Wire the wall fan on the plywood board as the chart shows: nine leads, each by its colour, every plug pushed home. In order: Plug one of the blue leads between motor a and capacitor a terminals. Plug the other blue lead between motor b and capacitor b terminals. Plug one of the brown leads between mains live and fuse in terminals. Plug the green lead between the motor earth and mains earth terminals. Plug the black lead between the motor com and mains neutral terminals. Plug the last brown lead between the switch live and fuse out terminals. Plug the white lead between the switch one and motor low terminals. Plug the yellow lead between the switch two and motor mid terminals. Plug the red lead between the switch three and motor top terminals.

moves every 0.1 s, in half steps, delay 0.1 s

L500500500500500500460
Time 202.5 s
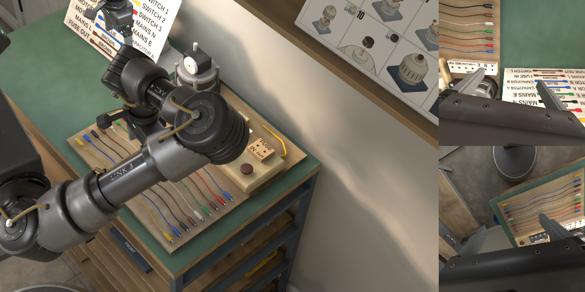C552 R472792465500600500445500584110e506708415 L441817587500600500445500584110e383727589

L500506500500500500460
L500514500500500500460
L500530500500500500460
L500544500500500500460
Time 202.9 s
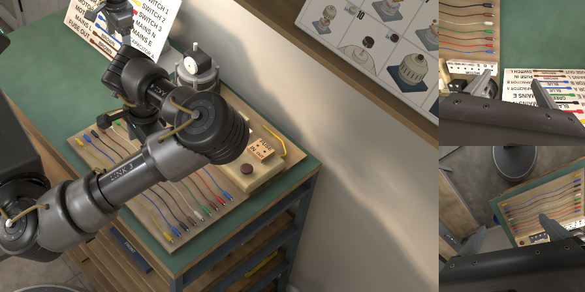C552 R472792465500600500445500584110e506708415 L441819587500600500445500584079e383728589

L498544500500500500460
L500534500500500500460
L500520498500500500473
hold
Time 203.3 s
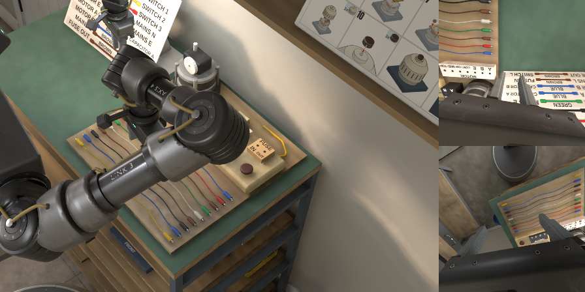C552 R472792465500600500445500584110e506708415 L441827587500600500445500584021e385733590

hold
L500498500
hold
R502500502500502500460 L500500500500504500500
R511504507500508498460e494492501 L503498495502524500500
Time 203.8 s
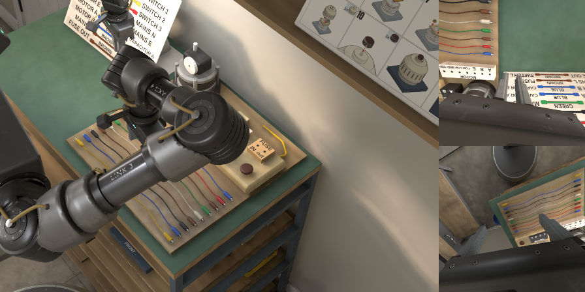C552 R472792465500600500445500584110e506708415 L441827587500600500445500584016e385734590

R524510511498514498460e486482504 L507496489502546502500
R537518519497522496460e483478508 L510496485503572504500
R548522526497528496460e488490516 L513496480503588506500e525496491
R552526527497530496460 L515496478503598506500e527496488
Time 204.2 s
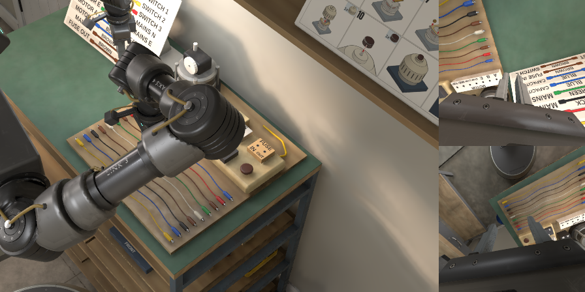C552 R477794468502600498456502590058e504706416 L442827584498600502480498598016e387732589

R552528527497530496465 L513496480501598506500e526490486
R550530528497530494500 L513498480501598508500e530482482
R550532526497530494500 L513498480499598508500e532486482
R548534524497530494500e494508533 L511500480499598508500e526500486
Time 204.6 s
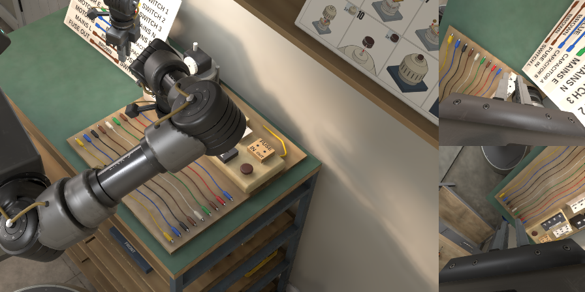C552 R488800474504600495476505597015e504709421 L445826580496600505548498588016e393730586

R548534524497530492500e490506534 L511502480499598510500
R546534526499530492500e495516535 L511506480499598510500
R544538526499530492500 L512506482497598510500
R543542522499530494500 L512508482496598513500e526502486
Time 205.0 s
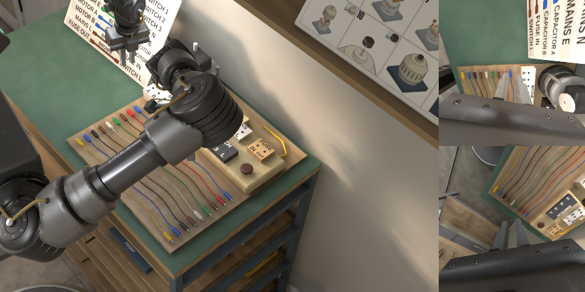C552 R497807479507599492498508600015e504712428 L448827576493599508593503537016e399729583

R543544520499530494500 L512510482496600513500e529512488
R541546521499530492500 L510514483496600513500
R539546521499530492500 L510516485496598513500
R535546521499530492500 L508518485494596515500e528512486
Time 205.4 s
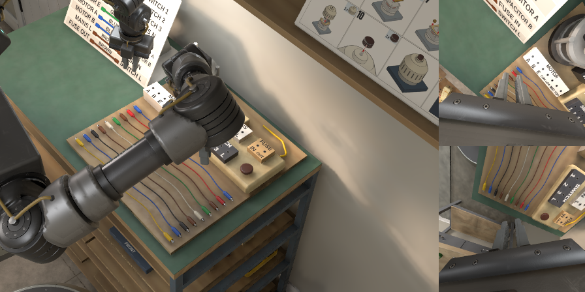C552 R506817483509599489519509598015e505719435 L450829573490599510594512469016e405730580

R535550519499530492500 L508522487494596515500e527518488
R532552516501530492500 L508526487492596515500
R530554514501530492500 L509528489492598515500
R528554514501528490500 L507530489492596517500e530524486
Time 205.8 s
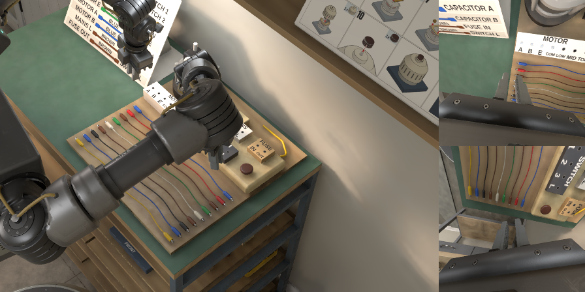C552 R513827487511598486541508591015e505729442 L452834570488598513551518416016e411732577

R526556513501528490500 L505536489492596517500
R522558511501530492500 L505540491491596519500e525532491
R520560511501530492500 L505544493489596520500e527536488
R517564510501528490500 L505548493489596520500e528538486
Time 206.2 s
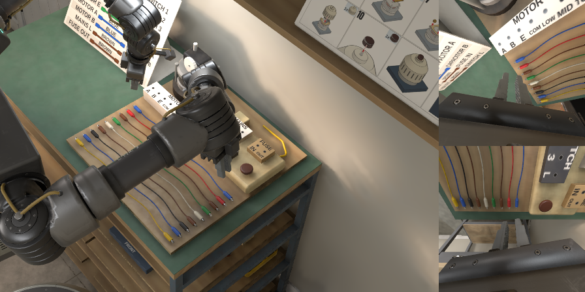C552 R518839490514598484559505580015e505739448 L453842568485598516484514402016e416737574

R515566506501528490500 L503552494489592520500e523546491
R511568505501524492500 L501558496490576517500e519550493
R506566503501516494500 L499562496493554511500
R505554503 L500552498497530506500e513544494
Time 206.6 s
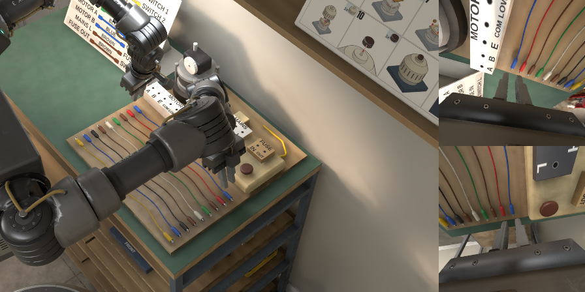C552 R521853491517597481573501568015e503751453 L454853567483597519431502427016e421746572

R502538502 L502534498e503538504
R500518500500500500500e502520502 L500516500e497528506
L498506500e497508505
Le500498500
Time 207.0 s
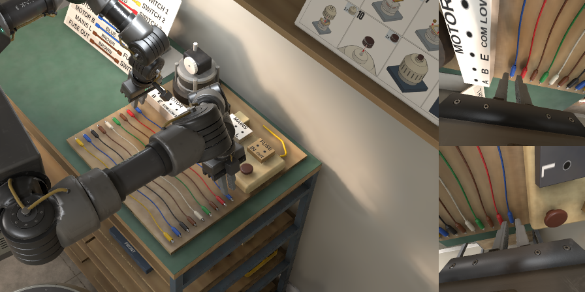C552 R521860491517597481574500567015e502758455 L454860567482597519425500433016e423754572

hold
hold
R500506500493500495500 L500506500507498505500
R500516500484502484500 L500514500516498514500
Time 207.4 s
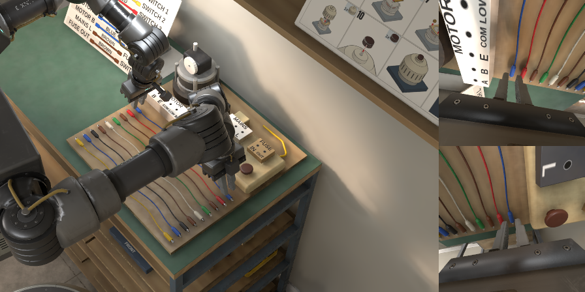C552 R522860491518596480574500567015e502758455 L454860567482596520426500433016e423754572

R498522500477502479500 L500522498523498519500
R500522500477500479500 L500522500523498521500
R500518500484500484500 L500518498516498516500
R498516500 L500514498509500507500
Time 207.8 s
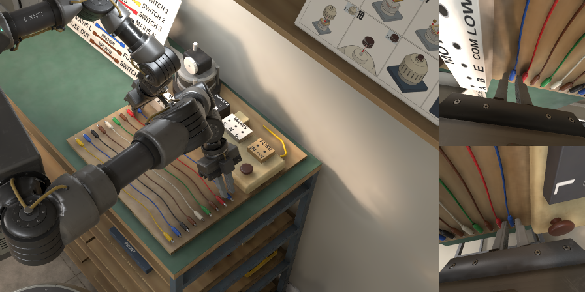C552 R522864491529590467575500567015e492765465 L454864567470590532427500432016e432759561

R498510498 L500510500
hold
hold
hold
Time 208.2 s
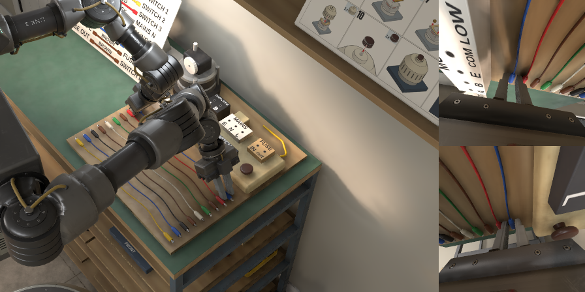C552 R521865491531588465575500566015e488769468 L454865567468588535427500432016e435762558

R500502500500500500485 L500502500500500500484
hold
hold
hold
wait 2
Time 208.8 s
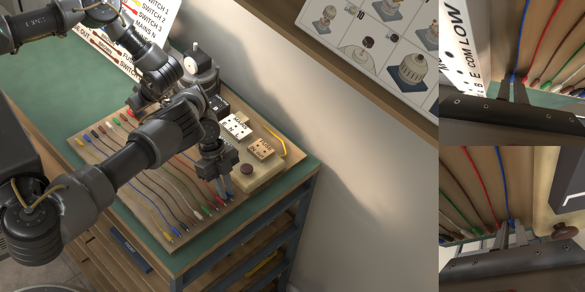C552 R521865491531588465575500566010e488769468 L454865566468588535427500432009e435762557

hold
hold
R502492502504502501500 L502492502497496494500
R502480502510506503500 L502480502497492490500
R503464504519512504500 L500466502495486480500
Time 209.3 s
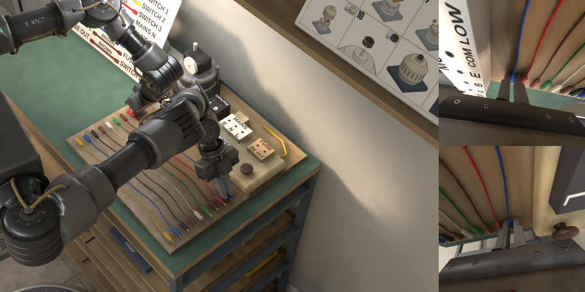C552 R521865491531589465575499566009e489768467 L454865566469589534427501431009e435762558

R497458505525518507500 L498460498495480475500
R497456508529520506500 L498458500494478471500
R496458513531520506500 L498462500494476471500
R496462519531520506500 L500464502494476471500
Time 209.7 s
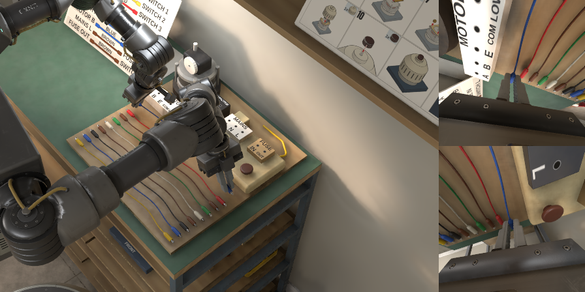C552 R521857493525594477582492557009e499758458 L454857567480594528437510423009e426754568

R495466523531520508500 L501468504492476469500
R493468525529520506500 L499472504492476469500
R492468529529520506500 L499472504494476469500
R491470536531522506500 L499474504494476471500
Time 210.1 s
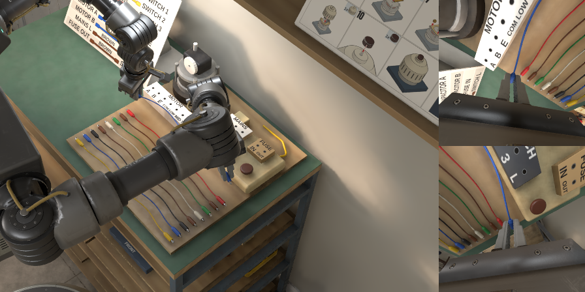C552 R520850497519598495590485542009e507752447 L454851567497598521454517413009e413749579

R491472538531522506500 L497478505494478471500
R488478544531520506500 L497480505494478471500
R487480550529520506500 L497482506494476469500
R483482555529520506500 L495486507494476469500
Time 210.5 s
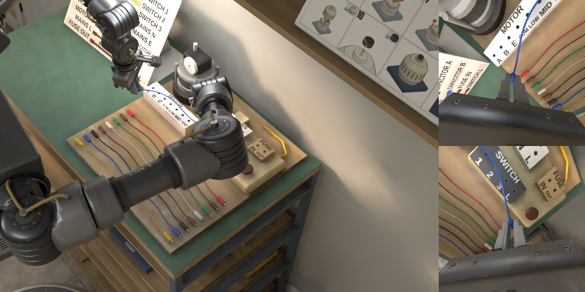C552 R518844505516598514595481524009e512751440 L453846568514597518473521406009e401748587

R482484561531520506500 L493488507494476469500
R481488565531520506500 L493490507494476471500
R481490569531520506500 L495492509494478471500
R482494573531520506500 L497496508494478471500
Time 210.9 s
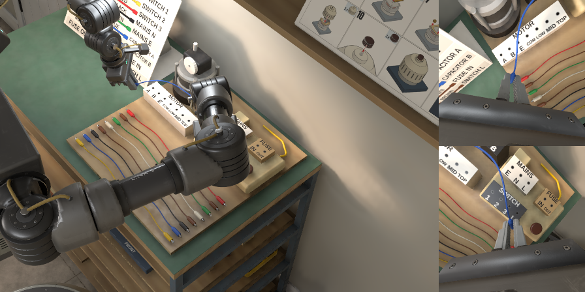C552 R515841517515594532598482506009e513755438 L452843570532593518495521402009e388750593

R480498577531520506500 L499498510494478469500
R481500583531520506500 L502502512494476469500
R484502587531520504500 L504506514494476469500
R484508589531520504500 L508510515494476469500
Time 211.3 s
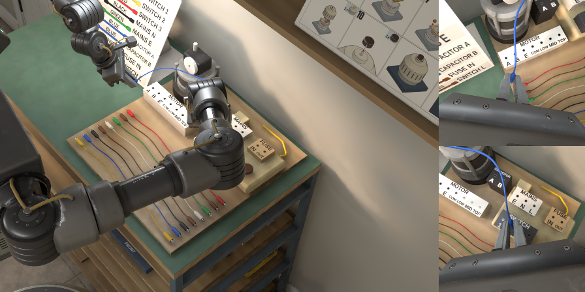C552 R511840533517586549598487488009e511761442 L452843572548585521515515402009e377756596

R486512591531520506500 L512512515494478469500e452544506
R490516588531520506500 L514516516494478471500
R493518582527518504500 L517516518495480475500
R494514561520512501500 L516512514495486480500
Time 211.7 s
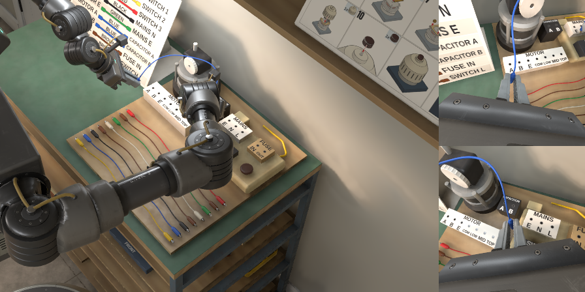C552 R508842551522575563596496472009e506772449 L454845575562574526533506406009e368765597

R497510539514508500500 L511510509498492486500
R498504518 L505504503499496492500
hold
hold
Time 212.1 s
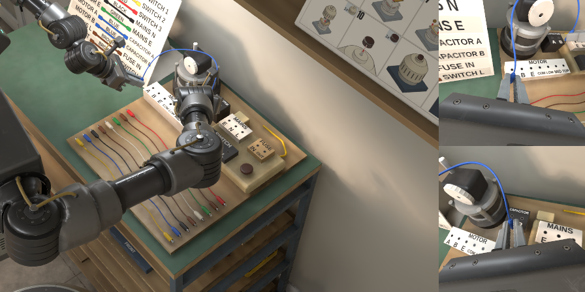C552 R507845561526568569594500465009e501778454 L456848578567568530541500409009e364771597

hold
hold
hold
hold
R506504513512500496500 L516502502507500489500
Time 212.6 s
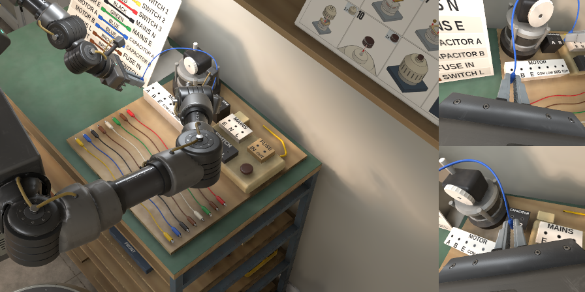C552 R507845561526568569594500466009e501778454 L456847577567568530541499409009e364771597

R510506527525498493500 L531506508511500476500
R513510535531498490500 L536508515514500470500
R515508534533500489500 L533508520516500468500
R509510525523500491500 L522506515513500476500
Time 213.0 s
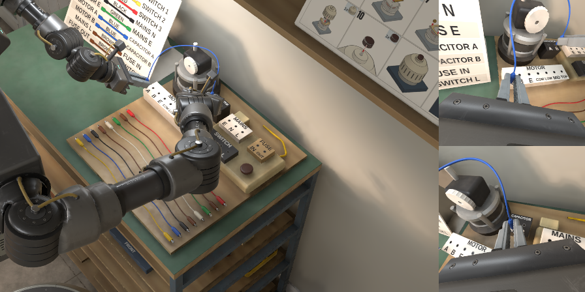C552 R509846565527557577594500466009e500783453 L461848579575558533541500409009e363779596

R504508512513500494500 L512506511506500487500
R501506506 L506508503
R500512500 L502512500
R500514500 L500514498
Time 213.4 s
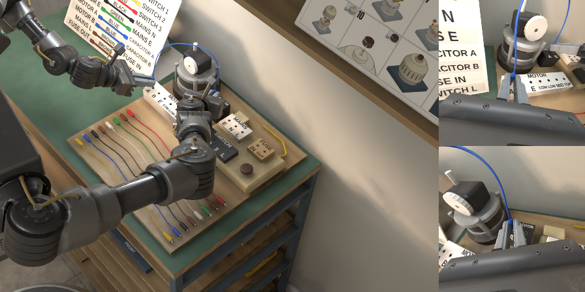C552 R510848569530547583594500466009e498788453 L465850581581547536540500409009e363786594

R500518500 L500516500
R500522500 L500522500500500500500
R500528500 L500528500
R500534500 L500534500
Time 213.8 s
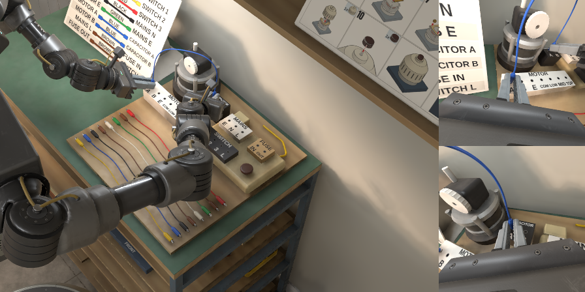C552 R510849569530546584594500466009e496790453 L465852581581546536541500409009e363788593

R500540500 L500538500e512508496
R500542500 L502538500
R500538500 L500538500
hold
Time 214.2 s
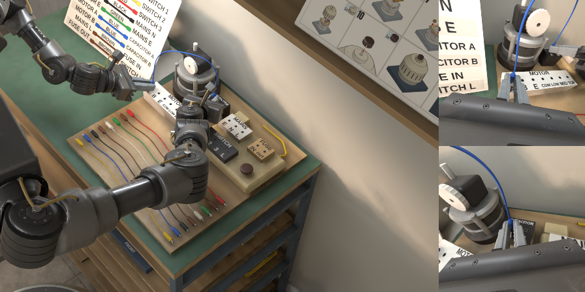C552 R510851569531544585594500466009e495793454 L465853581582544537541500409009e365790593

R500536500 L500536500
R500526500 L500524500
R500514500 L500512500
R500506500 L500506500
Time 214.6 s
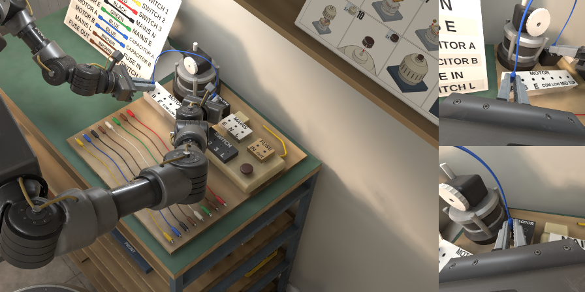C552 R510851569531543585594500466009e495793454 L465854581582544537541500409009e365791593

R500502500 L500500500
R500500500 L500498500
hold
hold
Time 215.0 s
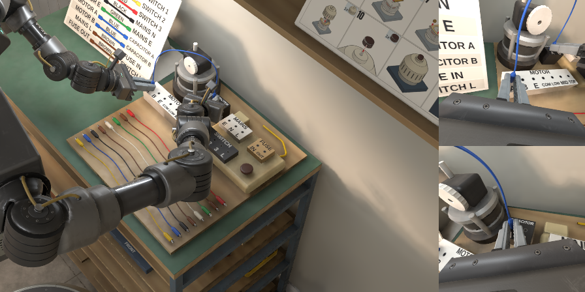C552 R510851569530547583594500466009e496791453 L465854581581547536541500409009e364789593

hold
R500500500500500500510 L500498500500500500510
R500500500500500500507 L500498500500500500507
hold
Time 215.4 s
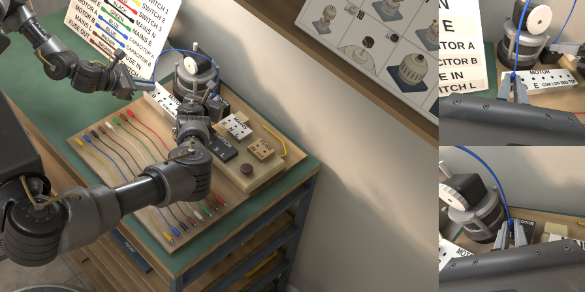C552 R510851569530547583594500466018e496791453 L465854581580547536541500409015e364788593

L500500498
R499500496 L498500498
R496496486 L489498493
R492492473498500500500 L476494489502500502500
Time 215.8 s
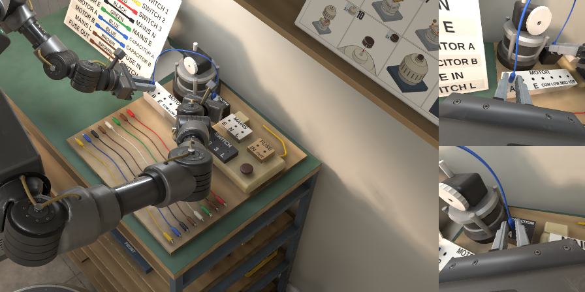C552 R510851569530547583594500466016e496791453 L464853581580547536541500409016e364788593

R487488461488492498500e533464475 L467488480504508512500
R483484452477484495500e539446475 L465486477505518522500
R485482446471480494500e537436479 L463484477506524529500
R484488442469480494500 L462488475506524531500
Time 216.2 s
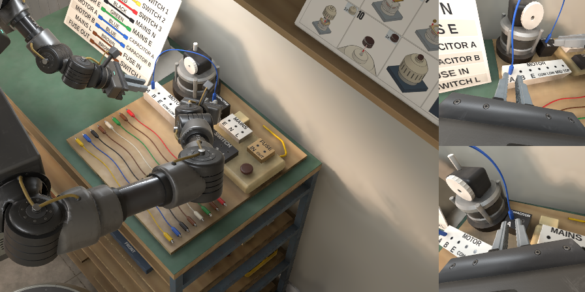C552 R508849560525555580596495473016e502785449 L458851577578554531533506406016e360784595

R486486439467480494500 L464486475507524533500
R485488435467478494500 L464488473507524533500
R484486429467478494500 L464486471507524533500
R484490425467478494500 L465488468507524533500e539436505
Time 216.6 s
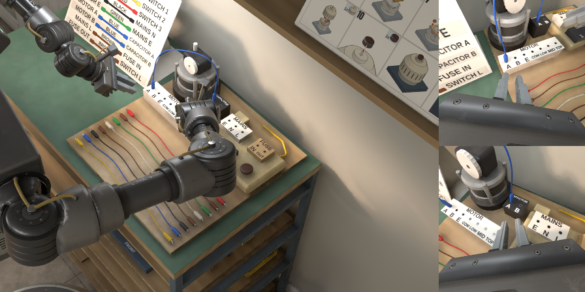C552 R505846548517570569598486489016e508772445 L451848572569569522514516402016e358771597

R485488419467480494500 L465490468507524533500e550434499
R484490415467480494500 L467492466507524535500e560440498
R482492412467480494500 L467492464507524535500e568444493
R481496406467478494500 L467494462507524533500
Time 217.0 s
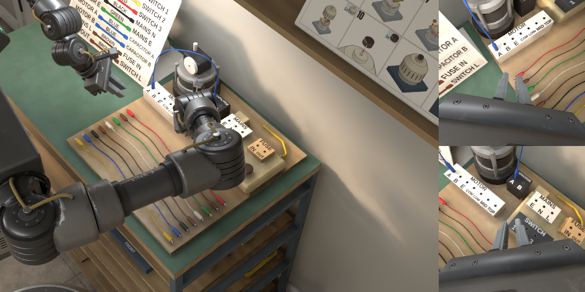C552 R501843532512583554598481507016e512761441 L444846565554583514493522403016e366760598

R482500397465478495500 L464498460507524533500e567466487
R482494395465478495500 L466496456507524533500e575474484
R481500392467480494500 L466502454507522533500e584470477
R481506388467480494500 L466504454507524533500e591472470
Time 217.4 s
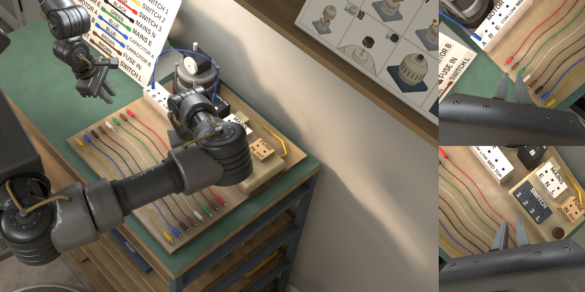C552 R497843511509593536595481526016e513751437 L436845557537592511472522407016e379752596

R481512388467478494500 L466508456507524535500e592474463
R481514390467478494500 L468510456507524533500
R482518394467480494500 L466516458507524533500
R482522397467480492500 L468520460506524531500
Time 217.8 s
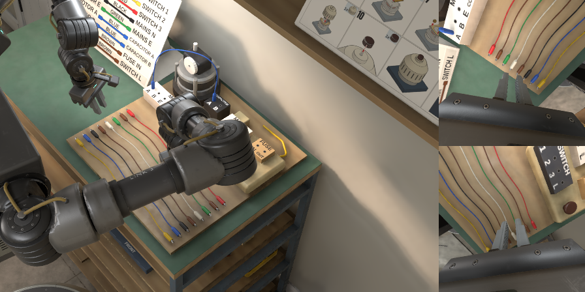C552 R493845489509598516589485543016e514746433 L430847548516598511452518414016e396747589

R483530405467478494500e489498522 L471526462506524531500
R484536413465478495500 L473532465506524531500
R488544423467480494500 L476538469506524531500
R487550433469480494500 L478542473506522531500
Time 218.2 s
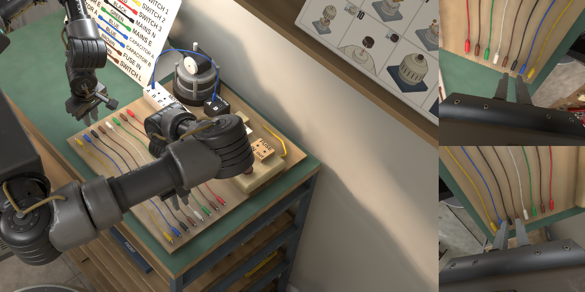C552 R490851470513599495581493559016e513745436 L424853540497599515435509425016e413749580

R492542453475484495500 L483536482505518525500
R495530475483490496500 L490524489504512516500
R496516488 L495514495503506508500
R497506496496498499500
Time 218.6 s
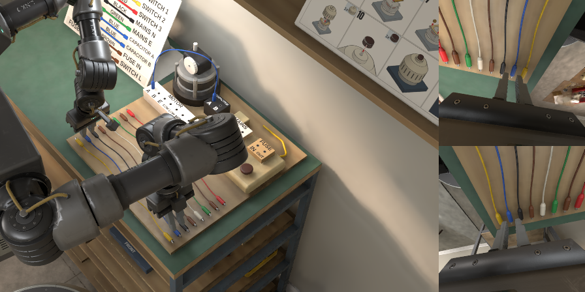C552 R489859462517597481574500567016e510751443 L421859537483597519426500433016e423756571

hold
hold
hold
R498510500491500491500 L498510500509500509500
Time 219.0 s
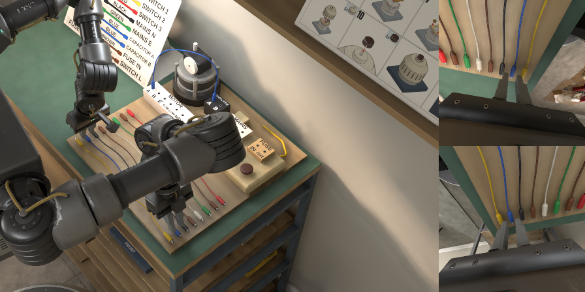C552 R489860461517597480574500567016e509752444 L421860537483596520426500433016e425756570

R498520498481500482500 L498518500519500520500
R498524500477500479500 L498524498523500523500e561526427
R500522502479500481500 L500522498521500519500
R500516500486500488500 L500516500514500510500e539506446
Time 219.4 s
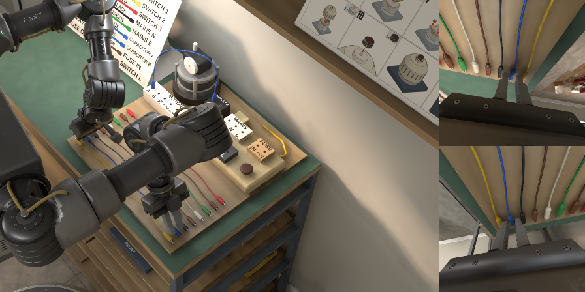C552 R488864462528591469574500567016e503756454 L420864537471591531426499433016e432760561

R500508500 L502510500505500503500e522494469
R498506498500500498500 Le510494486
R498506498
hold
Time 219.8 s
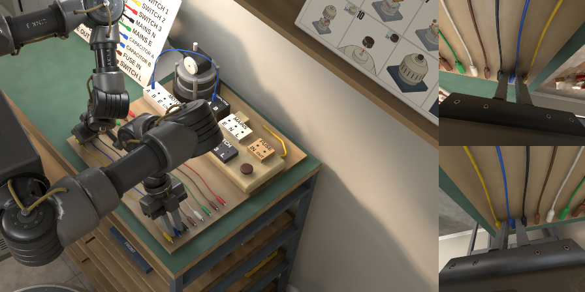C552 R488865461531588465574500567016e498760459 L420865537468588535426500433016e438760554

hold
R500502502500500500484 L498502500500500500484
hold
hold
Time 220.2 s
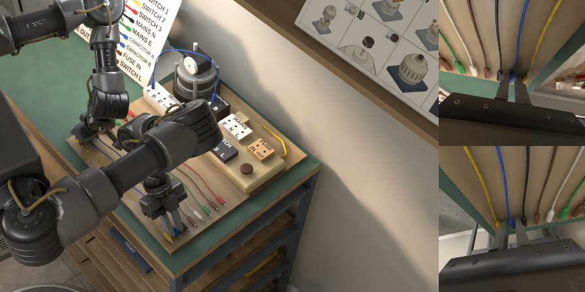C552 R488865461532588465574500567016e498760460 L420865537469588535426500433010e438760554

hold
hold
hold
R500490500504504501500 L500492502499496496500
R500478502510508503500 L502480502497492490500
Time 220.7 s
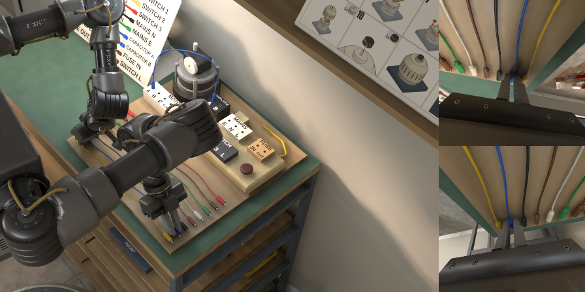C552 R488865461531588465574500567009e498760460 L420865537469588535426500433009e438760554

R503466506519512504500 L502468502496486482500
R501460508525516505500 L502462502497478474500
R504458512527518506500 L505460503496476470500
R504462516529520506500 L507462505494476471500
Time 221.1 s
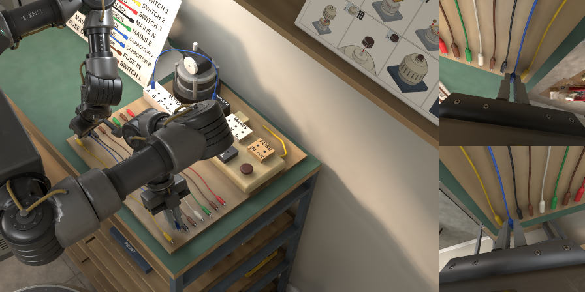C552 R488858463526593475580493559009e503754453 L421859537478593529435508424009e434754560

R505464522529520506500 L509466509494476473500
R506466527529520506500 L512470511496474472500
R509468533529520506500 L514472512496474470500
R511470537529520506500 L516474514496476470500
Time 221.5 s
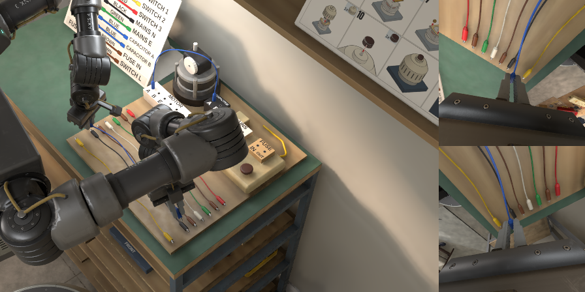C552 R490851468520598491588486545009e510747442 L423852539493597523452517414009e426747568

R512474543529520506500 L518476516496476470500
R513476549529518504500e514486466 L521478517496476470500
R514478557529520504500 L521482519496476470500
R513478563529520506500 L523484523496476470500
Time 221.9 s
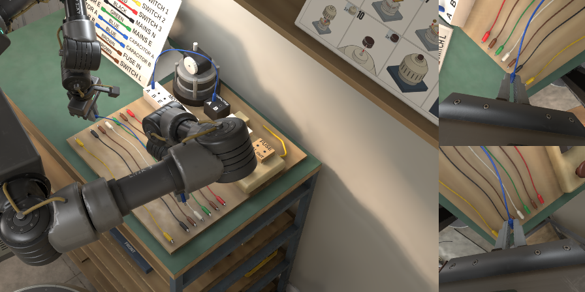C552 R492846477516598509594482529009e514744433 L427847542509597521472522407009e417743575

R516480571529520506500 L528484527496476470500
R518484576529518506500 L530486528496476470500
R521486582529518506500 L532488528494476471500
R522490588529520506500 L534492530494476471500
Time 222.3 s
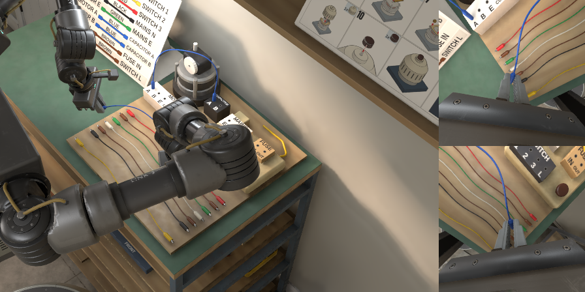C552 R496842492514595526598482512009e516745429 L432844548526594521493523403009e408742582

R523492596529520504500 L539494533496476470500e452532533
R524494600529520504500 L541496537496476470500e454538530
R524498604529520504500 L542500539496476470500e453538529
R526502605531518506500 L546502538496476470500
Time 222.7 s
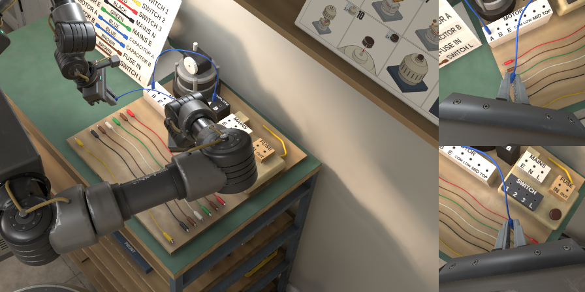C552 R501840511516589543599485494009e516750432 L441843555541588523515519403009e398747588

R527504607531518506500 L548504538496476470500
R529508607529518504500 L548508540496476470500
R527510609527518504500 L550510540496478470500
R525514608527518504500 L550514540496478472500
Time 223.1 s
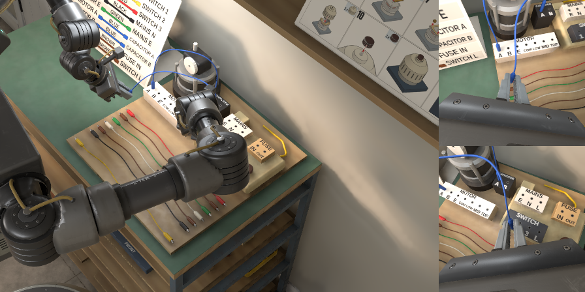C552 R507841533519580557597492479009e513760438 L451844563554579529535511407009e390756592

R521514596525516503500 L548514538497480476500
R521514582523514503500 L542514531497484478500
R516512560516510502500 L531510522498488484500
R509508537510506501500 L520506513498492488500
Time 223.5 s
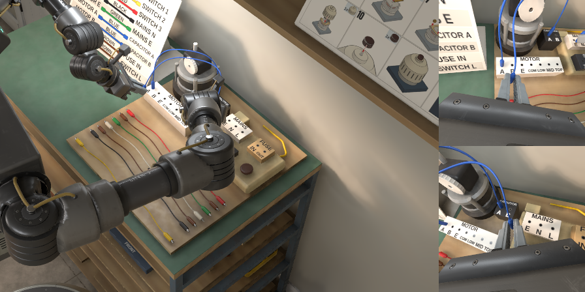C552 R512844552524570567594499467009e507770447 L460847570561570535548502412009e383766594

R502504518 L511502505
hold
R498500500
hold
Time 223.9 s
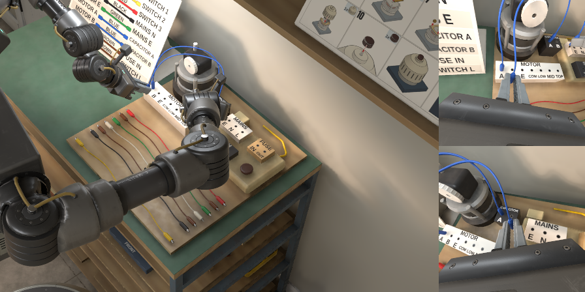C552 R512845555525568569594500466009e505773450 L462848572563568537550500414009e381769595

hold
hold
hold
hold
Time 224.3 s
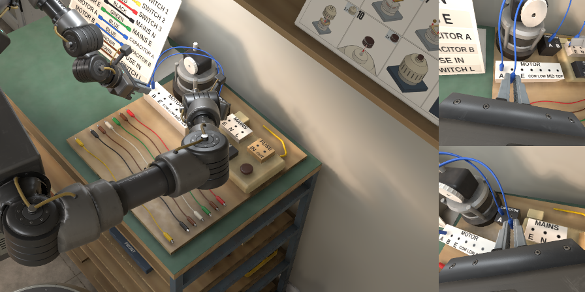C552 R512845555525568569594500466009e505773450 L462848571563568536550500413009e381769595

hold
hold
hold
hold
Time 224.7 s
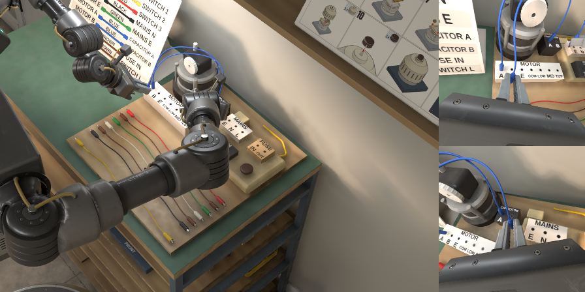C552 R512845555525568569594500466009e505773450 L462848571563568536550500413009e381769595

hold
hold
R504502512512500496500e500508498 L513500504505500489500
R507504523523500493500 L525500509511502480500
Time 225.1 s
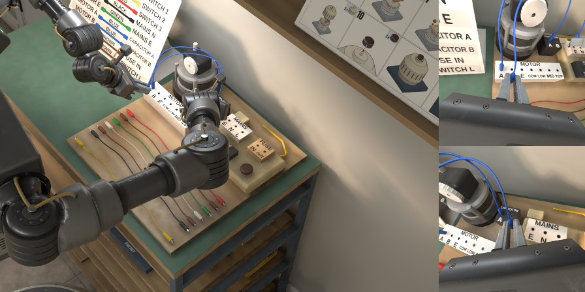C552 R512845556525568569594500466009e505773450 L462848571564568536550500413009e381769595

R508506529527500490500 L528502512513502476500e467556498
R510504527525500491500 L526502517513500476500e477562493
R509506525523502491500 L523502517513498478500e492564487
R509506519519500493500 L516504516512498482500e502554486
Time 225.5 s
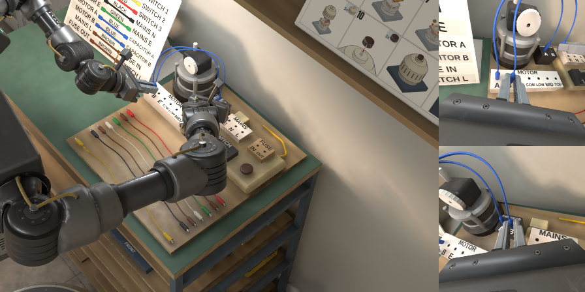C552 R514846561529553579594500466009e504779449 L467849574573555541550499413009e376778594

R506508511512500496500 L512506511509500489500e503538490
R503508506 L507508507
R500510502 L502510502502500498500
R500512500 L500514500
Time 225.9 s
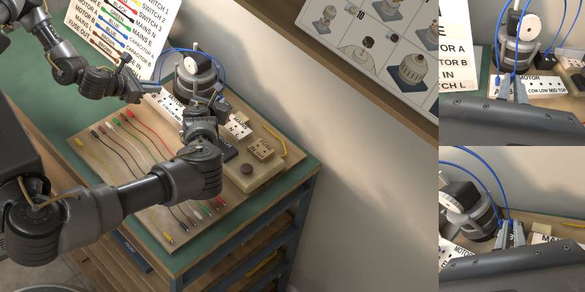C552 R515848564530547583594500466009e502784450 L469850576576547544550500413009e376786592

R500516500 L500516498
R500520500 L500520500
R500526500 L500524500
R500532500498500500500 L500530500
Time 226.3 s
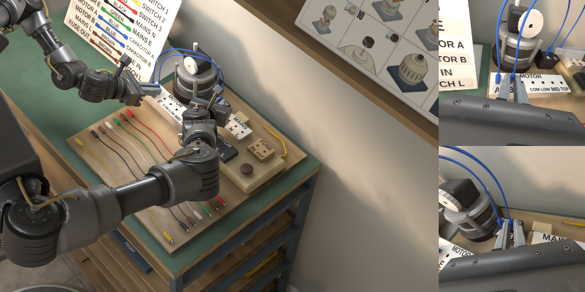C552 R515849564531546583594500465009e501786450 L469852576577546544550500413009e377789591

R500538500 L502534500
R500542500 L500532500
R500544500 L500536500
hold
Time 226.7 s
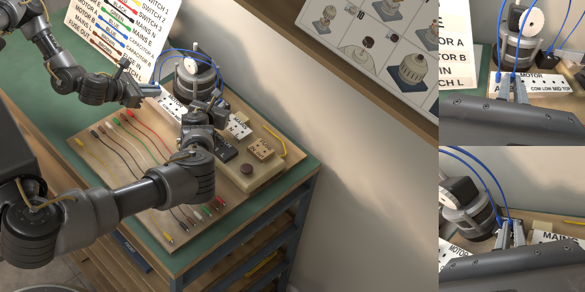C552 R515851563532543584594500465009e499789451 L469853576578544545551500414009e378791590

hold
R500526500 L500524500
R500516500 L500512500
R500508500 L500504500
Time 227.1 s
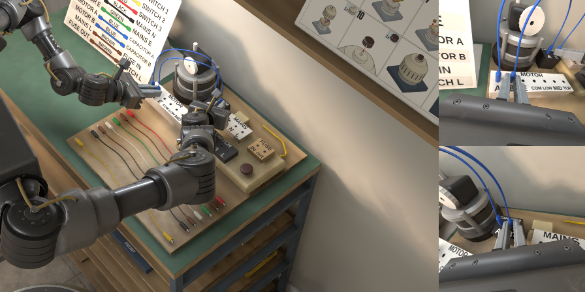C552 R515851564532544584594500465009e499789451 L469854576577544545550500414009e378791590

R500502500 L502498500
R500500500 L502496500
hold
hold
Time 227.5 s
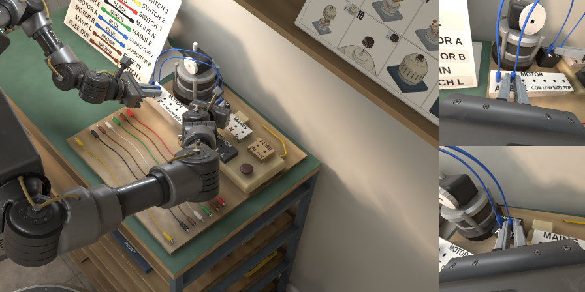C552 R515851564531547583594500465009e500787450 L469854576576548544550500413009e377790591

hold
hold
hold
L500500498500500500500
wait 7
R500500500500500500510 L500500500500500500510
R500500500500500500507 L500500500500500500506
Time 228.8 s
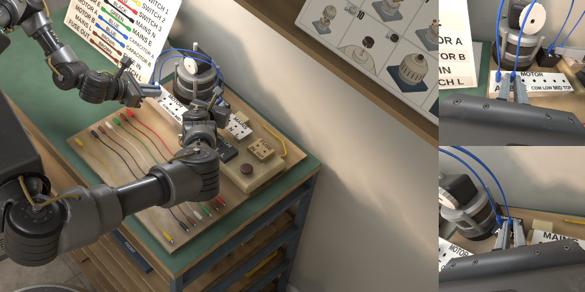C552 R515851564531547583594500465009e500787450 L469854576576548544550500413009e377789591

hold
hold
hold
R497496492 L493496495
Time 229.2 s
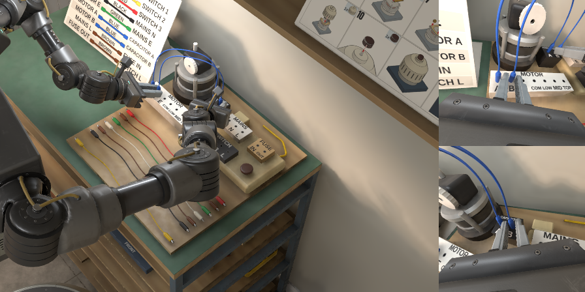C552 R515851564531547583594500465016e500787450 L469854576576548544550500413015e377789591

R493492481 L483490490500500498500
R489490467494496499500 L474488483501506506500
R488488459483488496500 L471486482504514516500
R488486457475482495500 L471484480505522524500
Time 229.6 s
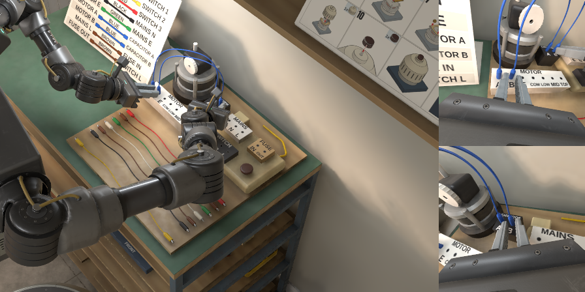C552 R514850560530548582594499466016e503785448 L466853574576549543549501413015e375789592

R490486455471480496500 L471486480504524530500
R490488455471480496500 L472488484504524532500
R494488452471482494500 L474488485504524532500
R495488450469482494500 L474490485504524532500
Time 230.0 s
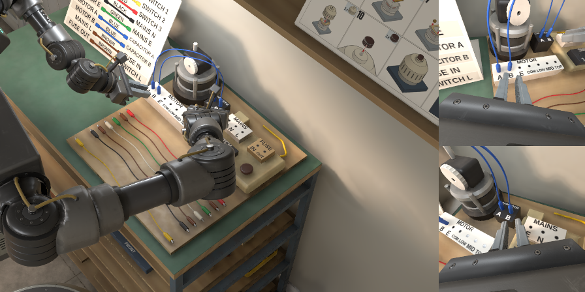C552 R512847551522561576597491480016e509774444 L461849570572561533533512406015e371776596

R495486450469480494500 L476490487504524532500
R495488448471480496500 L478490489504522532500
R497490446471482496500 L480490489504522532500e546434494
R498492444469482494500 L482492488504524532500
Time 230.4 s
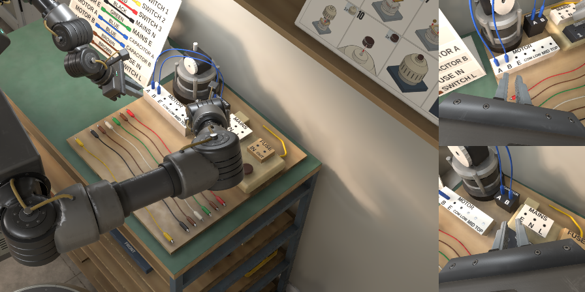C552 R510845541515575564599484496016e511762442 L456847567563574524514520403015e375764596

R500492439469482494500 L484492488504524532500
R500494437471480494500 L483494490504524532500
R499496436471480496500 L484496488504524532500
R501498433471482496500 L486498488506524531500
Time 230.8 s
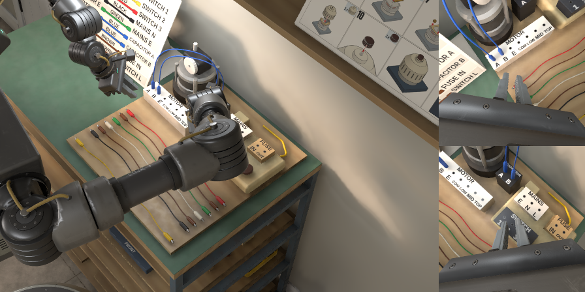C552 R510843529511587549597481512016e511753441 L452845565549586517492524403015e383753595

R503498431471482494500 L488498489506522531500
R504502429469482494500e492462503 L489500491504522530500
R502506429469480494500e491466505 L486504490504524530500
R502508429471480494500e491472507 L487508492504524530500
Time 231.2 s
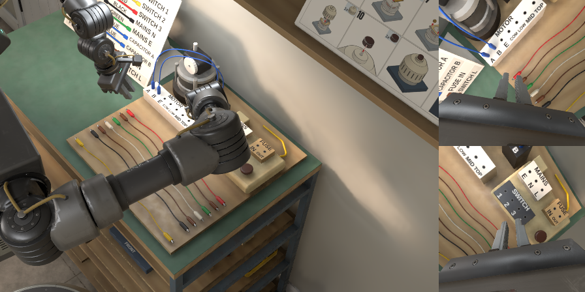C552 R511843515509594532594481529016e511745440 L450845563532594513471523407015e391747591

R501512431471482496500 L488512489504524530500
R503518433471482496500e495498509 L492514489506524529500
R503522435471482494500e499512508 L493518491506524529500e551512473
R504528437471482494500e494516515 L491524491504524530500e549522475
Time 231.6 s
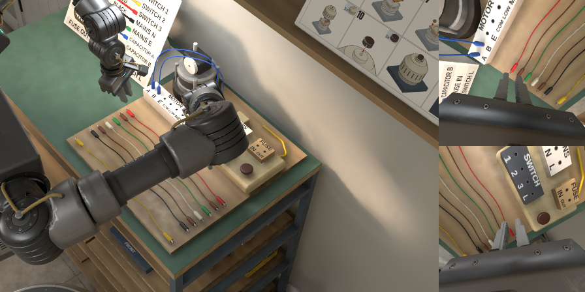C552 R511846500510599513588485545016e509741441 L447847561514598513451518415015e401744586

R502532443469480494500e491520521 L489528491504524530500e553524471
R499538450469480494500e490536528 L489532493504524530500
R500544456471482494500e490546528 L491538493504522530500
R501544464475484495500e488546528 L493536493505520525500
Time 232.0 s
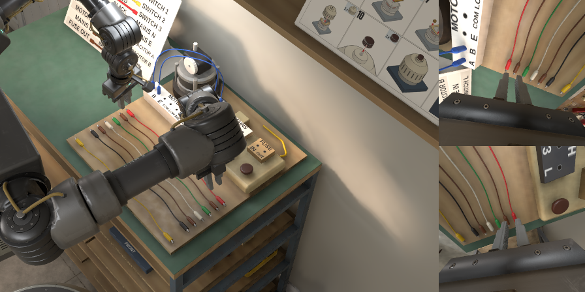C552 R512852489513599494580493559016e508746444 L445853559495599515435508425015e412748581

R503536475481488496500e489536522 L495530495505516520500
R500522486488492498500e492526515 L497518496502510512500
L498508498
hold
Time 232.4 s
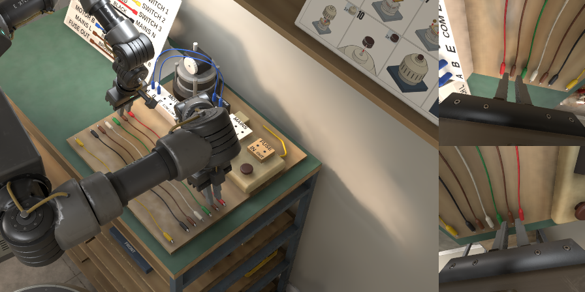C552 R512860483517597481575500567016e506754449 L445859558483597519426500433015e420753574

R498500500 L498500500
hold
R500504500498500498500 L500502500504500501500
R500512500488500489500 L500512502514498510500
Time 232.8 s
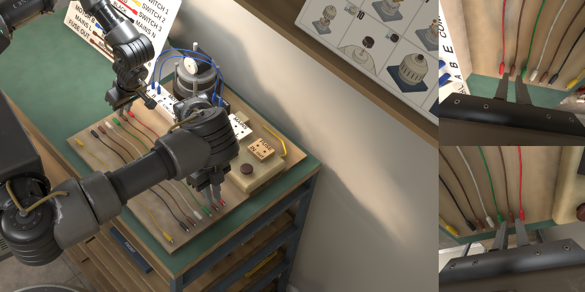C552 R512860483517597481574500567016e506754449 L444859558483597519426499433015e420753574

R500520500479500481500 L498522502523496519500
R500524500477500479500 L500524500523498521500
R502522500479500481500 L500522500521500519500
R500516500 L500516498
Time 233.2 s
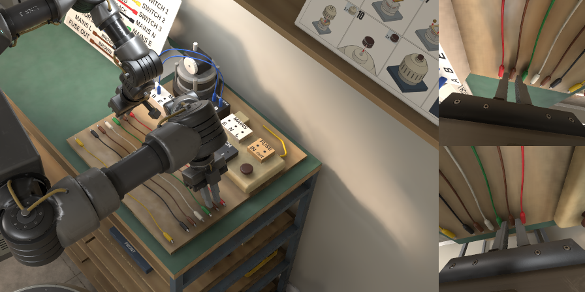C552 R512863483527592470574500567016e499759459 L444863558472591530427500432015e429758565

R500510500 L500512498505500503500
hold
hold
R500504500
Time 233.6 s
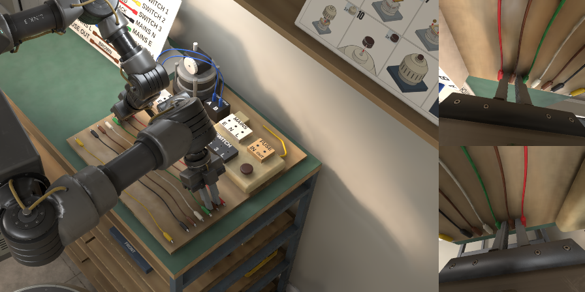C552 R512865483531588465574500567016e494763463 L444865558468588535427500432015e433761560

hold
R500504500500500500484 L500504500500500500485
hold
hold
hold
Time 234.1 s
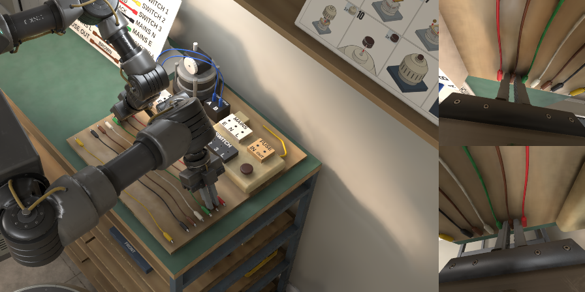C552 R512865483532588465574500567009e494763463 L444865558468588535427500432010e434761560

hold
hold
R502492502504502501500 L502492502499496494500
R502482502511504505500 L504480501496492488500
R504468501519508507500 L504468501493488481500
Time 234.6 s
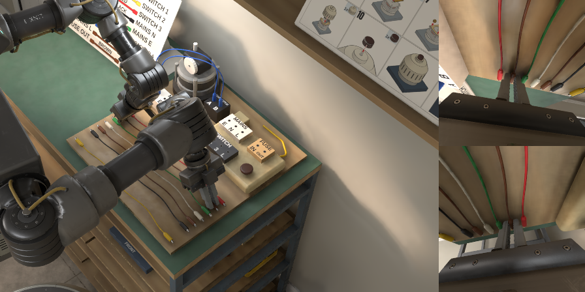C552 R512864483531589466575499566009e495762463 L444864558469589534428502431010e433761561

R502462502526512511500 L506460497490482473500
R502458502530516512500 L509458495490480469500
R503460506530516512500 L513460494490478469500
R507464507530514512500 L517464494490480469500
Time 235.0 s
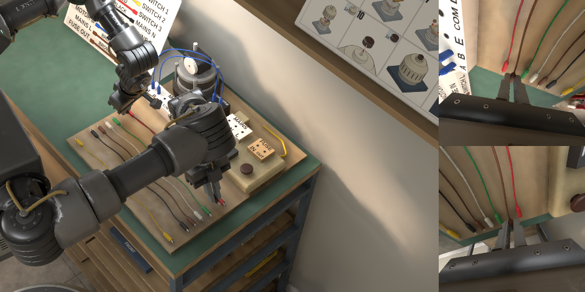C552 R513857483522596481581493559009e504754452 L446857558483595526438510422010e425753570

R509466509530514512500 L522466495490480469500
R510468511530516512500 L525468493490480469500
R512468513530516512500 L529470490490478469500
R514472512530514512500 L533472489490478469500
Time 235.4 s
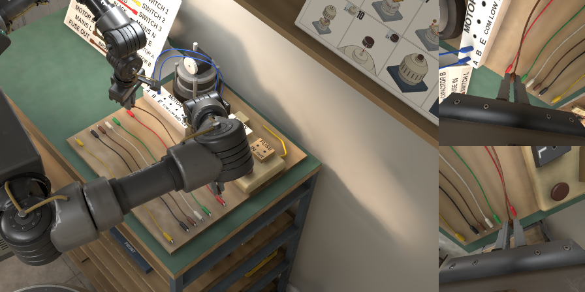C552 R514850486513599500587489548009e513749437 L450850557501598517453516413010e414748578

R516476514530514512500 L539474487490480469500
R518478516530514512500 L543476486490480469500
R521480517530516512500 L548478483492480469500e482502513
R523480519530516512500 L554482483491480467500e489504508
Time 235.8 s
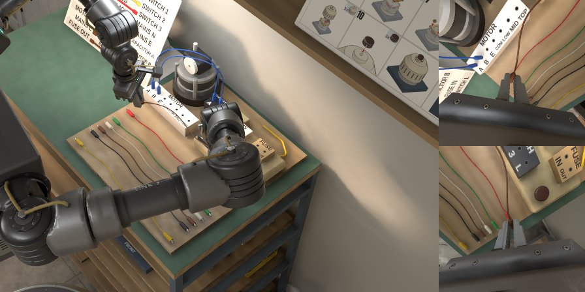C552 R518845489506598519593488536009e519749422 L459844554520597512470518406010e407748583

R523482523532514512500 L558484480489480467500
R528486525532514512500 L564486479490478469500
R528488527530514510500 L567488477490478469500
R530490528530516510500 L573492474490480469500
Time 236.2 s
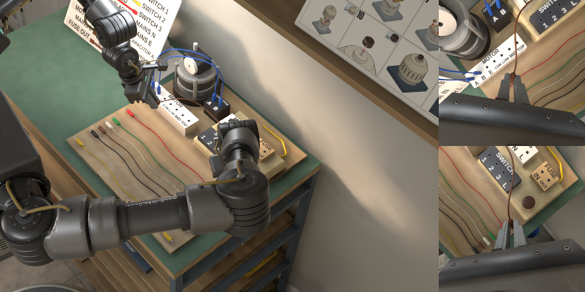C552 R523841493501592540597489523009e522753410 L471841550540591510489516402010e406749584

R532492530530516512500 L577494475491480467500
R533496534532514512500 L581496475491480467500
R533500536532514512500 L583498475489480467500
R531504538530516510500 L588502476490480469500e533538477
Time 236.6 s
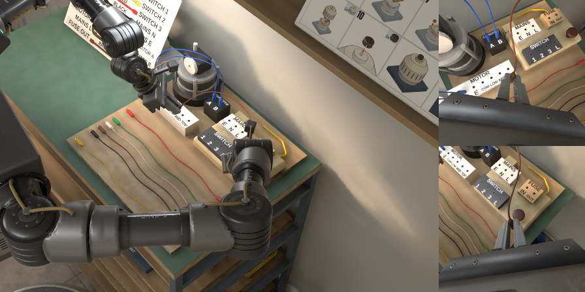C552 R529840500499581558599494511009e523760402 L487840545558581512506510401010e411756582

R534506542528516510500 L592506477492480469500
R534508546523512507500 L596510477493484477500
R533514548517506506500 L596514477496490484500
R527516551 L592514479499496492500
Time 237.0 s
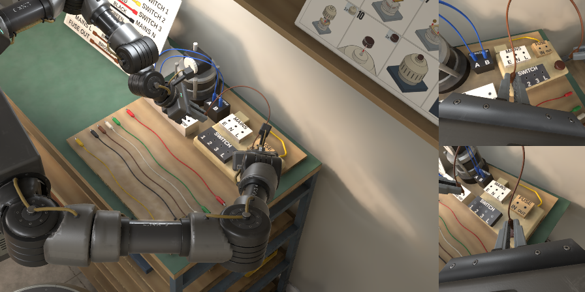C552 R537842509500570572600499501009e523770401 L506841540570570515520501402010e419764576

R525516547 L582516483
R517512534 L559514490
R509508521 L537508493
R503502510 L516504496
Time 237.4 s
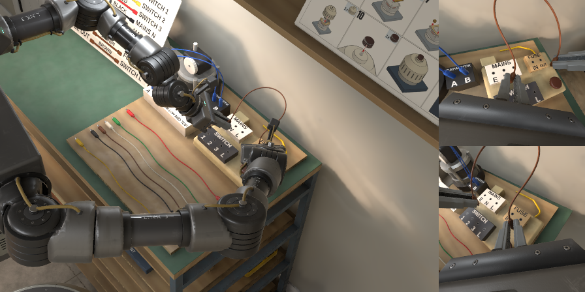C552 R541845517499568573600500500009e521774410 L521844537571568516521501402010e428769566

R501500504
R500500500500502500500
hold
L500500502
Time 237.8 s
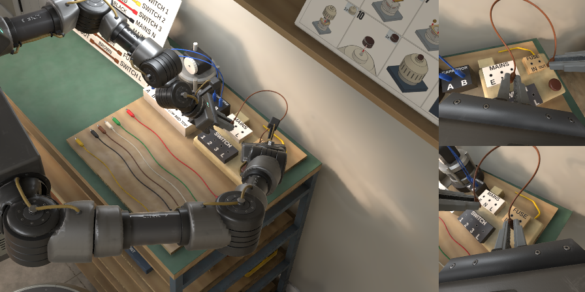C552 R542845518500568573600500500009e521774412 L522845537571568516521501402010e429770565

hold
hold
hold
hold
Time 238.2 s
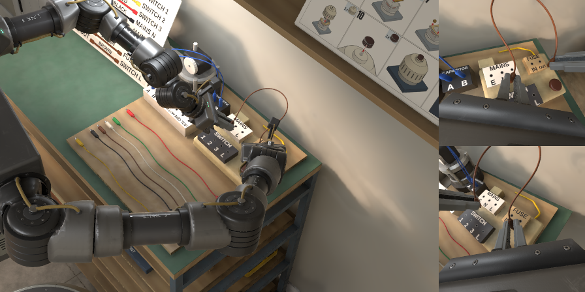C552 R542845518500568573600500499009e521774412 L522845537571568516521501402010e429770565

hold
hold
hold
hold
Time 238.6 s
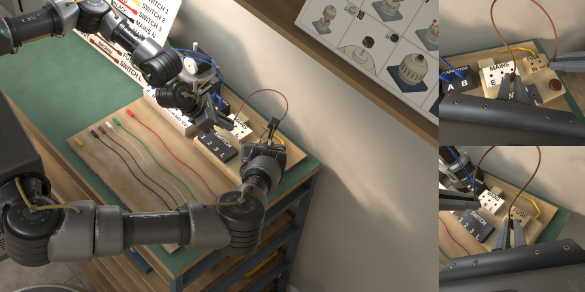C552 R542845518500568573600500499009e521774412 L522845537571568516521501402010e429770565

hold
hold
R498500516514498500500 L516500502502500486500
R498500531526498498500 L531500506504500471500
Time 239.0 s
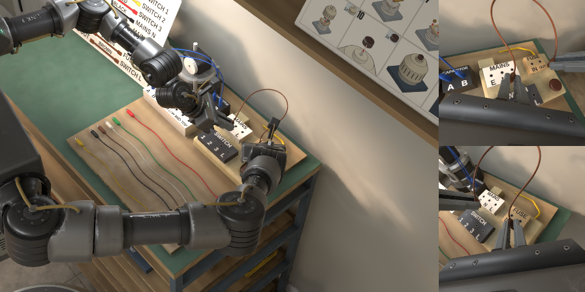C552 R542845518500568574600500500009e521774412 L523845537572568516521501402010e429770565

R499504538534500499500 L538504509505500465500
R501506538532500500500 L536506509506500467500
R500510526524500501500 L525508507505500475500
R500508514514500500500 L514508502
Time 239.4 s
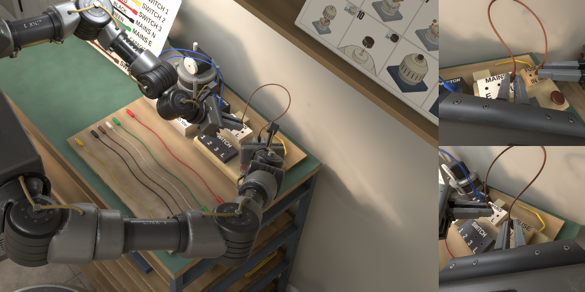C552 R541846526499551586600500501009e519784412 L530846538585550518521500402010e428776564

R501508506 L506508499
R500510502 L502510498500500498500
R498514500 L500512500
R498518500 L500516502
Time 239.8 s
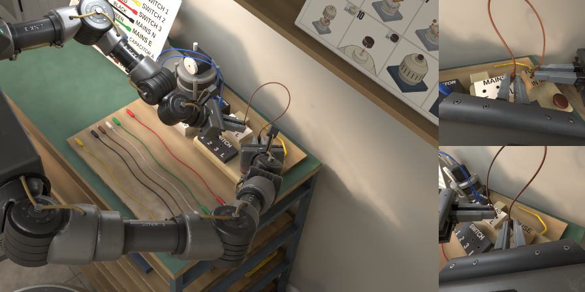C552 R542848527499547588600500501009e517788413 L531848538586547518521499402010e429779563

R500520500 L500520500
R500526500 L500526500
R500532500 L500532500500502502500
R500536500496500501500 L502536500
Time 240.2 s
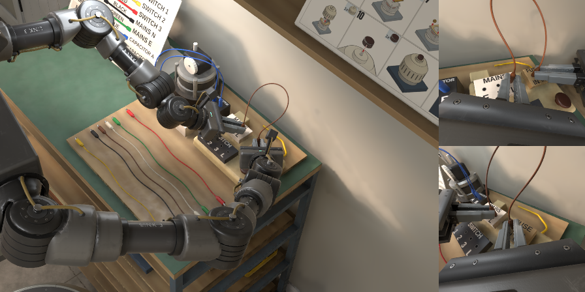C552 R541850527500546589600499500009e516790414 L531849538587545519522499402010e429781562

R500534500 L502538502
R500536500 L502534500
R500538500
R500536500 L502532500
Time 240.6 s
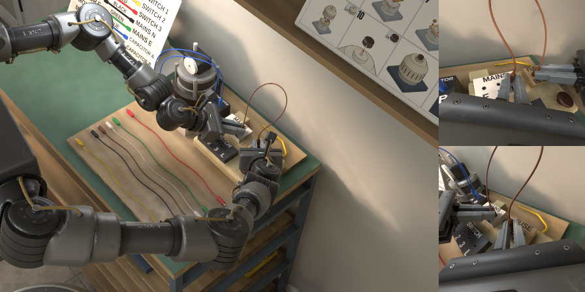C552 R541850527501544590600498500009e515792414 L531851538588543519521500402010e429783561

R500526500 L502522500
R500514500 L500512500
R500508500 L500504500
R500502500 L500500500
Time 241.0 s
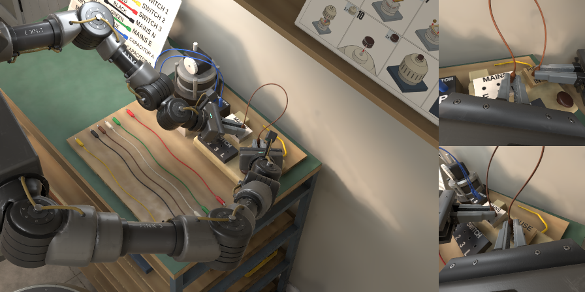C552 R541850527500545589600499500009e516792413 L531851538587545519521500402010e429782561

L500498500
hold
hold
hold
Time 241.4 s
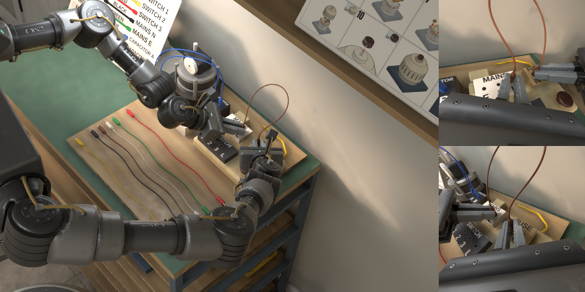C552 R541850527500547588600500500009e516790413 L531851539587547518521500402010e429781562

hold
R500502500500500500510 L500498500500500500510
R500502500500500500506 L500498500500500500506
hold
hold
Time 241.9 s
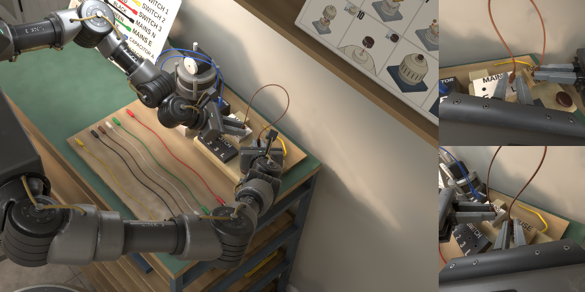C552 R541851527500547588600500500016e516790413 L531850538587547518520500402016e429781562

R499498496 L496500501
R500494486 L484496498
R498490472496498499500 L471492496500502502500
R495486462487494496500e519456475 L457488494504508514500e487464524
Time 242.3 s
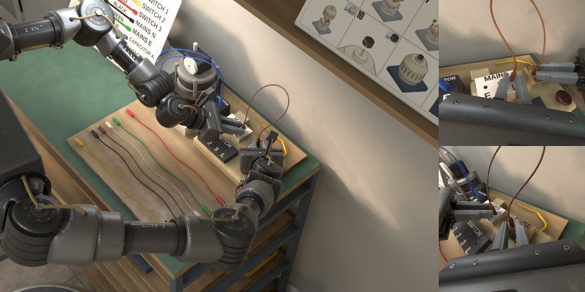C552 R542850525500547588600500500015e517790412 L529850538586547518520500402016e428780563

R494482456477488491500e522434481 L449486495509516525500
R490482455470486488500 L443482498510520531500
R486484455466484486500 L439486500511522535500
R482486458466484488500 L438484502511522535500
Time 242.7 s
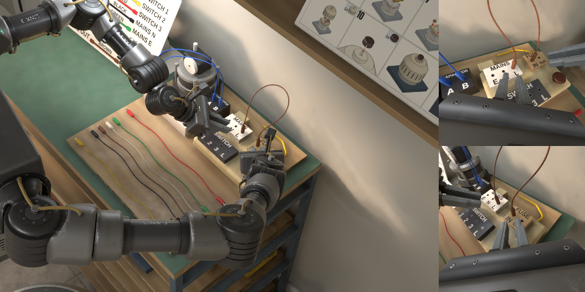C552 R540847516497561579599494509015e521779408 L519847538579560512509508401016e425772569

R482486458468484488500 L434486505511522535500
R478488459468484488500 L430488507511522535500
R476488459466484488500 L427488510511522535500
R471488462466484488500 L423490512511522535500
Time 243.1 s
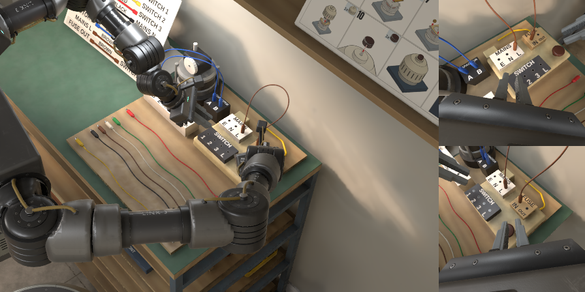C552 R536844508495578563597489522015e522766408 L505844539565576506491515402016e422760573

R467490462468484488500 L420492517511522535500e485442508
R464494458468484488500 L412494520511522535500e487446506
R462496459468486488500 L408496521511522535500e481450509
R458498459466486486500 L404500521511522535500
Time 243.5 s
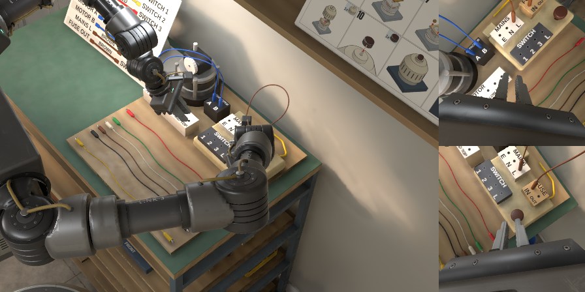C552 R529843499496590543593487535015e522755413 L489842542546589504472518406016e419749575

R456502460466484486500 L402502523511522535500
R454508460468484488500 L399508526511524537500
R456512460468484488500 L401514526511524535500
R458518461468486488500 L404518525511522535500e493500505
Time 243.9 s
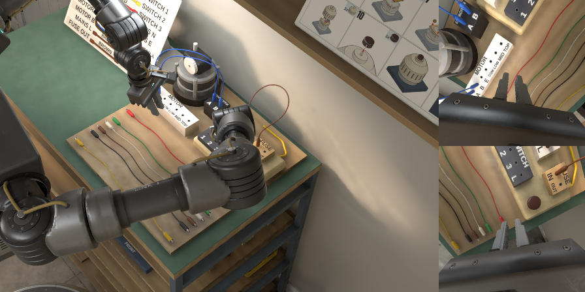C552 R520843491501598522587488547015e519747420 L469843547525597505453516413016e415742577

R459524463468486488500 L408524525511522535500e495512507
R461532465468484488500 L412534522511522535500e503526504
R465538468468484488500 L422540521512522533500e512538498
R468548470466486488500 L429550516513522535500e527544488
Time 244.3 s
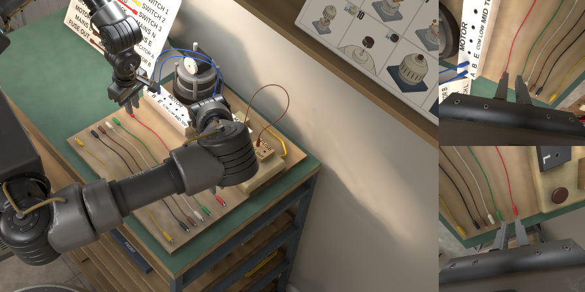C552 R512849483509600500580493559015e515744431 L450849552503599510437510423016e413743579

R474552475468486488500 L443552512511520533500
R483546482477490491500 L461546507507514525500
R490534489485492494500 L476532505506510515500
R497516494 L490516501503506508500
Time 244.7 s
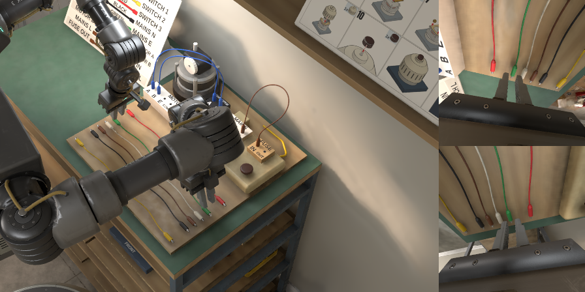C552 R508858479517597482575499566015e508750446 L440859554485597518427501432016e418751576

hold
hold
hold
R500502500498500498500 L500502500502498502500
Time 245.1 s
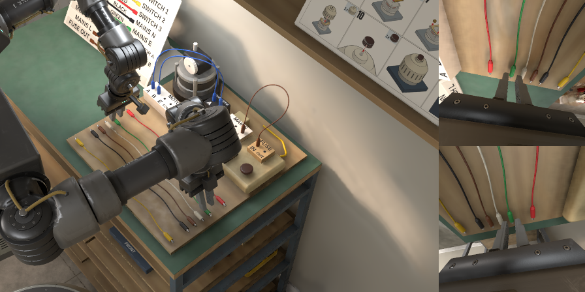C552 R508860478518597481574500567015e507752448 L439860554483597519425500433016e420753574

R498510498489502491500 L500510500512498511500
R496520499479502483500 L500518500521498519500
R496524501477502479500 L502520498523498521500
R500522500479500481500 L500520500521498519500
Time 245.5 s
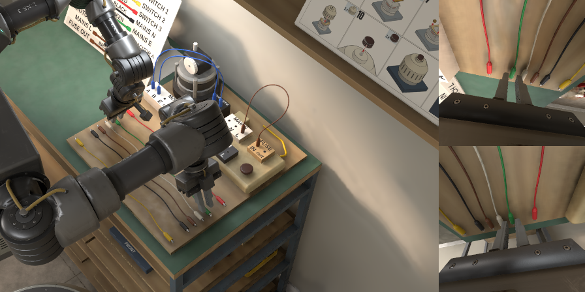C552 R507862478525593472575500567015e503755454 L439862554474593527426500432016e426756569

R500516500486500488500 L498516500514500512500
R498512500 L500512500
hold
hold
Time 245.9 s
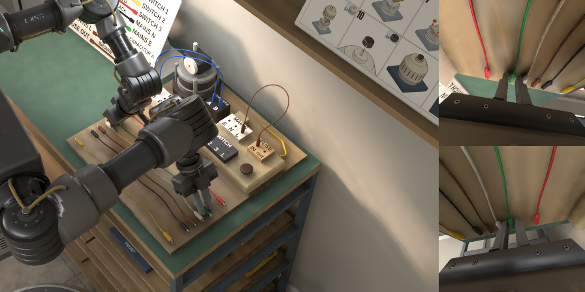C552 R507865478531588464575500566015e495760462 L439865554468588535427500432016e433761560

R500502500500500500485 L500504500500500498484
hold
hold
hold
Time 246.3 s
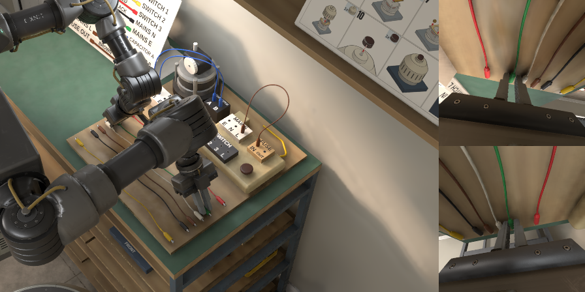C552 R507865478532588464575500566010e495761463 L439865554468588535427500432010e433761560

hold
hold
R500490500504504501500 L502492500499496496500
R500478502510508503500 L502480500499492490500
R503466504520514501500 L502466502497486480500
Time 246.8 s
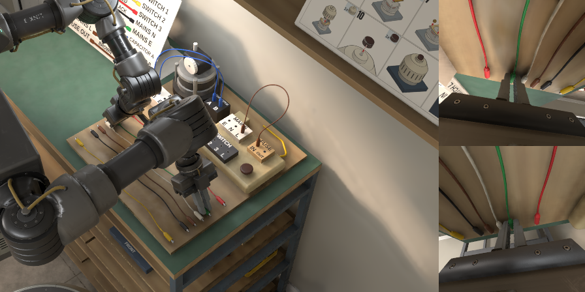C552 R507865478531588465575500566009e495760462 L439865554469589534427501431009e433760561

R501458504527520502500 L500460502496478472500
R501456508531524504500 L502458502494474469500
R502458512531524504500 L504462501494474471500
R502462516531524504500 L506466503494476471500
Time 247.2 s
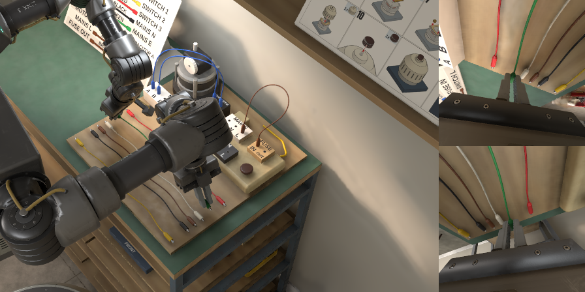C552 R507857480526594477583491555009e503752453 L440857554480594528438511422009e425753570

R503466520531524504500 L508468503496474468500
R503468524531524504500 L508472503496474468500
R502470526531522502500 L510474503496474470500
R502470532531522502500 L511476505496476470500
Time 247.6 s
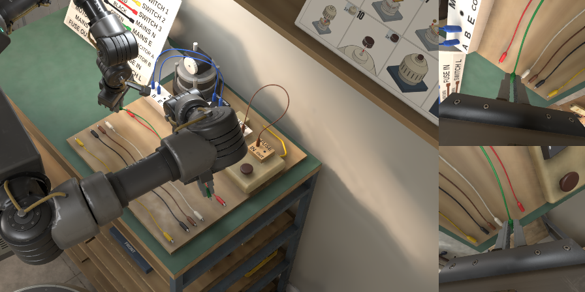C552 R508850483521598494591483537009e510747442 L441851555496597523457519412009e415748578

R505472536531524504500 L513478506496476468500e457486526
R505476540531524504500e514494468 L515480506494476469500
R504480544531524504500 L515482506494474471500
R504482548531522502500 L517484508496474470500
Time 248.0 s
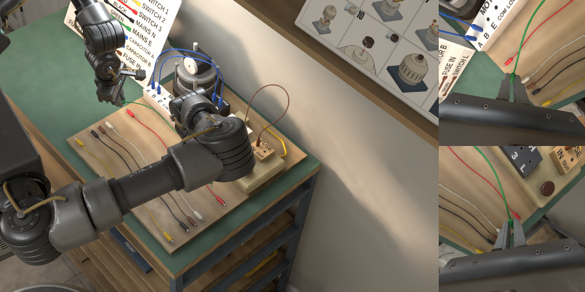C552 R509844491519597512596479517009e514745434 L444846556514597521478523405009e406745583

R505486554531522502500 L517488508496474468500
R506488558533524504500 L519490509496476468500
R506490562531524504500 L521492509496476468500
R509492565531524502500 L526494511496474468500
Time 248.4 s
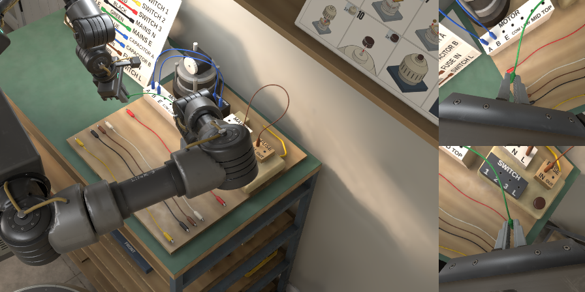C552 R510841501521593529598480496009e515747431 L448843558531593522500523403009e400747587

R510496571531522502500 L528498512496474468500
R510500575533522502500 L530502514496476470500
R510504575533522502500 L532506514496476470500
R513508579533524504500 L537508517496474468500
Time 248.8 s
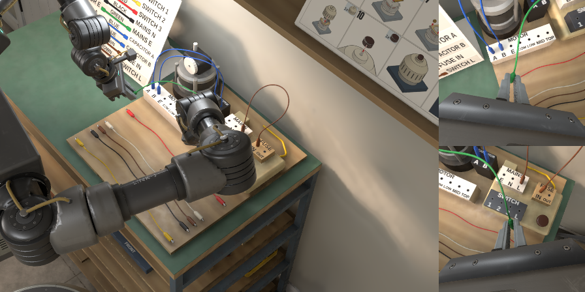C552 R512840516525586545596484476009e515753433 L453843560546585526522517404009e396752590

R517512580531524504500 L539512519496474468500
R517516582531522502500e480550533 L541514519496476468500
R519518578528520500500e480548533 L541516519496478470500
R515516563522516501500e480544529 L533516518497484478500
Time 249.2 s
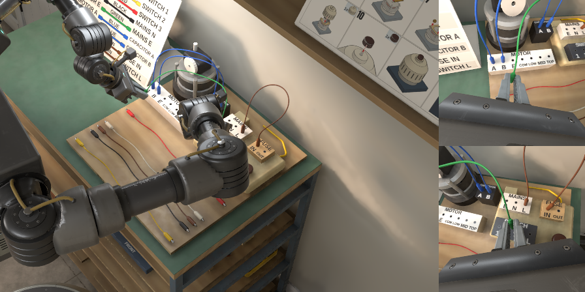C552 R515842532532576557591494458009e513763438 L461845564558575533542507409009e394761591

R510512541516510500500e486532518 L522512511498490486500
R504506518508506501500e493514509 L511504505499494492500
R501502504
hold
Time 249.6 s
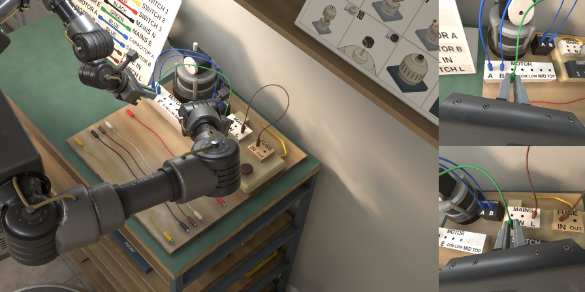C552 R517845541537569563587500450009e510770442 L466848566563568537550500414009e392767591

hold
hold
hold
hold
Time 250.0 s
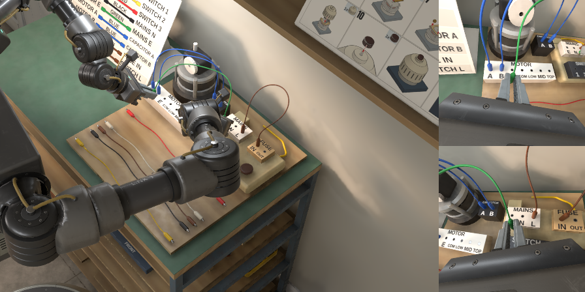C552 R517845541536569563586500450009e510769443 L466848566563568537551500414009e392767591

hold
hold
hold
hold
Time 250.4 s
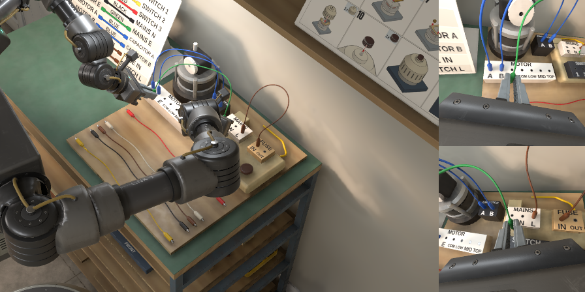C552 R517845541536569563586500450009e510769443 L466848566563568537551500414009e392767591

hold
hold
R505500509511498492500 L512500502505502491500
R513500520520498487500 L523502507510502483500
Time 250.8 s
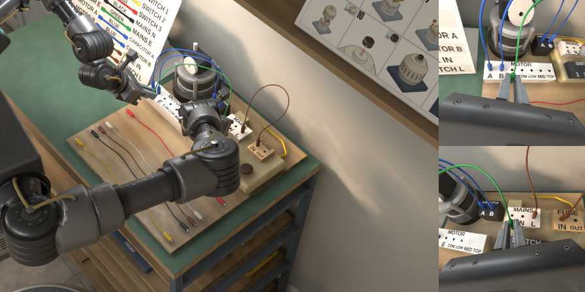C552 R517845541536569563586500450009e510769443 L466848566563568537551500414009e392767591

R515502524524500487500 L526504511513502478500e471538506
R515502522522500487500 L524504513513502478500e486538500
R513504520520500487500 L520504515511500478500e507530493
R510506517517500490500 L518502516511500480500e524524487
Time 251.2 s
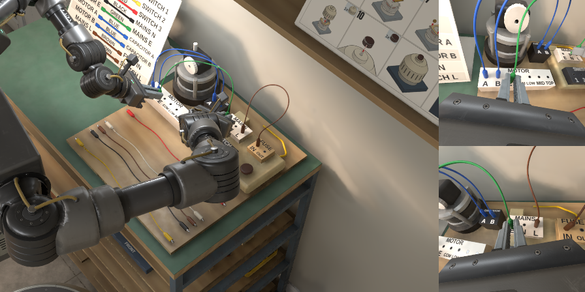C552 R520845546542556572587500450009e510774441 L471849568571557541550500413009e388774592

R508508513511500494500 L514502512508500487500e522520487
R505508507508500497500 L509506507505500493500e513520490
R501508504 L505508503e499520496
R498512500 L500512500e494522499
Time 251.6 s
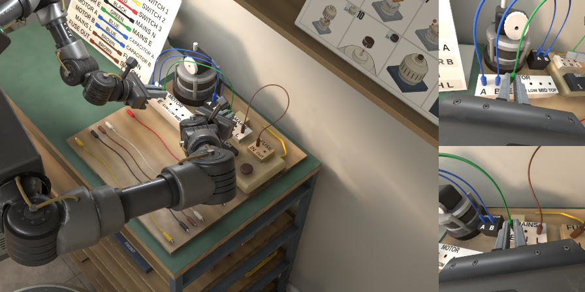C552 R522847549544547576587500450009e508778443 L474850570576548544550500413009e391778590

R500514500 L500514500e494524497
R500516500 L502516500e495526495
R500522500 L502522500e493526495
R500530500 L502528500e493528495
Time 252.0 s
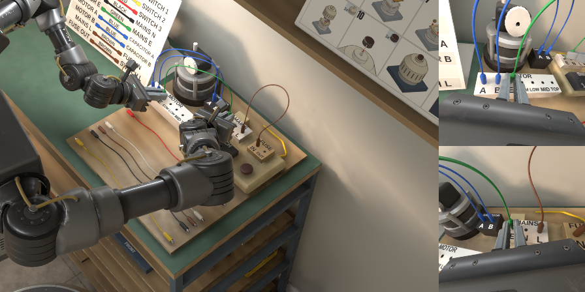C552 R522848549545546577587500450009e507780443 L474852570577547544550500413009e390782589

R500536500 L502532500e491528495
R500540502 L502536500e489528495
R500540502 L500534500e489526495
R500536502 L500536500e488522498
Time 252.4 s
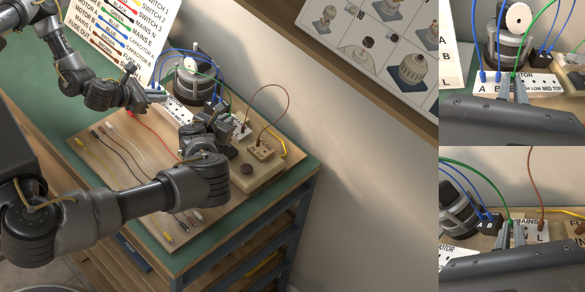C552 R522850549546543578586500450009e506783444 L474854571577545545550500414009e389787588

hold
R500532500 L500530500
R500520500 L500516498e486504504
R500510500 L500508498e477502507
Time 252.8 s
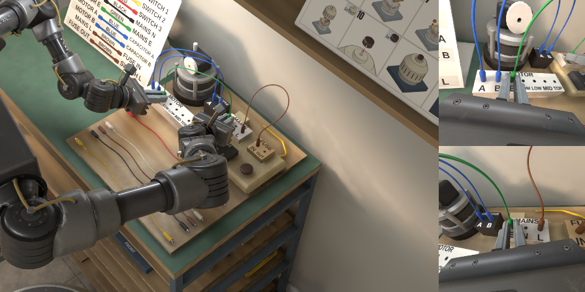C552 R522851549546543578586500449009e506783444 L474854571578544545550500414009e388789588

R500504500 L500500498e478506505
R500500500 L500496500e482502504
hold
hold
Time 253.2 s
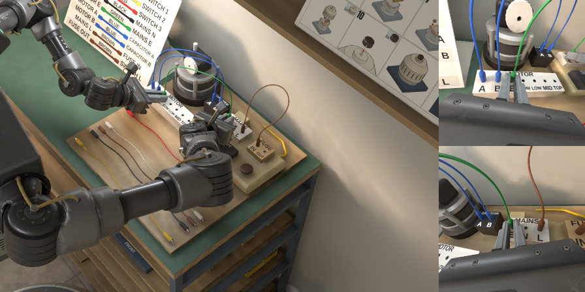C552 R522851549545546577587500450009e507781443 L474854571576547544550500413009e384790589

hold
hold
L500498498500500500500
hold
hold
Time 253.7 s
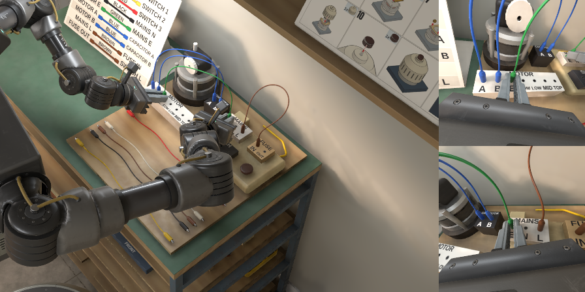C552 R522851549544546577587500450009e507781443 L474854571576548544550500413009e384790589

hold
R500500500500500500510 L500498500500500500510
R500500500500500500507 L500500500500500500507
hold
L498502498
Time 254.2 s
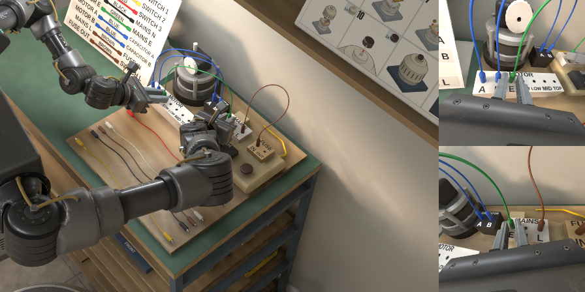C552 R522851549544546577587500450016e507781443 L474854571576548544550500413019e384790589

hold
R497496492 L493498495e494508499
R489492481 L483492490e486518498
R484490470492494499500 L472488484503506506500e473506506
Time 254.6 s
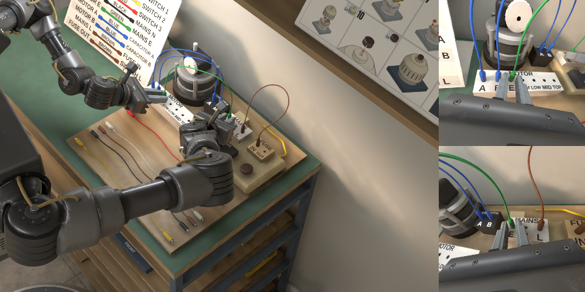C552 R521850548544546577587500450016e507781443 L473854570576548544550500413016e383790589

R481488462482486498500 L467484478504514516500
R480484458475480497500 L467484478503520524500
R480488456471480496500 L467486478504524528500
R480488456469478496500 L465488479504526530500
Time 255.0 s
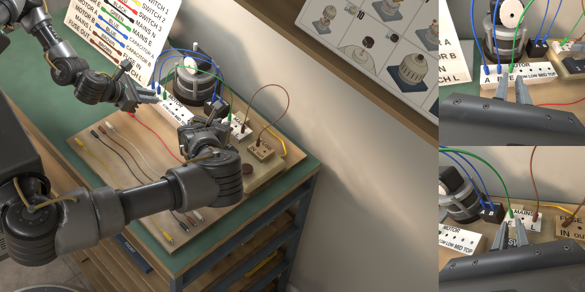C552 R517848540537555574591493460016e512774438 L467851566574556537540508409016e377787592

R480488454469478498500 L463490481504524532500
R481488450469478498500 L463490481504524532500
R481490448469478498500 L465488482505524534500
R483490446469478496500 L465490481505524534500
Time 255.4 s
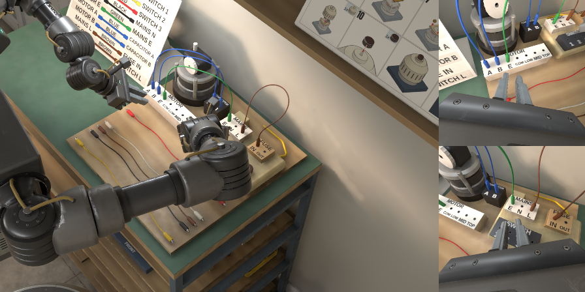C552 R513845531528570566596483477016e514763435 L460848561567569527521517404016e376775595

R480490444469478496500 L463490483505522534500
R480490440467478496500 L463494481504522532500
R480492438467478498500 L463494481506524531500
R479494434469478498500e494450501 L463494479506524531500
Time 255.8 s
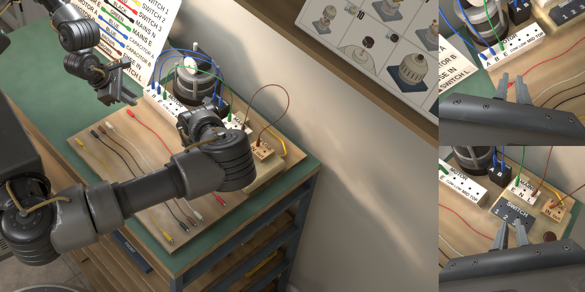C552 R509843519521582553597478496016e515752434 L453846558555581519500523403016e383764594

R478496430469478498500 L463496479504524532500
R478498426469478496500 L463498477505524534500
R478500426469478496500 L461500477506524531500
R478504426469478496500 L463500477506522531500
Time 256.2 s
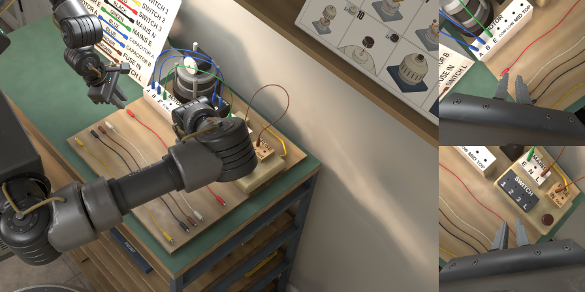C552 R505842505516591538596477516016e514743433 L445845553539591514478524405016e390756592

R478506426469478496500e498488498 L463504477504522532500e544472480
R478510426469478498500e502498498 L463508479504524530500e541476476
R480514426469478498500e499498504 L463512479504524530500e541486476
R480518426469478496500 L465514479504524532500e551488471
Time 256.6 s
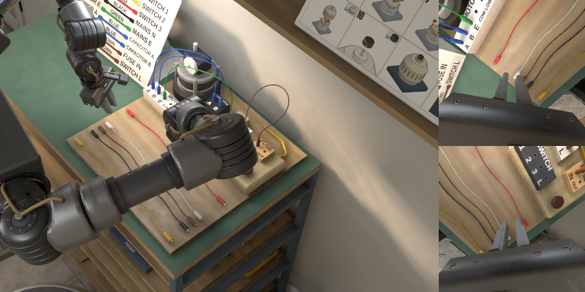C552 R500844490513597520591480535016e514739432 L437846549521597513458521412016e399750588

R480524430469478496500 L465518479504524532500e552490469
R481528436469480496500e496524519 L467524480504524530500
R484534440469480496500e497536523 L469528482504524530500
R485540446469478498500e490538534 L474532483506524529500
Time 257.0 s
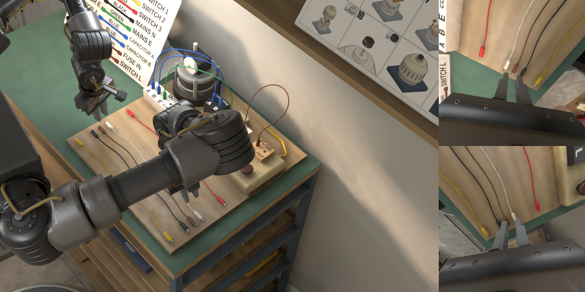C552 R496849476514599501584487552016e512740435 L430851545502599514440512421016e409749583

R485548452469478498500e487548538 L476538483506524529500
R489544463473482498500e490552532 L480536489503520526500
R493536477479486497500e488544530 L487530492503514520500
R496520488488492498500 L493518495502508512500
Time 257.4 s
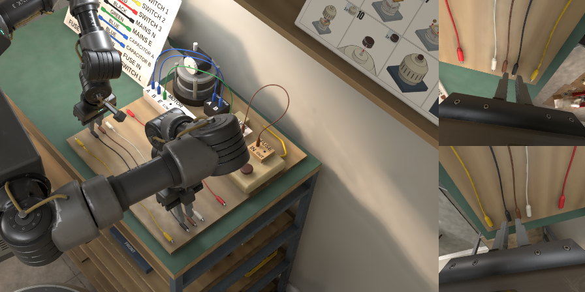C552 R494858467517597484576498565016e511750441 L426858542485597518427502431016e419754575

R495510495
hold
hold
R500500500
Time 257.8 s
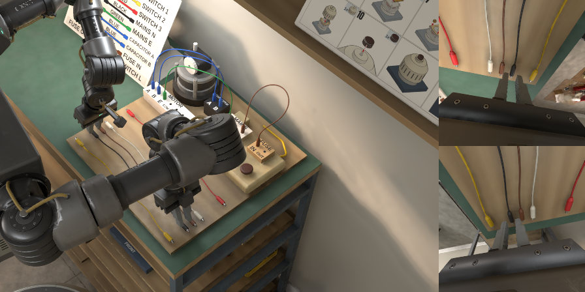C552 R493860466518596481574500567016e509753444 L425859541482597519426500433016e421757573

R500502500498500498500 L500502500502500502500
R500512500489500491500 L500512500512498511500
R500520500479500483500 L500520498521498517500e564514433
R500522500477500479500 L500524498523498519500e574508419
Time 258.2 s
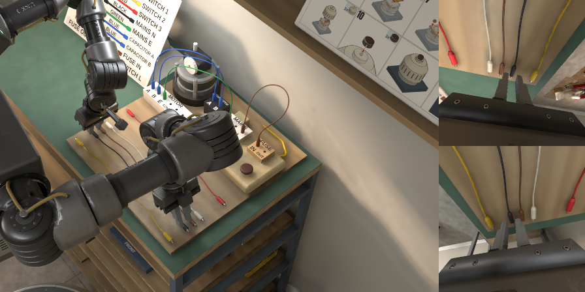C552 R493861466522595476574500567016e508754447 L425861541478595524426500433016e424758571

R500520500481500480500 L502520500521500517500
R500516498488500487500 L500516500514500510500
R498514500 L498514498
hold
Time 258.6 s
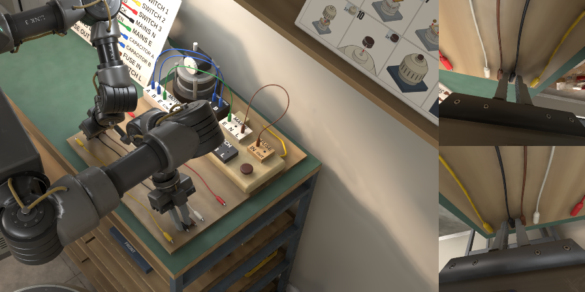C552 R493865466532588465574500567016e499760459 L425865541468588535426500432016e435761557

hold
hold
hold
R500504500500500502484 L500504500498500500484
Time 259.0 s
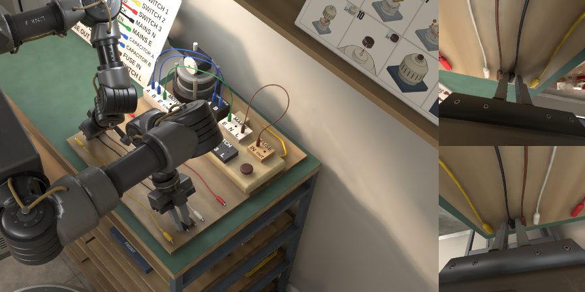C552 R493865466532588465574500567016e498760459 L425865541468588535426501432016e436761557

hold
L502504502
hold
hold
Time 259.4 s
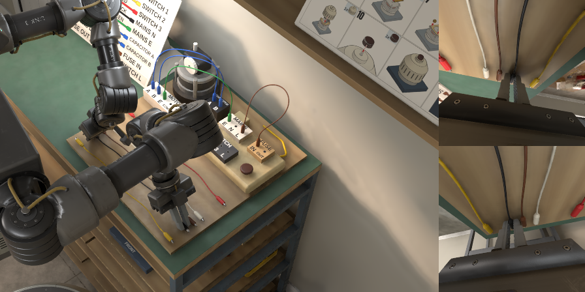C552 R493865466532588465574500567009e498760459 L425865541468588535426500432010e435761557

hold
hold
hold
hold
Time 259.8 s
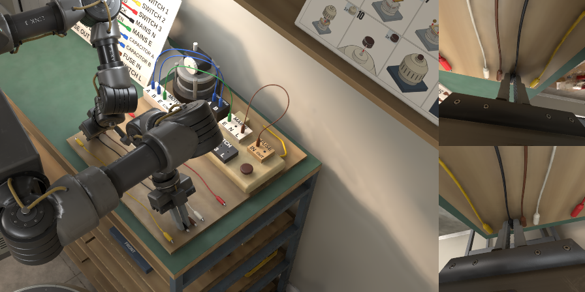C552 R493865466532588465574500567009e498760459 L425865541468588535426500432010e435761557

hold
R500492500506502501500 L502492502499496494500
R500478500512508500500 L502478502498492488500
R503464504520516501500 L502466502497484480500
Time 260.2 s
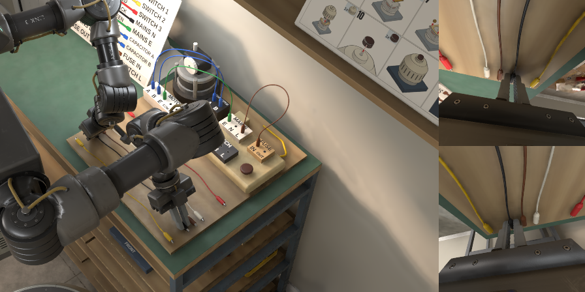C552 R493864466531589467575498566009e499760459 L425864541470589534428502431010e435761558

R503458506527522502500 L502460500497478474500
R503458510531526502500 L506460503496474470500
R504460514531526502500 L508462503494474469500
R507462519531526502500 L511466505494474469500
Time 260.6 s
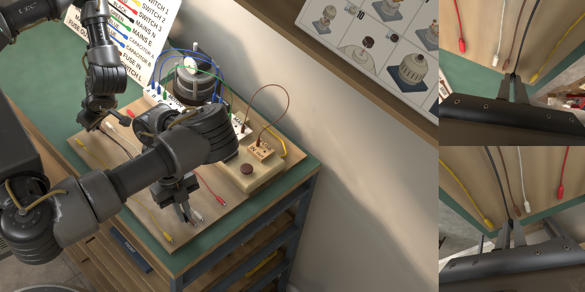C552 R494856467526594480584488552009e506752450 L426856542482594528440512421010e429753565

R509464523531526502500 L513468506496476470500
R510466527533526502500 L515472508496476470500
R512470531533524502500 L519474507496474468500
R513472535533524502500 L523476507494474469500
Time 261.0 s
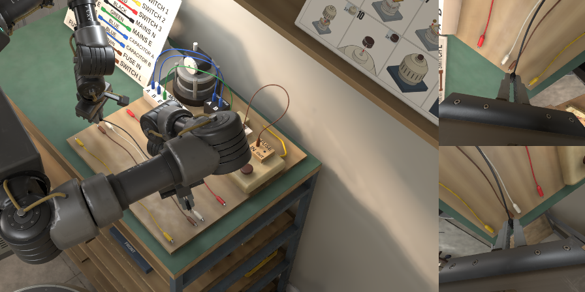C552 R496849472523597497592480532009e512746439 L429850543499597522459520411010e420747573

R516474540531526502500 L526478511496476470500
R517476548531526504500 L528482512496476468500
R519480554533526502500 L530484512496474468500
R520482558533526502500 L534484514494474469500e472496518
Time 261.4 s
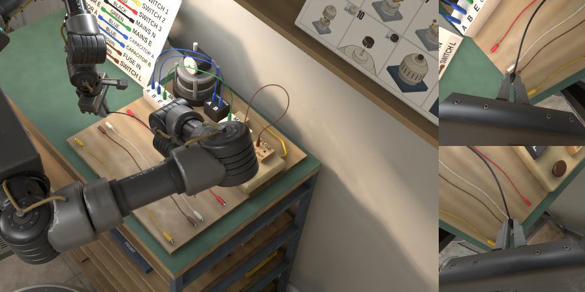C552 R499844481522597514597477510009e515744431 L434846545517596521481524405010e413744579

R520484562533526502500 L538486515496476468500
R525486567533526502500e503512495 L543488516496476468500
R526490573531524502500 L545492518496474468500
R529494577531524502500 L547496522496474468500
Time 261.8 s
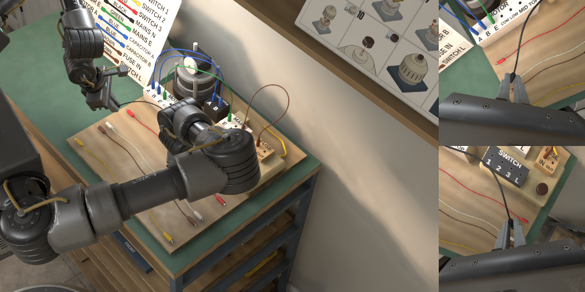C552 R504840494525592531597478486009e516746429 L443843548534592522504522403010e408744582

R529498581533526502500 L549500522496474468500
R532500585533526502500 L554502523496476468500
R534504586533526502500 L558504524496476468500
R536508590532526500500 L558508528494476471500e489534512
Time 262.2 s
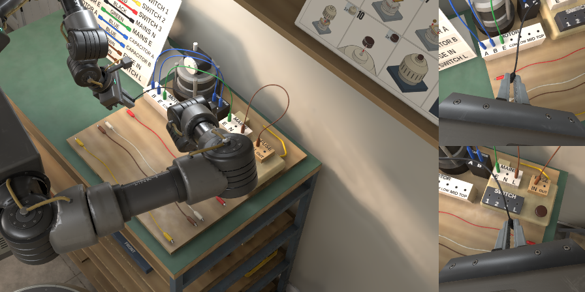C552 R510840511531584545592485465009e516753431 L453843553549583527525516405010e406749584

R537512592532524500500e486546528 L560512528494476469500e489540510
R536516590530524500500 L562516528496476470500e491550507
R535516582528522500500 L558516524496478472500e491550505
R526516561522516501500 L543514518497484480500
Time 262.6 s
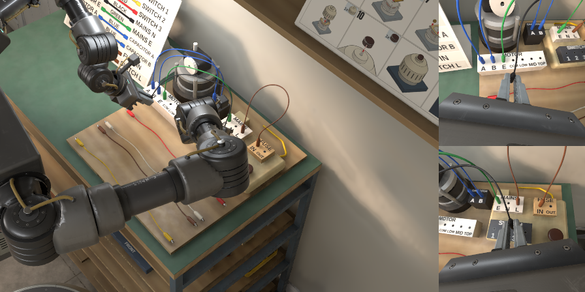C552 R518843530539573556585495447009e513762437 L466846559560573533544505410010e404758586

R517512538514510500500 L528510512498490486500
R506504517
L504500501
hold
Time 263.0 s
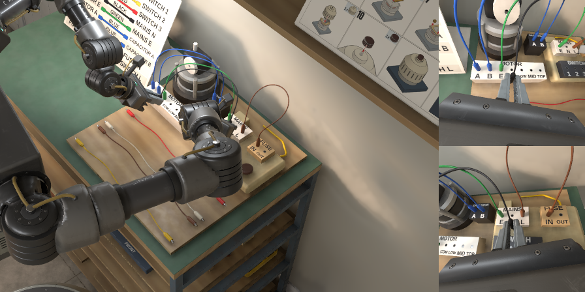C552 R521845537543568559581500441009e511768441 L471848561563568537550500413010e403763586

hold
hold
L500500498
hold
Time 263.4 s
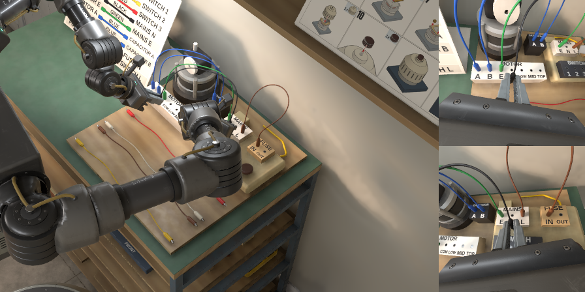C552 R521845537543568559581500441009e511768441 L471848561563568536550500413010e402763587

hold
hold
hold
hold
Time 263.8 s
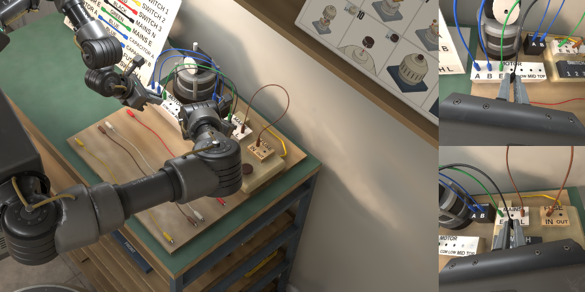C552 R521845537543568559581500441009e511768441 L471848561563568536550500413010e403763587

hold
hold
hold
R510500513511500492500 L513502504506500487500
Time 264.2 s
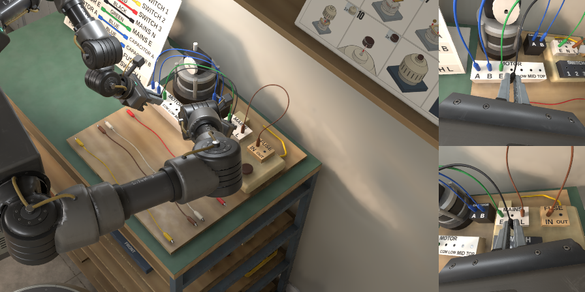C552 R521845537543568559581500441009e511768441 L471848561563568536550500413010e403763587

R519500524522500485500 L526504511513500478500
R520504526524500485500 L526506513513500476500e509498495
R517506522520500485500 L524504513511500478500e536476481
R515506518518500487500 L522500513511500480500e545486476
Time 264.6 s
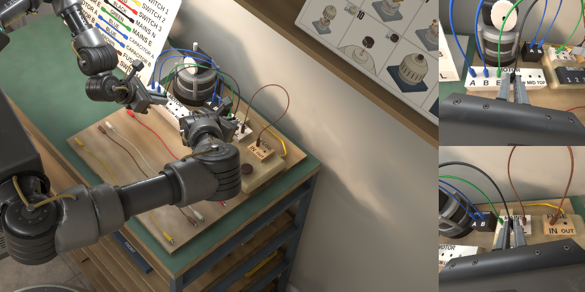C552 R524845541548556567581500441009e511771441 L475849563571557541550499413010e402766587

R512506513515500490500 L516502512510500485500e526510482
R505508509509500493500 L512504511507500489500e511528492
R503508508 L507508507e502530498
R501508504 L504508501e504518497
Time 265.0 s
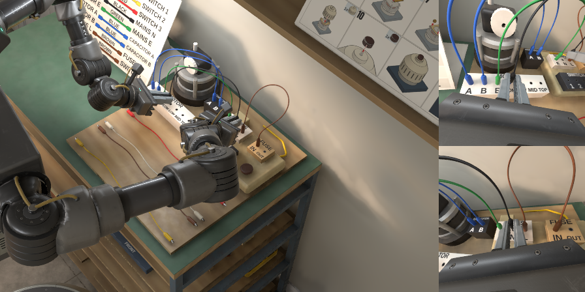C552 R526847544552547571581500441009e509775442 L478850565576547544550500413010e407767584

R500512500 L502510500e504512497
R500516498 L502514498e504518497
R500520498 L500520498e503522495
R500524498500500500500 L498524498e501526496
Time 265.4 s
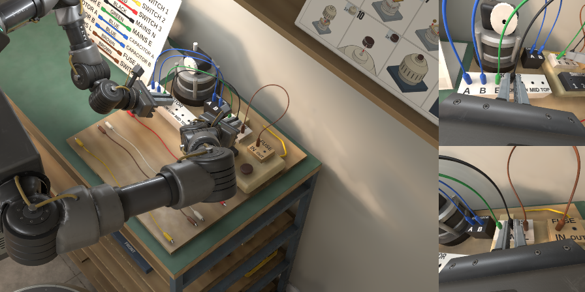C552 R527849544552546572581500441009e508777443 L479852565576547545550500414010e407770583

R500528500 L500528498e499526496
R500534500 L500532498e496528499
R500534500 L500530498e490526501
R500534500 L500534498e484532504
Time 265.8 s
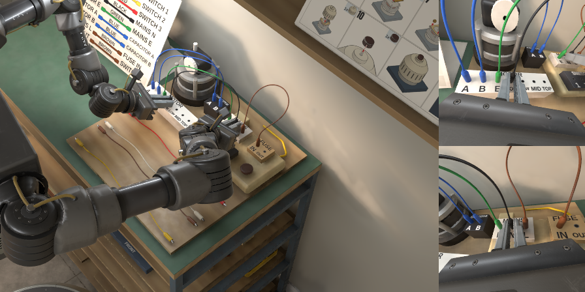C552 R526851544553544572581500441009e507779444 L479854565577544546551500414010e408773582

L500536498e481528507
R500534500 Le485520506
R500526500 L498524498e479514511
R500514500 L498512498e472512516
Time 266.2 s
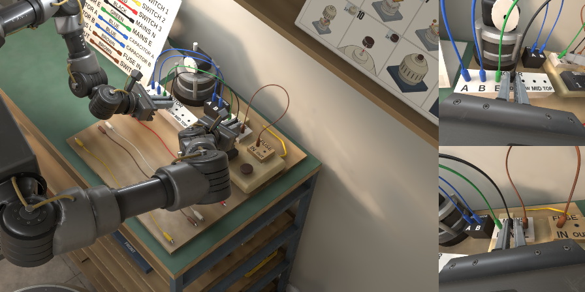C552 R526851544554543573580500441009e507780444 L479854565577544546551500414010e408776581

R500506500 L500504498e463510521
R500500500 L500498498e466510519
R500498500 L498496498e479508511
Le489502506
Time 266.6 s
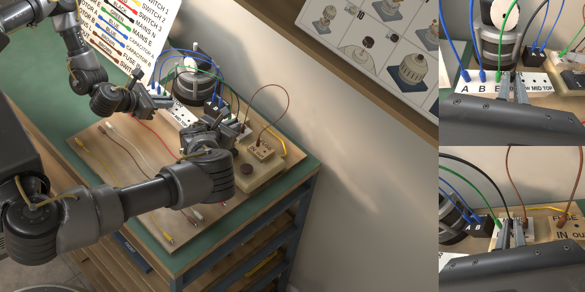C552 R526851544552546572581500441009e508778443 L479854565576547544550500413010e404777584

hold
hold
hold
L500498498
hold
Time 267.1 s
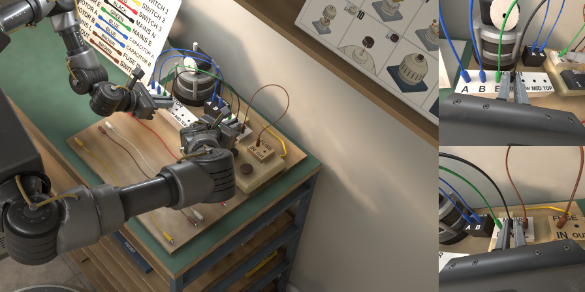C552 R526851544552547571581500441009e508778443 L479854565576547544550500413010e402777585

hold
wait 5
R500498500500500500510 L500500500500500500510
R500498500500500500507 L500500500500500500506
hold
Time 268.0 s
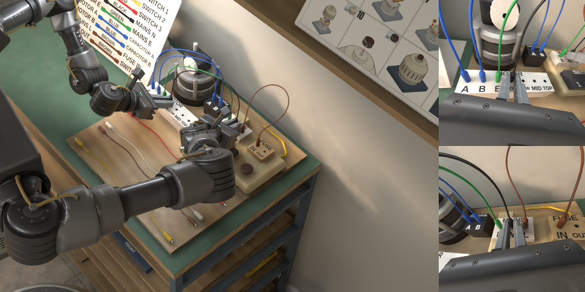C552 R526851544552547571581500441009e508778443 L479854565576547544550500413010e402778585

hold
L498500498
R495498491 L491496493e500502500
R487494480 L480490487e498504500
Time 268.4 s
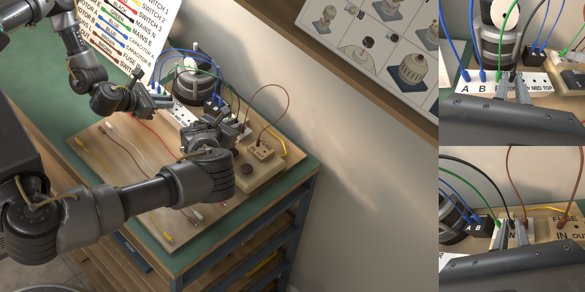C552 R526851544552547571581500441016e508778443 L479854565576547544550500413016e402778585

R480488468492492499500 L469488482501506508500e472504514
R477488463482484498500 L465486479502516518500e434502531
R477486463473480498500 L467486480505522525500e416494538
R477488465471478498500 L467486482504524528500
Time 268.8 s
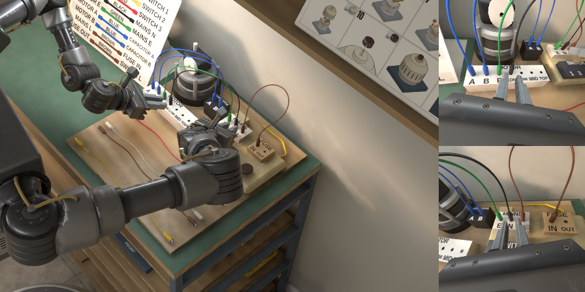C552 R523848537547552571585495447016e511773439 L473851561575553540544505410016e396778588

R479488464472476500500 L468486484504522528500
R480488460470476500500 L466488484504522530500
R480488456470476500500 L468490484504524530500
R480488454469478498500 L466490486504524532500
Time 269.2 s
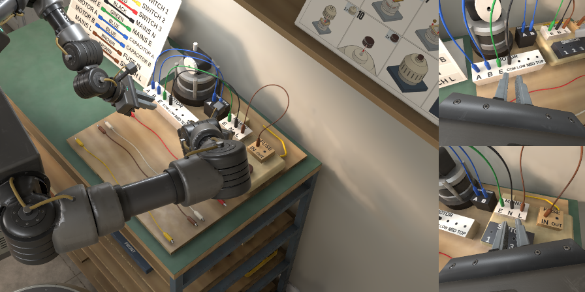C552 R518846530536566566592485464016e514763436 L466849558569566530526515405016e387774592

R479490452469478498500 L464490489504524532500
R479490450469476498500 L464490489506524531500
R481492448467476498500 L464492487506522531500
R481492446467476498500 L466494486504522532500
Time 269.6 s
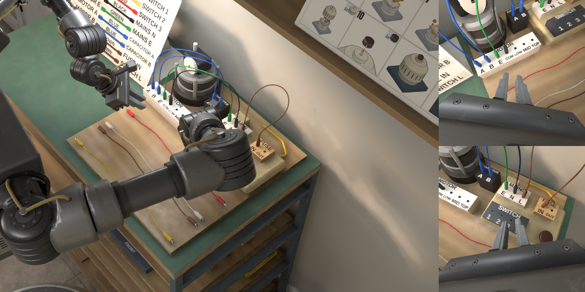C552 R514844520527579556596478484016e515753434 L459846555558578521506522403016e390763592

R480494442470476500500 L466496484504524532500
R480496438470476500500 L464496487504524532500
R479498436469476498500e499476494 L462498485504524532500
R479500436469476498500e499480494 L462498487504524532500
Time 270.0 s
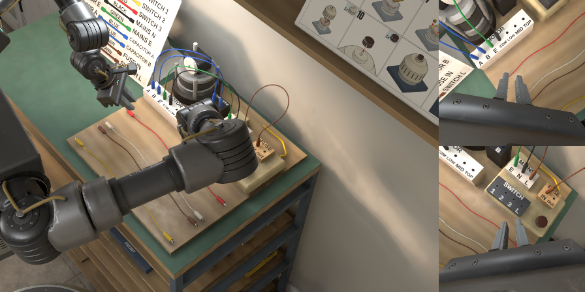C552 R510843508520589541597476506016e514744433 L452845553543589516484524404016e395755590

R479502436469478498500e496480501 L462502487506522531500
R479506434469478498500 L462504487506524529500
R481510434469476498500e495490507 L462508487504524530500
R481514436467476498500e500504502 L464512489504524530500
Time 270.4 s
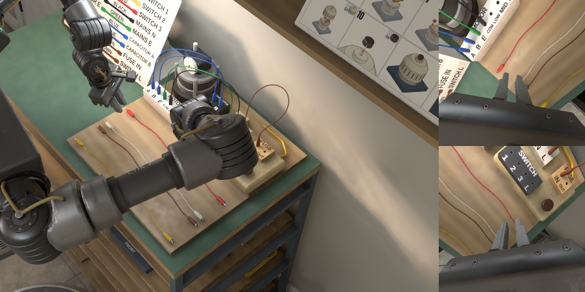C552 R506843494516596525594477526016e514740432 L444846550526596513463522410016e400749587

R480518438470476500500 L466516488504522530500
R482522440470476500500 L466518488504524530500
R484528442469476498500e489508526 L468522488504524532500
R483534448469476498500e492530529 L470528490506524531500
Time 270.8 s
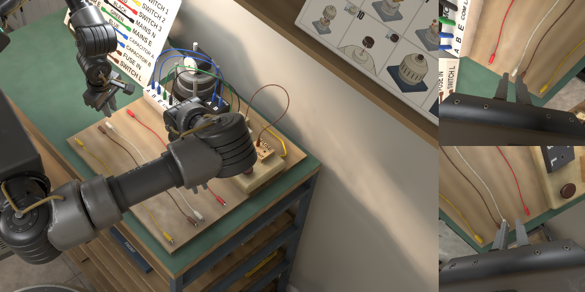C552 R502847482514599506587485546016e513740433 L437849548507599513445515418016e406748584

R483540452467476498500e490542534 L470534490506524529500
R486546457469476498500 L475538491504524530500
R489544467473480498500 L481538493503520526500
R493536479480486499500 L487528496503514520500
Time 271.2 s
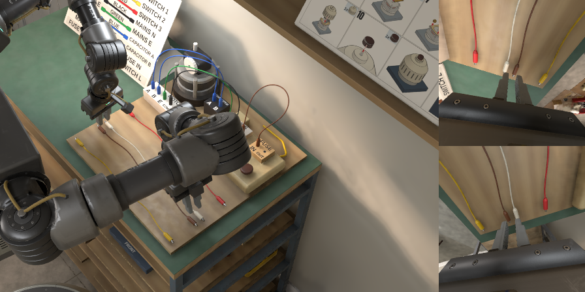C552 R499856472516598488578495563016e511747440 L431856546489598517430504429016e416752578

R495522491488492500500 L492518497502508512500
hold
R498502498
hold
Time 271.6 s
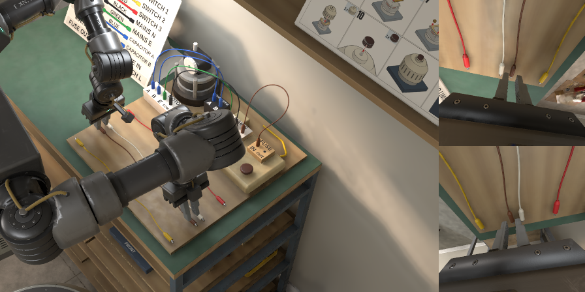C552 R498859470517597481574500567016e509751445 L430860545483597519426500433016e420756574

R500500500
R500502500498498498500 L500502500502500502500
R500510500488494489500 L500512500512500511500
R500520500479492481500 L500522500521498519500e564518437
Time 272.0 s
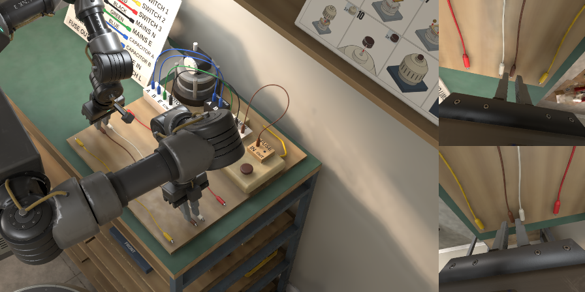C552 R498860470518596480574500567016e509751445 L430860545482596520426500433016e420756574

R500524502477494477500 L500524498525498521500e576516419
R500522500479498479500 L502520500523500517500e566510422
R500516500 L500516500514500510500e540510450
R500510500 L498512500
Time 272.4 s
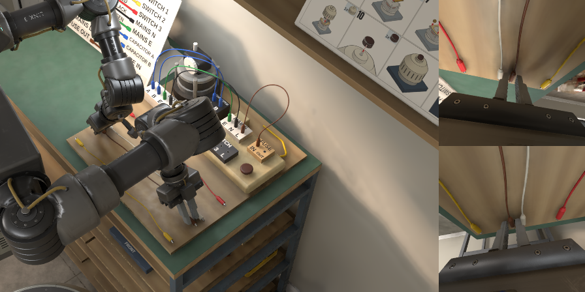C552 R498865470532589467572500570016e499757459 L430865545469589534426501432016e433759560

R500504500
hold
hold
R500502500500500500484 L500504500498502500485
hold
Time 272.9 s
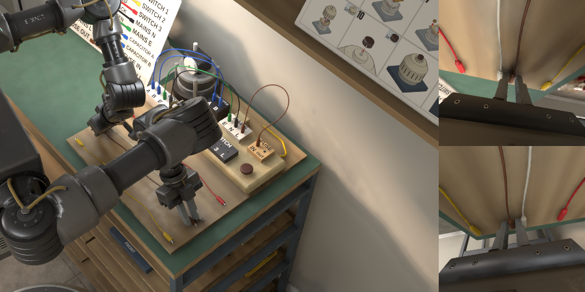C552 R498865470533588466572500570016e497759460 L430865545468588535427501432016e435760558

L500504500500500500500
R500502502
hold
hold
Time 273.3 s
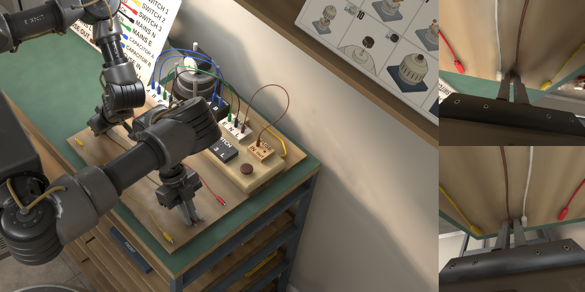C552 R498865470533588466572500570010e497759460 L430865545468588535426500432009e435760558

R500490502504502501500 L502492500497498494500
R503478504511506505500 L502480500496494488500
R505464503519510507500 L504466499493486479500
R504458501528514510500 L508458497490480473500
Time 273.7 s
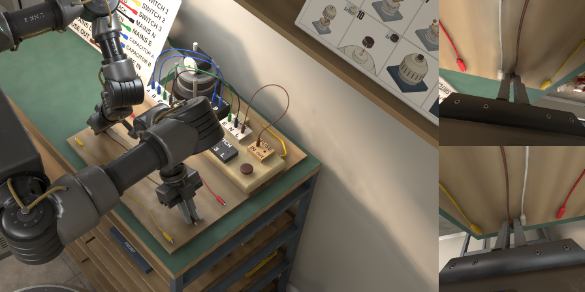C552 R498863470531590468573499569010e499757458 L430864545471590534428502431009e434758560

R506456503530516512500 L511456494490478469500
R509458507532516514500 L515458494489478467500
R514462512532516514500 L521462491489478467500
R516466514530516514500 L527464490489478467500
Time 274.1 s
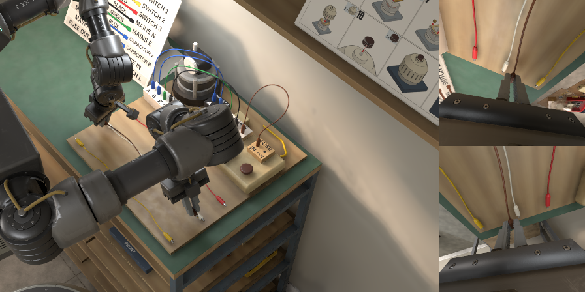C552 R499855471522596485580492559010e509748444 L432855544486596524440511421009e424749570

R520468515530516514500 L533466488489478467500
R523468517532516514500 L539468487489478467500
R527470521532516514500 L544472484489478467500
R531474522532516512500 L548474481489480467500
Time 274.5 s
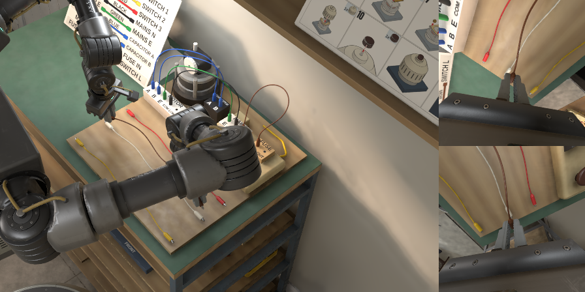C552 R503848475512599504587488547010e517744426 L439848542506599516457517412009e416744576

R538478527532516512500e520502423 L556476478489480467500
R540480529532516512500e516508427 L561478476489478467500
R545482532530516514500e513520436 L569482473489478467500
R549484534530516514500 L575484470489478467500
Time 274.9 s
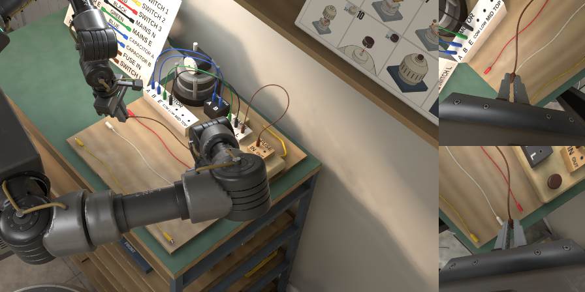C552 R511843480505597525593487534010e521745411 L450843538526596511475518405009e414744578

R553488537532516512500 L582488467489478467500e526516482
R556490541532516512500 L586490466489480467500e531518478
R556494543532516512500 L590494466489480467500e535528475
R559496547532518512500 L596498467489478467500e536534471
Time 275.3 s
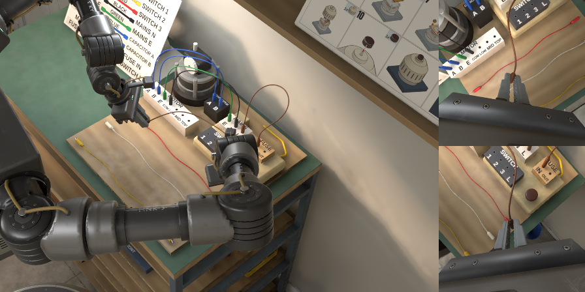C552 R521840487500589545597490521010e523751400 L466840531546588510494515401009e419746575

R559502550532518512500 L600502466489478467500
R558506555532516512500 L602506466489478467500
R558510559530516512500 L607510467489480467500
R555512563528514510500 L607512471492482471500
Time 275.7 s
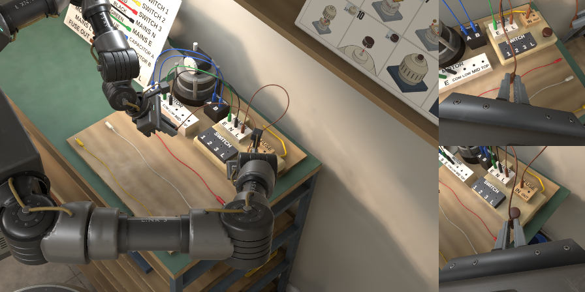C552 R533840497499577564600495507010e524761397 L486840524563577513512506401009e426755568

R548516560517508506500 L600516476495490480500e535536459
R540518555 L586516480e530522456
R526512543 L563512485500500498500
R514508526 L537508491
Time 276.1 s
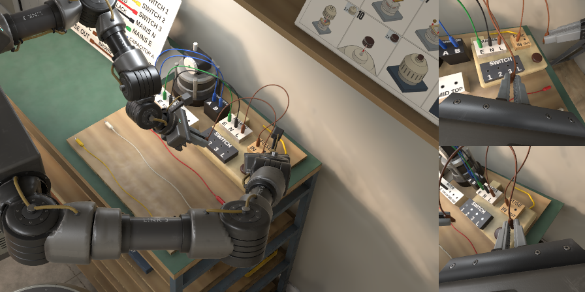C552 R544843509500568573600500501010e522770405 L507843519572568515521500402009e434763560

R506504511 L518504496
hold
R498500500
hold
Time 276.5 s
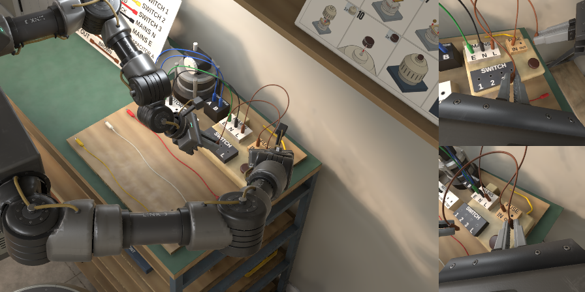C552 R546845513500568573600500500010e522771410 L512845518572568515521500402009e436764557

hold
hold
hold
hold
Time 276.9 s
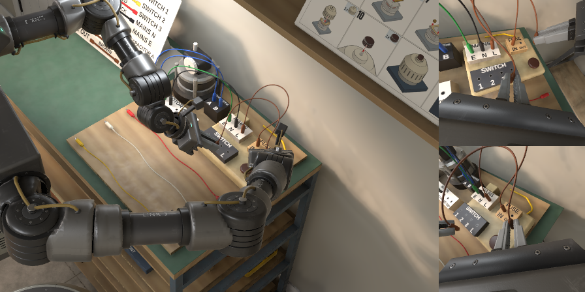C552 R546845513500569573600500500010e522771409 L512845518572568515521500402009e435764557

hold
hold
hold
hold
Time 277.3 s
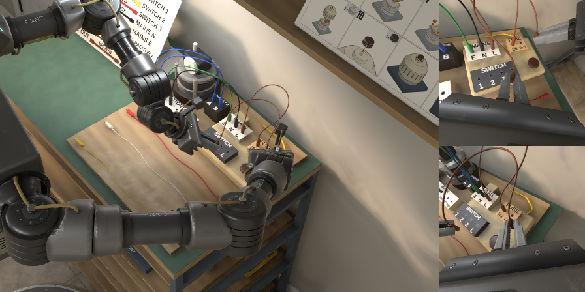C552 R546845513500569573600500500010e522771409 L512845518572568515521500402009e435764557

R500500516514500502500 L515502504502500488500
R500502530529500502500 L529502506505500475500
R501506538536502501500 L538506509508500467500
R501506536534502499500 L536506509508500467500
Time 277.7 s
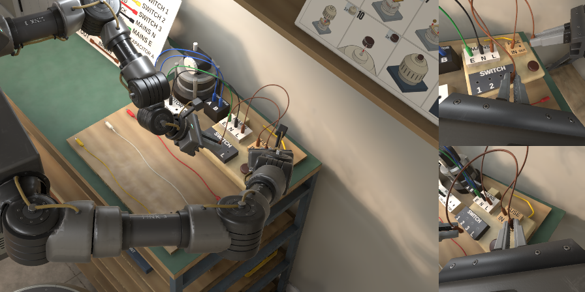C552 R546845516499562579600500501010e521775409 L515845518577562516521500402009e435766557

R502508526524500499500 L523508507505500477500
R500508514512500498500 L513506504502500488500
R499508506 L506508501
R498510502502500500500 L502510500e498514500
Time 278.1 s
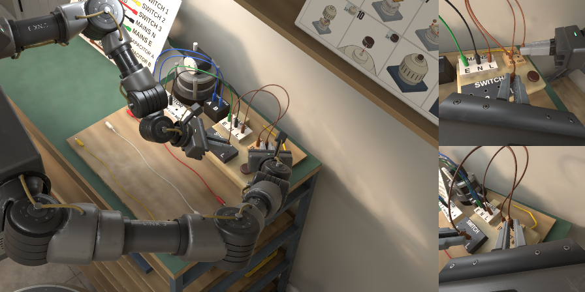C552 R546847521500547588600500500010e519785410 L521847520586548519521500402009e437769554

R498514500 L500514500e493524505
R498518500 L498518500e493522505
R500520500 L498522500e498518498
R500526500 L498526500e501516494
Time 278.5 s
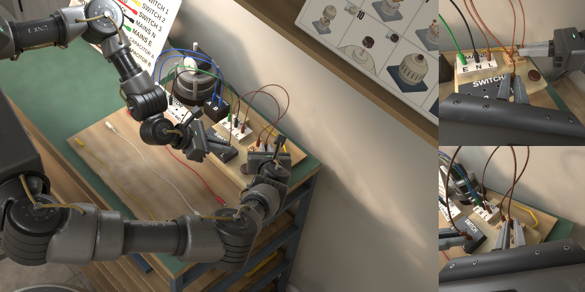C552 R546849522500546589600500500010e518787410 L521849520586547519521500402009e436772555

R500532500 L498530500e498518498
R500536500 L500534500e494526501
R500538502 L500534500499502504500e492528503
R500536502 L500538502e490530503
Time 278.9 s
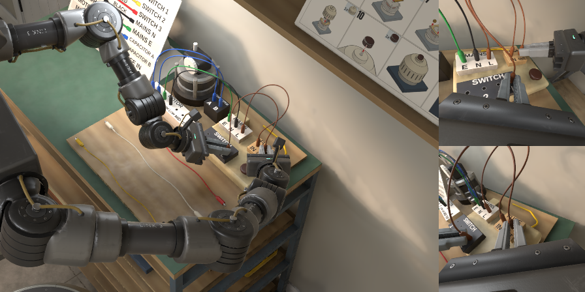C552 R546850522500544590600499500010e517790411 L521850520587545519522500402009e436775554

Le494522501
R500534502492500503500 L500534500
R500524500 L498524500
R500512500 L498512500
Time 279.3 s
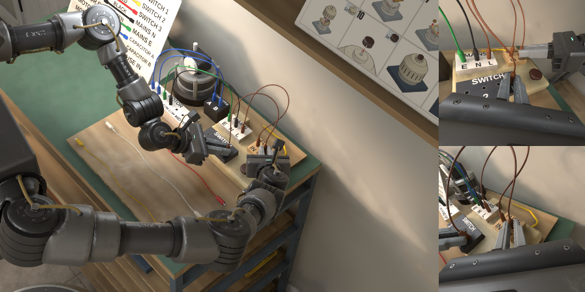C552 R546851522501543590600499500010e516790412 L521851520588543519522500402010e435777554

R500506500 L498504500
R500500500 L498500500
L498498500
hold
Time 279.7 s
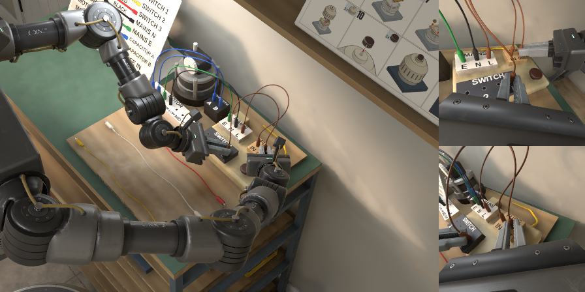C552 R546851522500546589600500500010e517788411 L521851520587546518521500402010e434776556

hold
L498498500
hold
hold
R500500500500500500510 L498498500500500500510
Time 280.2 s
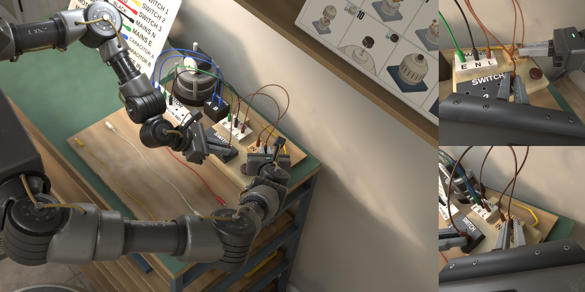C552 R546851522500547588600500500010e517788411 L521851520586547518521500402010e434776556

R500500500500500500506 L498498500500500500506
hold
hold
R499498496 L496500501
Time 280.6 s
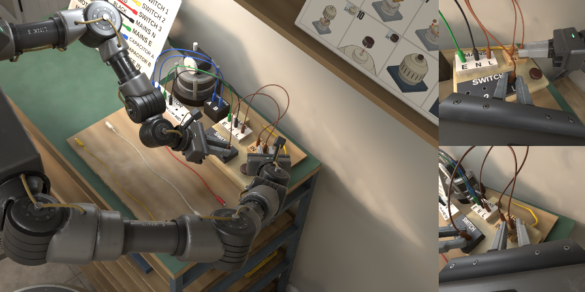C552 R546851522500547589600500500019e517788411 L521850520586547518521500402016e434776556

R500494484 L484496498
R498490470496498499500 L469492496501502504500
R493486461485492494500 L457486494506510515500
R490484457475488491500 L449484497510516527500
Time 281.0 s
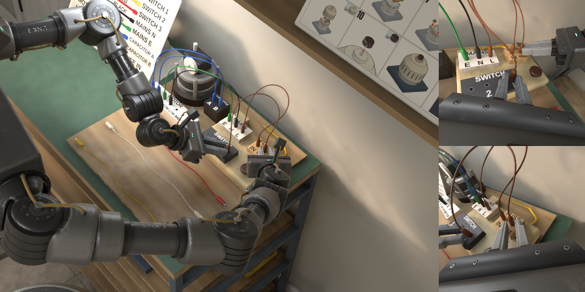C552 R546850519500547588600500500016e518787408 L518850520586548518520500402016e433775558

R486484457470486488500 L446484501510520531500
R482486458468484488500 L443486508509522533500e483452526
R478486459468484488500 L441484510511522535500e491442521
R476486457466484488500 L437486513511522535500e488442516
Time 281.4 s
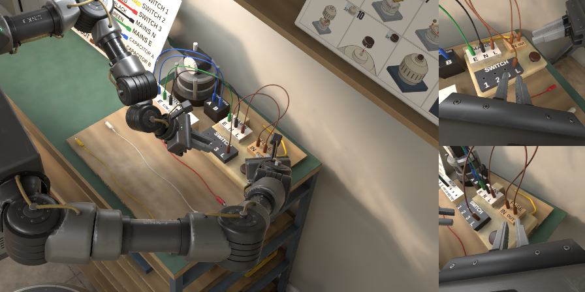C552 R543847510496563577599493510016e522774404 L507847520577563511506509401016e429768565

R472486457466484488500 L434488517511522535500
R468488460468484488500 L430490522511522535500
R463490463468484488500 L425490528511522535500
R459492463468484488500e496436527 L423492531511522535500
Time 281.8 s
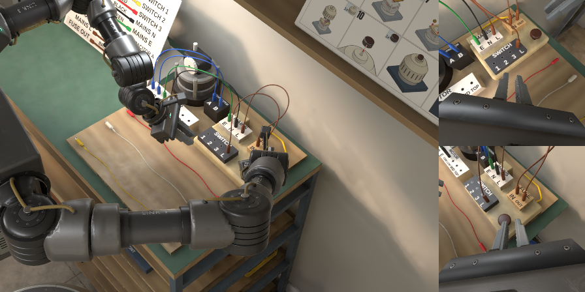C552 R538844501495580560597488523016e523761405 L494844523562579505487516402016e426757569

R454492462466484488500e492438533 L418494533511522535500
R450496460466486488500 L412496536511522535500
R446500461468486488500 L409500541511522535500
R444502459468484488500 L409502543511522535500
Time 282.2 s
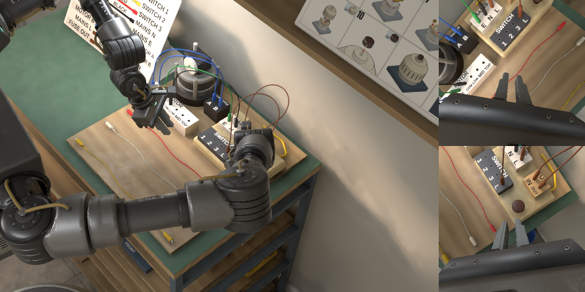C552 R529843493497591541592487536016e522749411 L478842529543590504469519407016e421747573

R442508459466484488500 L407508545511522535500
R442512461466484488500 L407514545511522537500e483476508
R445518465468484488500 L411520544513522535500
R447526465468484488500 L415526542513522535500
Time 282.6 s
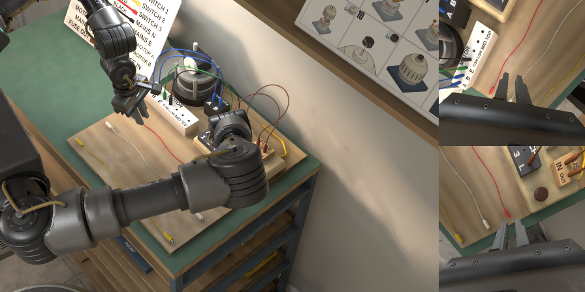C552 R518844485502598519587489549016e519742420 L459844538521598506450516415016e416742576

R449534467468484488500 L421532539511522535500
R455540468468486486500 L428540534511520535500e508532501
R462548471468486486500e470536577 L435550529511520533500e516550496
R469550478470486490500e473550566 L447552523510520531500
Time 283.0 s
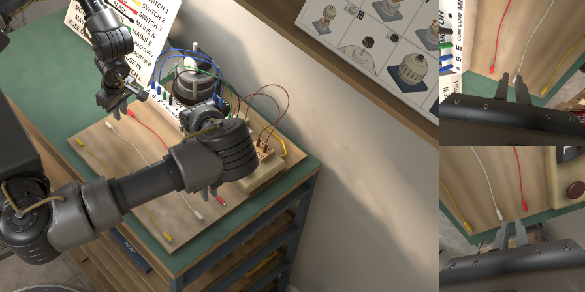C552 R508850478510599497580494560016e514743434 L443850546499599512435508425016e416744577

R478544485477490493500 L464544515507516525500
R488532489485492494500 L481530507506510515500
R495516495 L492514501503504508500
hold
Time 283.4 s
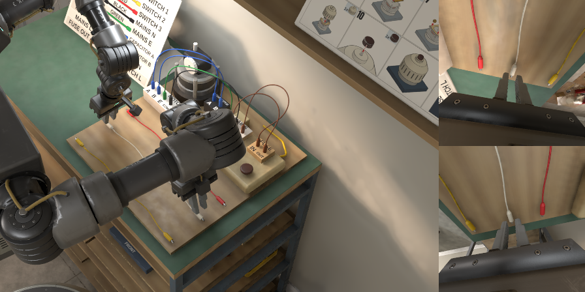C552 R503859475517597482575500567016e508751445 L435859550483597519426500433016e420752574

L500500500
hold
hold
R500508498491502493500 L502508500507500505500
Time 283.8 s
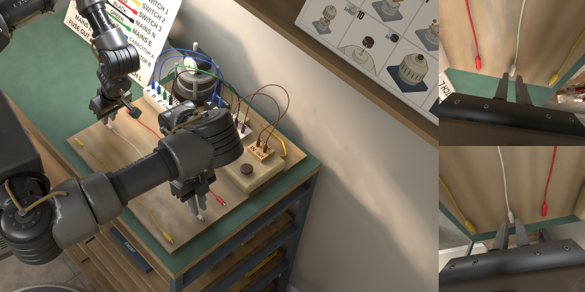C552 R503859475517597481574500567016e508751446 L434860550482597519426500433016e421753574

R499518496480504485500 L502518500518500514500
R500524498475504479500 L502524498523500521500
R502524500477502479500 L500524500523500521500
R500520500484500486500 L500518500516500514500
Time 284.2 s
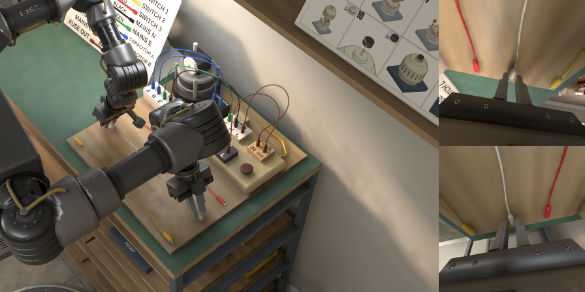C552 R503863474526591469576500565016e502756455 L435863550473591530426500433016e428756566

R498514500 L500512500
L500508498
hold
L500504498500500500500
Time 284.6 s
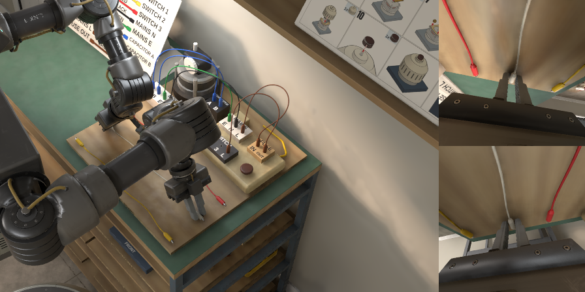C552 R503865474531588464576500565016e497760461 L435865550469588535426500433015e433760560

hold
hold
R500502500500500500484 L500504500500500500485
hold
hold
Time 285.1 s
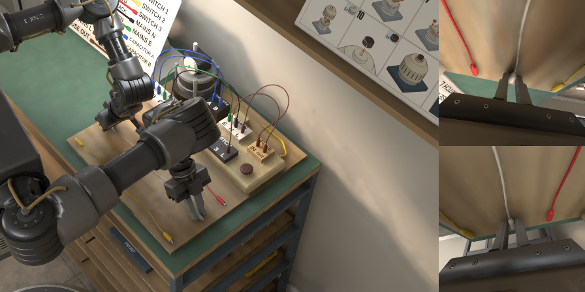C552 R503865474531588464576500565015e496760461 L435865550468588535426500433016e434760560

hold
hold
hold
R500492500504504501500 L500492500499496494500
R500480500510508503500 L500482500496492488500
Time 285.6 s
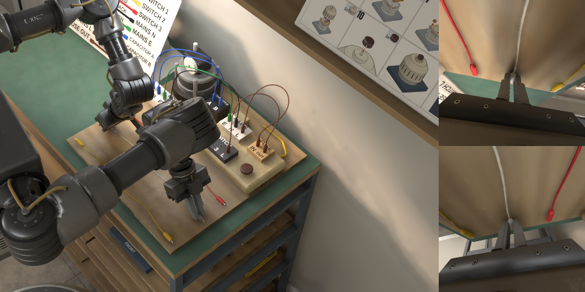C552 R502865474531588464576500565009e496760461 L435865550468588535426500433009e434761559

R502468502518514502500 L502468502495484480500
R501462504525520503500 L502464500497478474500
R499460506529522502500 L504462499496476470500
R499462508531522504500 L506464501496476470500
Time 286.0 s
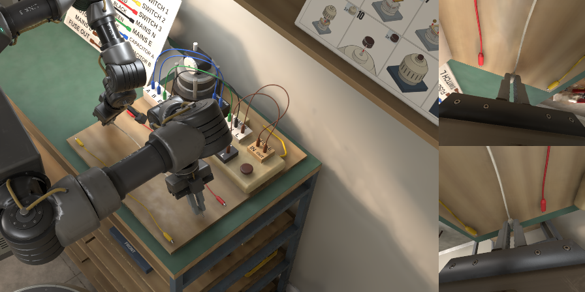C552 R503859475526593474583493556009e502754454 L435859550478593530435509424009e428755566

R500464512531524504500 L508468501494474469500
R500466514531524504500 L510470501494474469500
R498468516531522502500 L512472500494476471500
R498470518531522502500 L514474502496476470500
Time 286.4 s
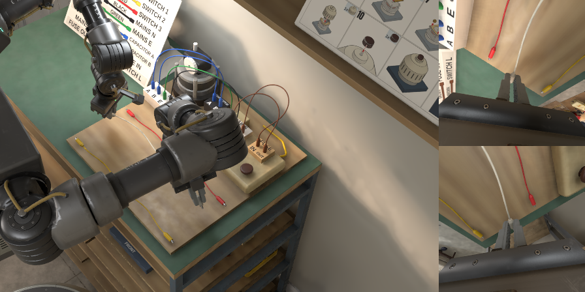C552 R503851477521597491591484539009e510748443 L437852550494597524453518414009e419749575

R499472520531522502500 L516478502496476470500
R499474524531524504500 L518478502496474470500
R498478529531524504500 L520480501494474469500
R496480531529522504500 L522482501494476469500
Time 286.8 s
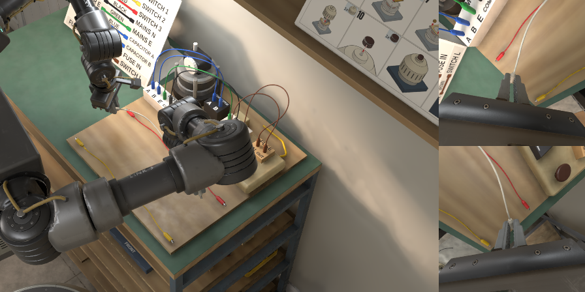C552 R502846482519598509596479519009e514745433 L440848550511597521474523406009e412746580

R496482533529522502500e509498477 L522484501496476470500e482496513
R497482537531522502500 L526486500496476470500e491498505
R495486539531522502500 L529488502496476470500
R496488543531524504500 L533490502496474468500
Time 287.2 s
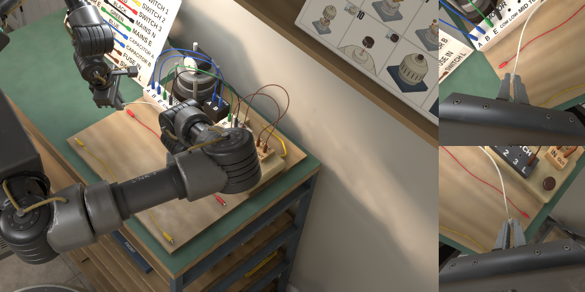C552 R502842489520594526598479500009e517745428 L445844551528594521495523403009e407746583

R496490547531524504500 L534492501496476468500
R497492551531522502500 L536494501496476470500
R497496553531522502500 L539496503494476471500
R497498555531522502500 L541498505494474471500
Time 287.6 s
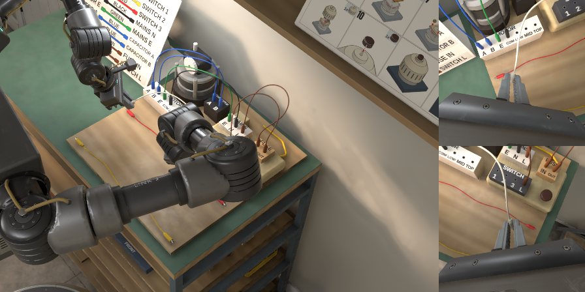C552 R501840499524588542596483479009e518749426 L453843551544587524517519403009e407748584

R498502557531522502500 L543502506496474468500
R500504559531522502500 L545504506496476468500
R502508562531524502500 L548508510496476470500
R503510564531522502500 L550510511496476470500
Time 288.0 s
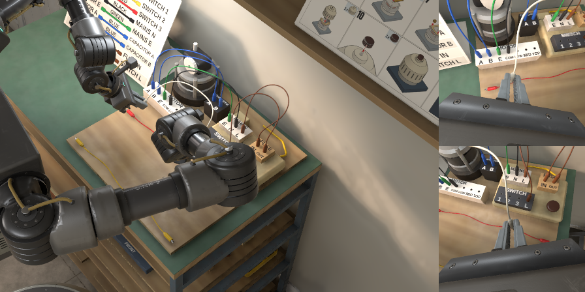C552 R501841511531578555592491461009e517757429 L462843552556577530538509408009e409754583

R503514568525518503500e486542528 L554514513497480476500e515534490
R507518568518512502500 L556518513498486482500e509528493
R508516555510506501500 L546516510e502520498
R505512536 L529512508
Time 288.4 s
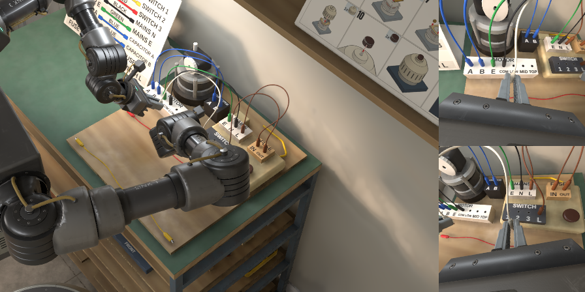C552 R502844525536569563587500450009e514766435 L473847555563568537550500413009e412761581

R502504518 L515504504
hold
hold
R500500498
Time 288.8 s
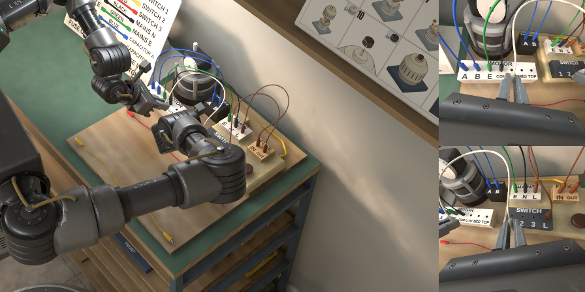C552 R502845528537568563586500450009e513768437 L476848556563568536550500413009e412763581

hold
hold
hold
hold
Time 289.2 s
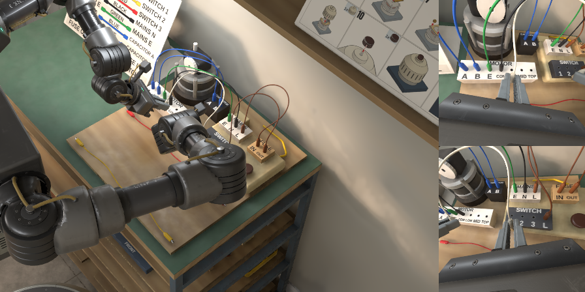C552 R502845528536569563586500450009e513768437 L476848556563568536550500413009e411762581

hold
R506500513511500492500 L513502506506500487500
R514500526524500485500 L526504513513500476500e496512501
R518504532530500482500 L531508518516500470500e524486483
R520506530530500484500 L531506518516500472500e555464456
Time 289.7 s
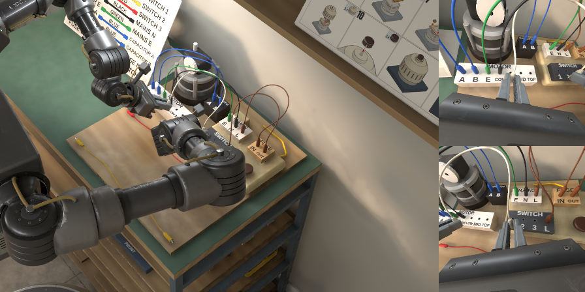C552 R504845531540562568586500450009e513770437 L478848557568562539550500413009e411764581

R515508522521498489500 L522504515513500478500e551474463
R510506513511498494500 L515504510e523496479
R503508506506500497500 L505508505e501514496
R498510502 L500510502502500498500e496516501
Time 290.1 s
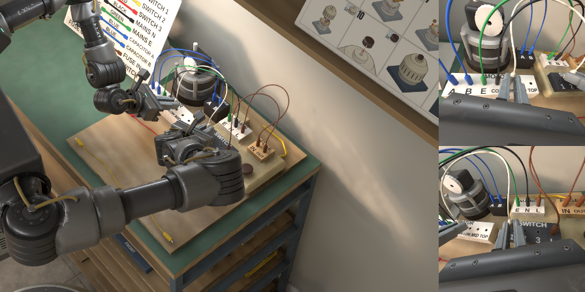C552 R507847535544548576587500450009e511773439 L483850560576547544550500413009e419761576

R498514500e497518496 L498514500e493524507
R500516500e499524492 L500516498500500500500e491526505
R500522498e499528492 L500522500e489532506
R500524500e497528494 L500526500e490534503
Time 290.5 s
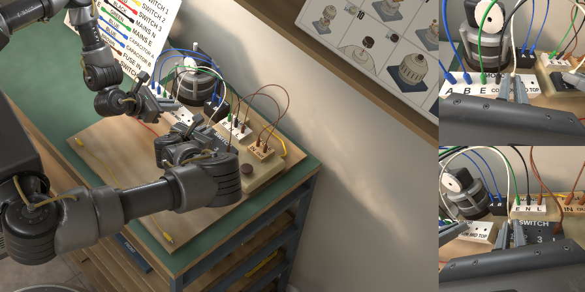C552 R507849536545547577586500450009e511776439 L483852560577546544550500414009e417765577

R500530500 L500530500e490532503
R500532500 L500536502e487536506
R500532500 L500538502e487534506
R500536500 L500534500e487528506
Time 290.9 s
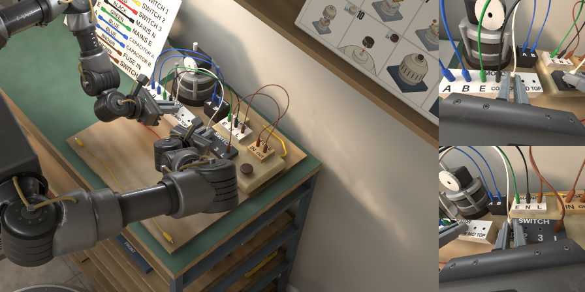C552 R507850536545544577586500449009e510780438 L483854560577544545551500414009e417769576

R500536500 L500536500e485526508
L500532500e483520510
R502520502 L500520500
R502508502 L500508500
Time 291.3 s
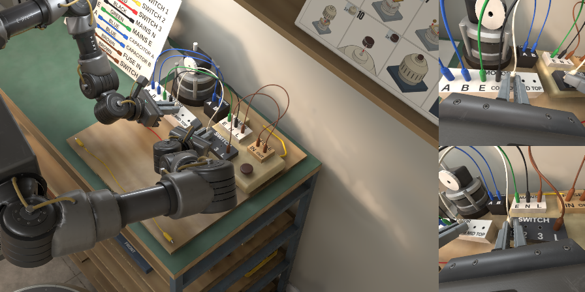C552 R507851535546543577586500449009e510780439 L483854560578543546551500414009e417771576

R502502502 L500502500
R502496502 L500496500
hold
hold
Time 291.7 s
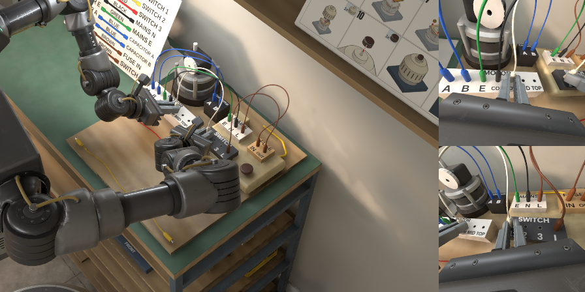C552 R507851535544547576587500450009e511779437 L483854560577547544550500413009e413771579

L500498500
hold
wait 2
R502496502500500498510 L500500500500500500510
R502496502500500498506 L500500500500500500507
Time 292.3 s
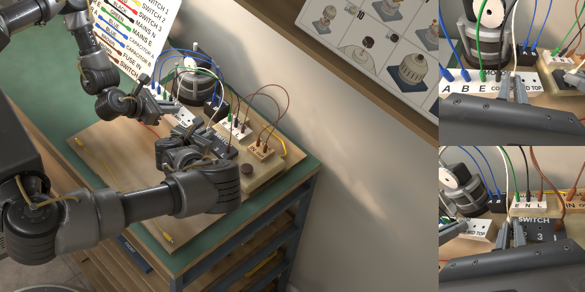C552 R507851535544547576587500450009e511779437 L483854560576547544550500413009e413771579

hold
R500498500
L498500498
R495496491 L489496493
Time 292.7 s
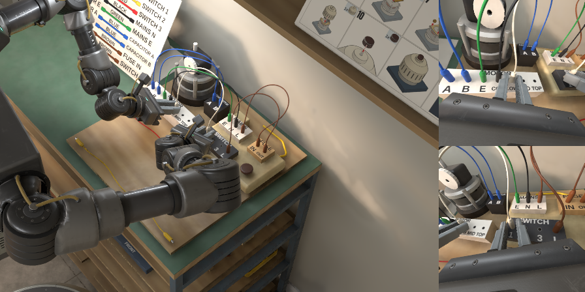C552 R507851535544547576587499450019e511779437 L483854560576547544550500413016e413771579

R487494480 L480490489e506490499
R482490468492494499500 L469488482503506508500e482494513
R481488462482486498500 L463488477503516520500e437510541
R480484460473480498500 L461488477503522526500e408520553
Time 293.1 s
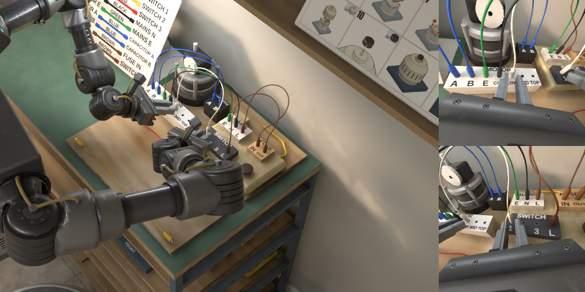C552 R504849531543550576588497452015e512778435 L479852557576550542548503412016e412770580

R480486460471478498500 L461486481504524528500
R480488458469478498500 L461486481504524528500
R484488456469478498500 L461486481504524530500e472498514
R485488452469478496500 L459488481506524531500e504478501
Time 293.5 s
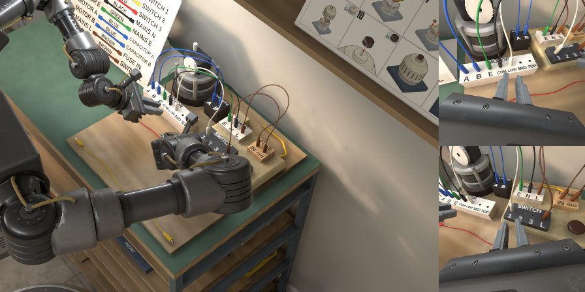C552 R500846523532564570594487468015e516768431 L471849553571563531531512406016e396774589

R485490450469478496500 L457490484506524531500
R483490448469478498500 L453490484506522531500
R483490448469480498500 L451492482504522532500
R485492446469478496500 L451494480504524532500
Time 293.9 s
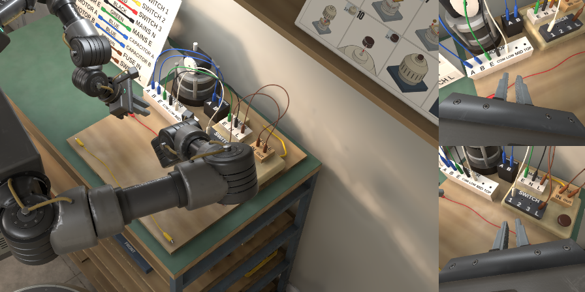C552 R497844512524577560597481486015e517757430 L462847549561576523511521403016e397767589

R484494442469478496500 L451496480504524532500
R483494438467478498500 L447496479506524531500
R483496436467478498500 L445496479506524531500
R485498433469478496500 L445498479506524531500
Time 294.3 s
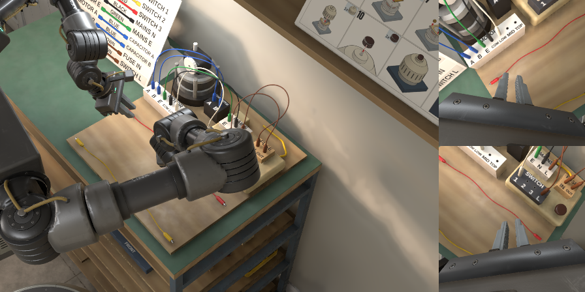C552 R494842500517588545597478506015e516747430 L452846545547587517489524404016e401759587

R483500432469478496500 L443500479504524532500
R483502432469478498500 L440504478504522532500e528472482
R482506430469478498500 L441506480504522530500e528478482
R484510429469478496500 L441508480504524530500e530484480
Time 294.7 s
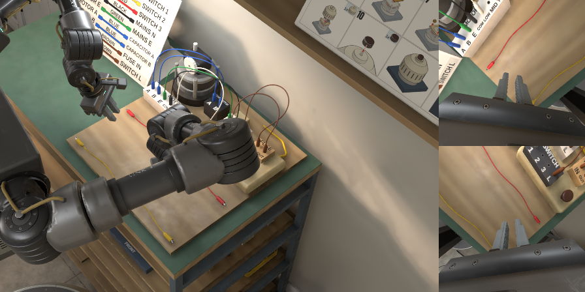C552 R490843486513595528594479526015e515741430 L440846541530595513469523408016e405753585

R484514429469478496500 L443510479504524532500
R485518433469478496500 L445516479504524532500
R485522437469478498500e486496528 L447520481504524530500e540500470
R488528441469478498500e490518528 L451526482504524530500e544504468
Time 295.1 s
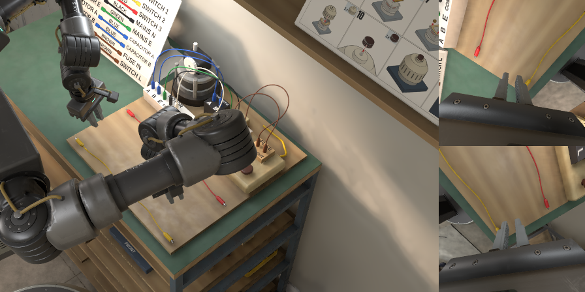C552 R487846472513599510588484545015e513738433 L428848537511598513449517416016e411751581

R488534443469478496500e494538527 L453528482504524532500e546514468
R487542449469478496500 L457534484504524532500
R490548455469480496500 L464538485506524529500
R491544467475482497500 L470536490505520525500
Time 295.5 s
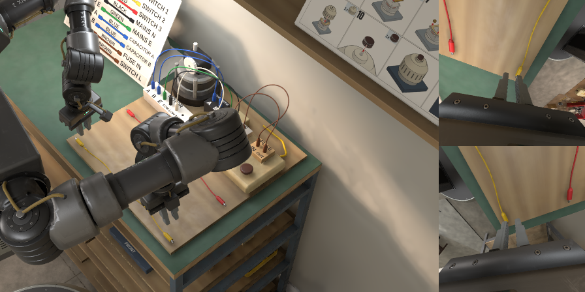C552 R485853461515598490580494560015e511743439 L419855534493598516433507426016e420753575

R493534479482486498500 L481528494502514518500
R496520488490492499500 L489518495501508510500
hold
hold
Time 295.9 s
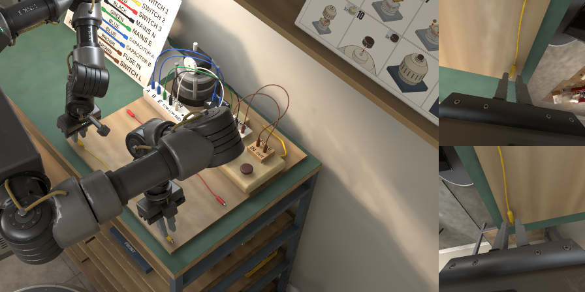C552 R484859457517597481574500567015e508750446 L415860533483597519426500433016e425760570

hold
R498512500488502489500 L502508500510500511500e533496463
R498522502479502481500 L504518501519500522500e564498425
R496526503475502479500 L504522499523500523500e567510414
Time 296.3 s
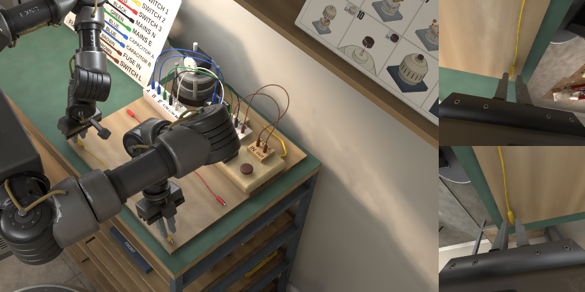C552 R483861457521595476575500567015e506751449 L415861532479595523426500433016e428760567

R500522500479500481500 L502520500521500519500e554514422
R498518500486500488500 L500516498514500510500e535510445
R498512500 L500512500e520500467
L498508500
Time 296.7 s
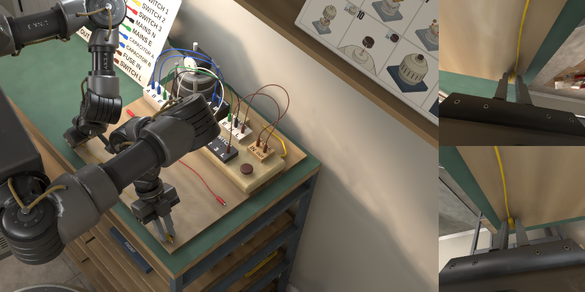C552 R483865457531588464575500566015e496758461 L416865532468588535426500433016e439761552

L500502502500500500500
hold
hold
L500502500
R500502500500500500485 L500502500500500500484
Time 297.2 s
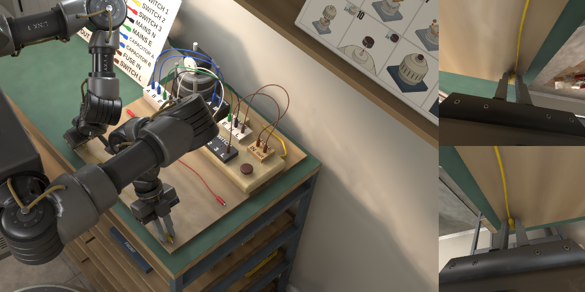C552 R483865457531588464575500566015e495759462 L416865533468588535426500433016e440761550

hold
hold
hold
hold
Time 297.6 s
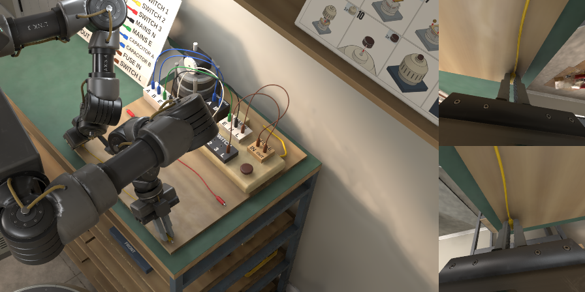C552 R483865457532588464575500566009e495759462 L416865533468588535426500433009e440761550

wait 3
R500492500506504501500 L500492500497496496500
R500480502512508502500 L502480500497492490500
R503466504521514503500 L504468501497484480500
R501460504525520503500 L504462501496478472500
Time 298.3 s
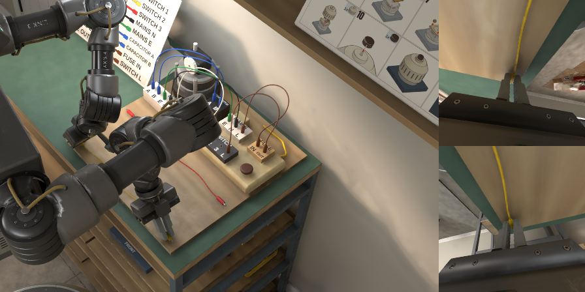C552 R483864458530589467577498564009e497757460 L416864533470589533428501431009e439759552

R503460508529522502500 L508462501496474470500
R503462510531524504500 L510464503496474470500
R506466513531524504500 L513468504494476471500
R506466517531524504500 L517470504494476469500
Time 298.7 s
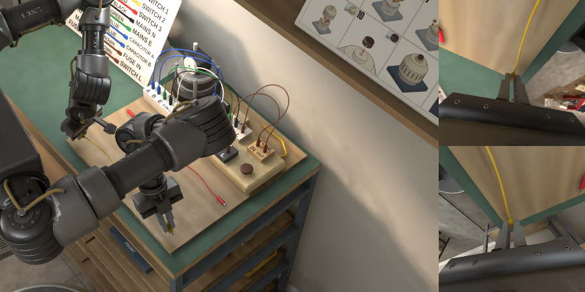C552 R484856459524595481585488551009e505748450 L417856533483595527442513420009e433751560

R507468521531522502500 L521474505496474468500
R507470525531522502500 L523476507496474470500
R510474527531522504500 L527476508496474470500
R510474531531524504500 L531478508496476468500
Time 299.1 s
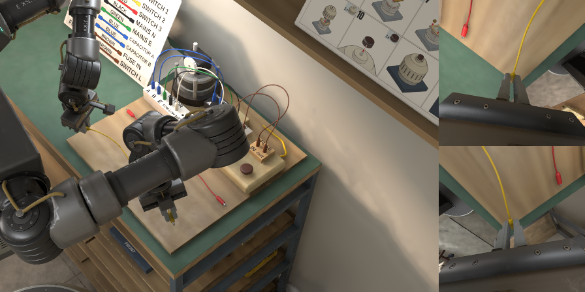C552 R485849463521598498593481532009e511743440 L422850534500598522461520410009e428745566

R513476535531524504500 L537480507496476468500
R513480539531524504500 L540482509496474468500
R514482545531522502500e512498468 L544484510494474469500e487488510
R515484548531522502500e511502474 L546486512494474471500
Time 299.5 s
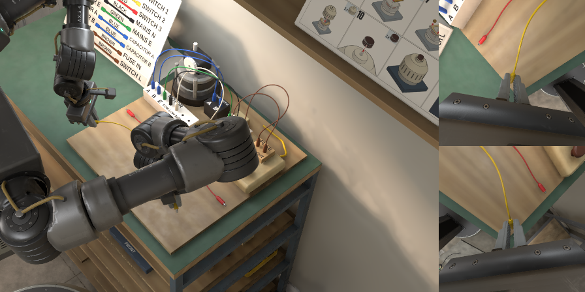C552 R488844470519597516597479512009e515741430 L429846536518596520483524404009e424742569

R517484552531522502500e511508476 L550488513496476470500
R520486556531524504500e511516478 L554490515496476468500
R520490560533524504500e508522487 L560492514496474468500
R521494564533524502500 L563494516496474470500
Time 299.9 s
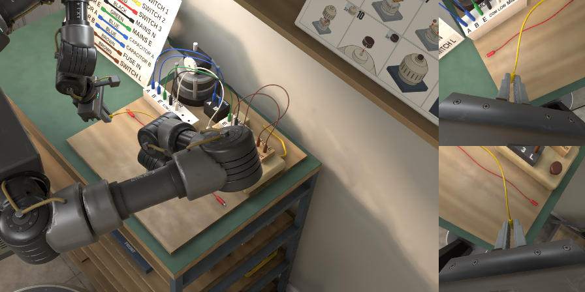C552 R491841481522592533598480491009e517742426 L439844538535591522505521402009e422741571

R521496566531522502500 L565498515496476470500
R524498569531522502500 L567500519496476468500
R526502573531522504500 L571502521496474468500
R526506575531522504500 L573504520496474468500e503550506
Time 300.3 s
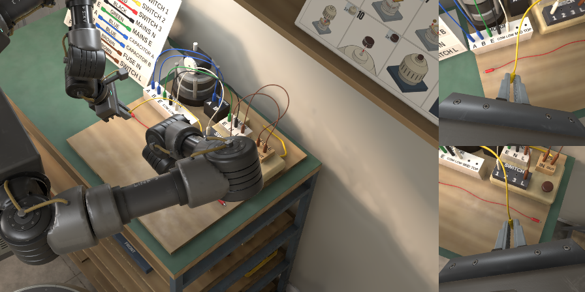C552 R496840494527583548595486471009e518749425 L452843542549583526527515405009e423744570

R529510577533524504500 L576510522496474468500e497560508
R529512579531522502500 L576514526496476470500e501552508
R529514581524516501500 L578516526497482476500e495538507
R528516575514510500500 L572516525498490486500e488528514
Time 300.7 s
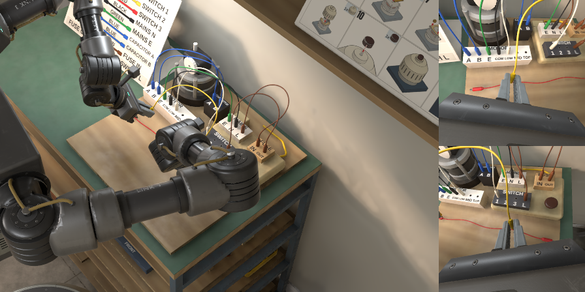C552 R502842510534572560589496454009e518760427 L468845546560572534546504411009e423754571

R522514558 L555512519e487516512
R513510539 L536508511500500498500
R504506518 L517504504
hold
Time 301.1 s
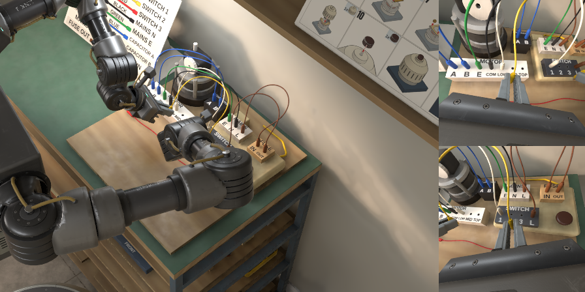C552 R507845522537569563586499450009e516765432 L480848551563569537550500414009e422758573

R500498498502500500500
R500500498 L500500500
hold
hold
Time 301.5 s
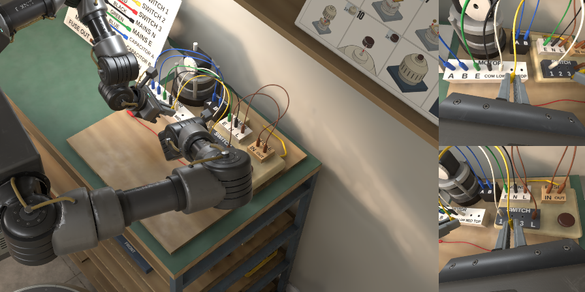C552 R507845523537568563586500450009e515765432 L481848551563569536550500413009e421758573

hold
hold
R506498513511498494500 L513500504506500487500e493524507
R514498526522498487500 L524500511515500474500e487544510
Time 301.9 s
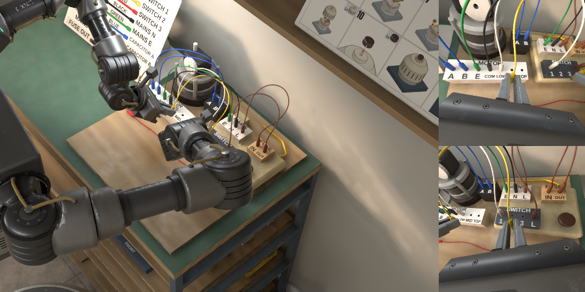C552 R507845523537568563587500450009e515765432 L481848551563569536550500413009e421758573

R520504532530500484500 L531506518518500469500
R520508532530500484500 L531508520516500472500
R515508522522500487500 L522506515511500478500
R508506511511500492500e494524503 L513504506507500489500
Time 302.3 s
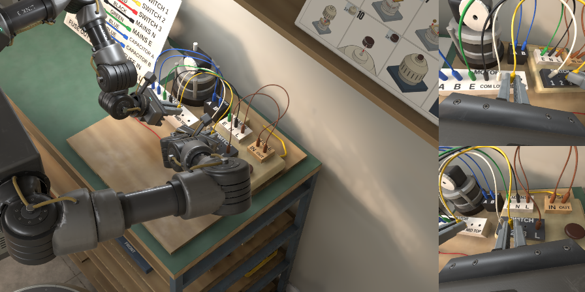C552 R510846529542553574587500450009e515771431 L486849554574552543550500414009e422763573

R503506504e497524496 L505506503
R500510502e499524492 L500510500
R500514502 L498514500
R500516500 L500518500
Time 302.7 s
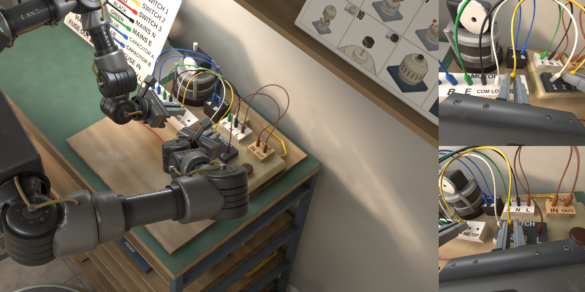C552 R511848530544548576587500450009e514776431 L488850555576547544550500414009e426762569

R500520500 L502520500
R500526500500500500500 L502524500500500500500
R500532500 L502528500
R500536500e495530495 L500532500
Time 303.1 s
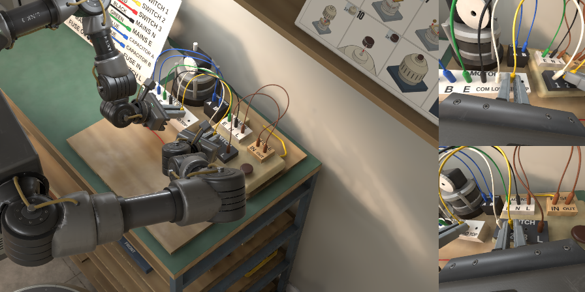C552 R511849530545546577587500450009e514778432 L488853555577545545551500414009e428763567

R500534500e497532490 L500532500e500514498
R500536500e497532490 L500536500e495516505
R500538500 Le493516505
R500536500 L500532500
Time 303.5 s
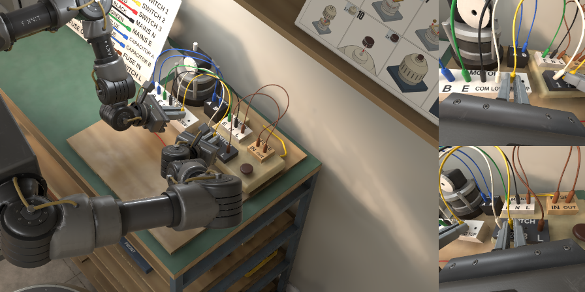C552 R511850530546544578586500449009e513782431 L488854555578542546551500414010e429764565

R500524500 L500518500
R500514500 L500508500
R500506500 L500500500
R500502500 L500496500
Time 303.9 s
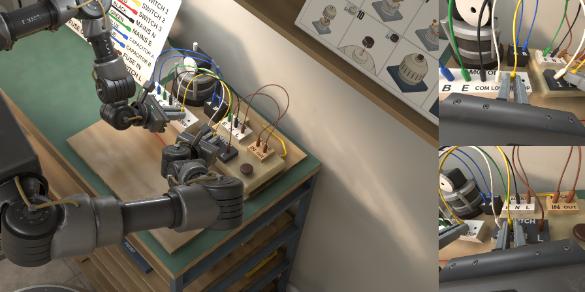C552 R511850530545545577586500450009e513782430 L488854555577545545551500414009e428764567

R500500500 L500494500
hold
hold
L500500500500500500500
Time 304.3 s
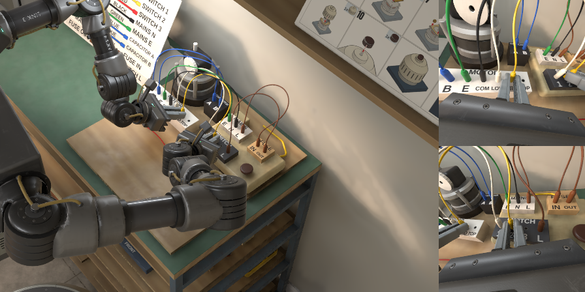C552 R512850530544547576587500450009e514782429 L488854555576548544550500413009e426764569

hold
hold
hold
R498500498500500500510 L498500500500500500510
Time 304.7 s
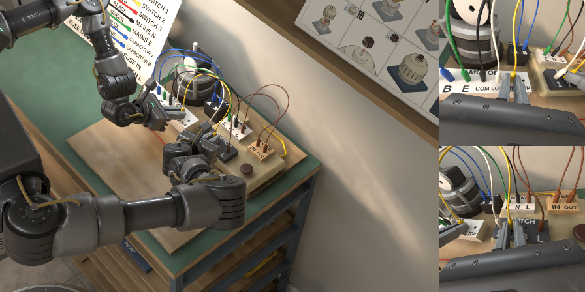C552 R512850530544547576587500450009e514782429 L488854555576548544550500413009e426764569

R498500498500500500507 L498500500500500500506
hold
hold
R497498496 L495498497
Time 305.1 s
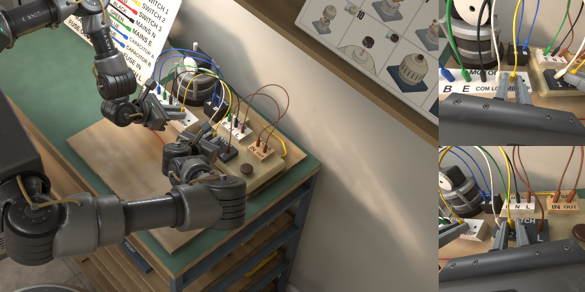C552 R511850530544547576587500450016e514782429 L488854555576548544550500413015e426764569

R492496485 L485492490502500498500
R488492473494496499500 L474488485503504504500
R483488466484488498500 L465486482504514516500
R483484464473480498500 L464484485503522526500e466468533
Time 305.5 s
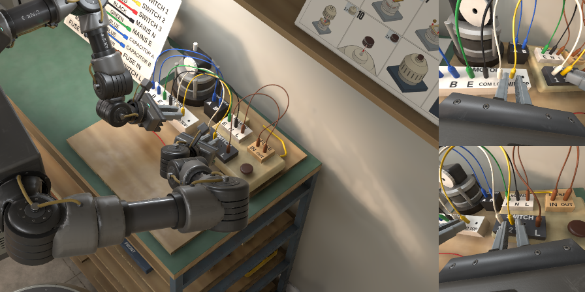C552 R510849527543549576588498452016e515781427 L484852553576549543548502412015e425764570

R485484466469476498500 L466484486504524532500e452480545
R489486467467476496500 L467488492505524534500e444492548
R494486469467476496500 L469486494504526532500e449488541
R495488464467476496500 L469488496504526532500e452492535
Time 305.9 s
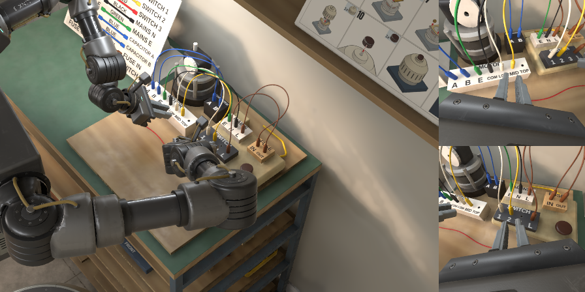C552 R507846520532564570594487469016e518770424 L477849551570564532531514406015e416759578

R499486464467478496500 L469486498504526532500e455490528
R501488466467478496500 L470488500506526531500e464490521
R502490467466476499500 L470490504506526531500
R504492469467476498500 L471494508504524532500
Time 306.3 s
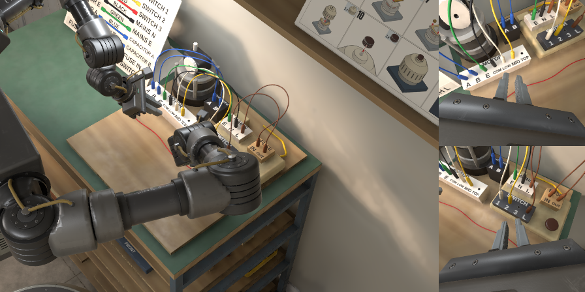C552 R507844512523578559597480488016e519758424 L471847550560577523509522403015e408757584

R508492469467476496500 L473494510505524534500
R510494466467478496500 L471494510505524534500
R512496466467476496500 L471494512504526532500
R514500466467476496500 L470498516504526532500
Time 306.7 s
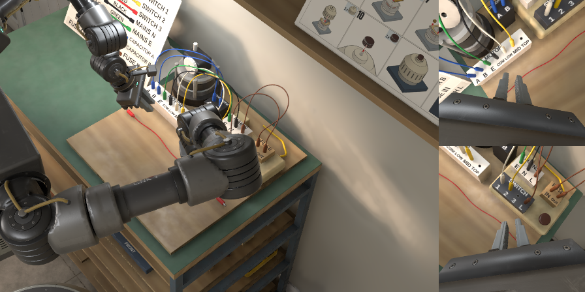C552 R508842506516589542597478509016e517748427 L465845552544588516486524404015e406750584

R516502466467476496500 L470502518504526532500
R516504468467478496500 L472506520506524531500
R518510465467478496500 L470510520507524533500
R516514468469476498500 L472512518505526534500
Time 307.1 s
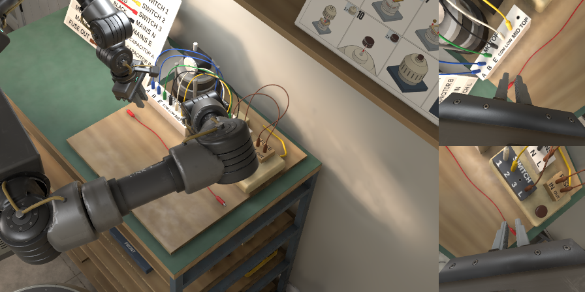C552 R511843499513596524593480531016e515743431 L459846556526596513464522409015e406745584

R516520468467476498500e477490541 L474516518504526532500e517510492
R516524470467476496500e476502546 L474520518506524531500e525520489
R515530474467476494500e480524545 L476528515506526531500e532518482
R513540474469476496500 L478532515504526532500
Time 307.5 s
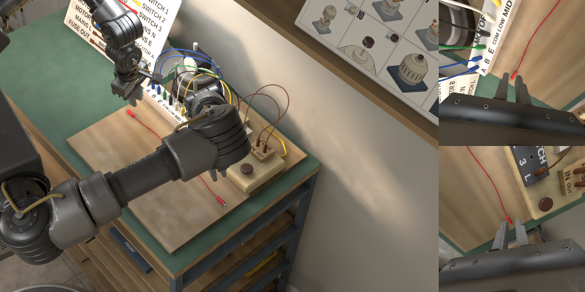C552 R515847493513599503586487550016e511741439 L454850560506599514444515419015e410746582

R511548476469478496500e476548550 L481538511504524532500
R509548479469478496500e476554548 L483538508506522531500
R504542485475482497500e474546544 L487534506505518524500
R501530490484488498500 L491524505502514516500
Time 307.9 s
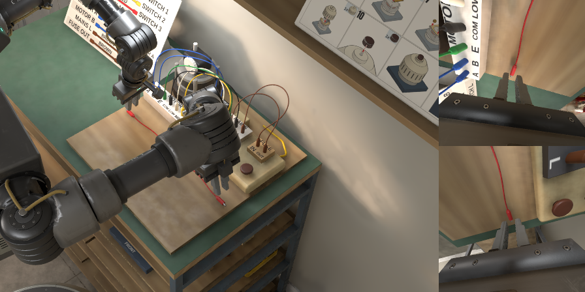C552 R517856488516598485576498564016e506750449 L450857562487598518429503430015e418750575

R499514496 L494512501
L498502498500502502500
L500500498
R500500498
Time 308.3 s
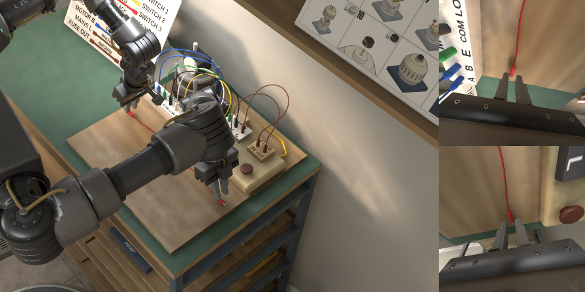C552 R517859487517597480574501567016e504754453 L449860562483597519426500433015e422752573

L500500500502500500500
R500510500491498491500 L500508500509498509500
R500520498481496482500 L500518500519498518500
R498526498477496479500 L502524500523498521500
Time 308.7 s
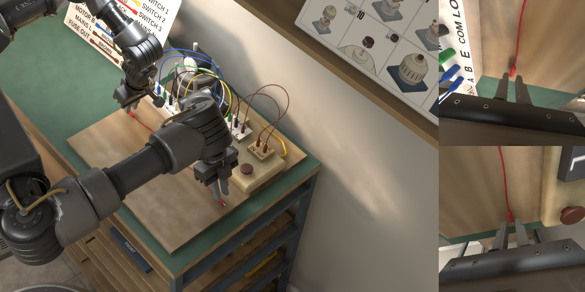C552 R517860487521595477573500568016e502755454 L449861562479595523426500432015e424753571

R500524500479498479500 L500524500523500519500
R498520500486500486500 L500518500516500514500
R498512500 L498512500
R500506500 L500506500
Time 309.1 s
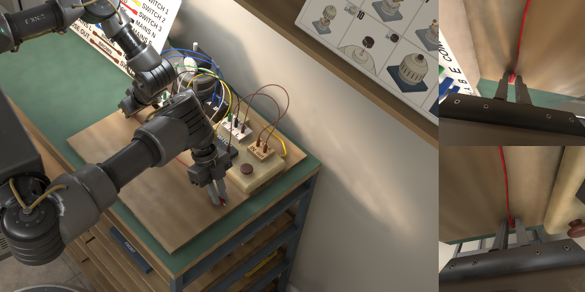C552 R517865487532588466573500568016e492763465 L449865562468588535427500432015e434760559

hold
hold
R500502500500500500484 L500504498500500500485
hold
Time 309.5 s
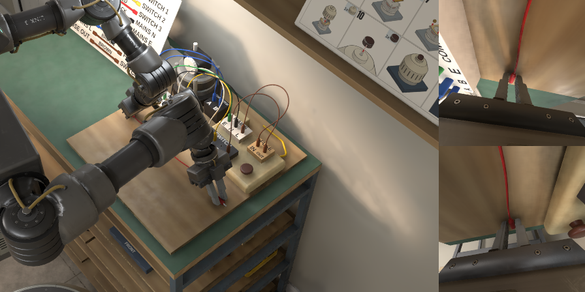C552 R517865487532588466573500568016e491764466 L449865562468588535427500432015e435761558

hold
hold
hold
hold
R500492500504504499500 L500492500497496494500
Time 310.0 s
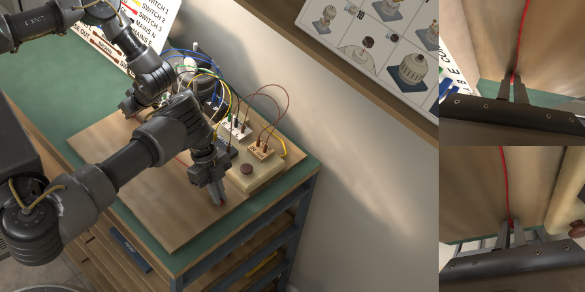C552 R517865487532588466573500568010e491764466 L449865562468588535427500432009e435761558

R500480502510508501500 L502482500496492488500
R500466502520516501500 L502470500497486480500
R498462502527522502500 L502464500497480474500
R500460502531524502500 L503462495494476471500
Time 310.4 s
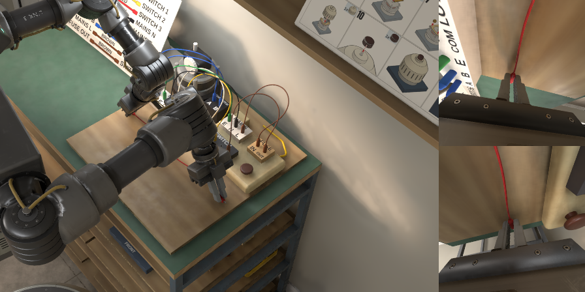C552 R517862487530591470577495564010e496759462 L449862562473591532430505428009e432757562

R499464504531524502500 L505464495494474471500
R499466506531526502500 L508468497496474470500
R499468506529526504500 L510470497496476470500
R497468508531524504500 L509472495496476470500
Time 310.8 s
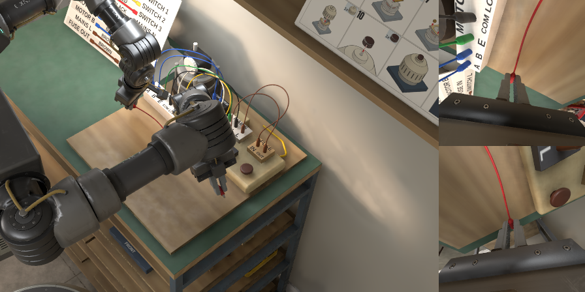C552 R516854488526596485587484547010e505751450 L450855562487596526446515417009e422750572

R495470509531524502500 L511474492494476471500
R495472511531524502500 L513478490494476471500
R495476511531526502500 L515480490496476470500
R494478515531526502500 L516480488496476470500
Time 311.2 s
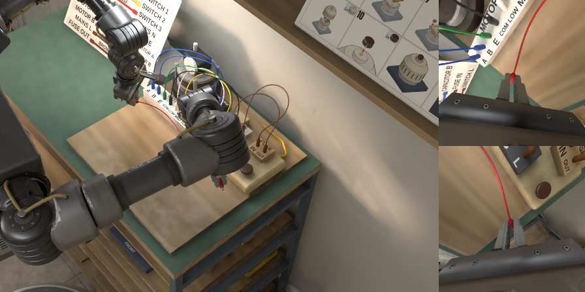C552 R516848490523597502594478527010e512747439 L453849560504598521465521409009e414747579

R494480515529524502500 L518482487496476470500e480492513
R492480517531524502500 L520484485496476470500
R490482517531524502500 L522486483496476470500
R491486519531524502500 L524488481494476471500
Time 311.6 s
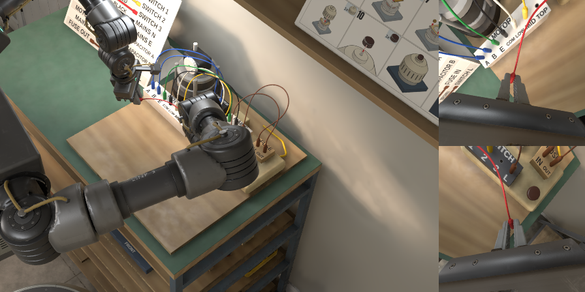C552 R515844493523595519597475505010e516747430 L456846558521596521487524404009e409746582

R491488521531524504500 L526488480494476469500
R491490523531526502500 L528492480496476470500
R489490526531526502500 L530494480496476470500
R489494526531524502500 L531496478496476470500
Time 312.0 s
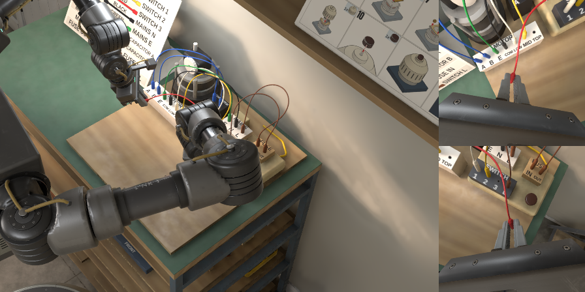C552 R513841498527590535596478482010e518750424 L462843554537590523509521403009e409748582

R490498528531524502500 L536498479496476468500
R492500531531524502500 L537500479496476468500
R494502533531526502500 L540504480496476470500
R495506535531526502500e499536510 L542506484496474470500
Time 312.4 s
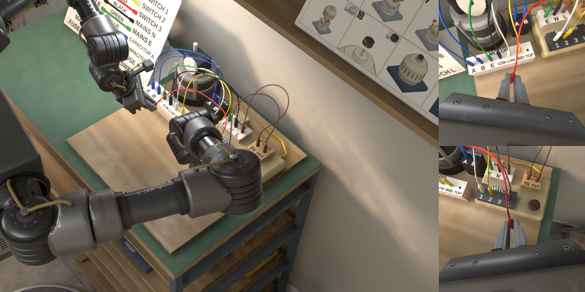C552 R511840503533581548591486462010e519756423 L469843549551581528529514405009e414753579

R497510539531524502500e494538513 L545510486496476470500
R500514544526520500500e490544517 L551514487497480474500
R502518546520516499500e493542521 L551518489497484480500
R503516540512510500500 L545516492498490488500
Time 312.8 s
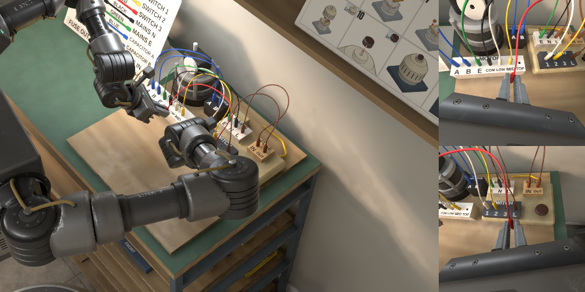C552 R510842511541571557583497445010e518764426 L478845546561571535546503411009e422759573

R504514530 L532514496
R502506516 L518506500
L506502499
hold
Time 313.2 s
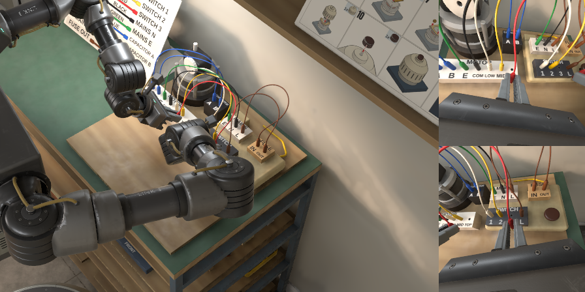C552 R511845518543568559581500441010e516768429 L485848545563568537550500414009e425763570

hold
hold
R508502515511498492500 L511500509507500489500e501506496
R518502528522498485500 L524500515513500476500e503514495
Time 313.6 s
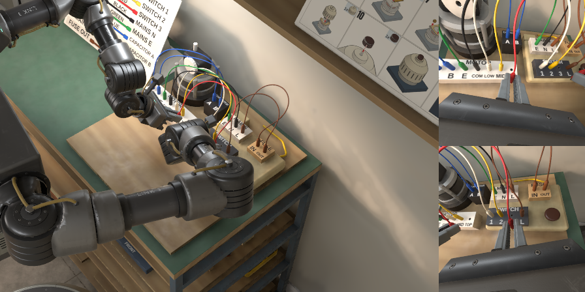C552 R511845518543568559581500441010e516768429 L485848545563568537550500413009e425763570

R522506531528500480500 L531504518518500469500e509518491
R522508527528500480500 L531506518516500472500e514506484
R517508520520500485500 L522508513511500480500
R512506511511500490500 L513508508507500489500
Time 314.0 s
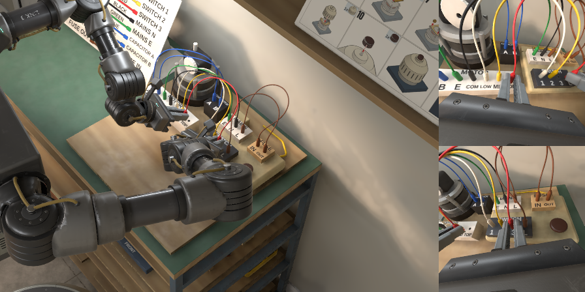C552 R515846524550553569581500441010e516772429 L491849549574552543550500414009e427766568

R503506506 L504508501
R500510502502500500500 L500508502
R500514500e498516498 L500512500
R500518500e497524496 L500518500
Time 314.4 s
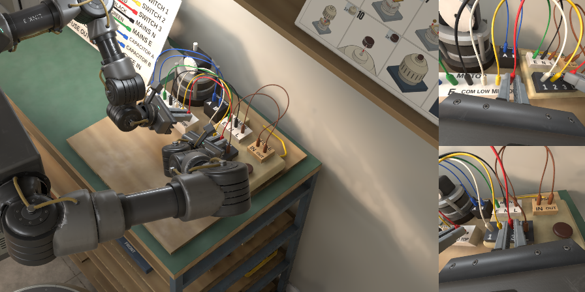C552 R516848525552547571581500441010e515773432 L493850550576547545550500414009e429765565

R500520500e497526494 L498522500
R500526500e497526494 L500526500
R500530500e495528497 L500532502
R500534500e495532495 L500538502
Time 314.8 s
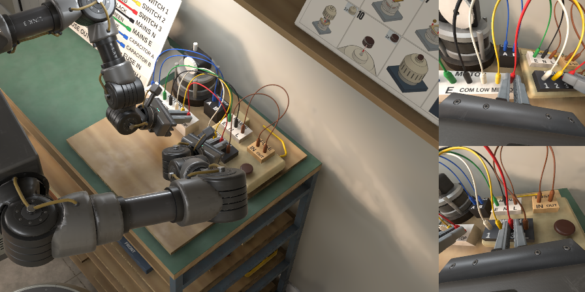C552 R516850525552546572581500441010e514777431 L493852550577545545551500414009e431766563

R500532500e497528490 L500538502
R500536500e497528490 L498536500
Re497522494 L498536500495502509500
R500534500 L498532500
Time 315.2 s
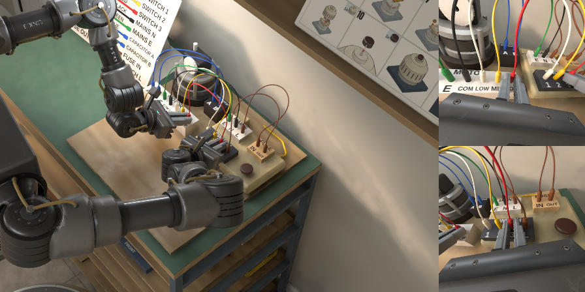C552 R516851525553543573581500441010e514781430 L493854550578542546551500414009e432767561

R500522500 L498520500
R500510500 L498508500
R500502500 L498500500
R500498500 L498496500
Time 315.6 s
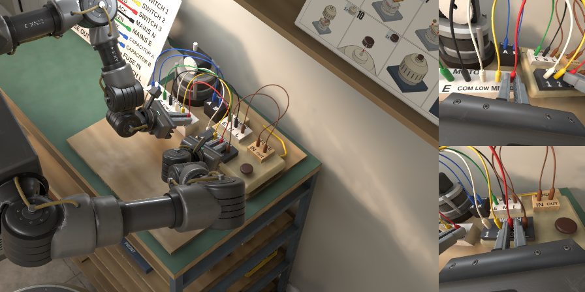C552 R516851525553545572581500441010e514781429 L493854550577545545550500414009e432766562

R500496500 L498494500
hold
hold
hold
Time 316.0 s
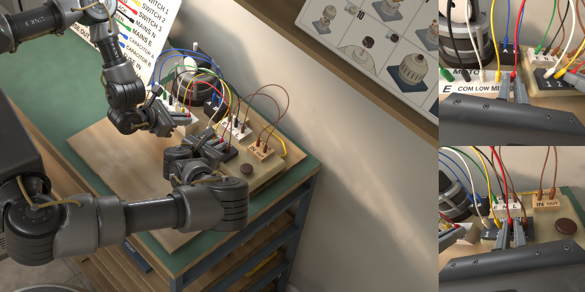C552 R516851525552547571581500442010e515781428 L493854550576547544550500413009e431766563

hold
hold
L498498498500500500500
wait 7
R500496500502500498510 L498498498500500500510
R500496500502500498506 L500498498500500500507
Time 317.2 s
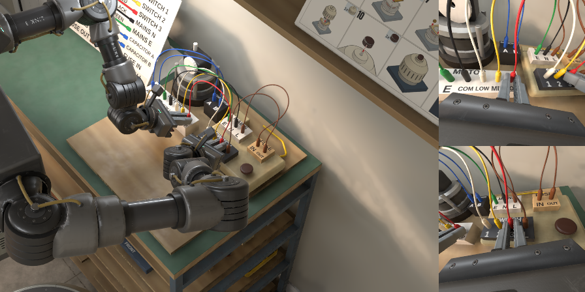C552 R516851525551548571581500441010e515781428 L493854550576548544550500413009e431765563

hold
hold
R497502496 L496500499
R492498487 L487496496502500498500
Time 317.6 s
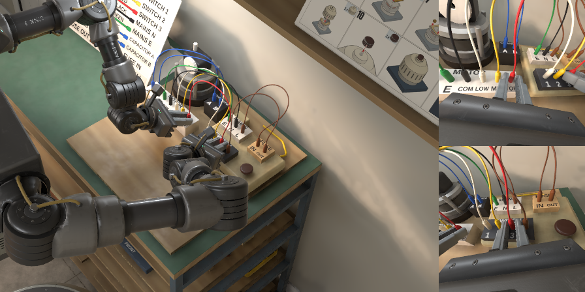C552 R516850525552546572581500441016e515780428 L493854550576548544550500413016e431765563

R483492476496498503500 L476488487500502500500
R471484464489492508500 L459480477495506511500
R463474452480488513500 L445472469491512521500
R458464443474484516500 L439466464488518528500e457476542
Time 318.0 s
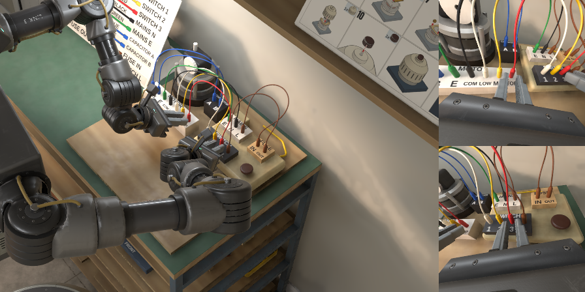C552 R513849521549550571582500443016e517779424 L488852547576550542548500412016e427766567

R455458439472482516500 L438458462488518528500e477460527
R457456439474482514500 L438456462488516528500e490446514
R462458445476484513500 L443456467489514526500e493440505
R472466459481490511500 L456468476493510519500e496450501
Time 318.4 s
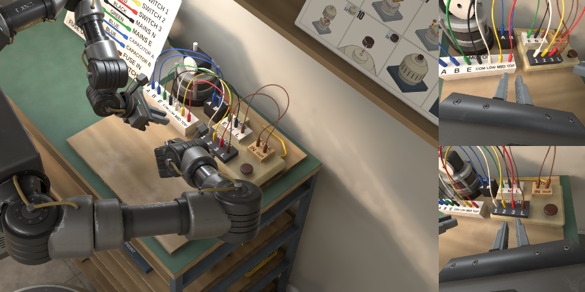C552 R504841509535566566589499454016e520769416 L475844540569567528537501407016e421760574

R484480474487494508500 L472480486495506511500e498466498
R492490489 L487490494497504506500e500478500
R497500494 Le498490500
hold
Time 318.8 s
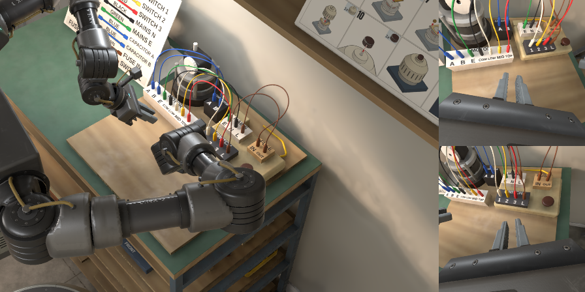C552 R500836503528574561591500459016e521760416 L469839536564574521532500405016e420752574

R500498500
hold
hold
hold
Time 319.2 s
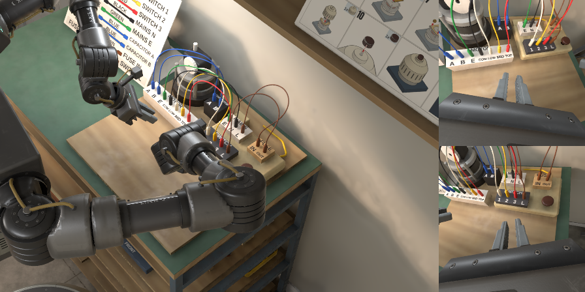C552 R500836503528574561591500459016e521760416 L469839536563574521532500405016e420752574

hold
hold
hold
hold
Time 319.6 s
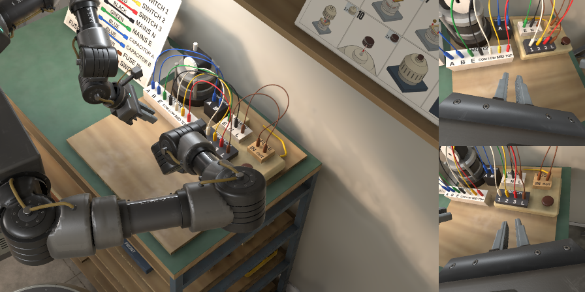C552 R500836503528574561591500459016e521760416 L469839536563575521532500405016e420752574

hold
hold
hold
hold
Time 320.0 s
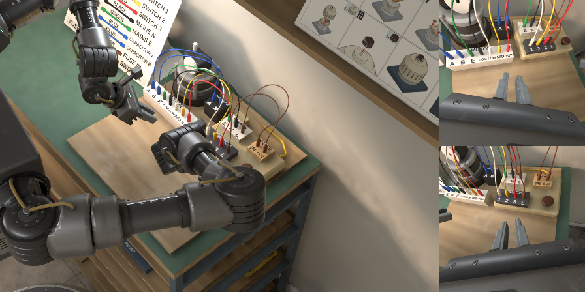C552 R500836503528574561591500459016e521760416 L469839536563575521532500405016e420752574

done
